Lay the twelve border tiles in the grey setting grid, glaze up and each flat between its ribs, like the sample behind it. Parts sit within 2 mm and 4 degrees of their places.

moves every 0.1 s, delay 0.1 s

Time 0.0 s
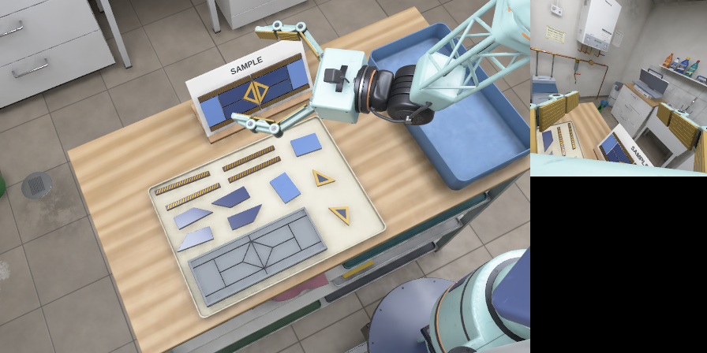C566 R489716404408523531525475594176e601589344

hold
B500498500
B500491500
B500482500
B500472500
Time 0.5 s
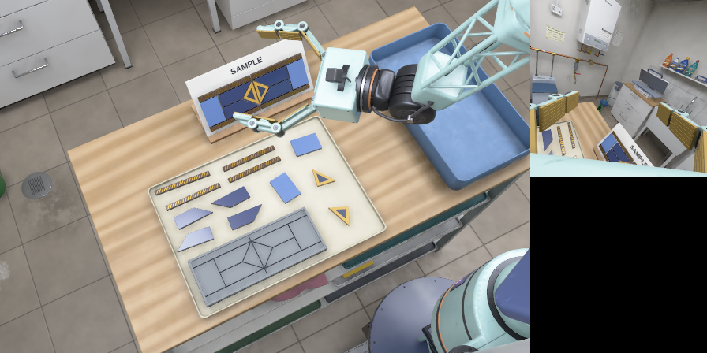C566 R492716405408523531525475593176e605589345

B499464500
B499457501
B500450501
B500444501
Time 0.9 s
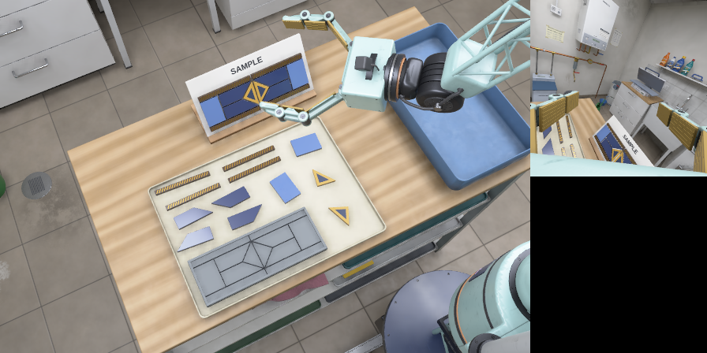C566 R508716413408523531525475593176e621589353

B499440500
B499437500
B499435501
B499434501
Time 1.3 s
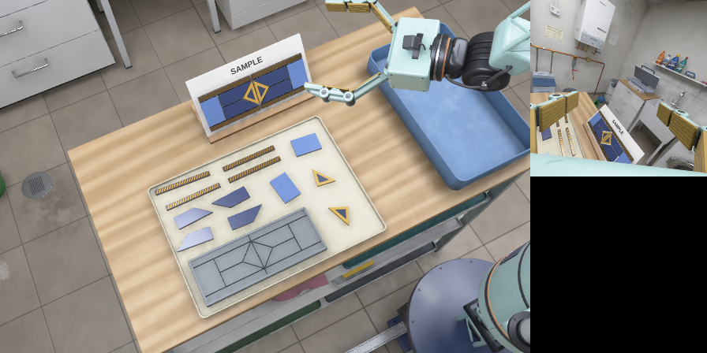C566 R532716425408523531525475594176e645589365

B499434501
B499436500
B499439500
B499444501
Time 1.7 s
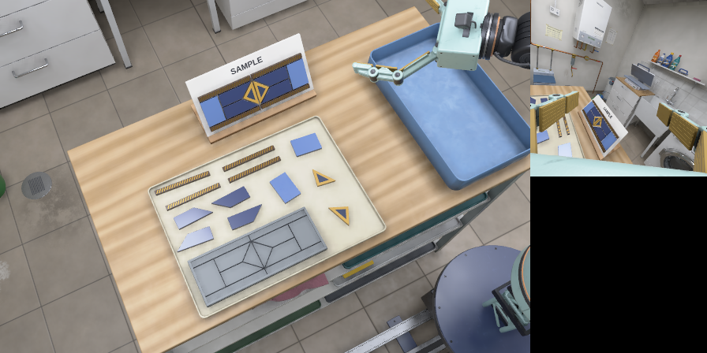C566 R557716437408523530524475594176e669589377

B500449501
B500455501
B499463500
B499471500
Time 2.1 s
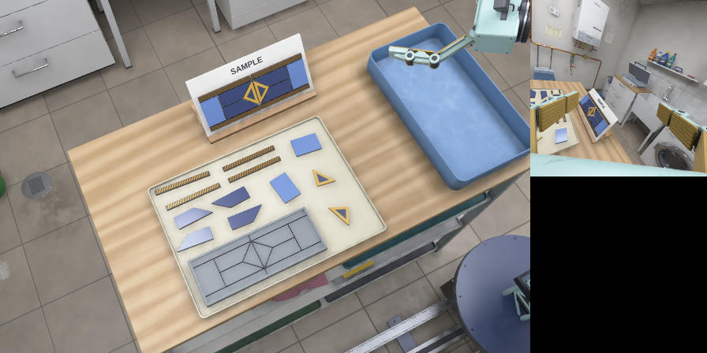C566 R574716445407523530524475594176e687589386

B500479500
B500488500
hold
hold
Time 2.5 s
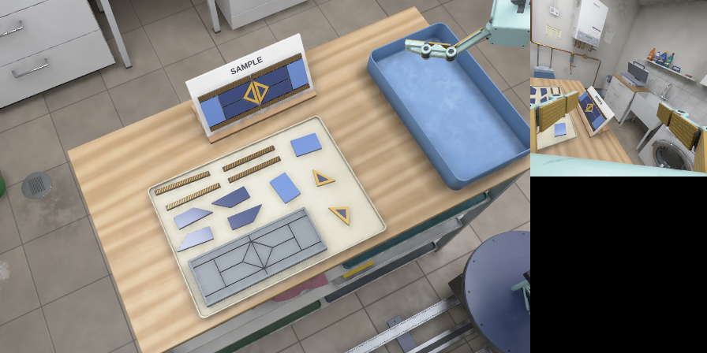C566 R580716448407523530524475594176e692589389

hold
hold
hold
hold
R498504494499498499460
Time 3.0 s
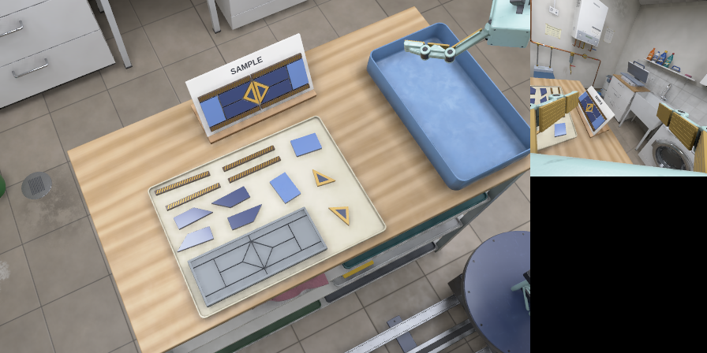C566 R579716448407523530524475594176e692589389

R496509487499496498460
R494515479498493498460
R492520472497490497460
R490525466496487495460
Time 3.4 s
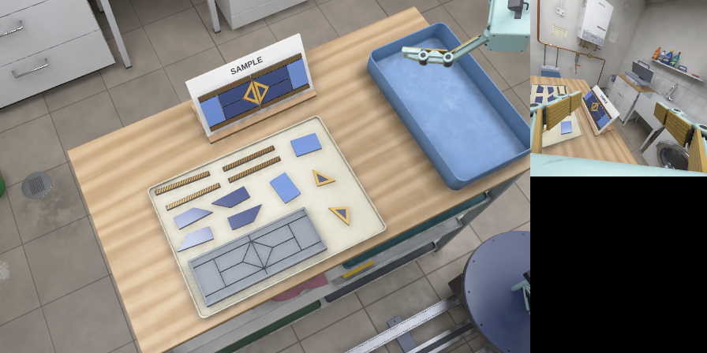C566 R577721441406526523517476596152e689590391

R489528460496485494460
R488530458496484494460
R487530458496484494463
R487531458496484493500
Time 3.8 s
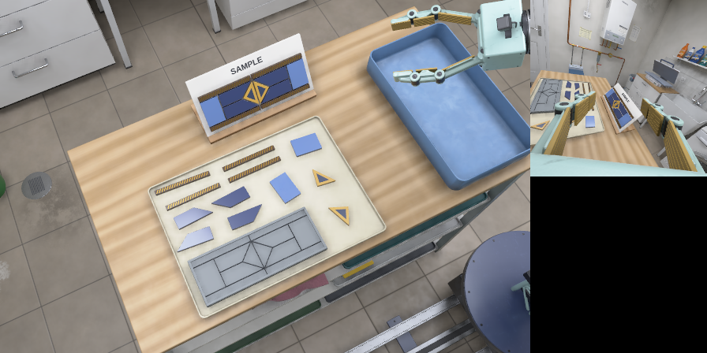C566 R573733424406534503496480598097e682594395

R487530458496484493500
R487530458497484492500
R486530458498485492500
R487530457498485493500
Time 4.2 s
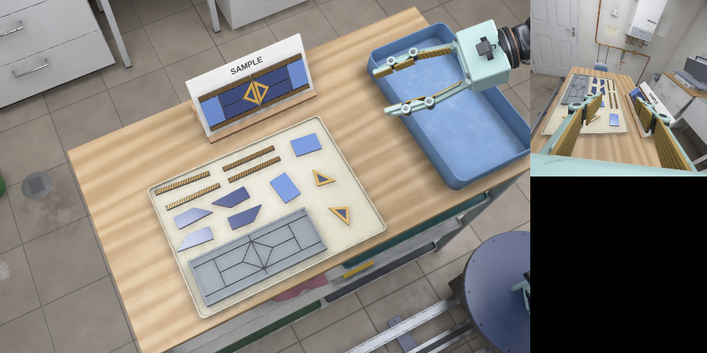C566 R566747404413544479471487595082e672598397

R487529458498485493500
R487530459498485492500
R487529458499485493500
R486530459500486493500
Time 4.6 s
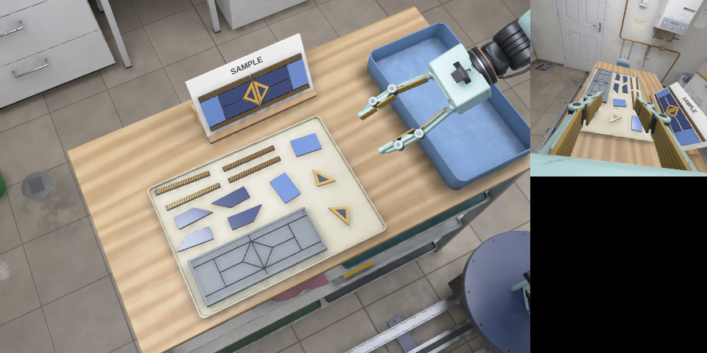C566 R561758389422551464453492588082e659605397

R486529458500486493500
R486528458501486493500
R487529460501487493500
R489525464501489494500
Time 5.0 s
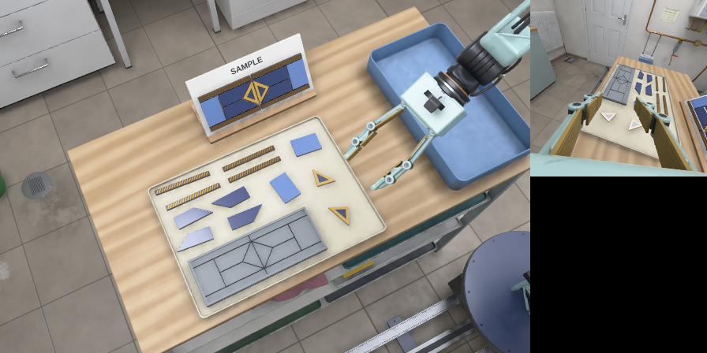C566 R555770371437559450436496577082e646612392

R491520471501491495500
R494513480501494497500
R496508488501496498500
R498504495500498499500
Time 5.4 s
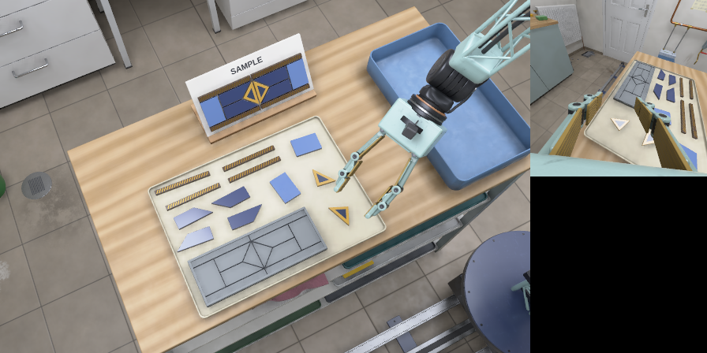C566 R552778360447563444427500568082e638616389

R500501498
hold
hold
hold
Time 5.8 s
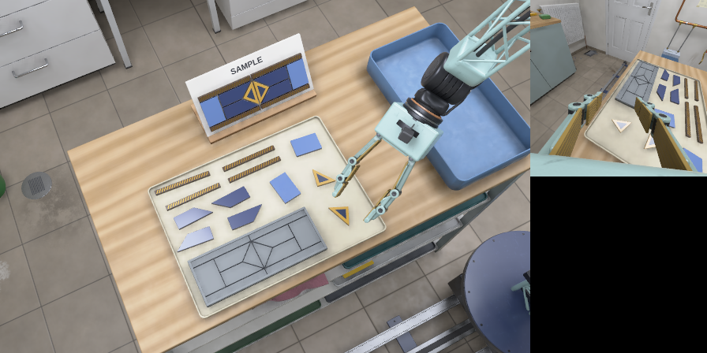C566 R552779359448564443426500567082e638616389

R498507501
R496515502
R493526504500501500500
R492531505
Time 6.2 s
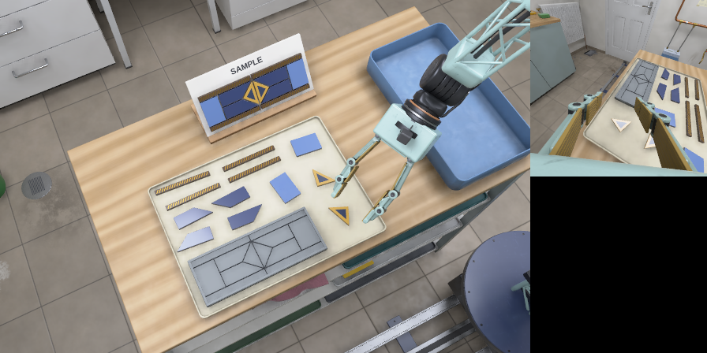C566 R551783359448564443426500568082e633621391

R491534506500502501500
R492532506
R495523504
R497515503500501500500
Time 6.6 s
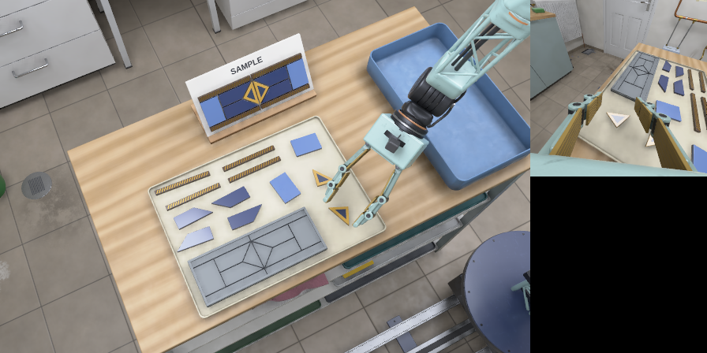C566 R547797362447563443427500569082e624632396

R499507501
hold
hold
hold
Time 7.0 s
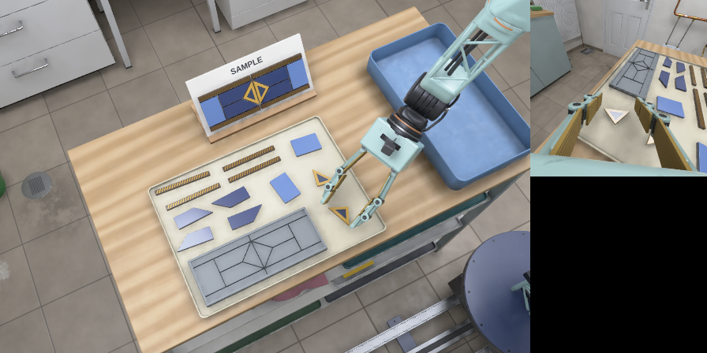C566 R547800362446563443428500569082e622633396

hold
R500505500
R500511500
R500512500
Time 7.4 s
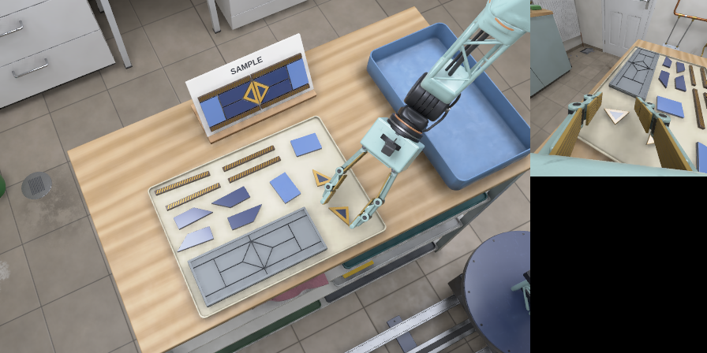C566 R547801362446563444428500569082e621635397

R500510499
R500506500
hold
R500500500
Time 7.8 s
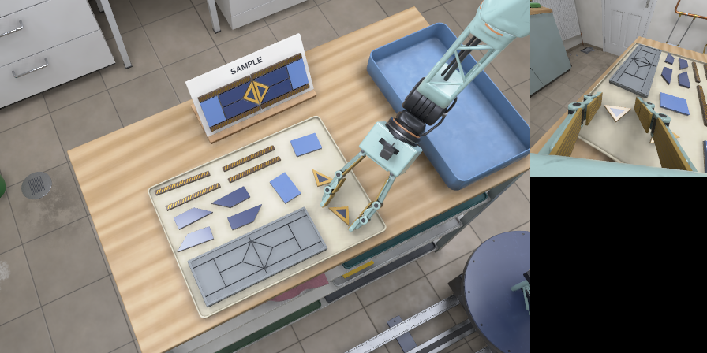C566 R547805362446563444428500569082e619637398

R500500500500500500483
hold
hold
hold
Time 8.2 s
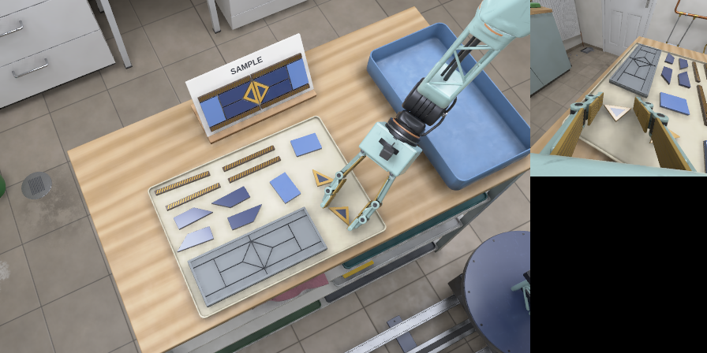C566 R547805362446563444428500569070e619637398

hold
R500500500500500500493
R500500500500500500504
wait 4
R500493500
R498486499500501500500
R492478496501502500500
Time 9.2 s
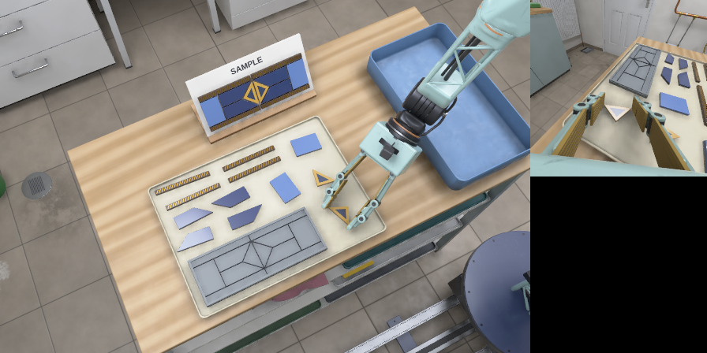C566 R546803362446563444428500569069e621635397

R482477491501503500500
R469482484500506499500
R459490480500508500500
R455497477500509501500
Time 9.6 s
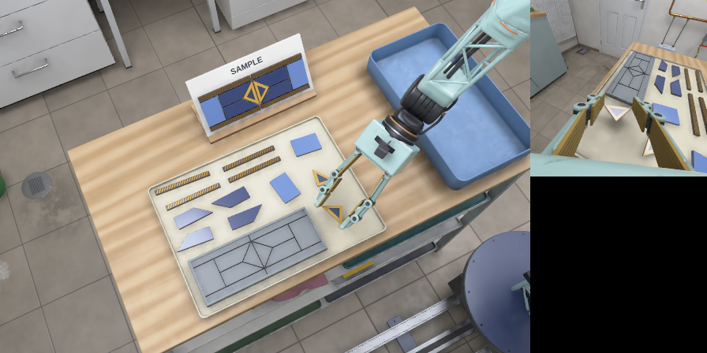C566 R537795357444564447432501573069e622630386

R454499477500510502500
R454500477500510502500
R455500476501510502500
R455500477501510502500
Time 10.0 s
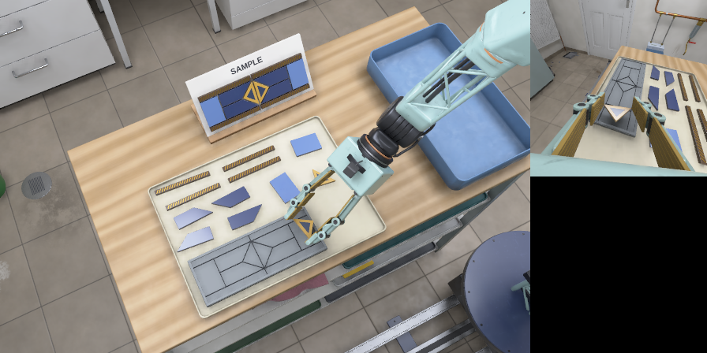C566 R517794347438563454442501581069e615633373

R455501477501510501500
R461504481500509501500
R470507485500507501500
R481509491500505502500
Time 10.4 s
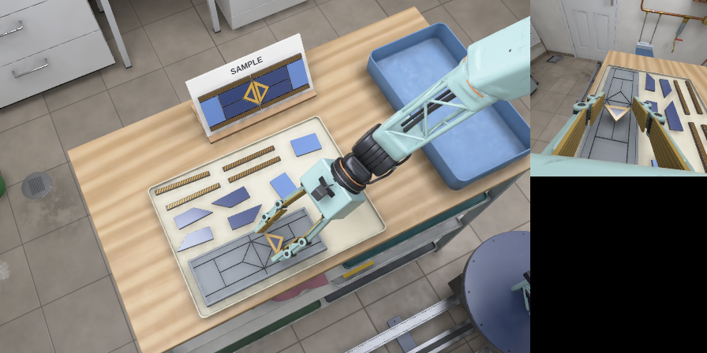C566 R499795338433564463452501588069e610637362

R489509494500503502500
hold
R499503500
hold
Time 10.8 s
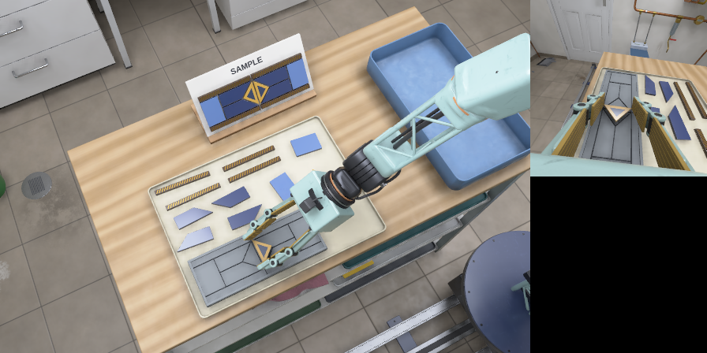C566 R495798336430562465455500589069e607640360

hold
hold
hold
R500503500
R500506501
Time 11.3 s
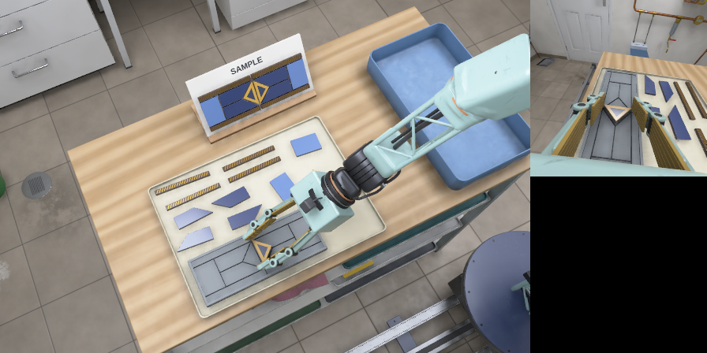C566 R495799336430563465455500589069e607640360

R500507501
R500506500
R500505500
R500504500
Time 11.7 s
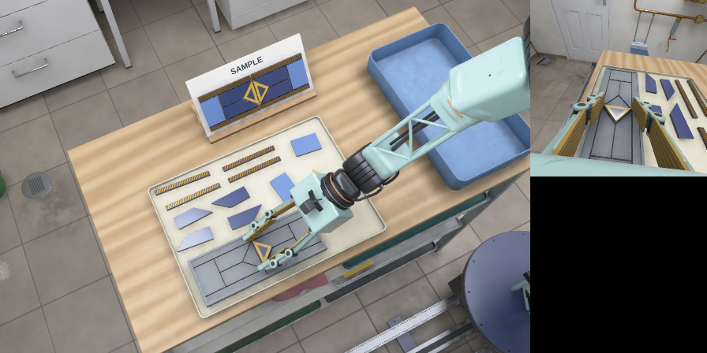C566 R495802336430563465455500589069e606642360

hold
hold
R500501500
hold
hold
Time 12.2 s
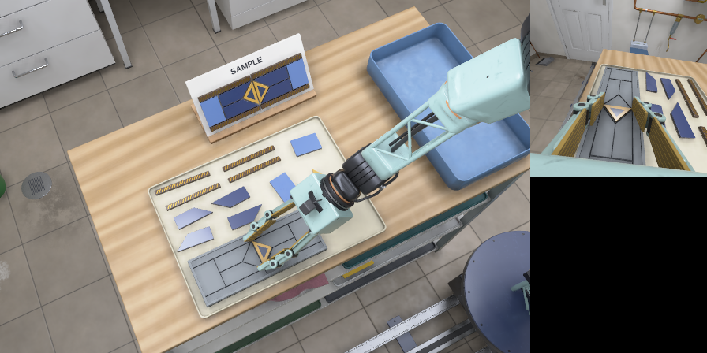C566 R495802336430563465455500589069e605643360

hold
R500500500500500500510
R500500500500500500508
hold
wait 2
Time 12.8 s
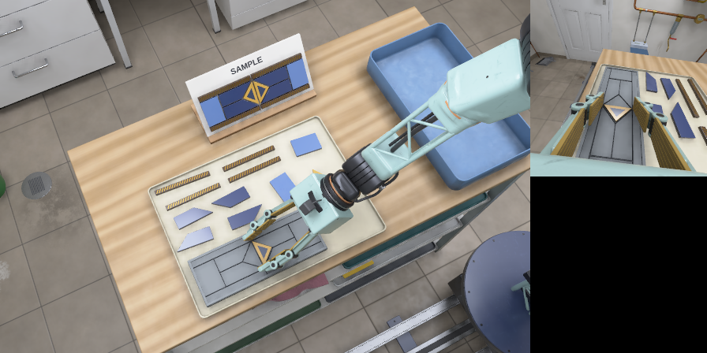C566 R495802336430563465455500589078e605643360

hold
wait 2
R501493502
R502487505500500500509
R507485516500499500500
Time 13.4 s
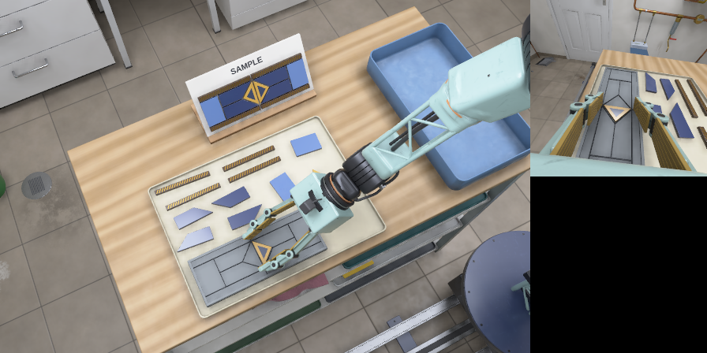C566 R496799337430562465455500589078e607641361

R510489528500498500500
R514494539500496500500
R517498544499495500500
R518500547499496500500
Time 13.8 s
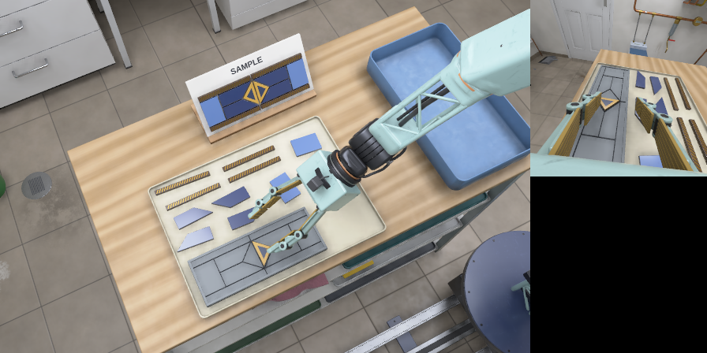C566 R502796355432562462451500587086e611638373

R518500548499496500500
R517500547500496500500
R517502546500496500500
R515504539500496500500
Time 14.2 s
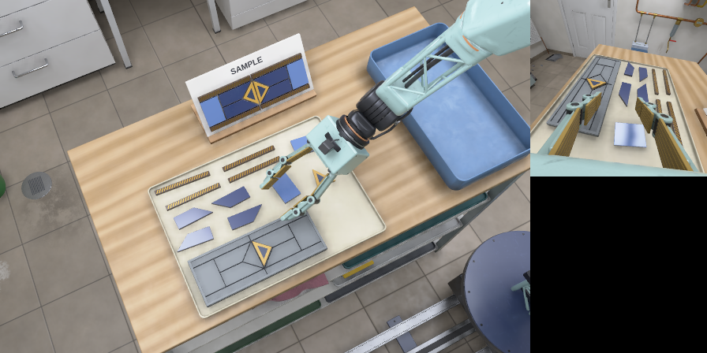C566 R509796372433562458447500585086e615638389

R512507532499497500500
R507509520
R504509511
R501505504501500500500
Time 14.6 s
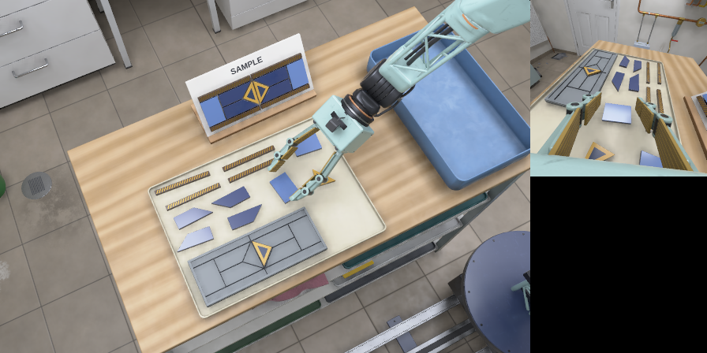C566 R512799382435561455444501583086e616642399

R500502501
hold
hold
R500506500
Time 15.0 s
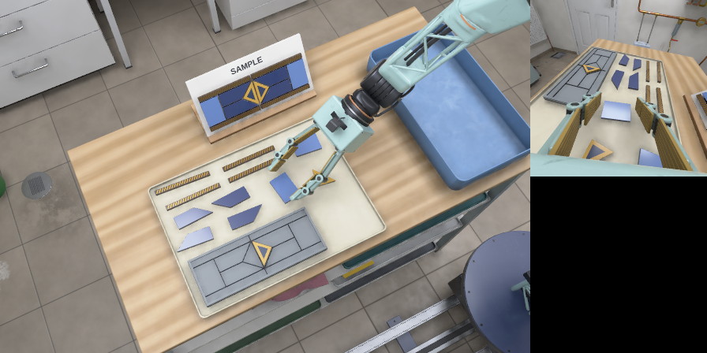C566 R512800382435561456444500583086e616642399

R500511499
R500513499
R500510500
R500506501
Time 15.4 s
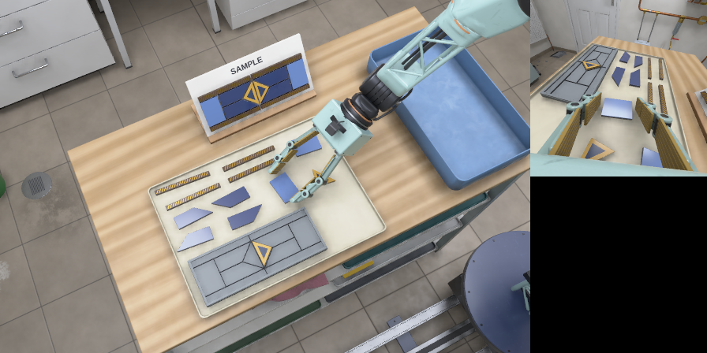C566 R512805382435561456444500583086e613646399

hold
hold
R500500500500500499481
hold
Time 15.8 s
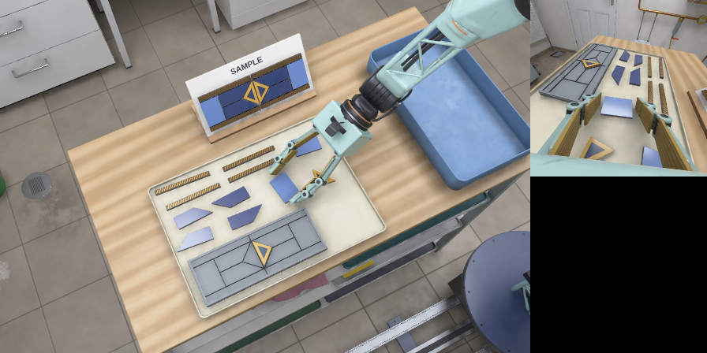C566 R512805382435562456444500583086e613646400

R500500500500500500500
hold
hold
hold
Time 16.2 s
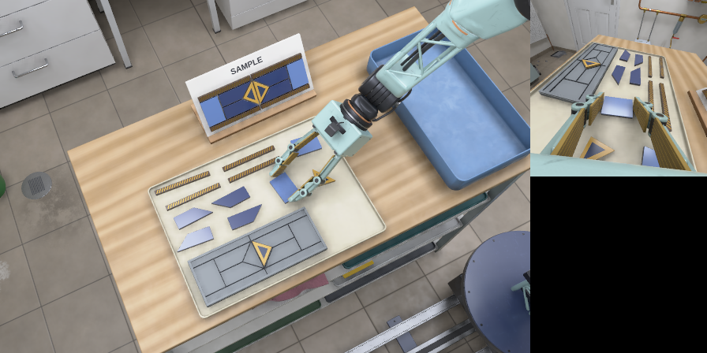C566 R512805382435562456444500583074e613646400

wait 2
R500493500500500500490
R501486498
R504479491500501500500
R506477482500502500500
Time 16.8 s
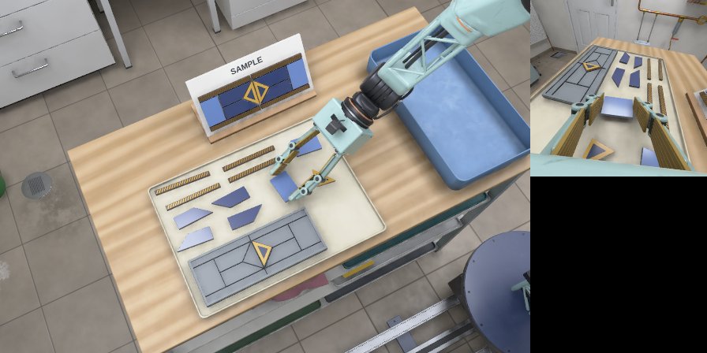C566 R513800381434562456445500583074e616642398

R511481469500504500500
R515489459500505499500
R516496453500505500500
R516501454500505500500
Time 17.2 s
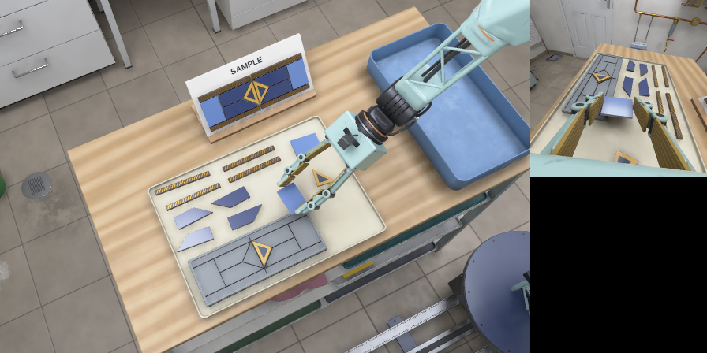C566 R520795362431562463452500588074e618633384

R514504461500504500500
R512507469499502499500
R507509480499501499500
R503508489
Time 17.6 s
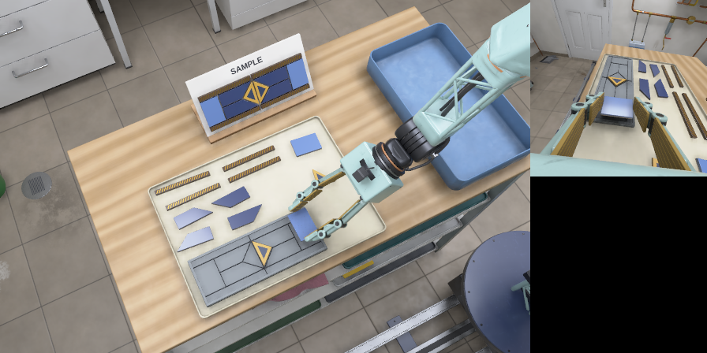C566 R524797351429562466456500590074e617632373

R502505496
R501502499
hold
hold
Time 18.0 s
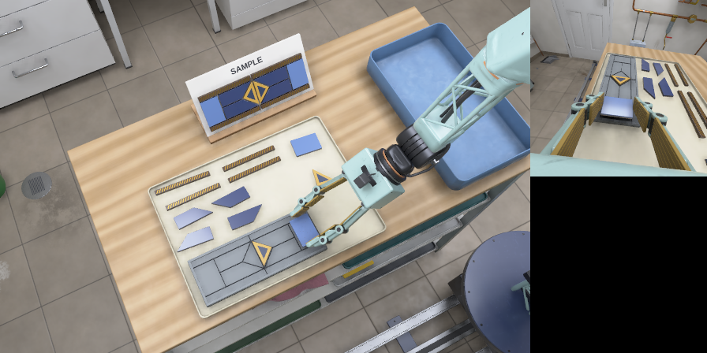C566 R524799350430562465456500590074e616633373

hold
R500502500
R500506500
R500507500
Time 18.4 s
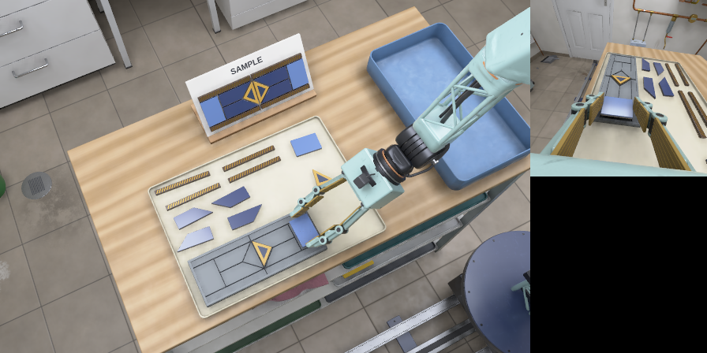C566 R524800350430562465456500590074e615633373

R500506500
R500505500
R500504500
hold
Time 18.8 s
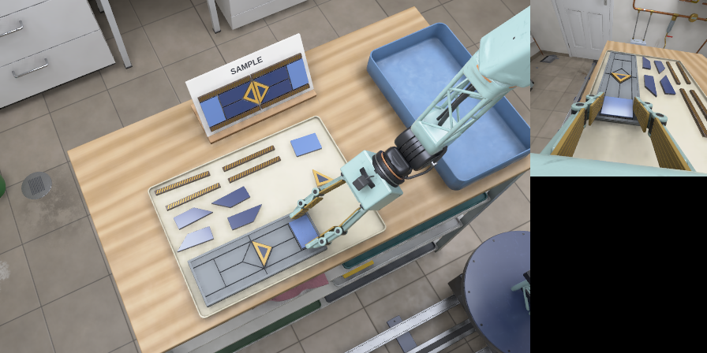C566 R524802350430562465456500590074e613635373

hold
hold
R500500499500500500510
R500500499500500500507
R500500500
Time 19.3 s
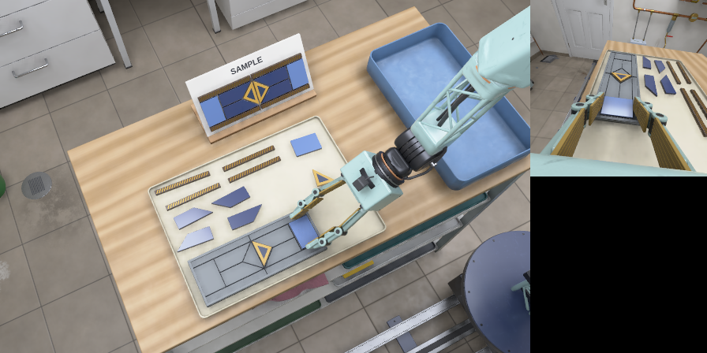C566 R524802350430562465456500590080e613635373

hold
hold
hold
R500494502
R501487505500501500482
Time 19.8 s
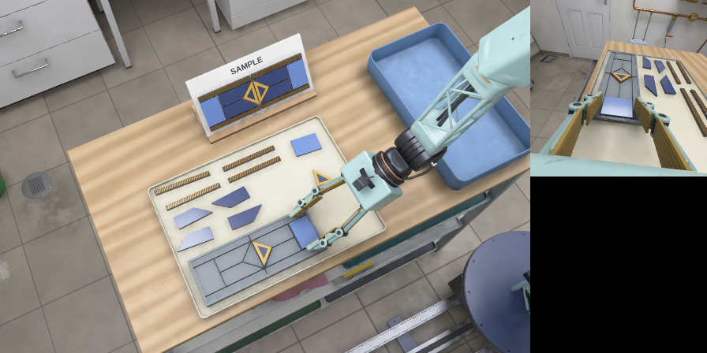C566 R524801350430562465456500590081e614635373

R505485516500502500500
R507487529500503500500
R509493542500504500500
R511497549500505500500
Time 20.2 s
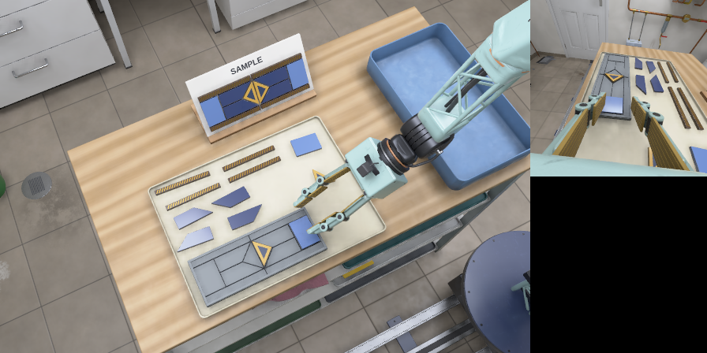C566 R527796362428562468460500592063e619630379

R512500551500505499500
R512501550500505499500
R510504543501505500500
R507507535501504500500
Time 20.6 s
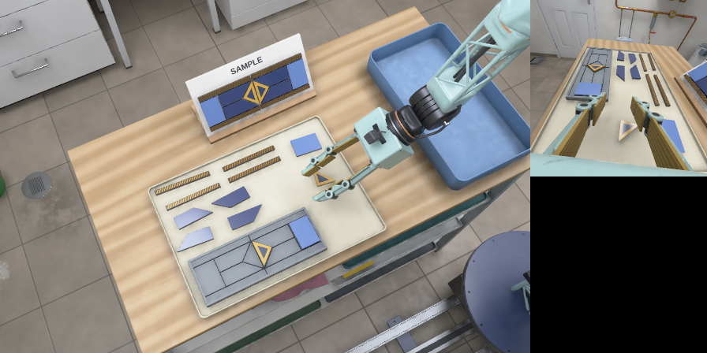C566 R532797382426562473466501594063e624630393

R505508522
R503508512500502499500
R501506504
R500502501501501500500
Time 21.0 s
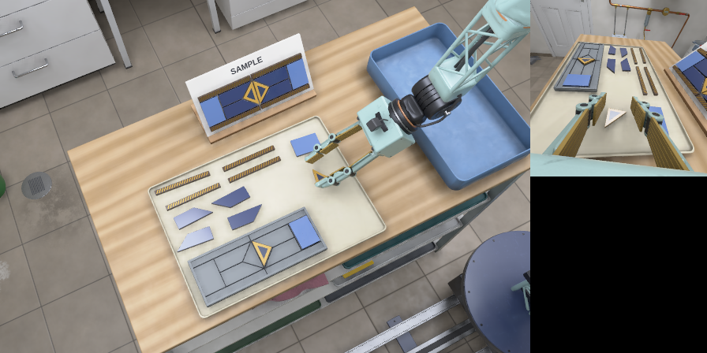C566 R533800389426562475468501595063e624633398

hold
hold
hold
hold
R500505500
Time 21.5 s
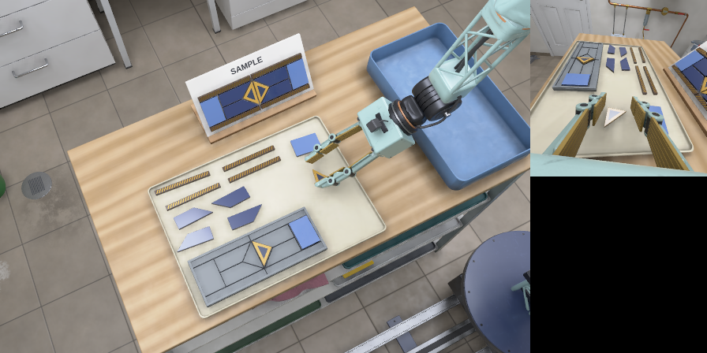C566 R533800389426563475469500595063e624633397

R500511500
R499513500
R500510500
R500506500
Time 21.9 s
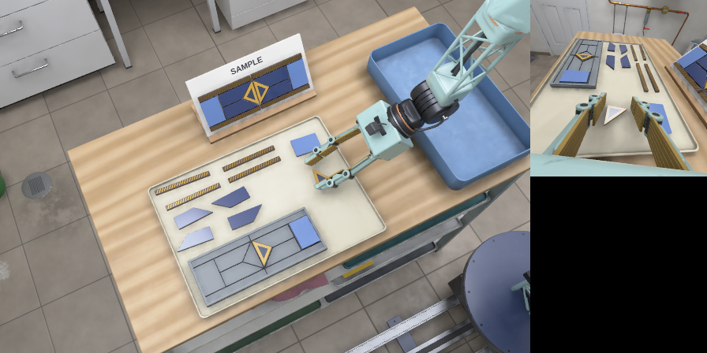C566 R533804389426562475469500595063e621636398

R500503500
hold
R500500500500500500483
hold
hold
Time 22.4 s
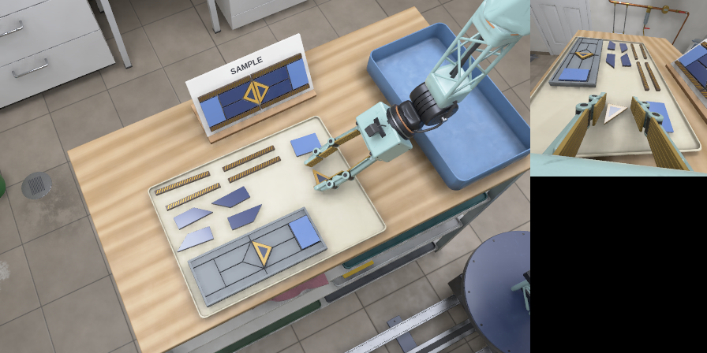C566 R533805389426562475469500595062e620637399

hold
hold
hold
R500500500500500500493
hold
R500500500500500500504
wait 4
R500493500
R499484499
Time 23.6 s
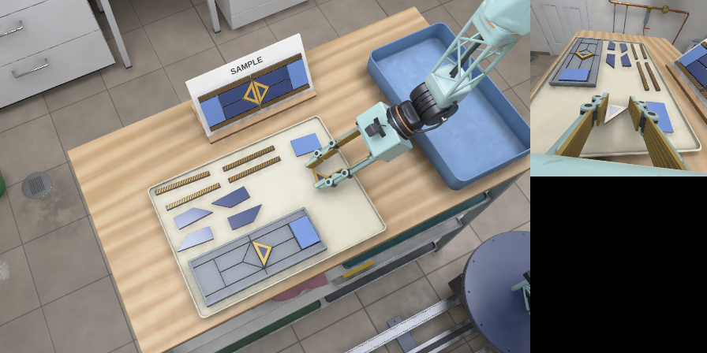C566 R533805389426562475469500595051e621636398

R494477493497499497500
R487476487494499493500
R482482483494499490500
R481489481496499488500
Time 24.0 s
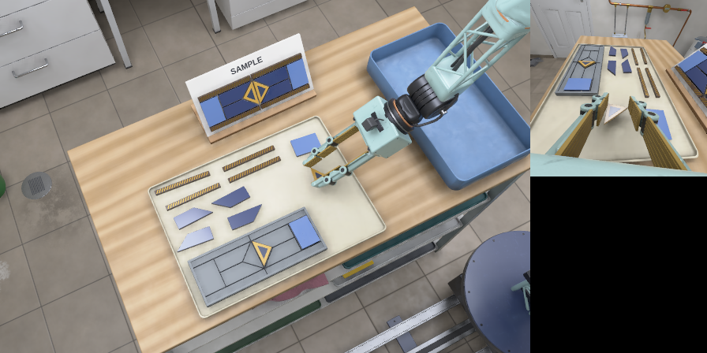C566 R530796385430566471468508595051e626628393

R479494481498500488500
R480497481501502488500
R481499481503503488500
R482499480505505490500
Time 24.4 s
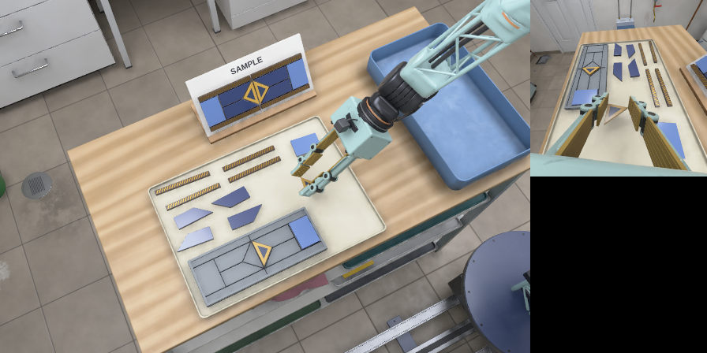C566 R521794377443577470471515594051e624626382

R482499480506507493500
R483500478507507494500
R482500479508508496500
R482499479508509499500
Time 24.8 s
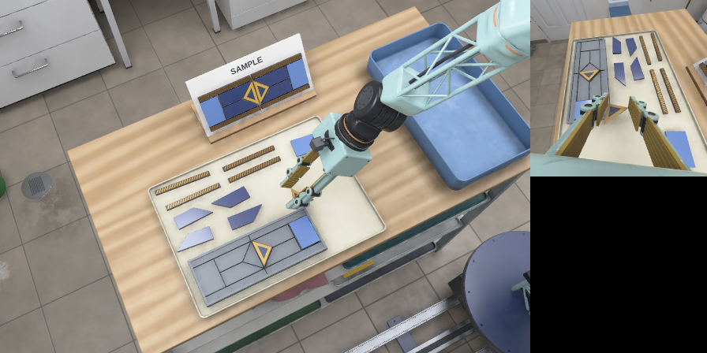C566 R512794367451586484482508598051e622625368

R483499479508509500500
R482500477508510501500
R479499472509513503500
R476497469511514505500
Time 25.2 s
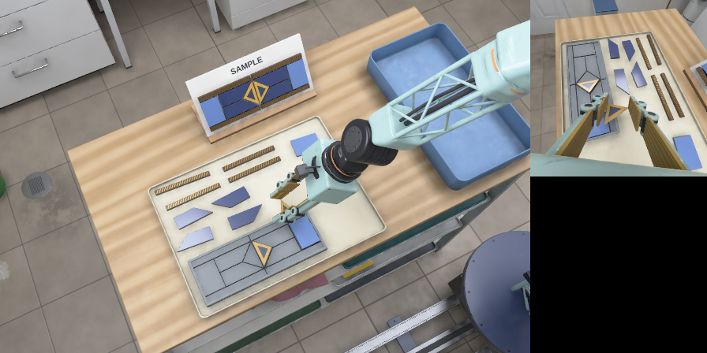C566 R506794359449586499495498600051e619627352

R480498471510513506500
R478496476507511508500
R483499478505510509500
R485500479504508510500
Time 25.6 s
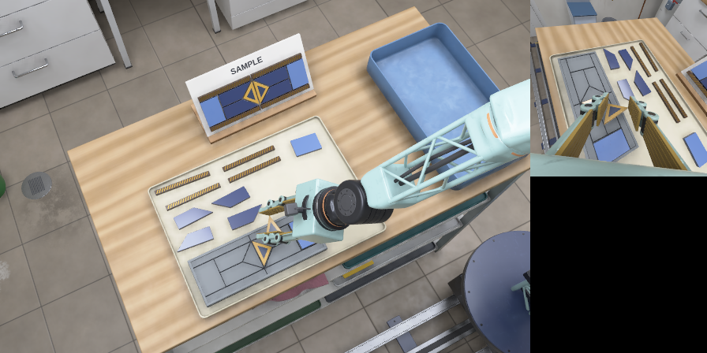C566 R497793348443580519513487598051e615631336

R487502480503507512500
R488504482501506513500
R489506483499504513500
R490509485497503512500
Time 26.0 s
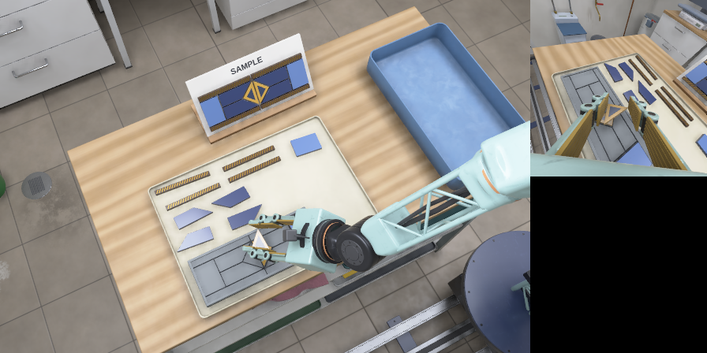C566 R491794339433569527526487596051e611637326

R493511489497501509500
R497510494498500505500
hold
hold
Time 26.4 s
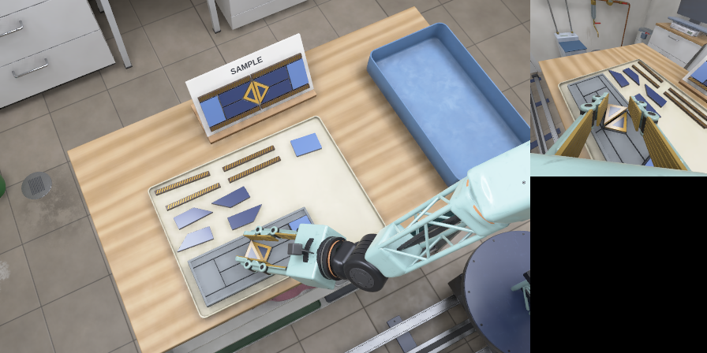C566 R489798335426562526528493596051e607642323

hold
hold
R499503500
R499506500500501500500
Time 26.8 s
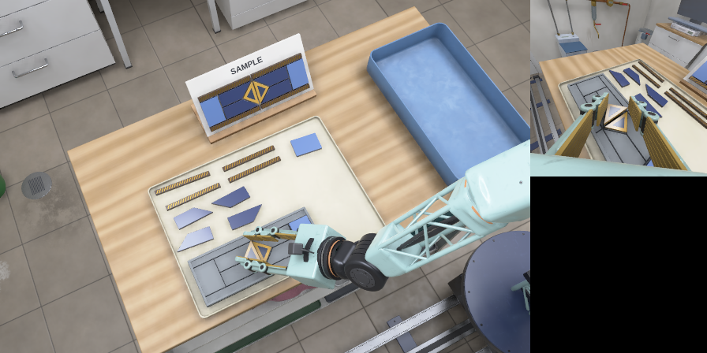C566 R489798335426563526528494596051e607642323

R499508500
R500507500
R501505500
R501504500
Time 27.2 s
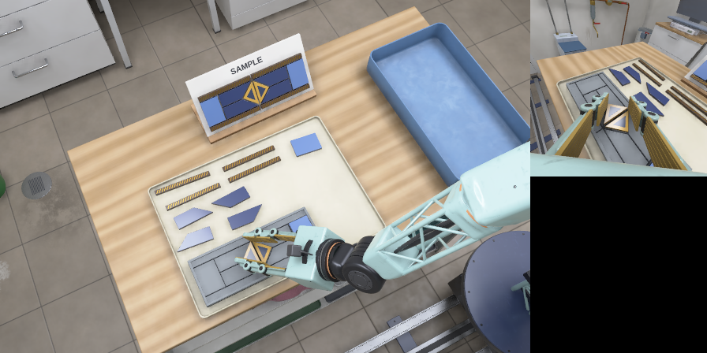C566 R488801335427563527529494595051e606644323

hold
hold
hold
R500500500500500500510
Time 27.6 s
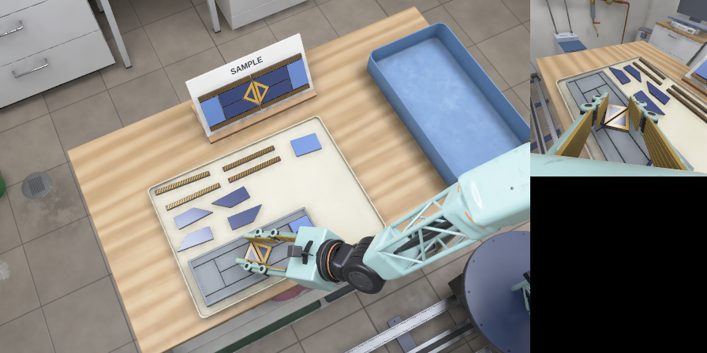C566 R489801335427563526529494595051e606644323

R500500500500500500507
hold
hold
hold
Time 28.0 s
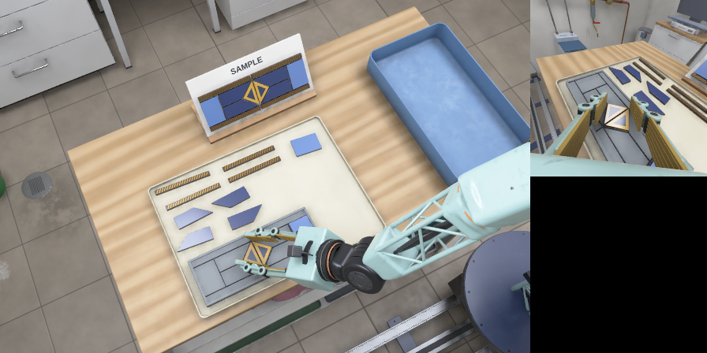C566 R489802335427563526529494595058e606644323

hold
R500493501
R502487504499501500528
R509485515499505500500
R514489527499510500500
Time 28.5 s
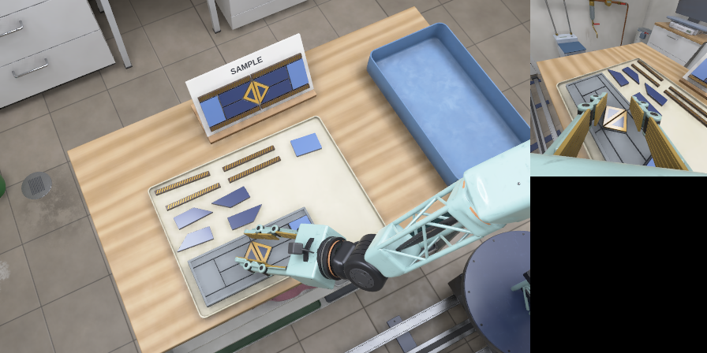C566 R490797338427563528532495595060e608641324

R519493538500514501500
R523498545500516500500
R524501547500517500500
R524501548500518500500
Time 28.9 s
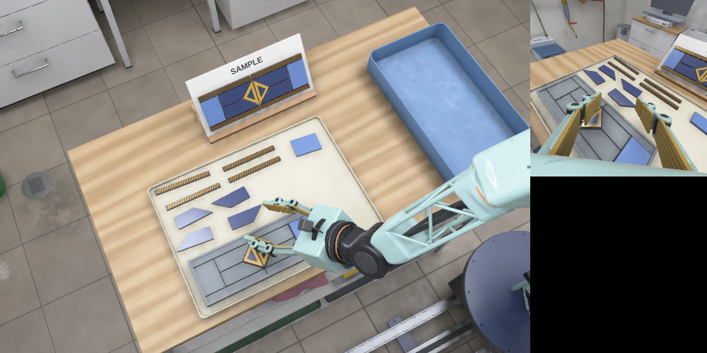C566 R499795356434563541551497586086e610638328

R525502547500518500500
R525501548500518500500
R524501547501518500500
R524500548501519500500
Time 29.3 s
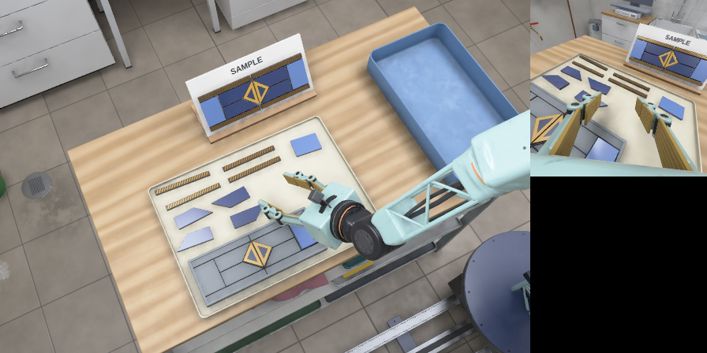C566 R509795376445563555570498571086e609637334

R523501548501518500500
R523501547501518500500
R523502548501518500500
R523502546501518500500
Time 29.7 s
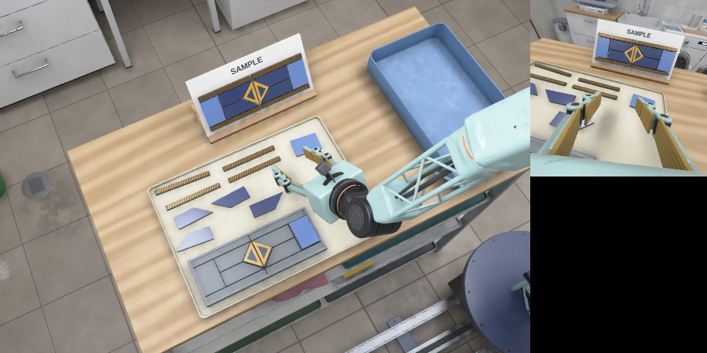C566 R519796396460563567586499552086e608639342

R521504540501515501500
R516507532501512500500
R510509522501508500500
R505509512501505500500
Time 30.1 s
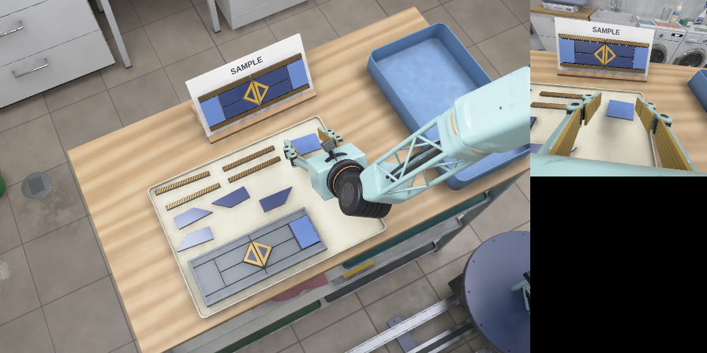C566 R525798410471563572593500536086e606641348

R503505504
hold
hold
hold
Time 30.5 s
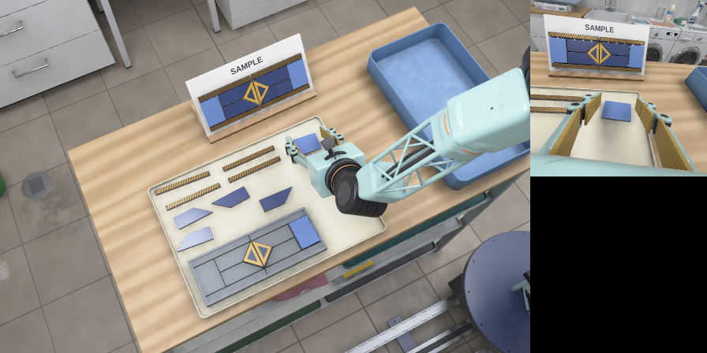C566 R526800411473562574594500535086e605643348

R500507500
R500512500
R499513500
R500509500
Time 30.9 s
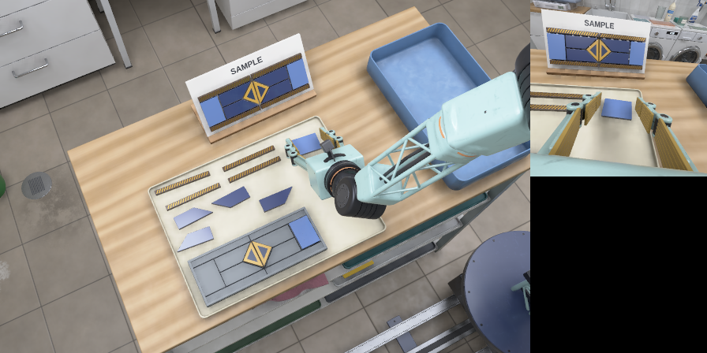C566 R526804411473562574594500534086e602646348

R500505500
R500503500
R500501500
R500501500500500500482
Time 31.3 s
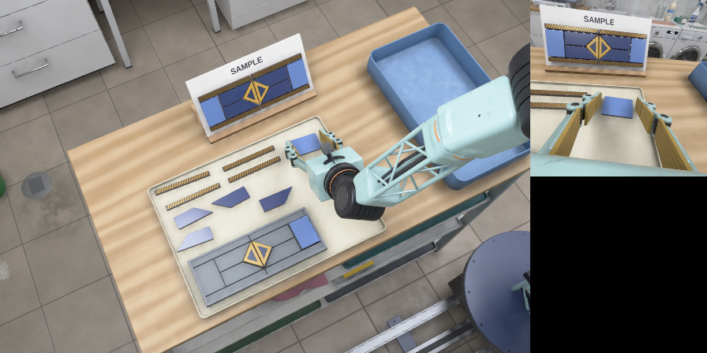C566 R526805411473562574594500534086e602647348

hold
hold
hold
hold
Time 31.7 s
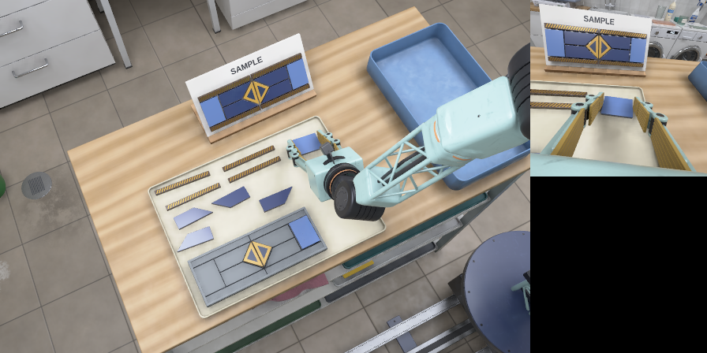C566 R526805411473562574594500534074e601647348

hold
hold
R500500500500500500490
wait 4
R500492500
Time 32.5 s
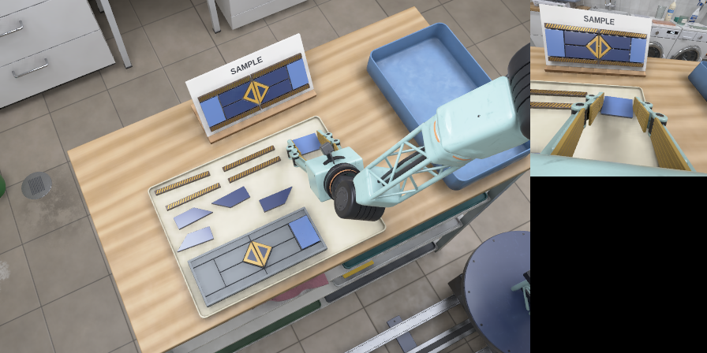C566 R526805411473562574594500534074e601647348

R499484498499500501500
R494476491497497500500
R486475482495492497500
R480480474493488494500
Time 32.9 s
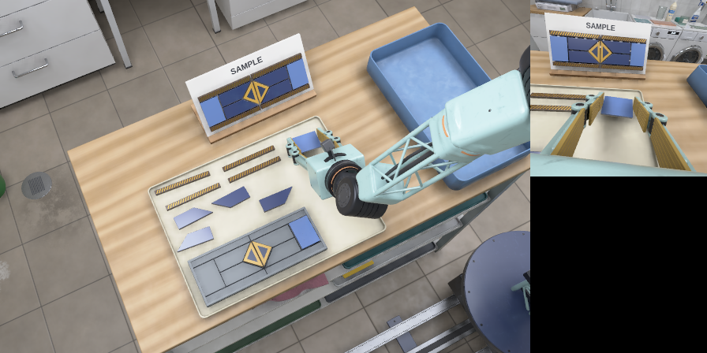C566 R523797407470565570592500540074e607639348

R476488468491485493500
R474494467491483493500
R474496466491482494500
R474498467491482496500
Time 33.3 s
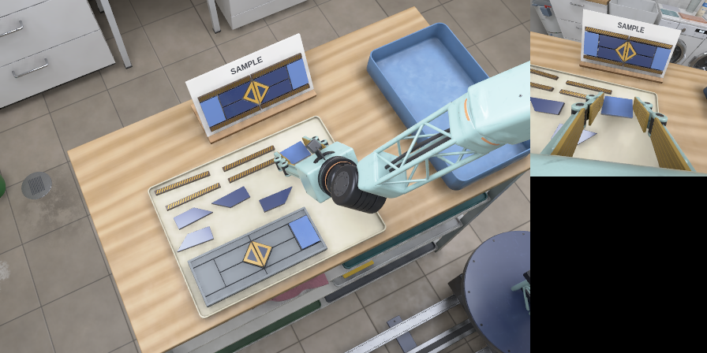C566 R514793395465574557582496557074e612633347

R475498467491481496500
R476499467492480497500
R476499467493480498500
R476499467494481499500
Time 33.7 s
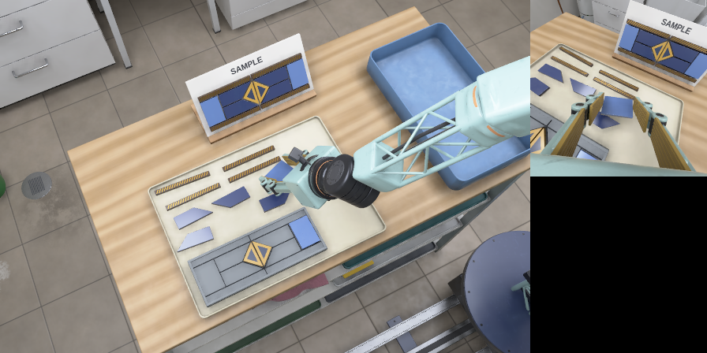C566 R504793381457582539564498577074e614631348

R476499468494481500500
R477499468494480501500
R477499468495479502500
R477499468495480503500
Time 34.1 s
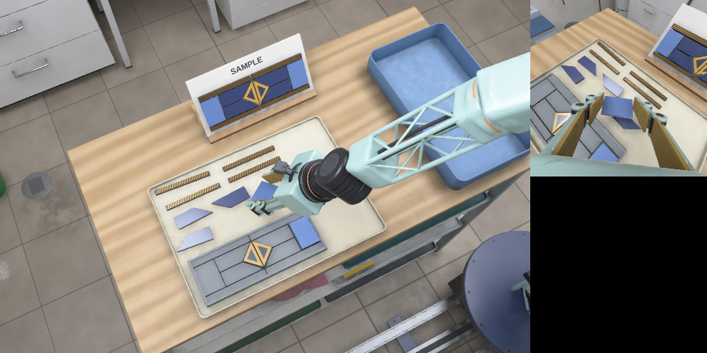C566 R494792367449584520540502591074e614632349

R477499468496480504500
R477499468497480505500
R478500467497480506500
R477501467497481507500
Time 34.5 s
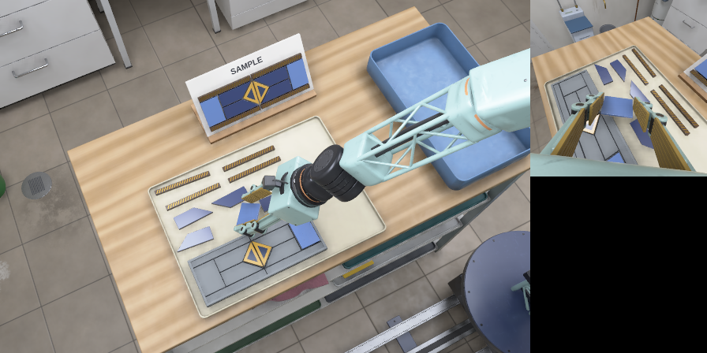C566 R485792353442581502513507599074e611635350

R476500467498481508500
R478501467499481509500
R478502467499482510500
R478504467499482511500
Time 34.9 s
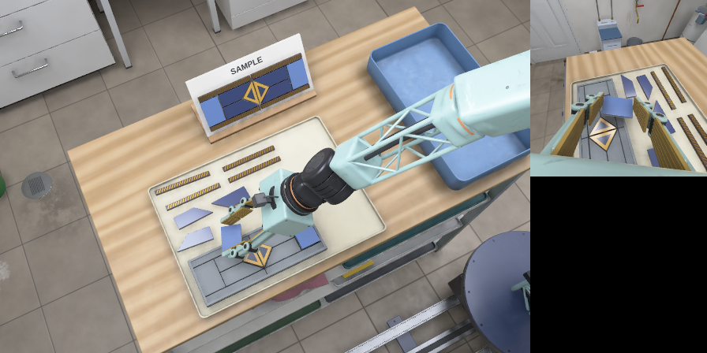C566 R476793338436575484485507599074e606641350

R479505468500483512500
R482508471500485511500
R485510476500488509500
R489512484500492507500
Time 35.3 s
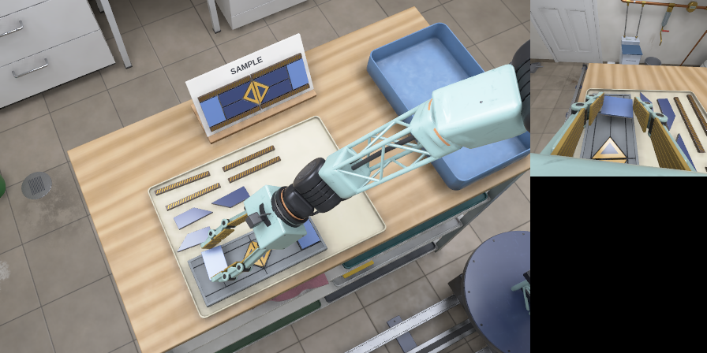C566 R467795325431566470462502592074e600649349

R494511490500495504500
hold
R500503499
hold
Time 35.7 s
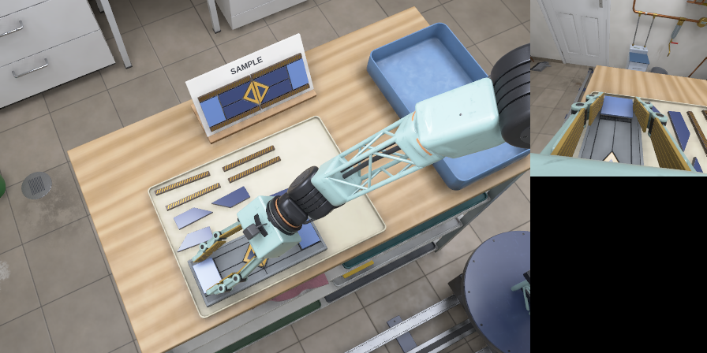C566 R465799321430562465456500590074e598653349

R500500500500500500500
R500500500
hold
R500501500
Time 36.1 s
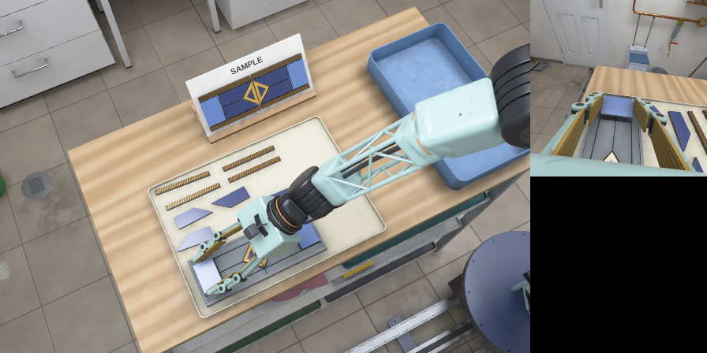C566 R465799321430562465456500590074e598653349

R501503500
R501505500
R501507500
R500507500
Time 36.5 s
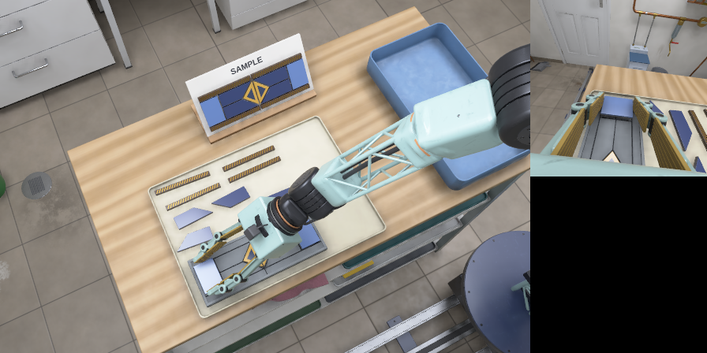C566 R465801321430562465456500590074e597654349

R500505500
R500504500
hold
hold
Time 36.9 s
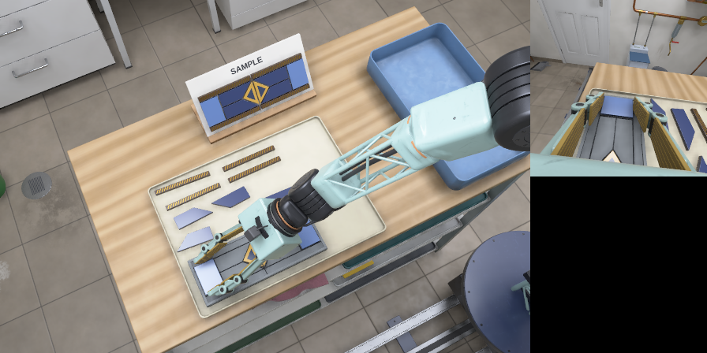C566 R465802321430562465456500590074e596656349

hold
R500500500500500500510
R500500500500500500507
hold
hold
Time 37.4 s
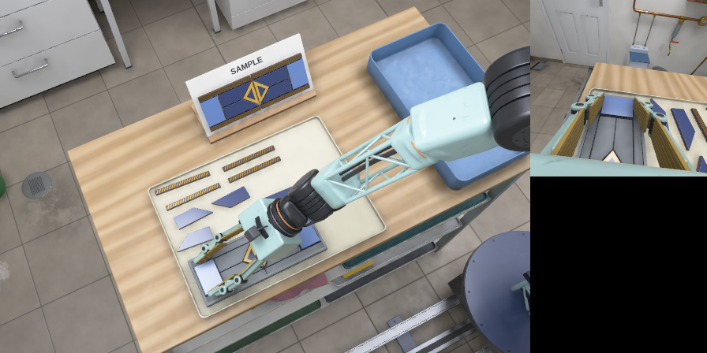C566 R465802321430562466456500590084e596656349

hold
hold
hold
hold
R500494501
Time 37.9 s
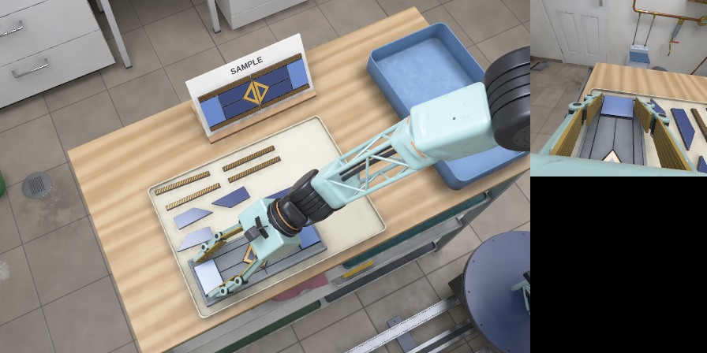C566 R465802321430562465456500590081e596656349

R499487504500500500466
R495484515500501500500
R490487527500503501500
R486493538499504501500
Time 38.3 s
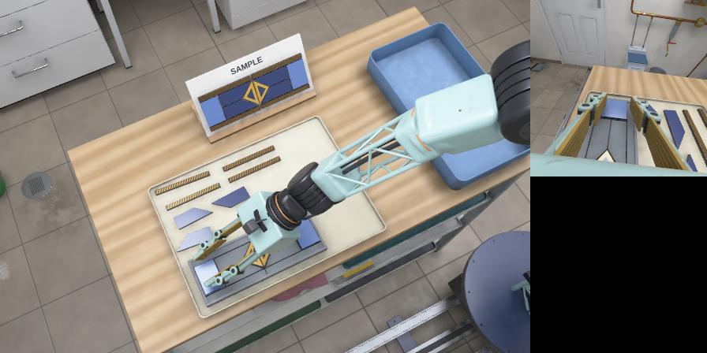C566 R463797327429562467458500591047e598653352

R484497543499504501500
R485504541500504501500
R488506532500503502500
R493509520500503501500
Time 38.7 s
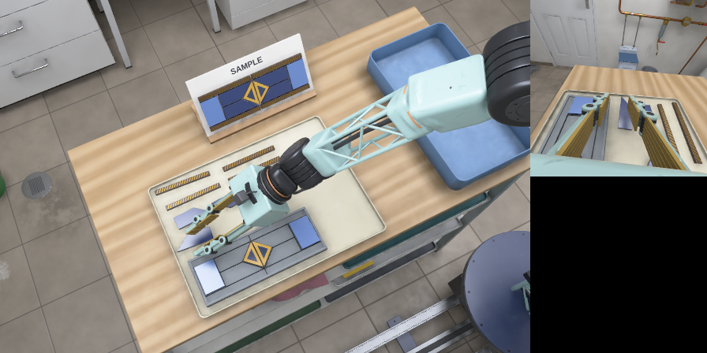C566 R457798344427561470462501593047e596657361

R496509512
R498505504
hold
hold
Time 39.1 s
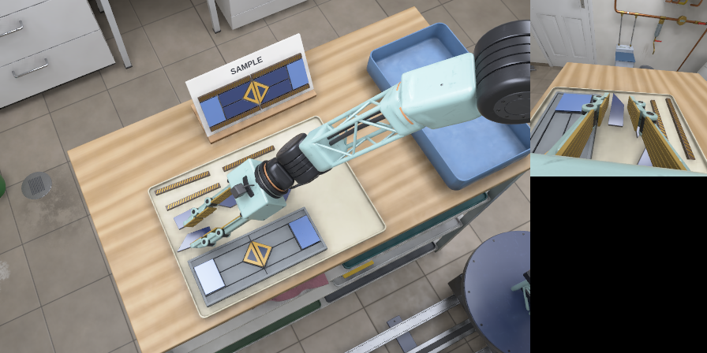C566 R456800347426561471464501593047e595659363

hold
R500505500
R500510500
R500513500
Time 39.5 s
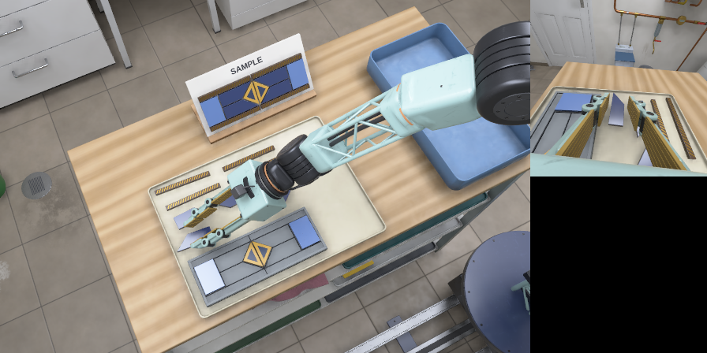C566 R456802347426561471464500593047e594660363

R500511500500500501500
R500506500
R500502500
hold
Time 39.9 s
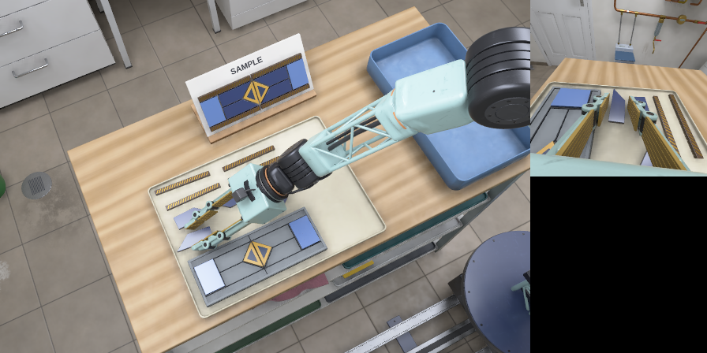C566 R456805347425560471464500593047e593663363

R500500500500500500482
hold
hold
hold
hold
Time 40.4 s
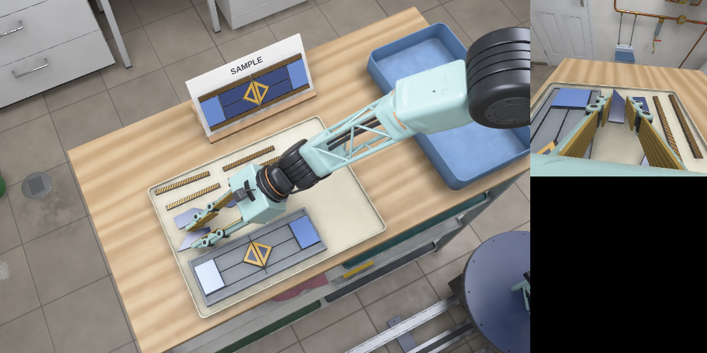C566 R456805347425560471464500593035e593663363

hold
R500493500
R502486500500500500490
R510478498
R519476497500499499500
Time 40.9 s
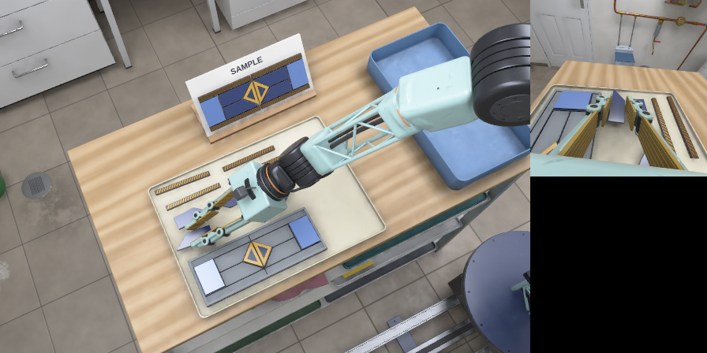C566 R457800347425560471464500593035e595658362

R532482494500498499500
R543491493500497499500
R548497492
R549499491499497499500
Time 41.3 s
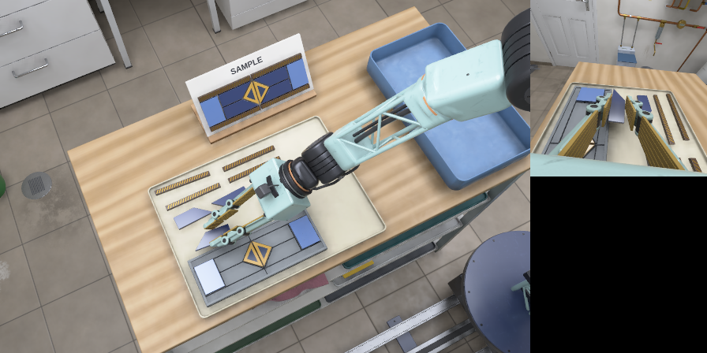C566 R474794344425559471463499593035e603646362

R550501490499496498500
R550502491500496498500
R550502491500496499500
R548502491
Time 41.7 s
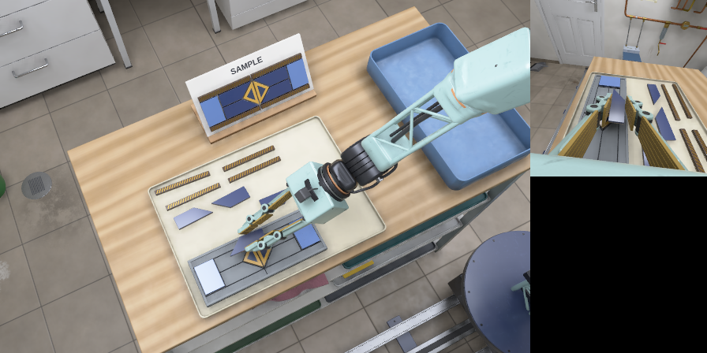C566 R496794341426560468459499591035e609638362

R541505492499497498500
R533508494499497498500
R521511496
R512510497
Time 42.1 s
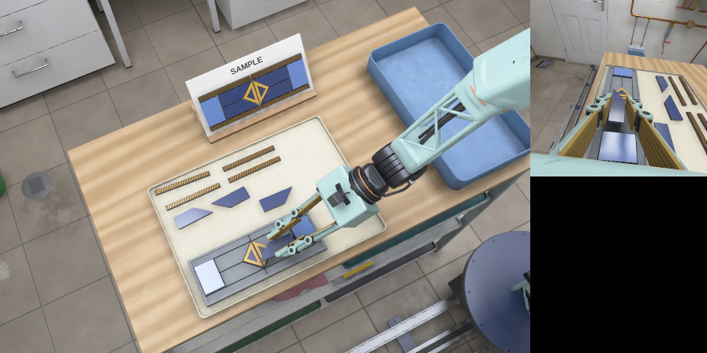C566 R510797339427560466457499590035e611635362

R505507498
hold
R500500500500499500500
hold
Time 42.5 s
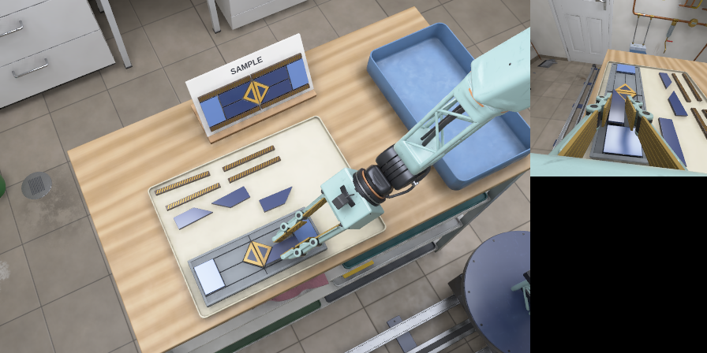C566 R511799338428560465456500590035e611636363

hold
R500503500
R500506500
R500507500
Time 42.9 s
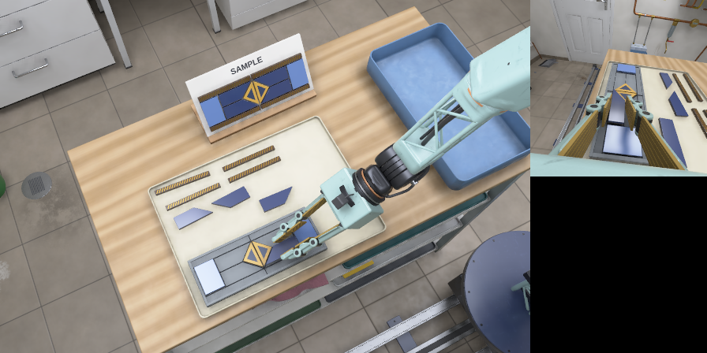C566 R511800338428560465456500590035e610637363

R500506500
R500505500
R500504500
hold
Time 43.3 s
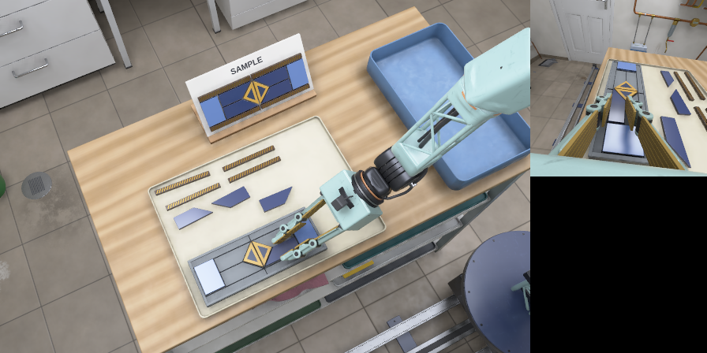C566 R511802338428560465456500590035e608639363

hold
hold
R500500500500500500510
R500500500500500500507
hold
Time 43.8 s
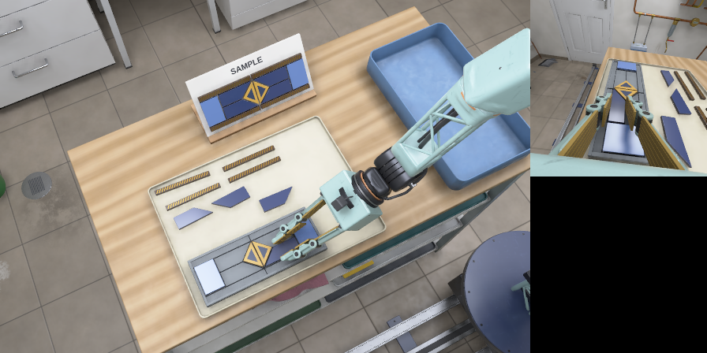C566 R511802338428560465456500590044e608639363

hold
hold
hold
hold
hold
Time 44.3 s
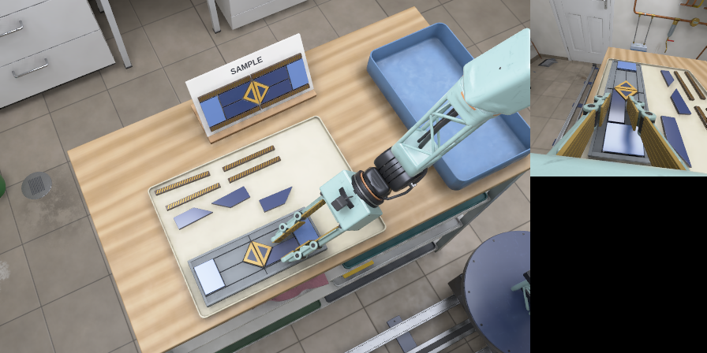C566 R511802338428560465456500590042e608639363

hold
R499494501
R497488504500500500505
R490485512500499500500
R481488522
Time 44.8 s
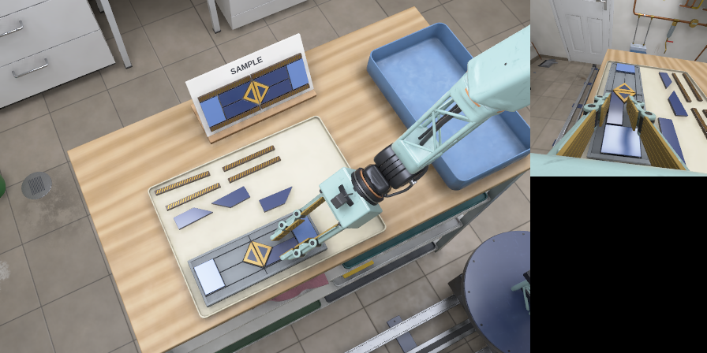C566 R509798340428560465456500590043e611637364

R473493531500498500500
R469497535500498500500
R467499538500498500500
R467499538
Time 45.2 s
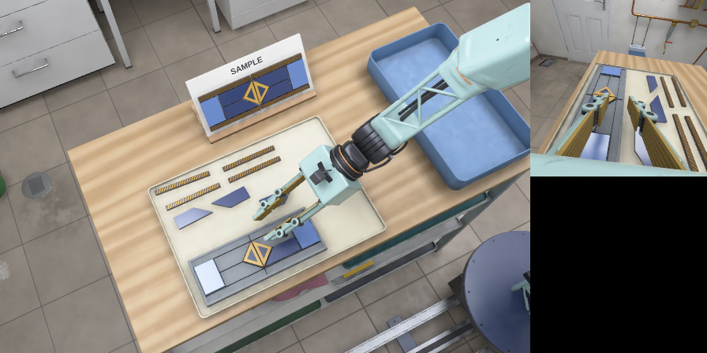C566 R496796354430561462453500588047e609640375

R467500538500499501500
R468501537500499501500
R473504531500499501500
R478506525
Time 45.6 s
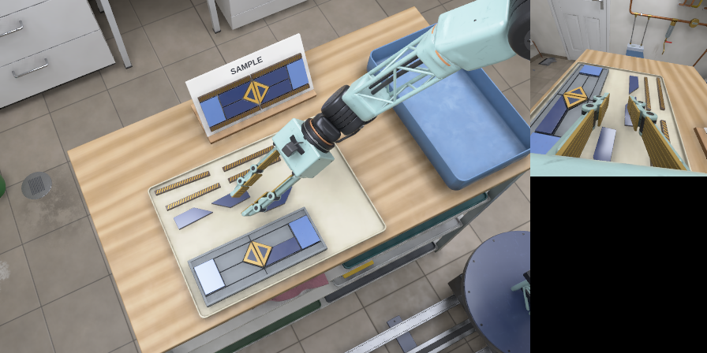C566 R483797370432561460450501586047e606649385

R486508515
R492508508
R497505503500501501500
hold
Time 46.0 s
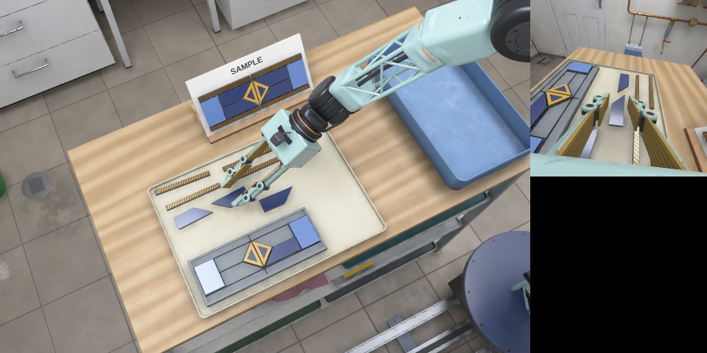C566 R479800375431560460450501586047e603654388

hold
hold
hold
hold
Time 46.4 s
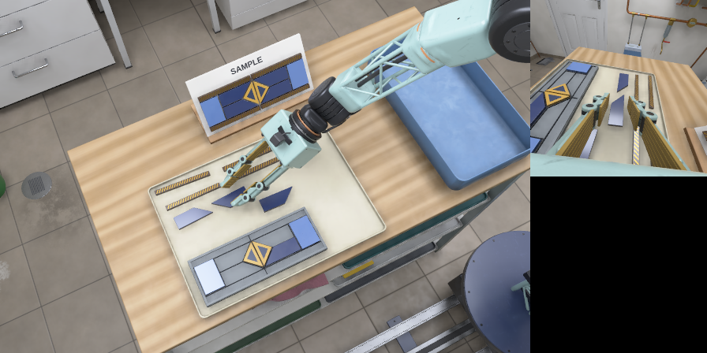C566 R479800374431560460450500587047e603653388

R500506499
R500511499
R499513500
R500510501
R500507501
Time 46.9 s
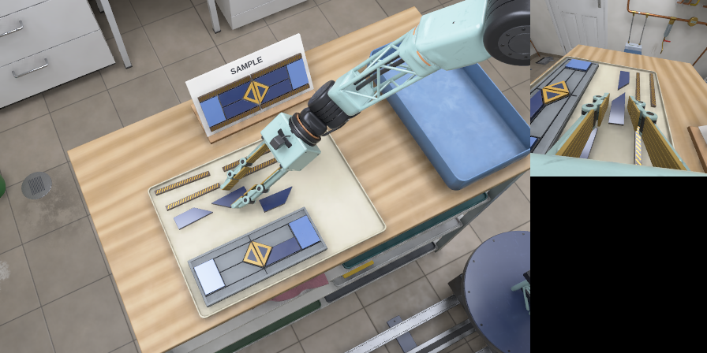C566 R479805374431560460450500587047e602657388

R500503500
hold
R500500500501500500482
R500500500
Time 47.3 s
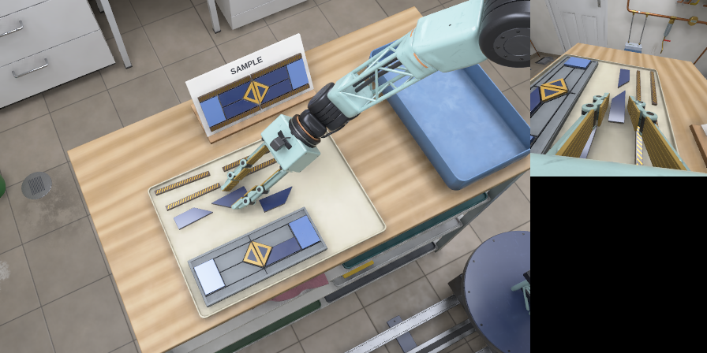C566 R479805374431560460450500587047e601657388

hold
hold
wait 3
R500500500500500500490
hold
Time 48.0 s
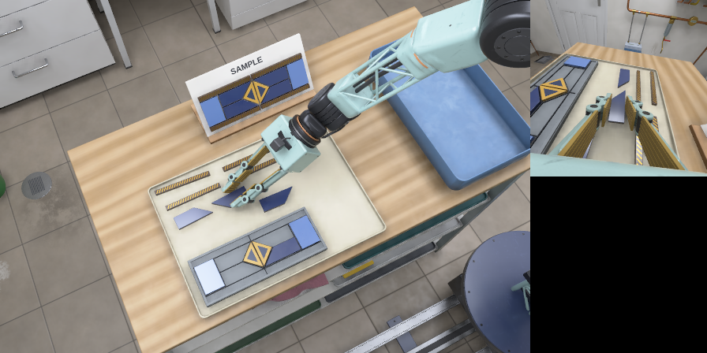C566 R479805374431560460450500587035e601657388

hold
hold
hold
R500493500
R502484499
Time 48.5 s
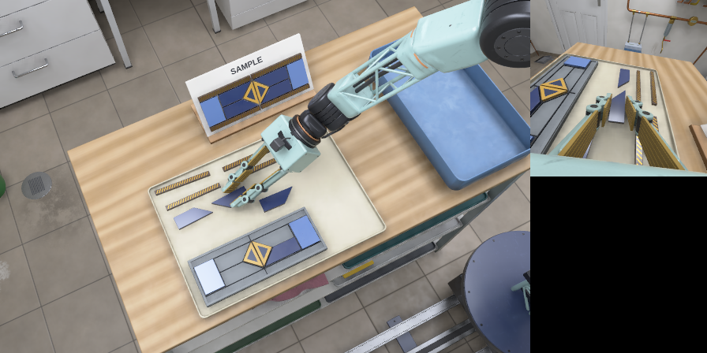C566 R478805374431560460450500587035e602656388

R509477492499500499500
R517476483499501499500
R526482473498502499500
R534491466497502498500
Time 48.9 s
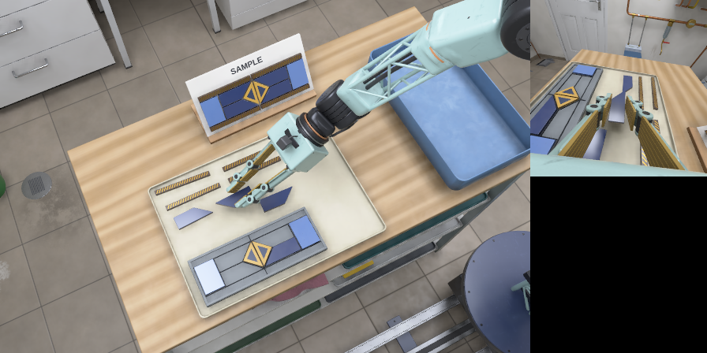C566 R486795368430560461452501588035e607646383

R538498461497501497500
R538500461496501497500
R533503466497501497500
R526507474497500498500
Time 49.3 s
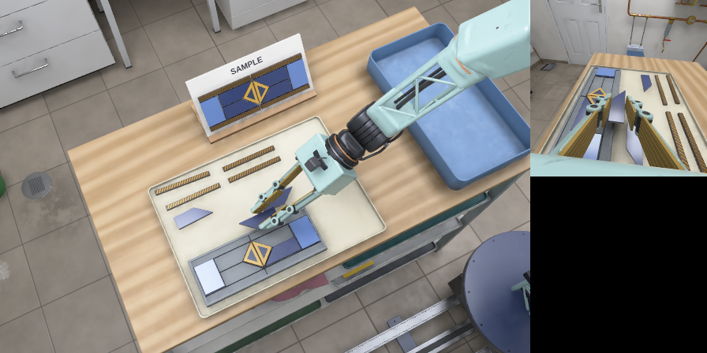C566 R501795353430560462456506590035e611638374

R517510483
R509510491498499499500
R504507496
hold
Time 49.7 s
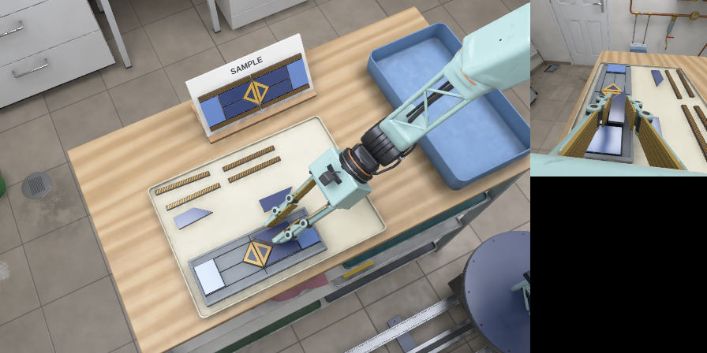C566 R506798348431560460456508589035e610639372

R500500500
hold
hold
hold
R500503500
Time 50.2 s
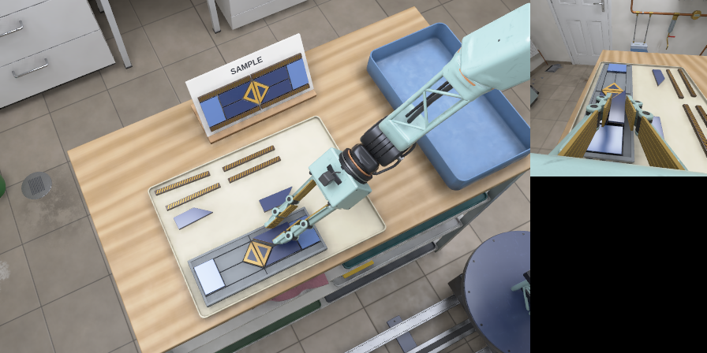C566 R506798348431560460456509589035e610639372

R500506499
R500507499
R501505500
R501504500
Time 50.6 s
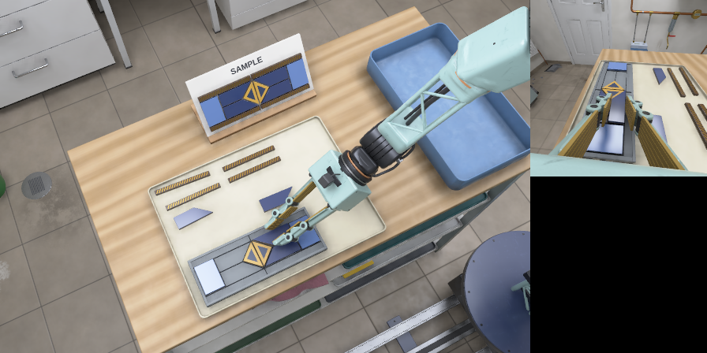C566 R507801347431560460456509589035e609641372

R500503500
hold
hold
hold
R500500500500500500510
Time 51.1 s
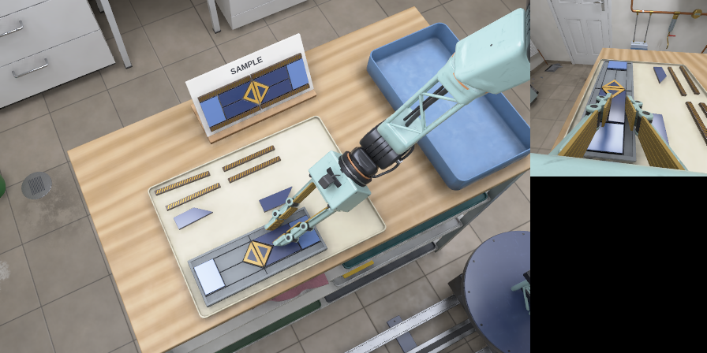C566 R507802347431560460456509589035e608641372

R500500500500500500507
hold
hold
hold
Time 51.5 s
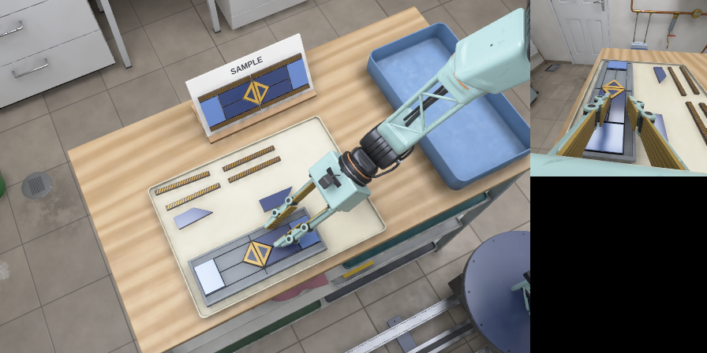C566 R507802347431560460456509589042e608641372

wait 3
R500494501
R500488504500501500505
R501485515501501501500
R500488526503501501500
R500494538504501501500
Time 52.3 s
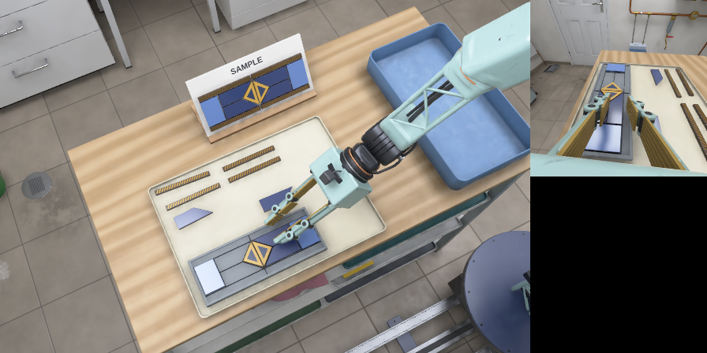C566 R507796354430560462457506590047e612637375

R500499542504502501500
R500505541504502501500
R500507532503502501500
R500509520
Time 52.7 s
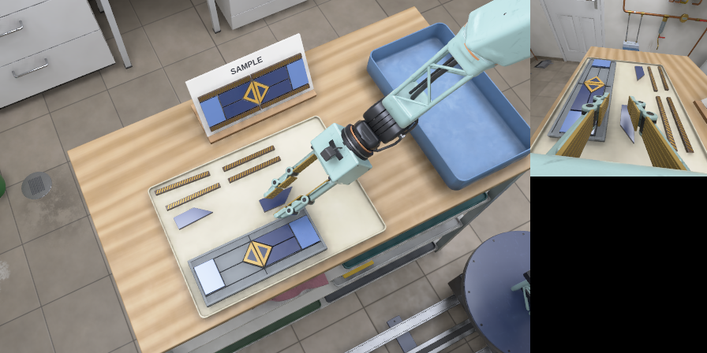C566 R507797369428561466458501591047e614638384

R500509511501501500500
R500506504
R500502500501501500500
R500500499
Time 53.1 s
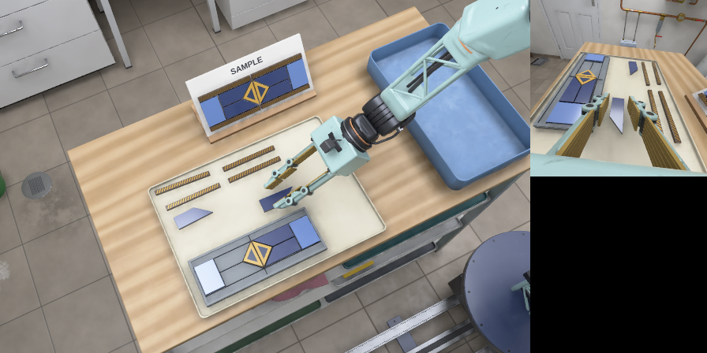C566 R506800373428561467459501591047e613640386

hold
hold
R500505500
R499511500
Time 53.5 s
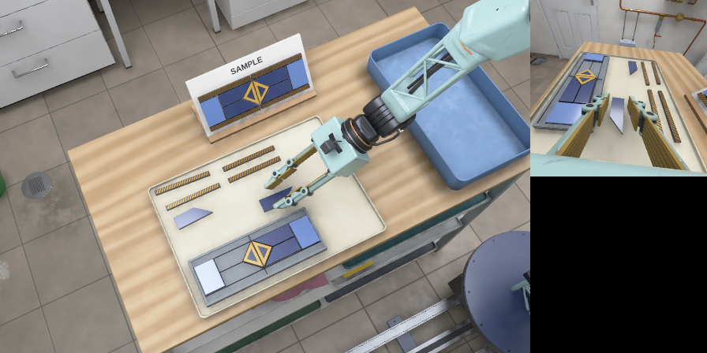C566 R506800373428561468460500592047e612640386

R499513500
R500509500
R501505500
R500503500
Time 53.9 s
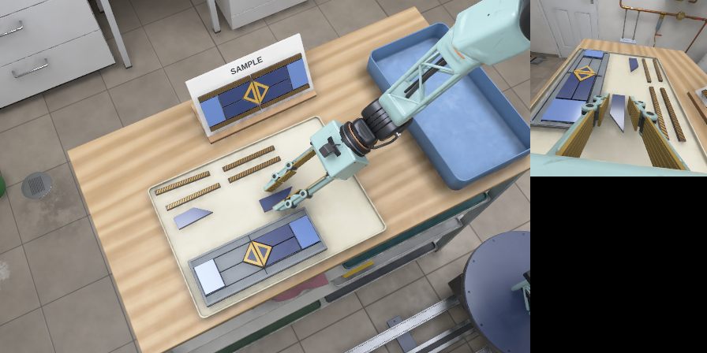C566 R506805373428561468460500592047e610644386

hold
R500501500500499500481
hold
R500500500500500500500
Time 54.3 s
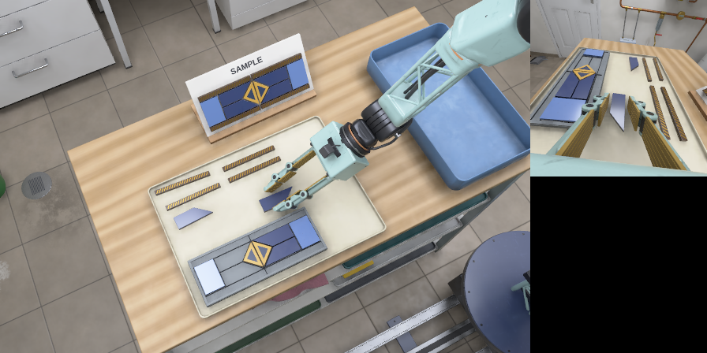C566 R506805373428561468459500591047e610644387

hold
hold
hold
hold
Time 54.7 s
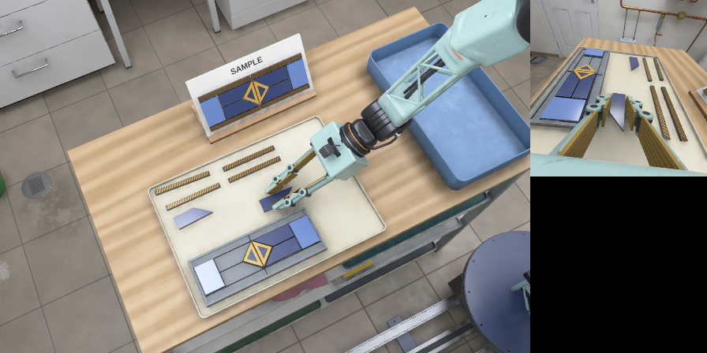C566 R506805373428561468459500591035e610644386

hold
R500493500500500500490
R499485499
R495478491
R488476482
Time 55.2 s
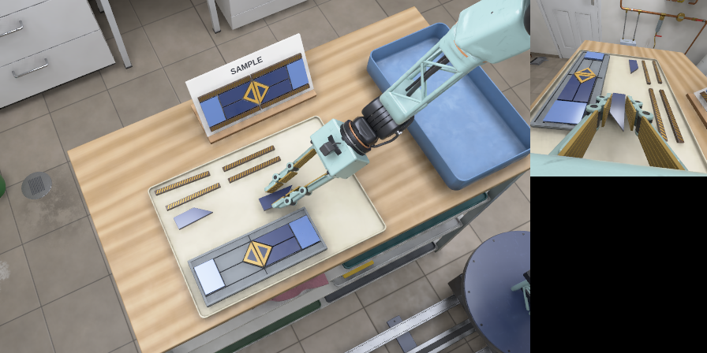C566 R506800371428561467459500591035e612640385

R479482471501499500500
R473491462
R469498457
R470498457500499501500
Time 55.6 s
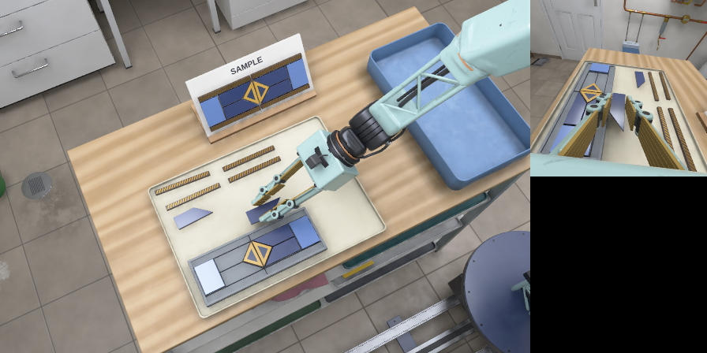C566 R495795356429562467458500591035e610639372

R470499458
R471501458499499501500
R475504463
R480506471
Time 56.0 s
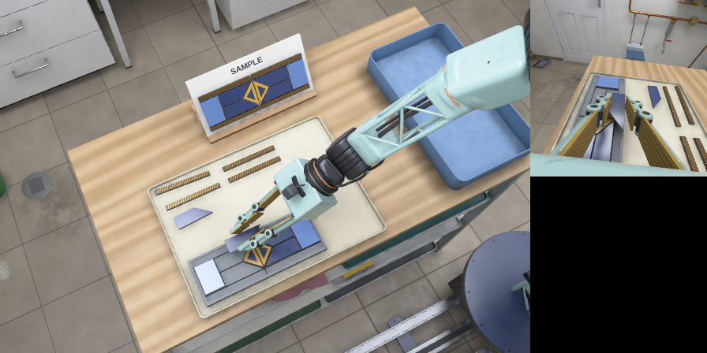C566 R483795338430562466456500590035e605643361

R487509482
R493509491
R497505497
hold
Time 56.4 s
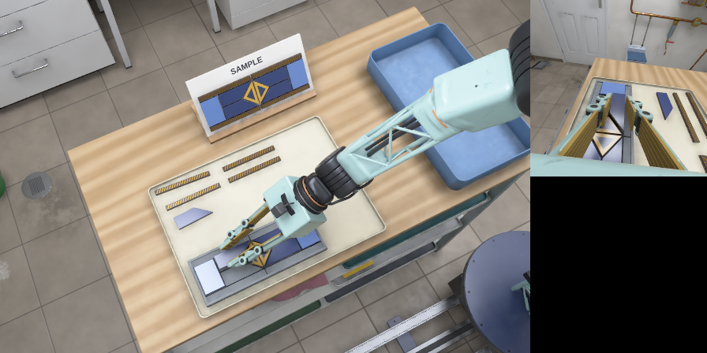C566 R479798333429561466457500590035e602647357

R501501501500499500500
hold
R500500500
hold
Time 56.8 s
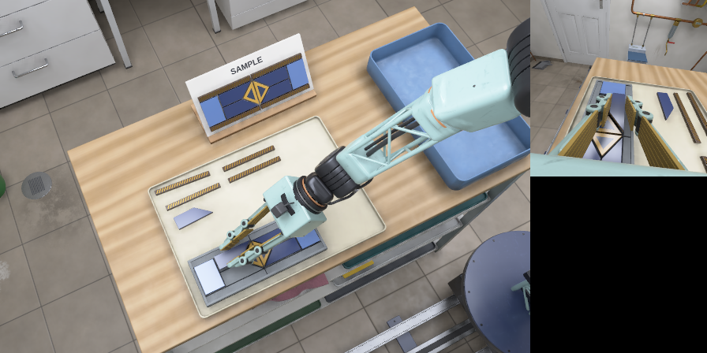C566 R479799333429561465456500590035e602647358

hold
R500503500
R500506501
R500507501
R500506500
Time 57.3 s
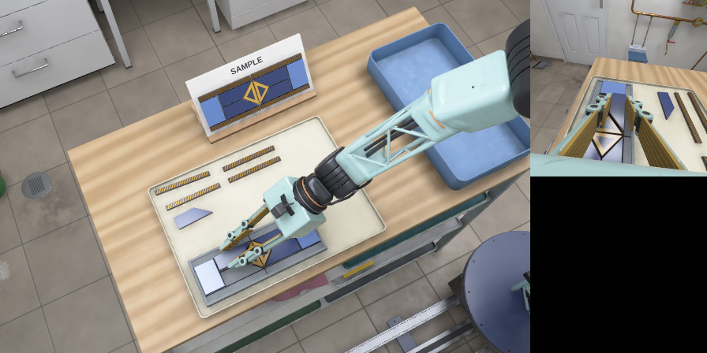C566 R479800333429561465456500590035e601648358

R500505500
R500503500
R500501500
hold
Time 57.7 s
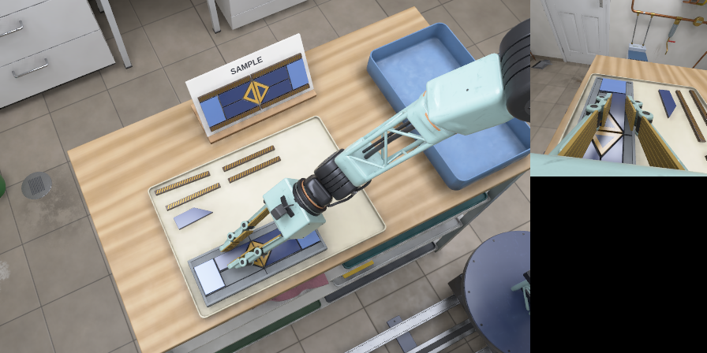C566 R479802333429561465456500590035e600649358

hold
R500500500500500500510
R500500500500500500507
hold
hold
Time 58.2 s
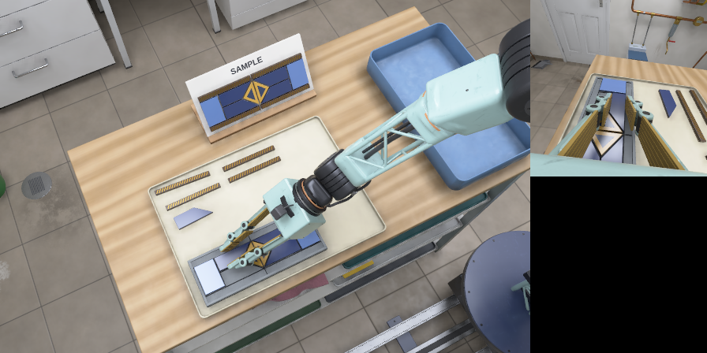C566 R479802333429561465456500590042e600650358

hold
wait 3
R499493501
R496487504500500500505
R488485513
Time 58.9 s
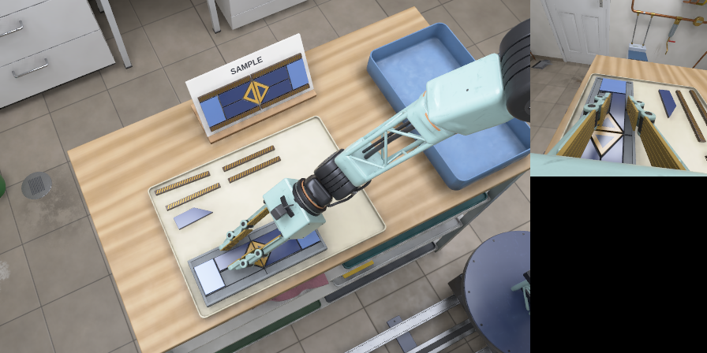C566 R479800334429561465456500590042e601648358

R479489522500499500500
R470494531499498500500
R465497536499498501500
R463500538500498501500
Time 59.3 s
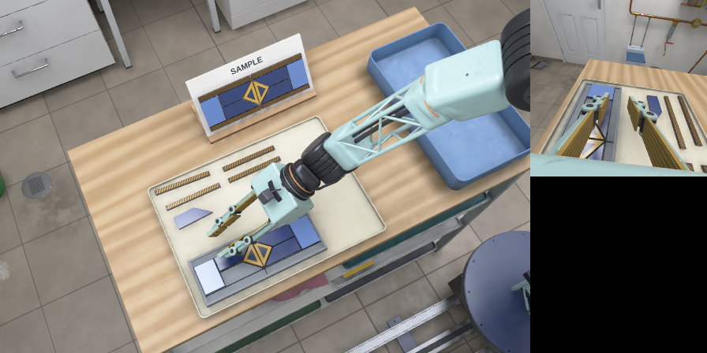C566 R468796344430561464454500589047e599653366

R465501536500498502500
R469503532
R475506526
R483508516500500502500
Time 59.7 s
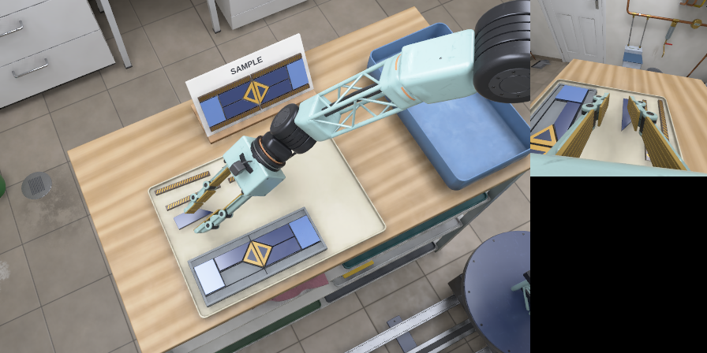C566 R454797358431561461451500587047e594663375

R490508509
R496506503
hold
hold
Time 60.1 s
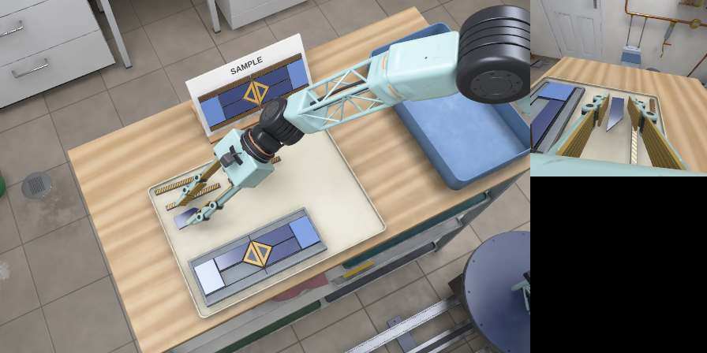C566 R451800362431560461451500587047e593667377

hold
R500505500
R500511500
R499513500
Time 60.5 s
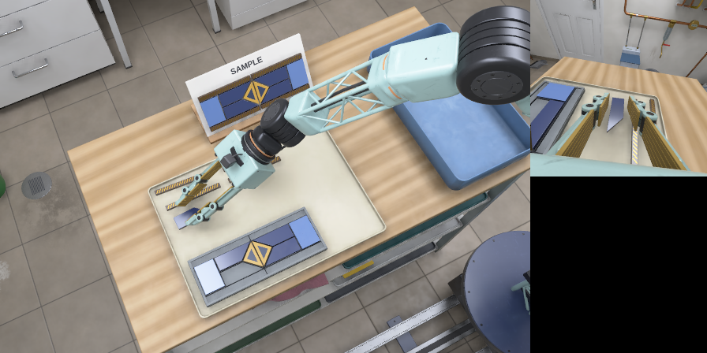C566 R451801362430560461451500587047e592668377

R500510500
R500506500
R500503501
R500501500
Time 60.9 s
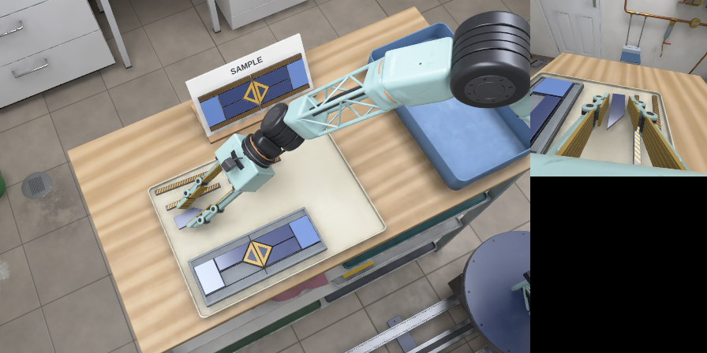C566 R450805362430560461451500587047e591671377

R501500500500500500481
hold
R500500500
hold
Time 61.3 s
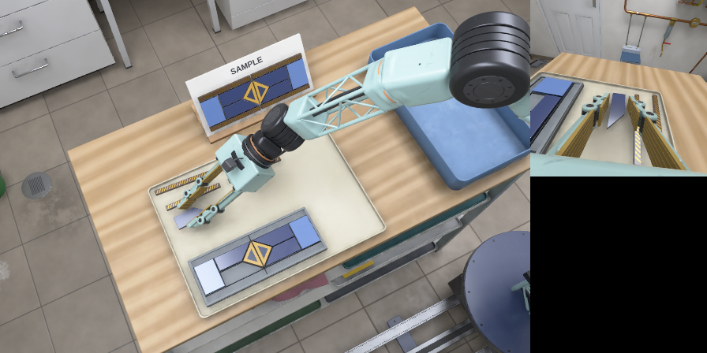C566 R451805362430560461451500587036e591670377

hold
hold
hold
R500500500500500500490
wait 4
R500493500
R501484498
R508477491
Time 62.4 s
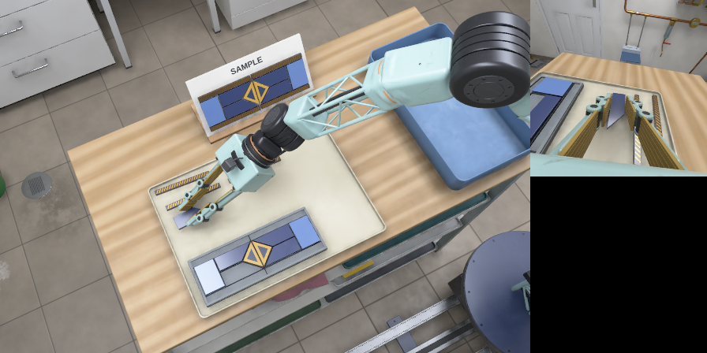C566 R451803362430560461452500587035e592668377

R515476482501501500500
R524482472502501500500
R532491463503501500500
R536498458503501500500
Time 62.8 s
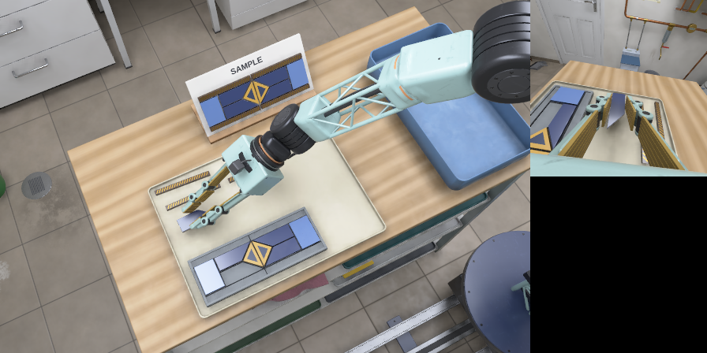C566 R458795353429560464453497588035e598655369

R536500457503501500500
R536501458502501500500
R535501458502500500500
R530503464502500500500
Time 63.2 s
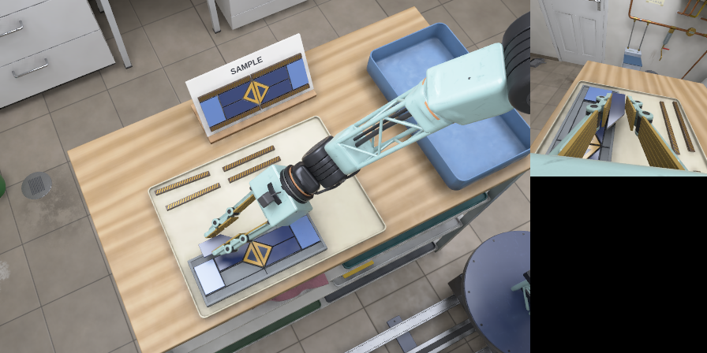C566 R474794335426559468456493589035e603645355

R524507471502500499500
R516510481
R509510489
R503507496
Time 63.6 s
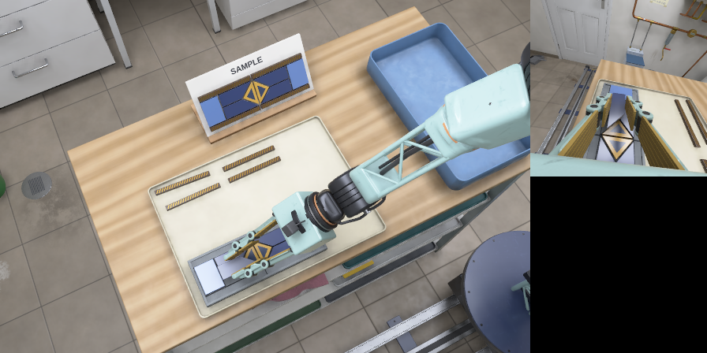C566 R483797325426560471457490590035e604644349

hold
R500500500500500500500
hold
hold
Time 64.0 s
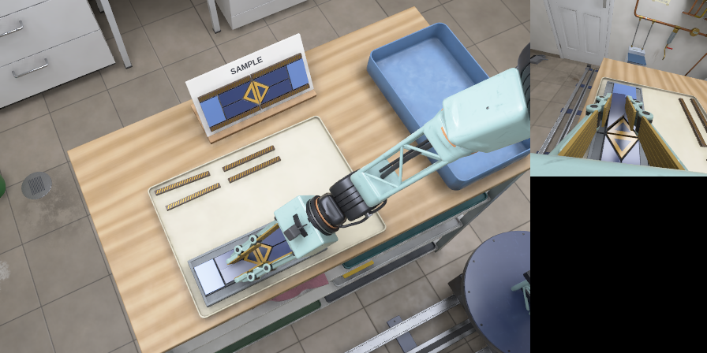C566 R484798324426560470456491589035e604644349

R500502500
R501505500500500501500
R500507500
R500506500
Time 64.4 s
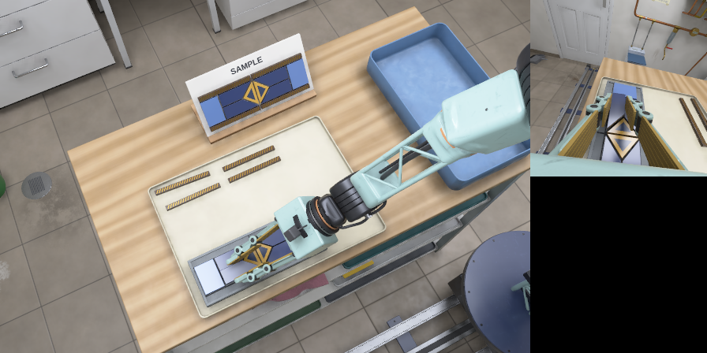C566 R484800324426560470456490589035e603645349

R500505500
R501504500
hold
hold
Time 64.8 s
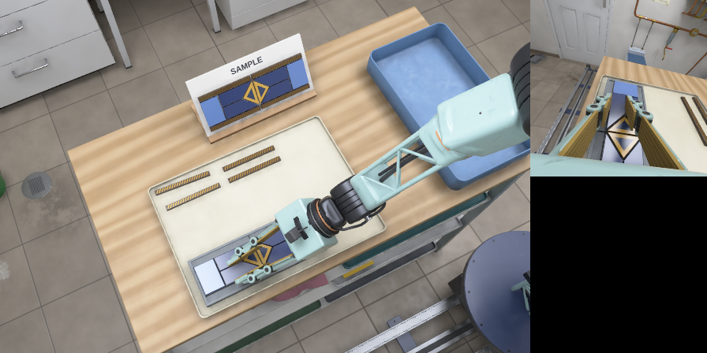C566 R484802324426560470456490589035e602647349

hold
R499500500500500500510
R500500500500500500507
R500500500
hold
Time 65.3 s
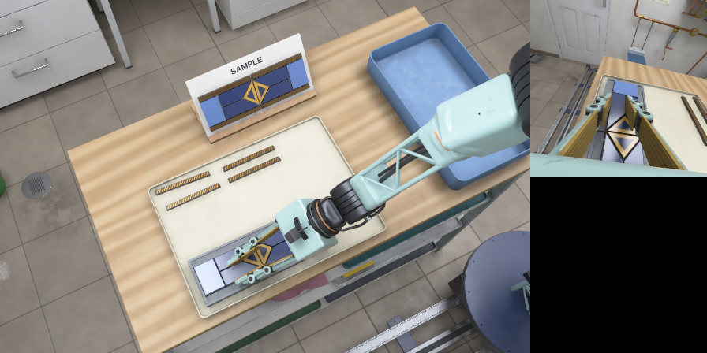C566 R484802324426560470456490589042e602647348

hold
hold
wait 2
R500493501
R498487504499500500482
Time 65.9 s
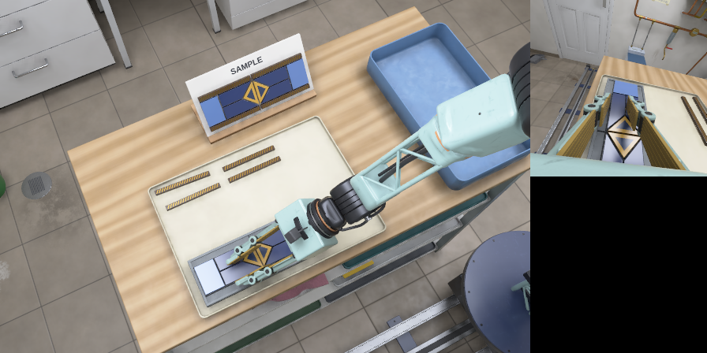C566 R484801324425560470456490589042e602646349

R492485514
R484489526499500499500
R478494535498500499500
R475497541498500499500
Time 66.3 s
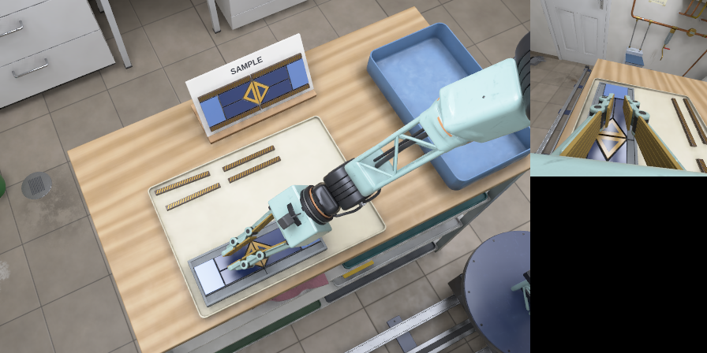C566 R478796334426560469457492590024e603645356

R473500544498500499500
R473500544498500499500
R474501544498500500500
R474500544498500500500
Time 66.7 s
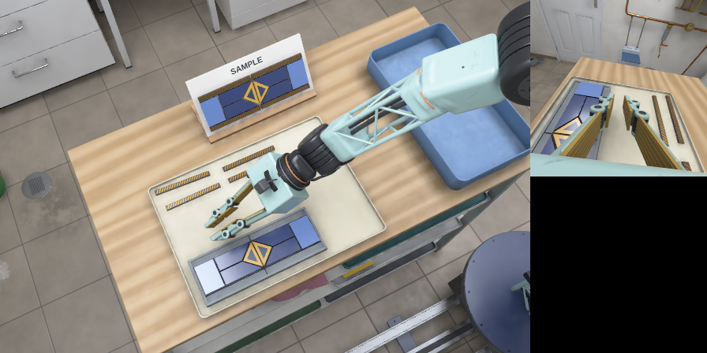C566 R466796352428561467456496590024e600652369

R473500544498500500500
R473501543498501500500
R477504537
R482506528499501501500
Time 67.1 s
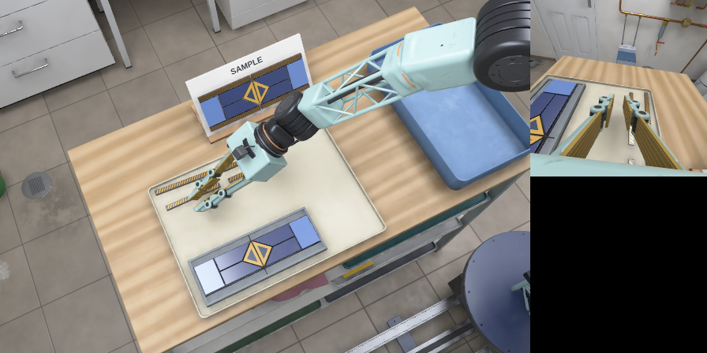C566 R455797370429561465455500589024e596662380

R488508518499501501500
R493508510
R497505503
hold
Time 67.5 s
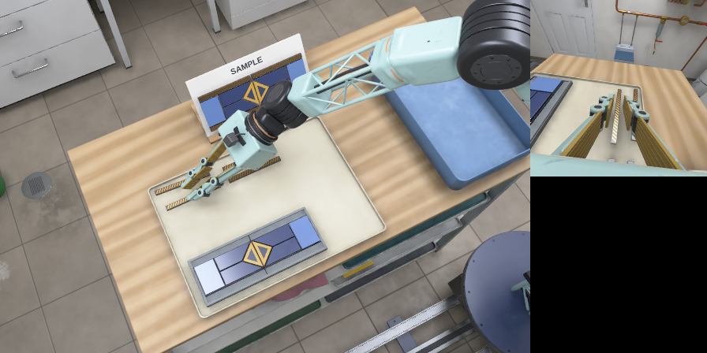C566 R452800376429561464455500589024e594667384

hold
hold
hold
hold
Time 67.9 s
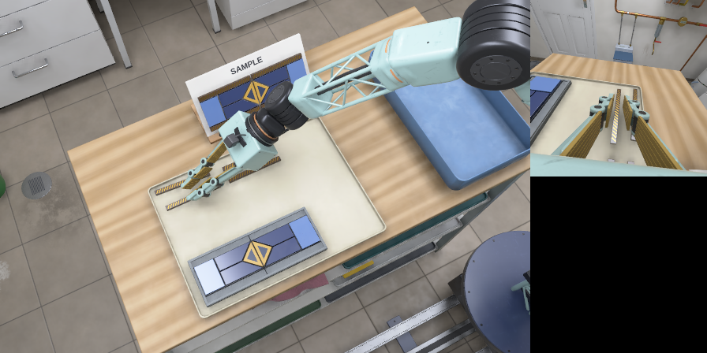C566 R452800376428560465456500590024e594667384

R499500499
hold
hold
hold
R500505500
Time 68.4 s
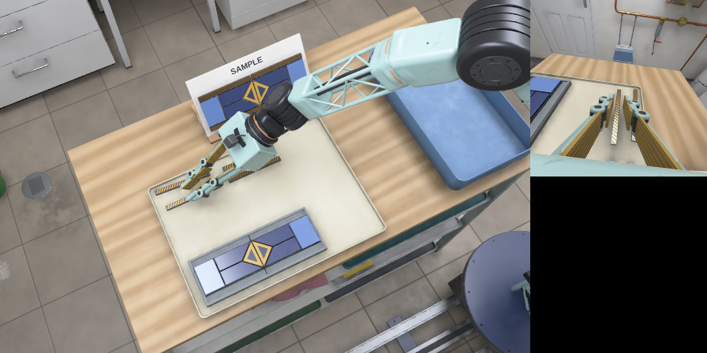C566 R451800376428560465456500590024e594667384

R500511500
R500513500
R500511500
R501506500
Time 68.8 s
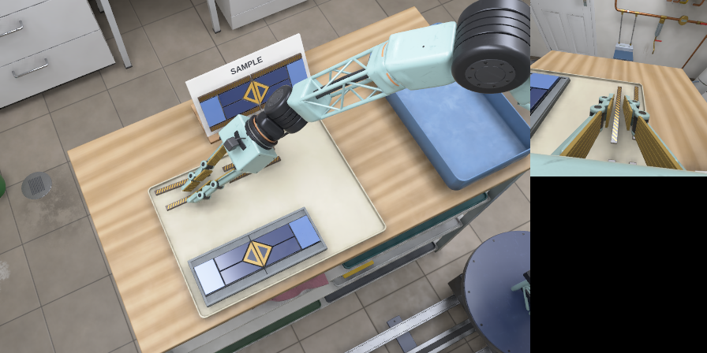C566 R451805376428560465456500590024e593670384

R500503500
R500500500
hold
hold
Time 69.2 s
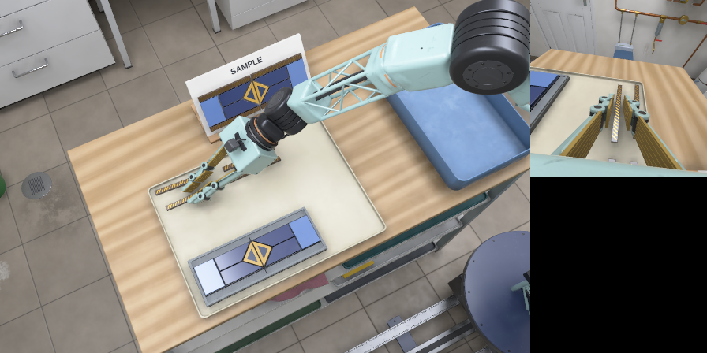C566 R451805376428560465456500590024e593671384

R500500500500500500484
hold
hold
hold
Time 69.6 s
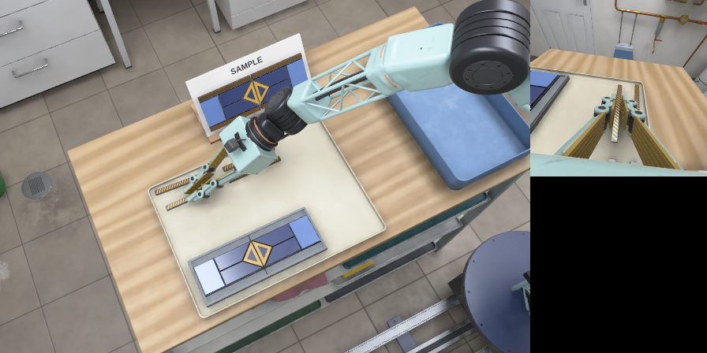C566 R451805376428560465456500590012e593671384

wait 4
R500493500
R501486499
R505479493
R508477484
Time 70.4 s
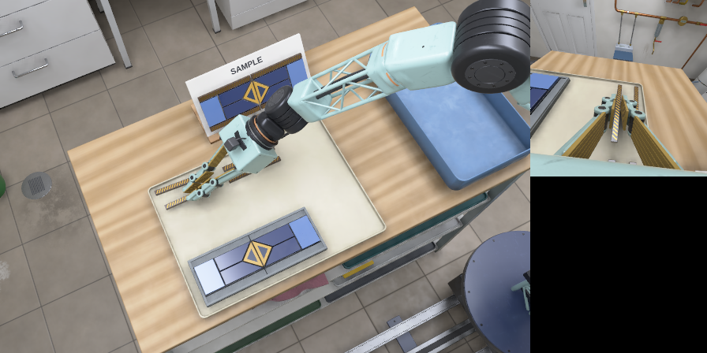C566 R452802375428560465456500590012e594667383

R514480471501500499500
R519488462501500498500
R521495458501500498500
R521499457500499497500
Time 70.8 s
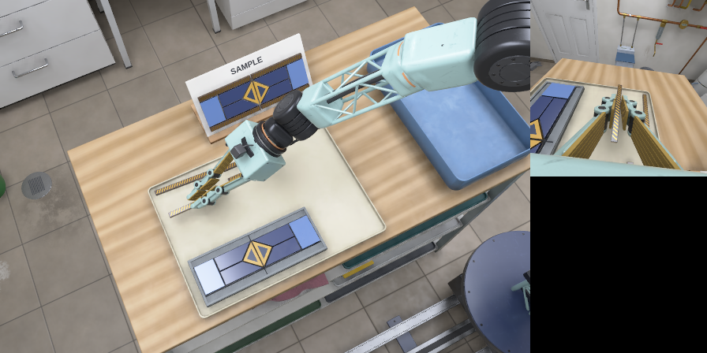C566 R458794362428561466457499590012e599655373

R522500457500499497500
R521500458
R518503463501499498500
R514507471
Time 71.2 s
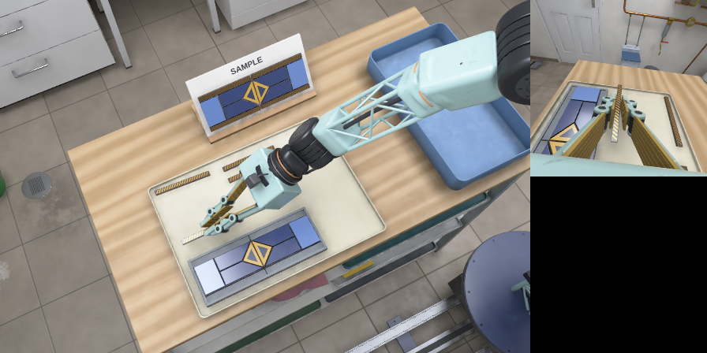C566 R468794345429563467457499590012e601649362

R509509481
R506508490
hold
hold
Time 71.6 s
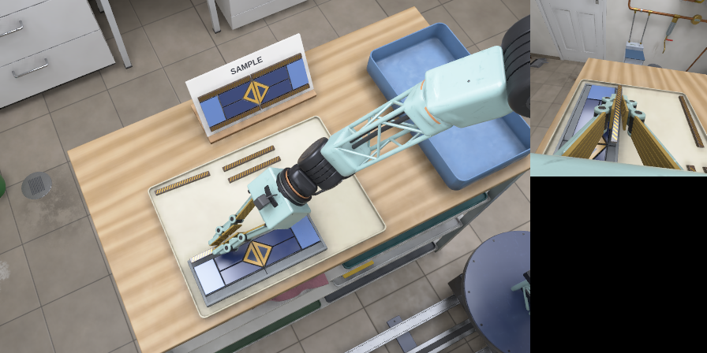C566 R471798337431564467456499590012e601649359

R500500500
hold
hold
R500502500
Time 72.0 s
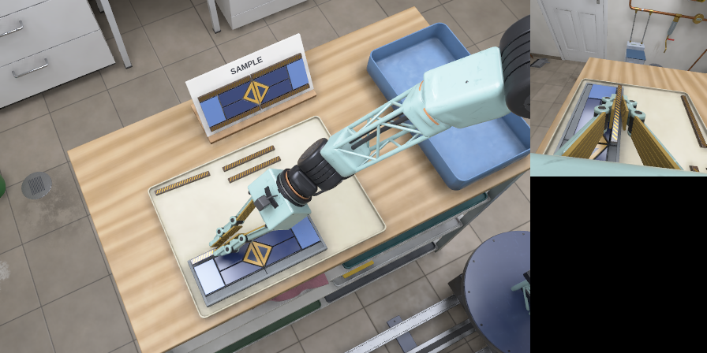C566 R471798337431564466456500590012e600649359

R500505499
R500507499
R500507500
R500506501
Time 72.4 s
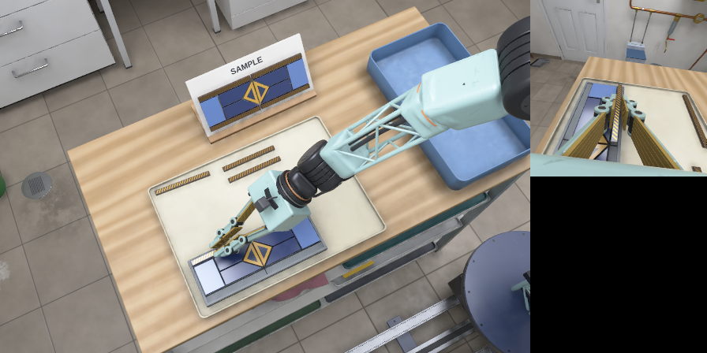C566 R471800337431564466456500590012e599651359

R500504500
hold
hold
hold
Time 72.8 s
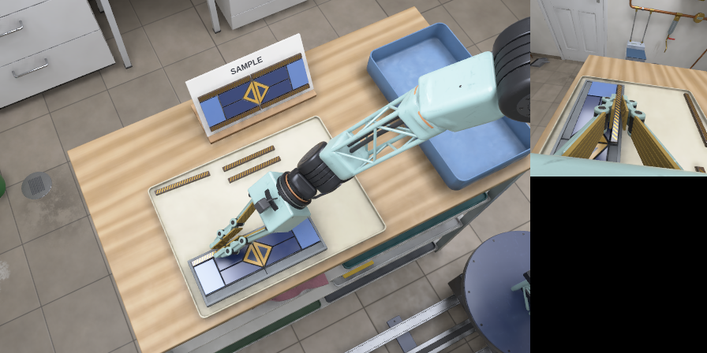C566 R471801337431564466456500590012e599652359

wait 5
R501501501500500500510
R501501501500500500507
R500500500
hold
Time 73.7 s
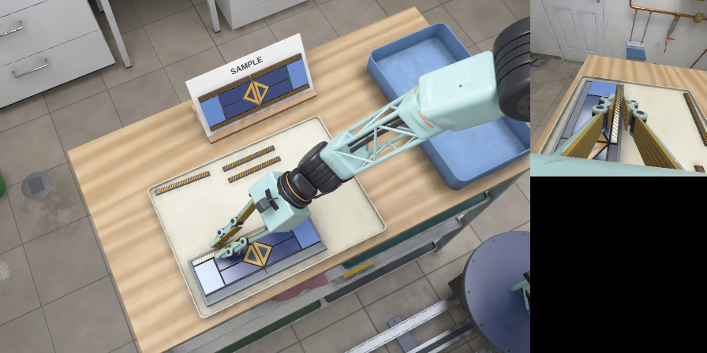C566 R471801337431564466456500590020e599652359

hold
hold
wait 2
R501494503
R502488508500500500505
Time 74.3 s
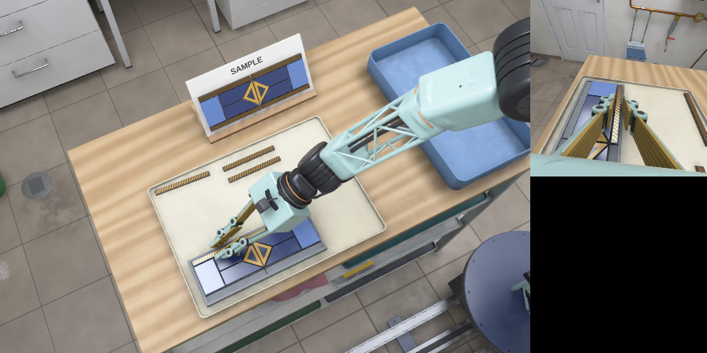C566 R471801338431564466456500590019e599651360

R505486521
R508490534
R512494546499500501500
R514498551
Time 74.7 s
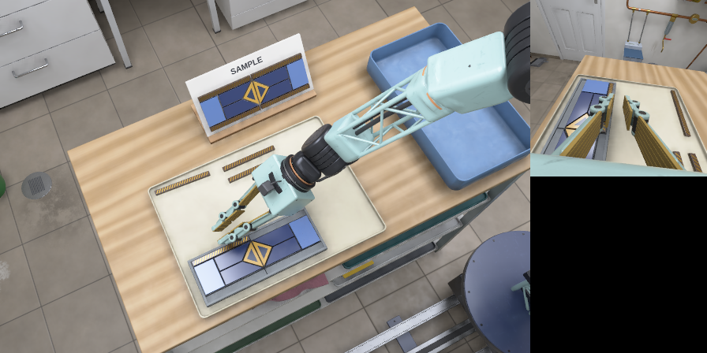C566 R476796354430563467457499590024e603647368

R514501555499499501500
R513501555499499501500
R514501555
R514501554500500501500
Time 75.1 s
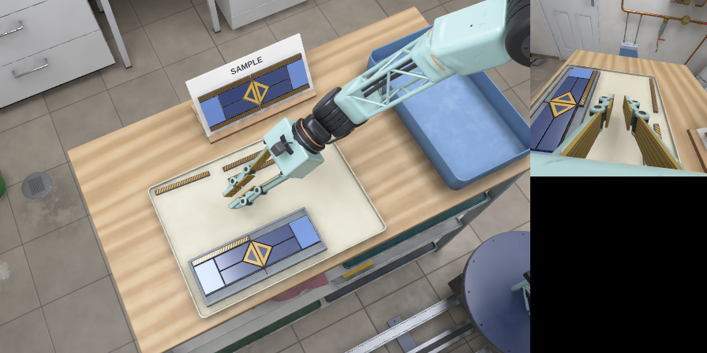C566 R481796374429562465456500590024e606648384

R514500554
R513501553
R511503546499500500500
R509507537
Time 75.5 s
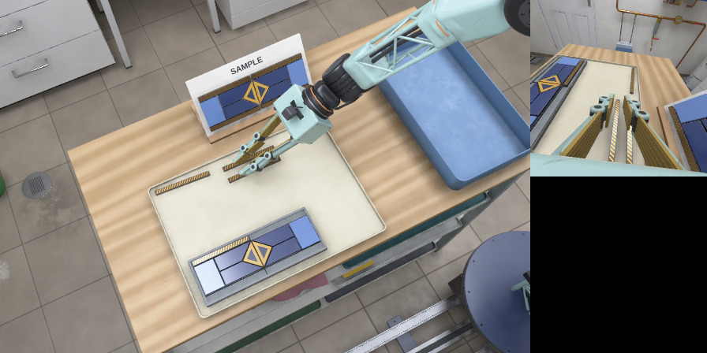C566 R486797396429561465455500590024e610650399

R506509524500501501500
R503509513
R501506504
R500502501
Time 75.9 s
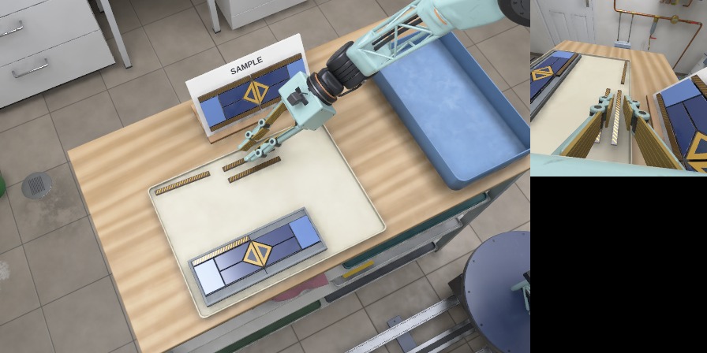C566 R488800404428560465456500590024e610653405

hold
hold
R499506500
R499511500
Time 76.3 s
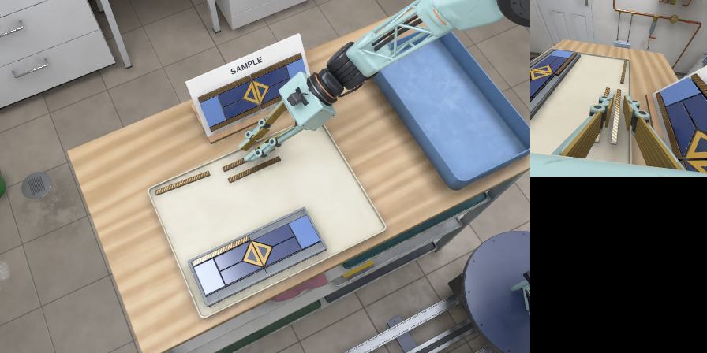C566 R488801404428560465456500590024e610653405

R499513500
R500510499
R501506500
R500504500
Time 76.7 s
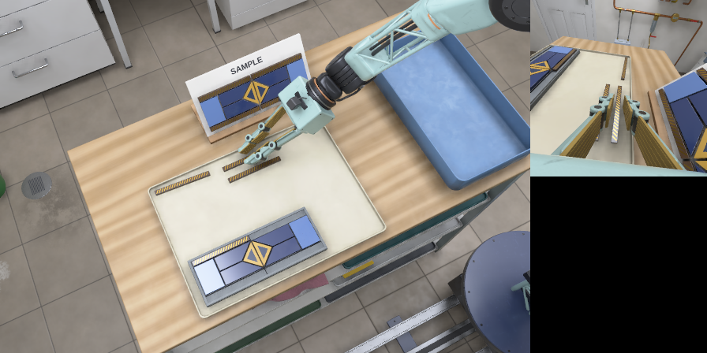C566 R488805403428560465456500590024e608656405

hold
hold
R500500500500500499484
hold
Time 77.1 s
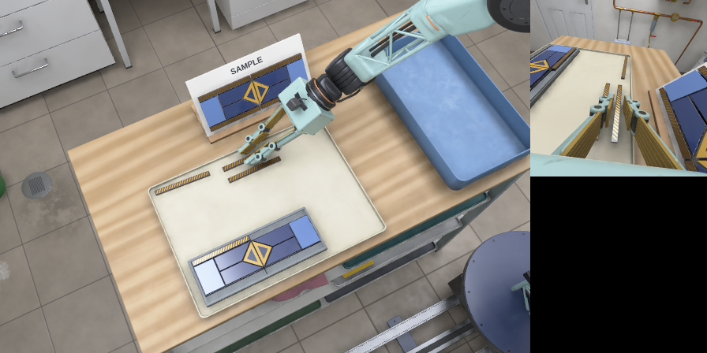C566 R488806404428560465456500590024e608656405

R500500500500500500500
hold
hold
hold
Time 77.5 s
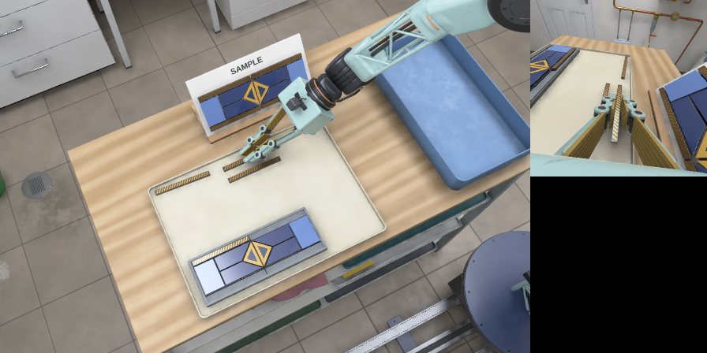C566 R488806404428560465456500590012e608656405

hold
R500500500500500500490
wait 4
R500494500
R501486499
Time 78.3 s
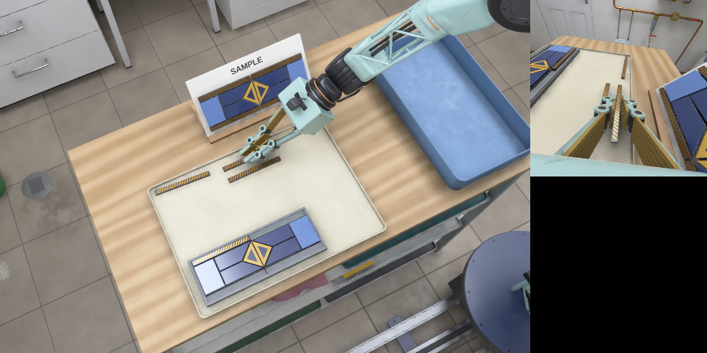C566 R488805404428560465456500590012e609656405

R504478492
R506476484
R510481471501500499500
R514489462
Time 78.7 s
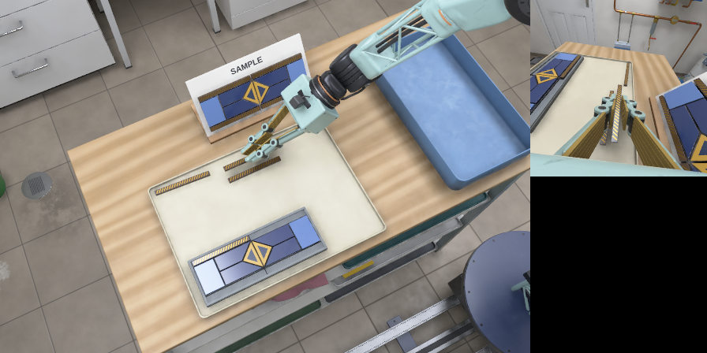C566 R490796397428561466457500590012e612647399

R517495456500499498500
R517498456500499498500
R517499455
R516500455500499498500
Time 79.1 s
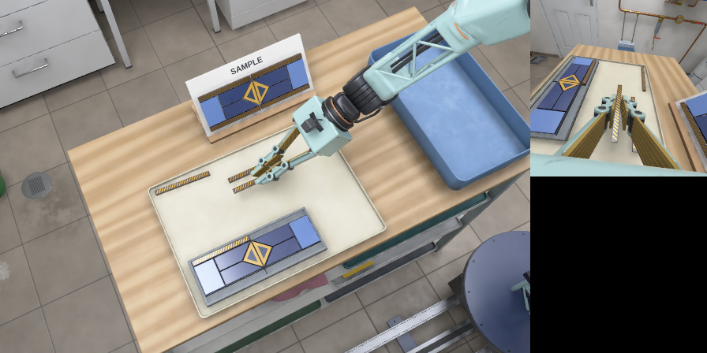C566 R498794378429562467457499590012e614639388

R516500456
R516501456500499498500
R514503462
R511506470
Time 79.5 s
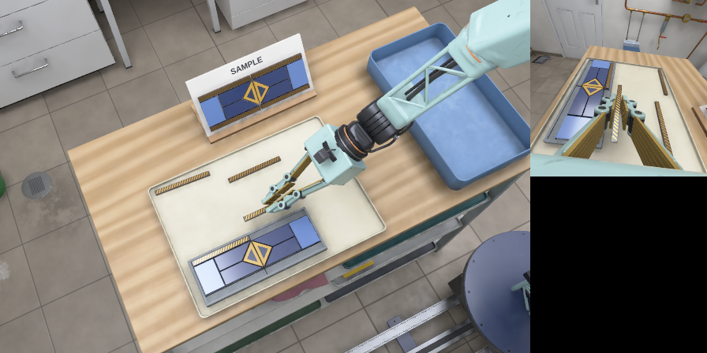C566 R505795360430563467457499590012e614635376

R507509481
R504509490
R502505497500499499500
hold
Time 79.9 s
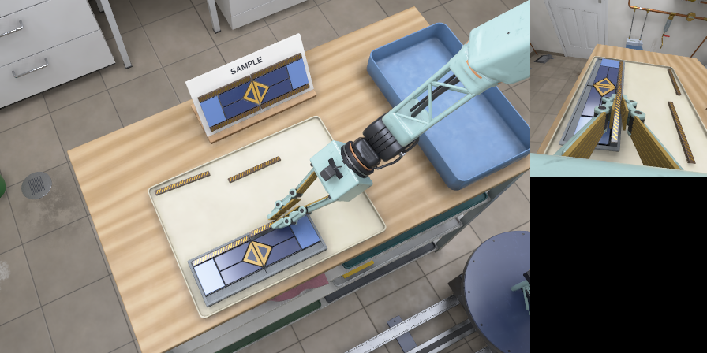C566 R507798354431564466456500590012e613636373

R500499500
hold
R500501500
R500503500
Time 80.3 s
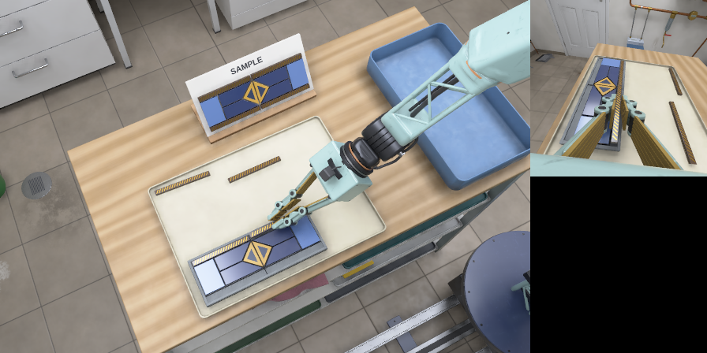C566 R507798354431564466456500590012e613636373

R500506500
R500507500
R500506501
R500504500
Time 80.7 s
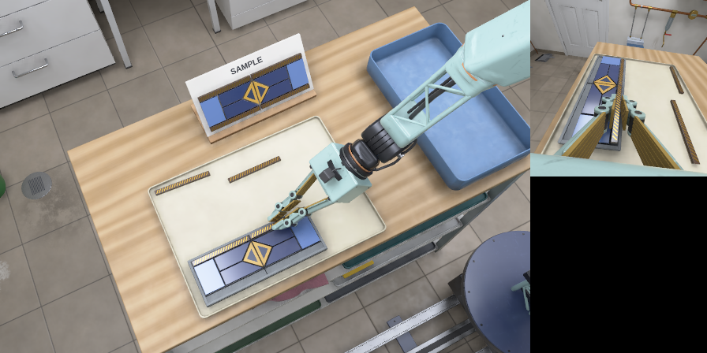C566 R507801355431564467456500590012e611638373

R500503500
R500502500
hold
hold
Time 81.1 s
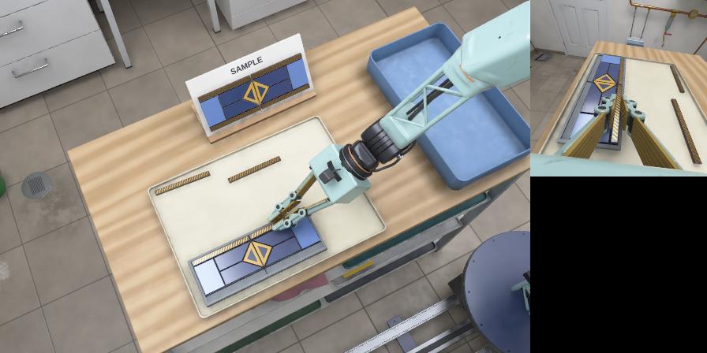C566 R507801355431564466456500590012e611639373

R500500500500501500510
R500500500500501500507
R500500499500500500500
hold
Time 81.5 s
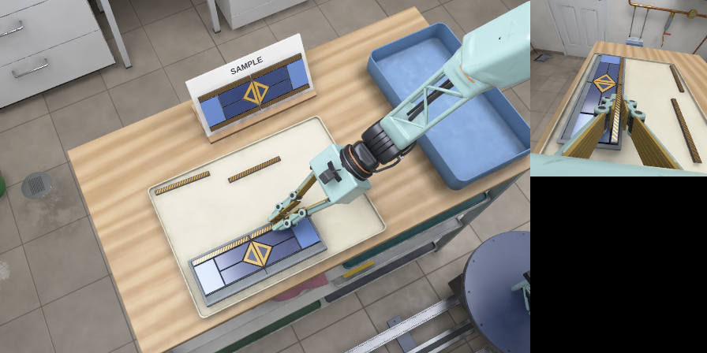C566 R507801354431564467457500590019e611638373

hold
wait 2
R499494503
R497488509500500500505
R493487520500500501500
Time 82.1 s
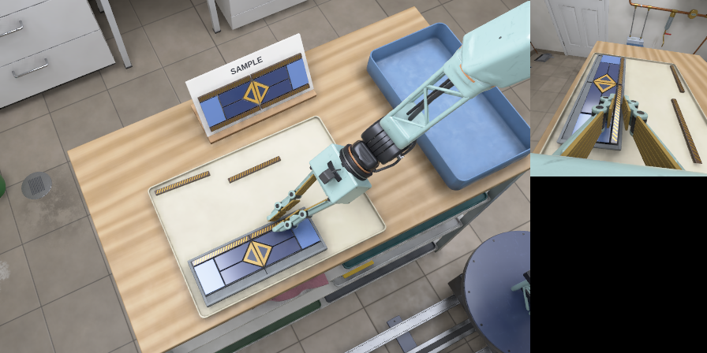C566 R506800355431564467457500590019e612637374

R488490532
R485495543499499501500
R483498550499499502500
R481501553499500502500
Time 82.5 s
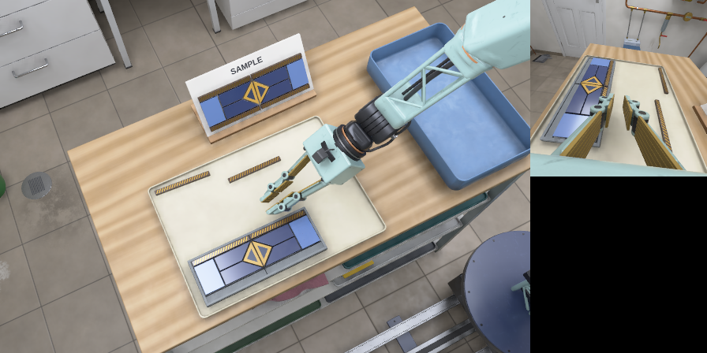C566 R501796370430563466456500590024e613639385

R482501551499500502500
R485502544
R488506535500501502500
R491509522
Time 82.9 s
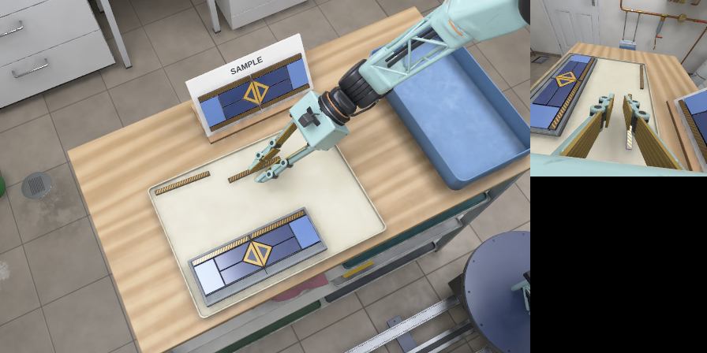C566 R494797391430562464455501589024e612646398

R495509513
R498506504500501501500
hold
hold
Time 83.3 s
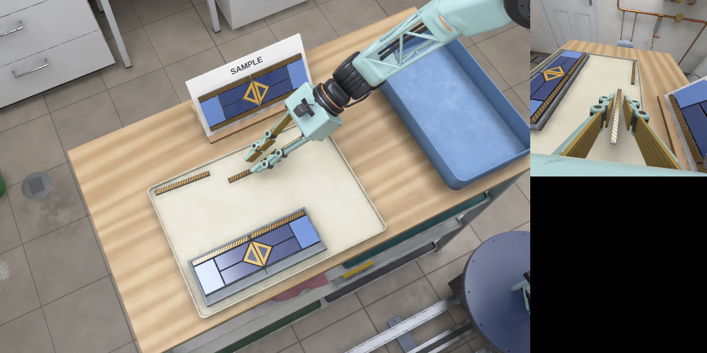C566 R492800395429561464455500589024e611650400

hold
R500505500
R500511500
R500513500
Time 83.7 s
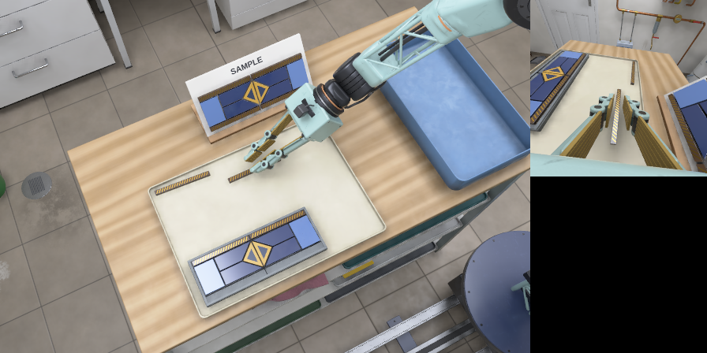C566 R492802395429561465456500590024e610651401

R500510499
R500506500
R500503500
hold
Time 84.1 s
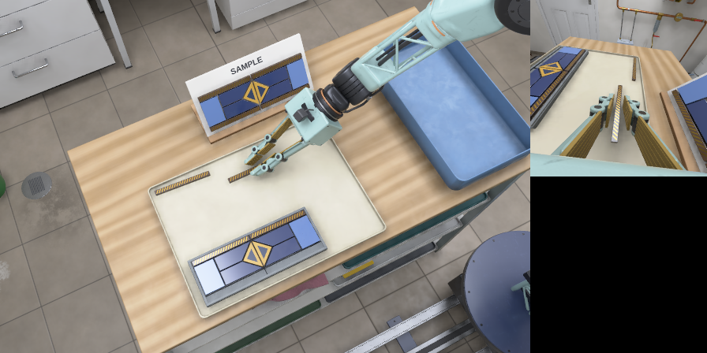C566 R492805395429560465456500590024e608653401

R500500500500500500484
hold
hold
hold
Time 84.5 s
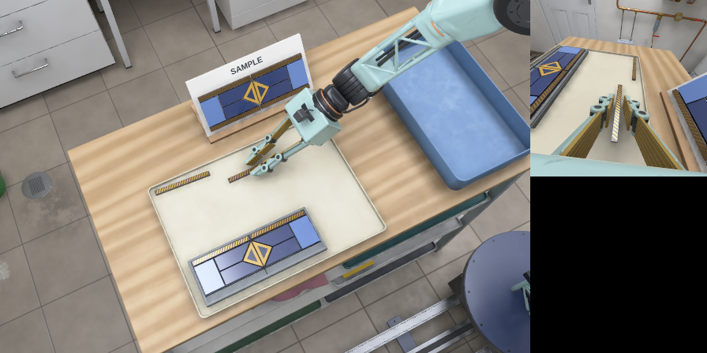C566 R492805395429560465456500590014e608653401

hold
hold
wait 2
R500493500
R501485498
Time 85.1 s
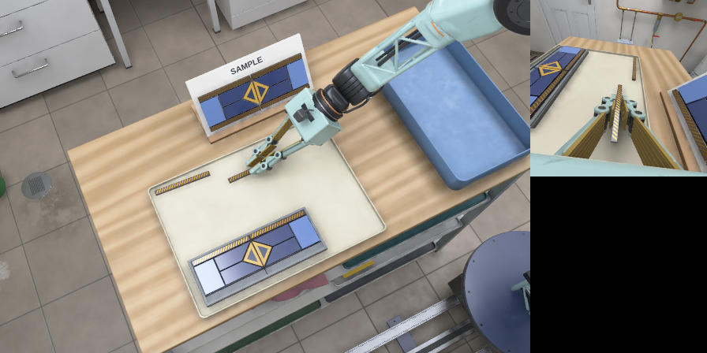C566 R492805395428560465456500590012e609653401

R504478491
R507477482501500499500
R512482469
R517489459
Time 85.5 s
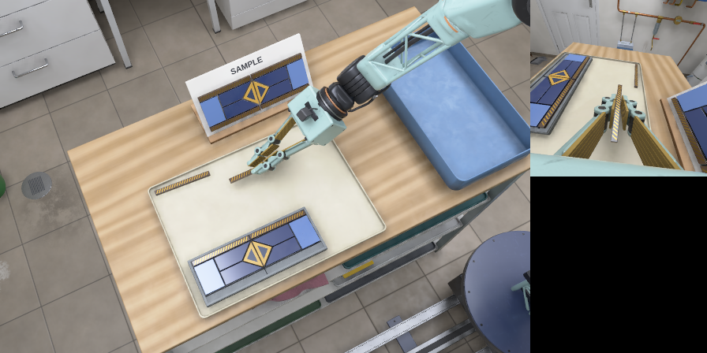C566 R495796388429561465456500590012e613643394

R518496454500500499500
R518498454
R518500454500499498500
R519500453
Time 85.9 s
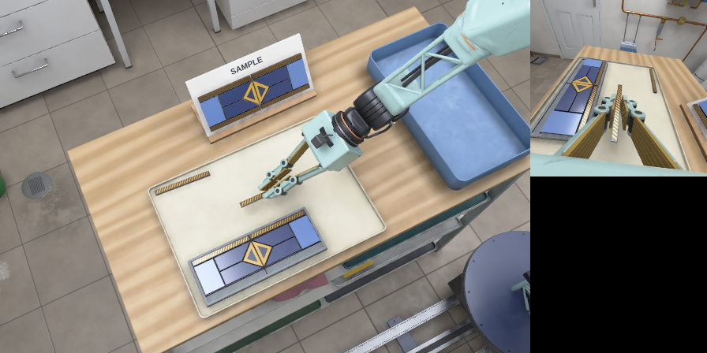C566 R503794368429562467457499590012e614637382

R519499452
R519499453499499498500
R518500453
R517501455
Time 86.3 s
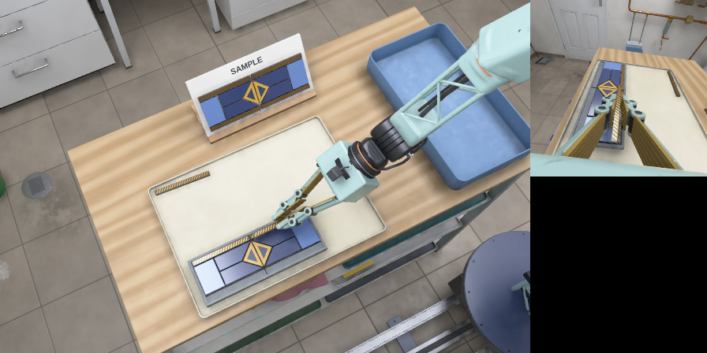C566 R512794346430563466457500590012e615632368

R515504461500499499500
R513507469
R508508480
R504508489
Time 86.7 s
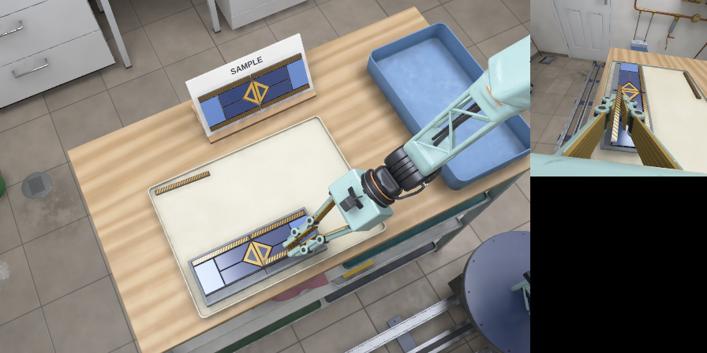C566 R517797334430563467457500590012e615631359

R501506496
R501502499500499500500
hold
hold
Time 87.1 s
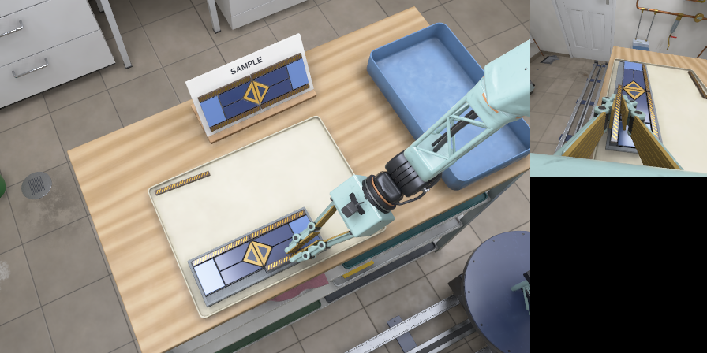C566 R517798333431564466456500590012e614632358

R500502500
R500505500
R500507500
R500506500
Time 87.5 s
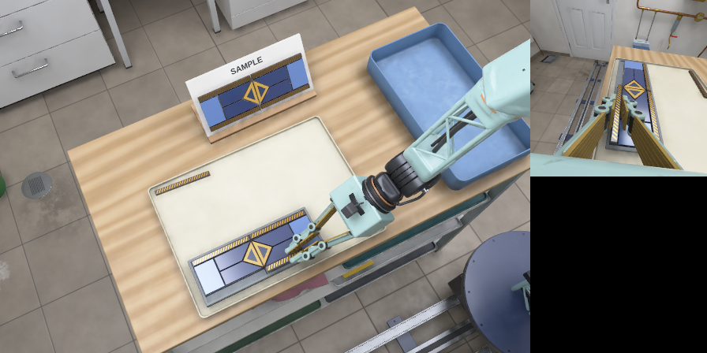C566 R517800333431564466456500590012e613634359

R500505500
R500504500
hold
hold
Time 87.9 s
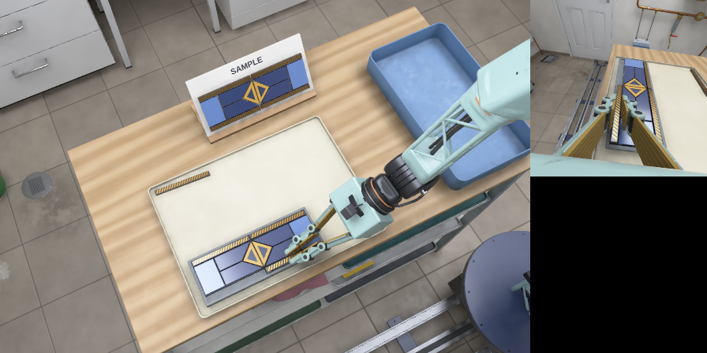C566 R517801333431564466456500590012e611635359

hold
R500500500500500500510
R500500500500500500507
hold
hold
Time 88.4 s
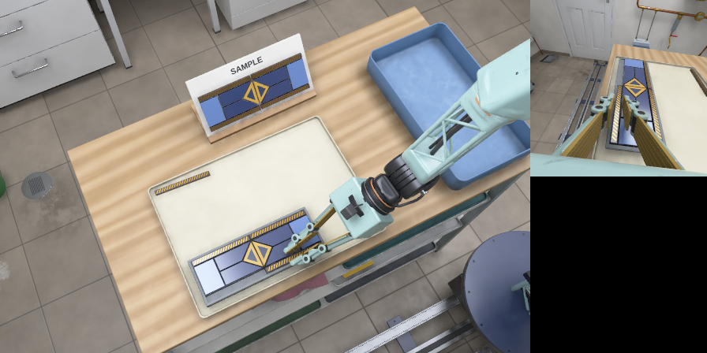C566 R517801333431564466456500590019e611635359

hold
hold
R498494502
R494488505
R484487512
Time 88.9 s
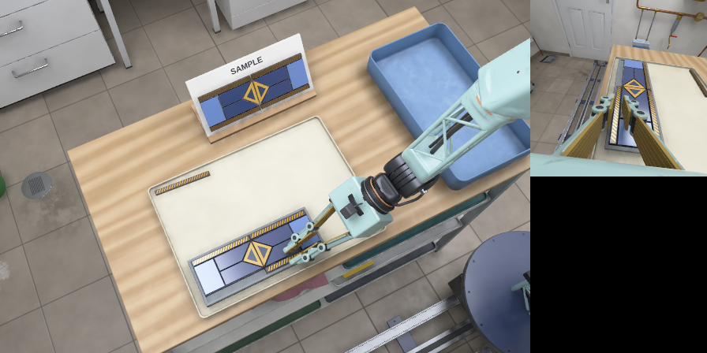C566 R516799334431563466456500590019e613633359

R473490520500501500500
R465495527
R460497531499501501500
R457500533
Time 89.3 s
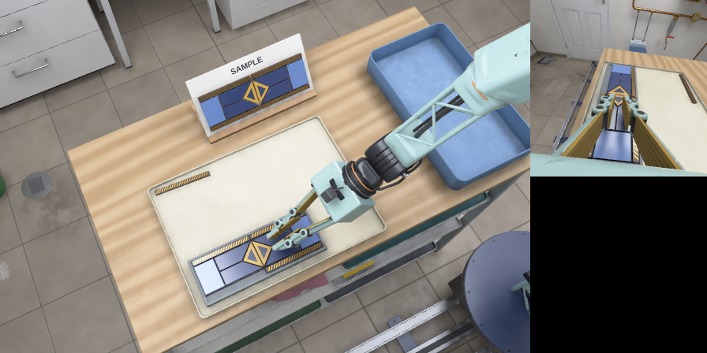C566 R502796345431564466457500590019e611636365

R457500533500502502500
R458499532
R458500532500502502500
R457500533500502502500
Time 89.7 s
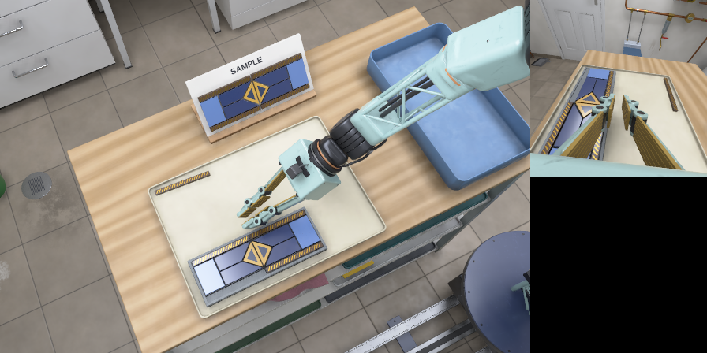C566 R484796358430563466457501590019e606644374

R457500533500503502500
R457499532500503503500
R457500532
R456500533500502503500
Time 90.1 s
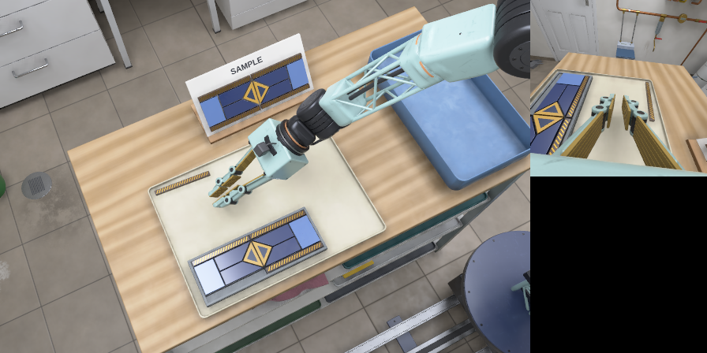C566 R465796372429562468459500591019e601655381

R457500531
R464503526500503502500
R471506522
R480507513500502503500
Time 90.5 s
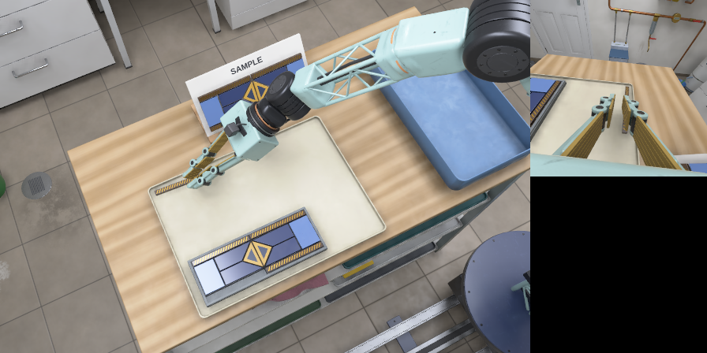C566 R450798384428562468460501592019e595667387

R488508507
R495505502
hold
hold
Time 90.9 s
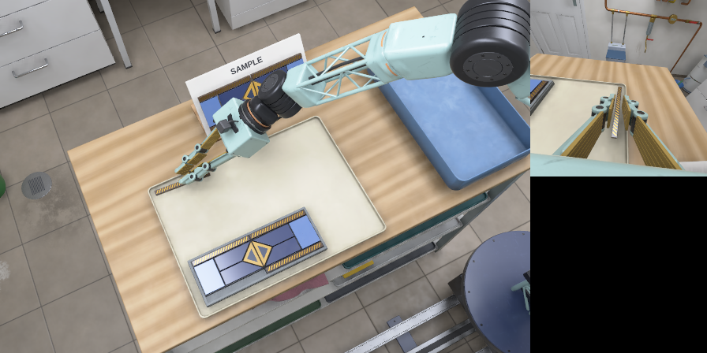C566 R447800386427560469461500592019e594671388

hold
R500506499
R500512499
R499514500
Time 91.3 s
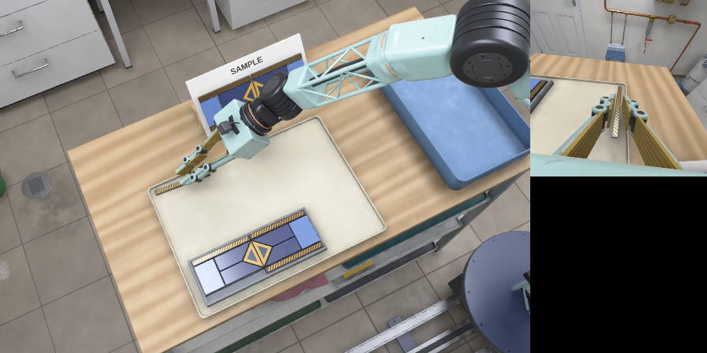C566 R447802386426560469461500592019e593672388

R499510500
R500506500
hold
hold
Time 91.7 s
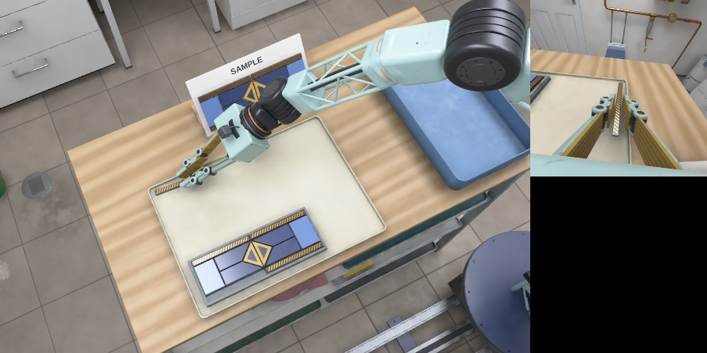C566 R446805386426560469461500592019e592674388

hold
R500501500500500500489
hold
hold
hold
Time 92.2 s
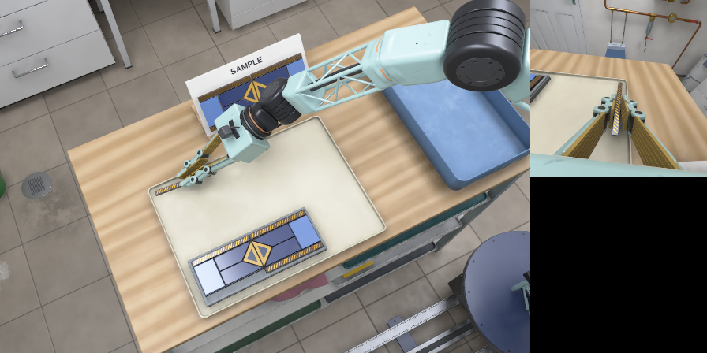C566 R446805386426560469461500592012e592674388

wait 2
R500493500500500500490
R501485498
R505478491
R510476482
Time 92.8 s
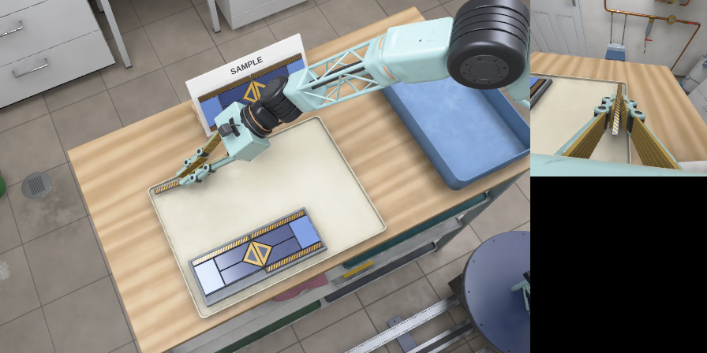C566 R447800385426560469461500592012e594670387

R516481470500499499500
R521489461
R523497457500498498500
R524498455
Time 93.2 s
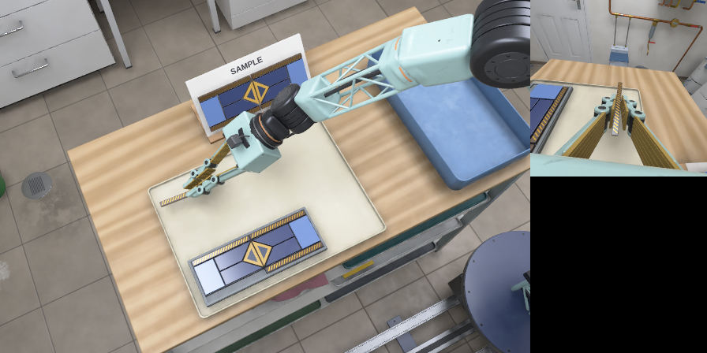C566 R456794370426560469461499592012e598658378

R524500455500498498500
R524500454
R524500455500498499500
R525499455500497499500
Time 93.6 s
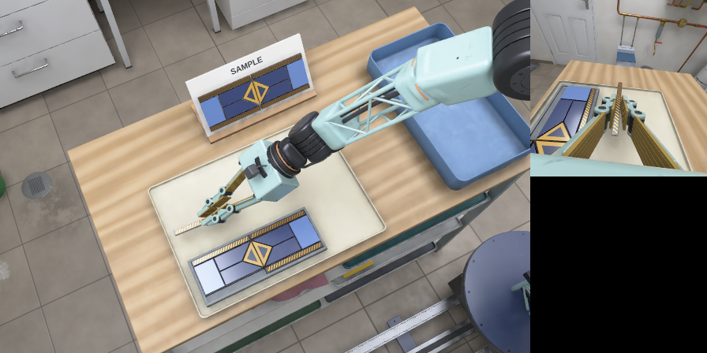C566 R468794348427561468459499591012e601650366

R525500455500497498500
R524500455
R524501455500498498500
R523501456
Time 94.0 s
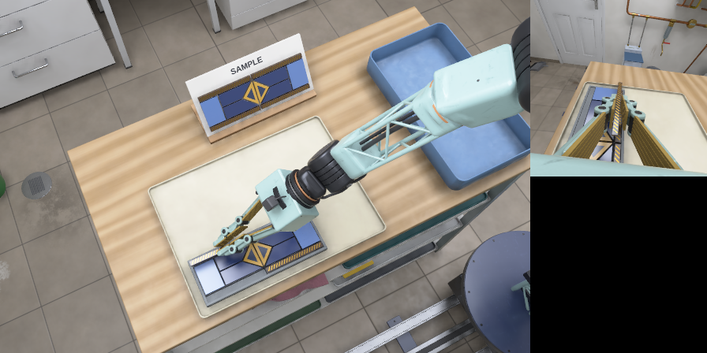C566 R477794331429562467458499591012e604644355

R520503462500498499500
R516507470
R510509481
R505509490
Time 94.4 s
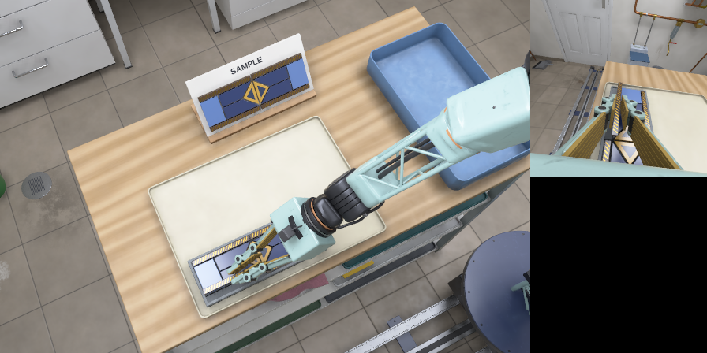C566 R484796318429562467457499590012e605642346

R502506496
hold
hold
hold
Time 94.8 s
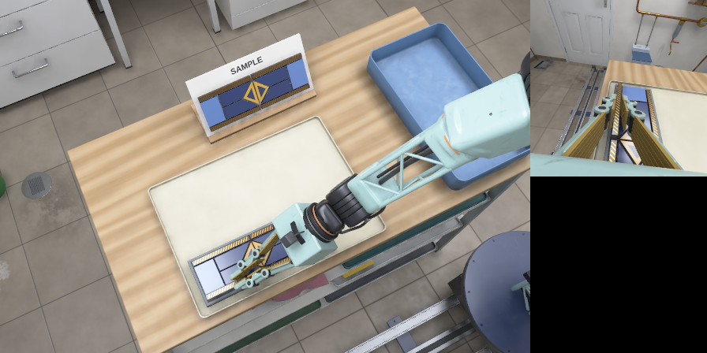C566 R484798317430563466456500590012e604643346

R500503500500500499500
R500505500
R500507500
R501506500
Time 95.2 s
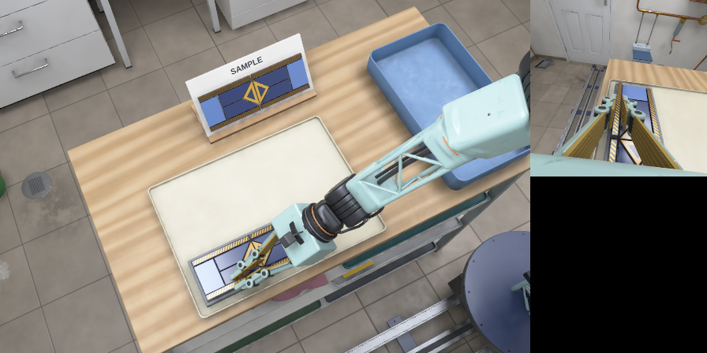C566 R484800317430563466456500590012e603645346

R500505500
R500503500
hold
hold
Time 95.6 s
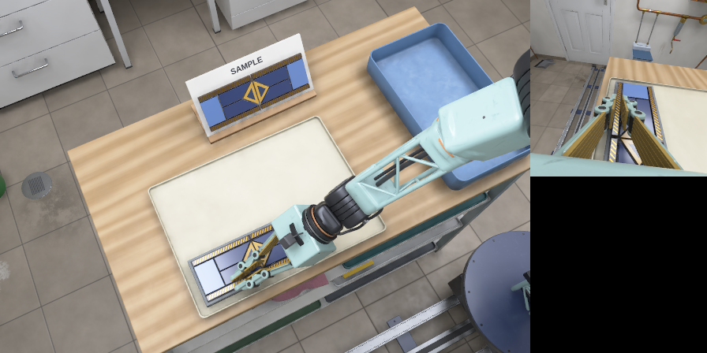C566 R484801317430563466456500590012e603646346

R500500500500500500510
R500500500500500500507
R500500500
hold
hold
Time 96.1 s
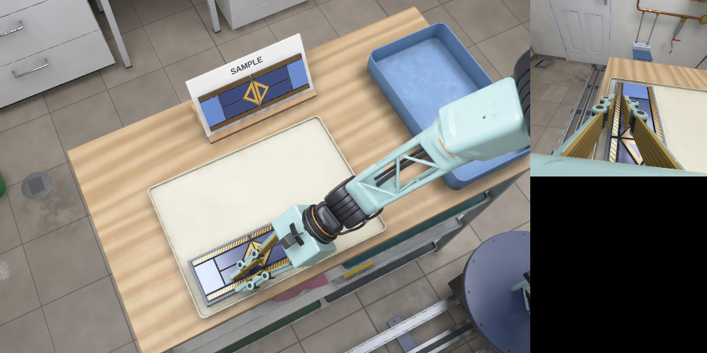C566 R484801317430563466456500590019e603646346

hold
R500493500
R501486500500500500540
R502475498500500500540
R504469495500500500540
R510464490500500500540
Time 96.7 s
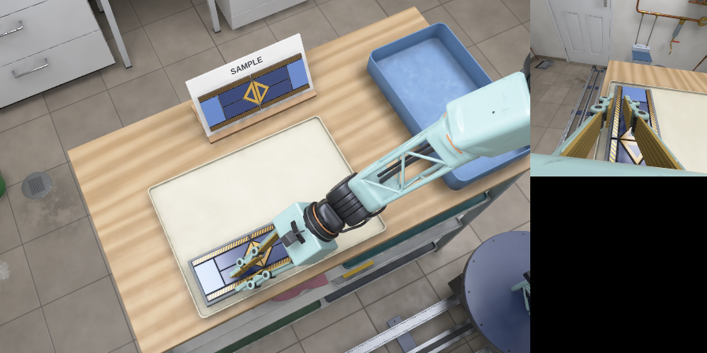C566 R485794317430563466456500590036e608639346

R517463484500500500537
R525474476
R530487470
R532497466500499499500
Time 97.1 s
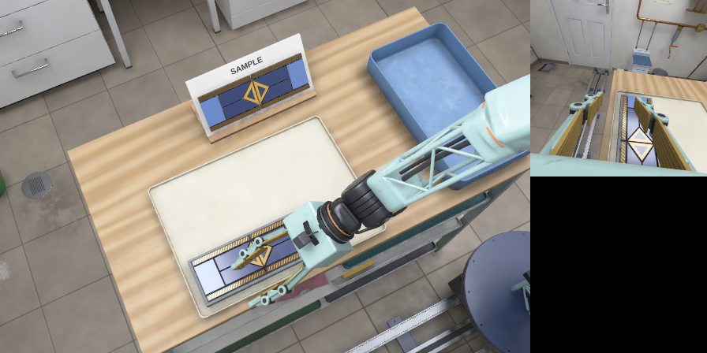C566 R494781309430563466457500590080e618628339

R534500465
R534502466
R534504466
R528508472
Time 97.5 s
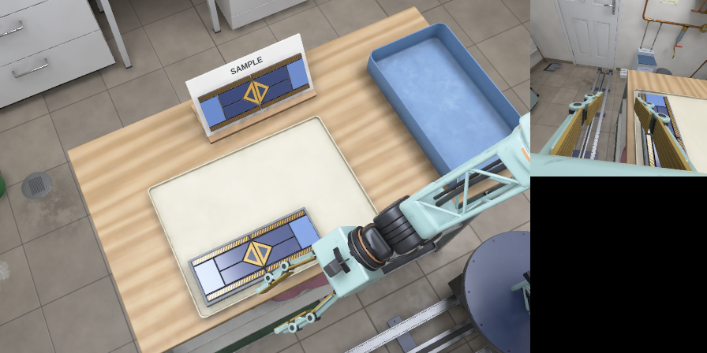C566 R508780294430563466457500590080e623623329

R521513479
R512514488
R506511494
R502507498
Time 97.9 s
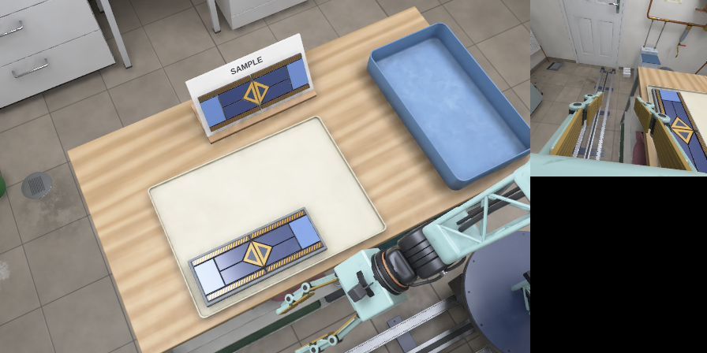C566 R516785287430563466456500590080e623624324

hold
hold
hold
hold
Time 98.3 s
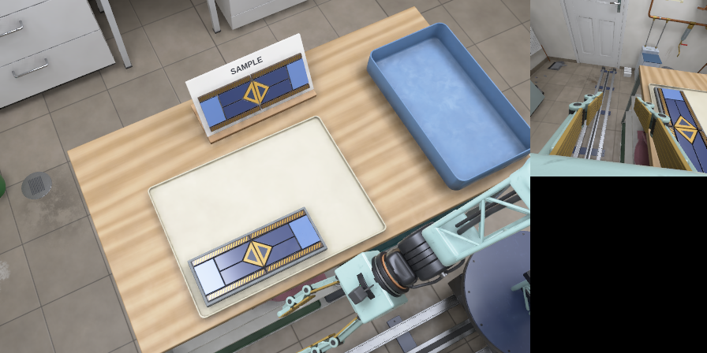C566 R516786286430563466456500590080e622625325

hold
hold
hold
hold
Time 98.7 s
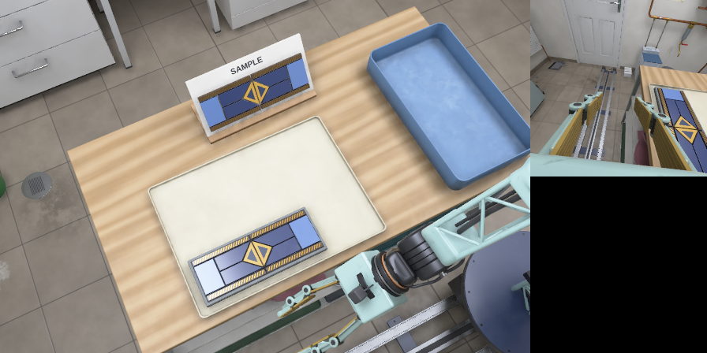C566 R516786286430563466456500590080e622625325

hold
hold
hold
hold
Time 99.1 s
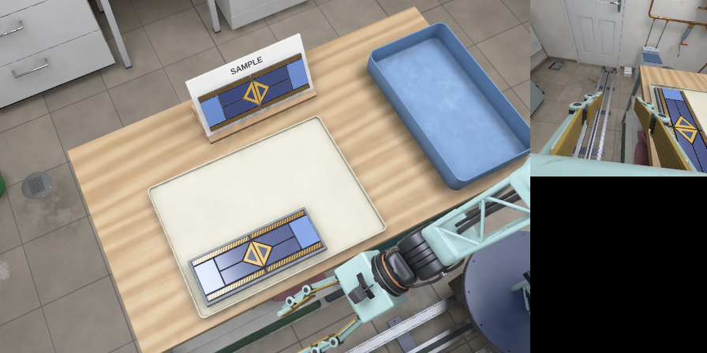C566 R516786286430563466456500590080e622625325

done
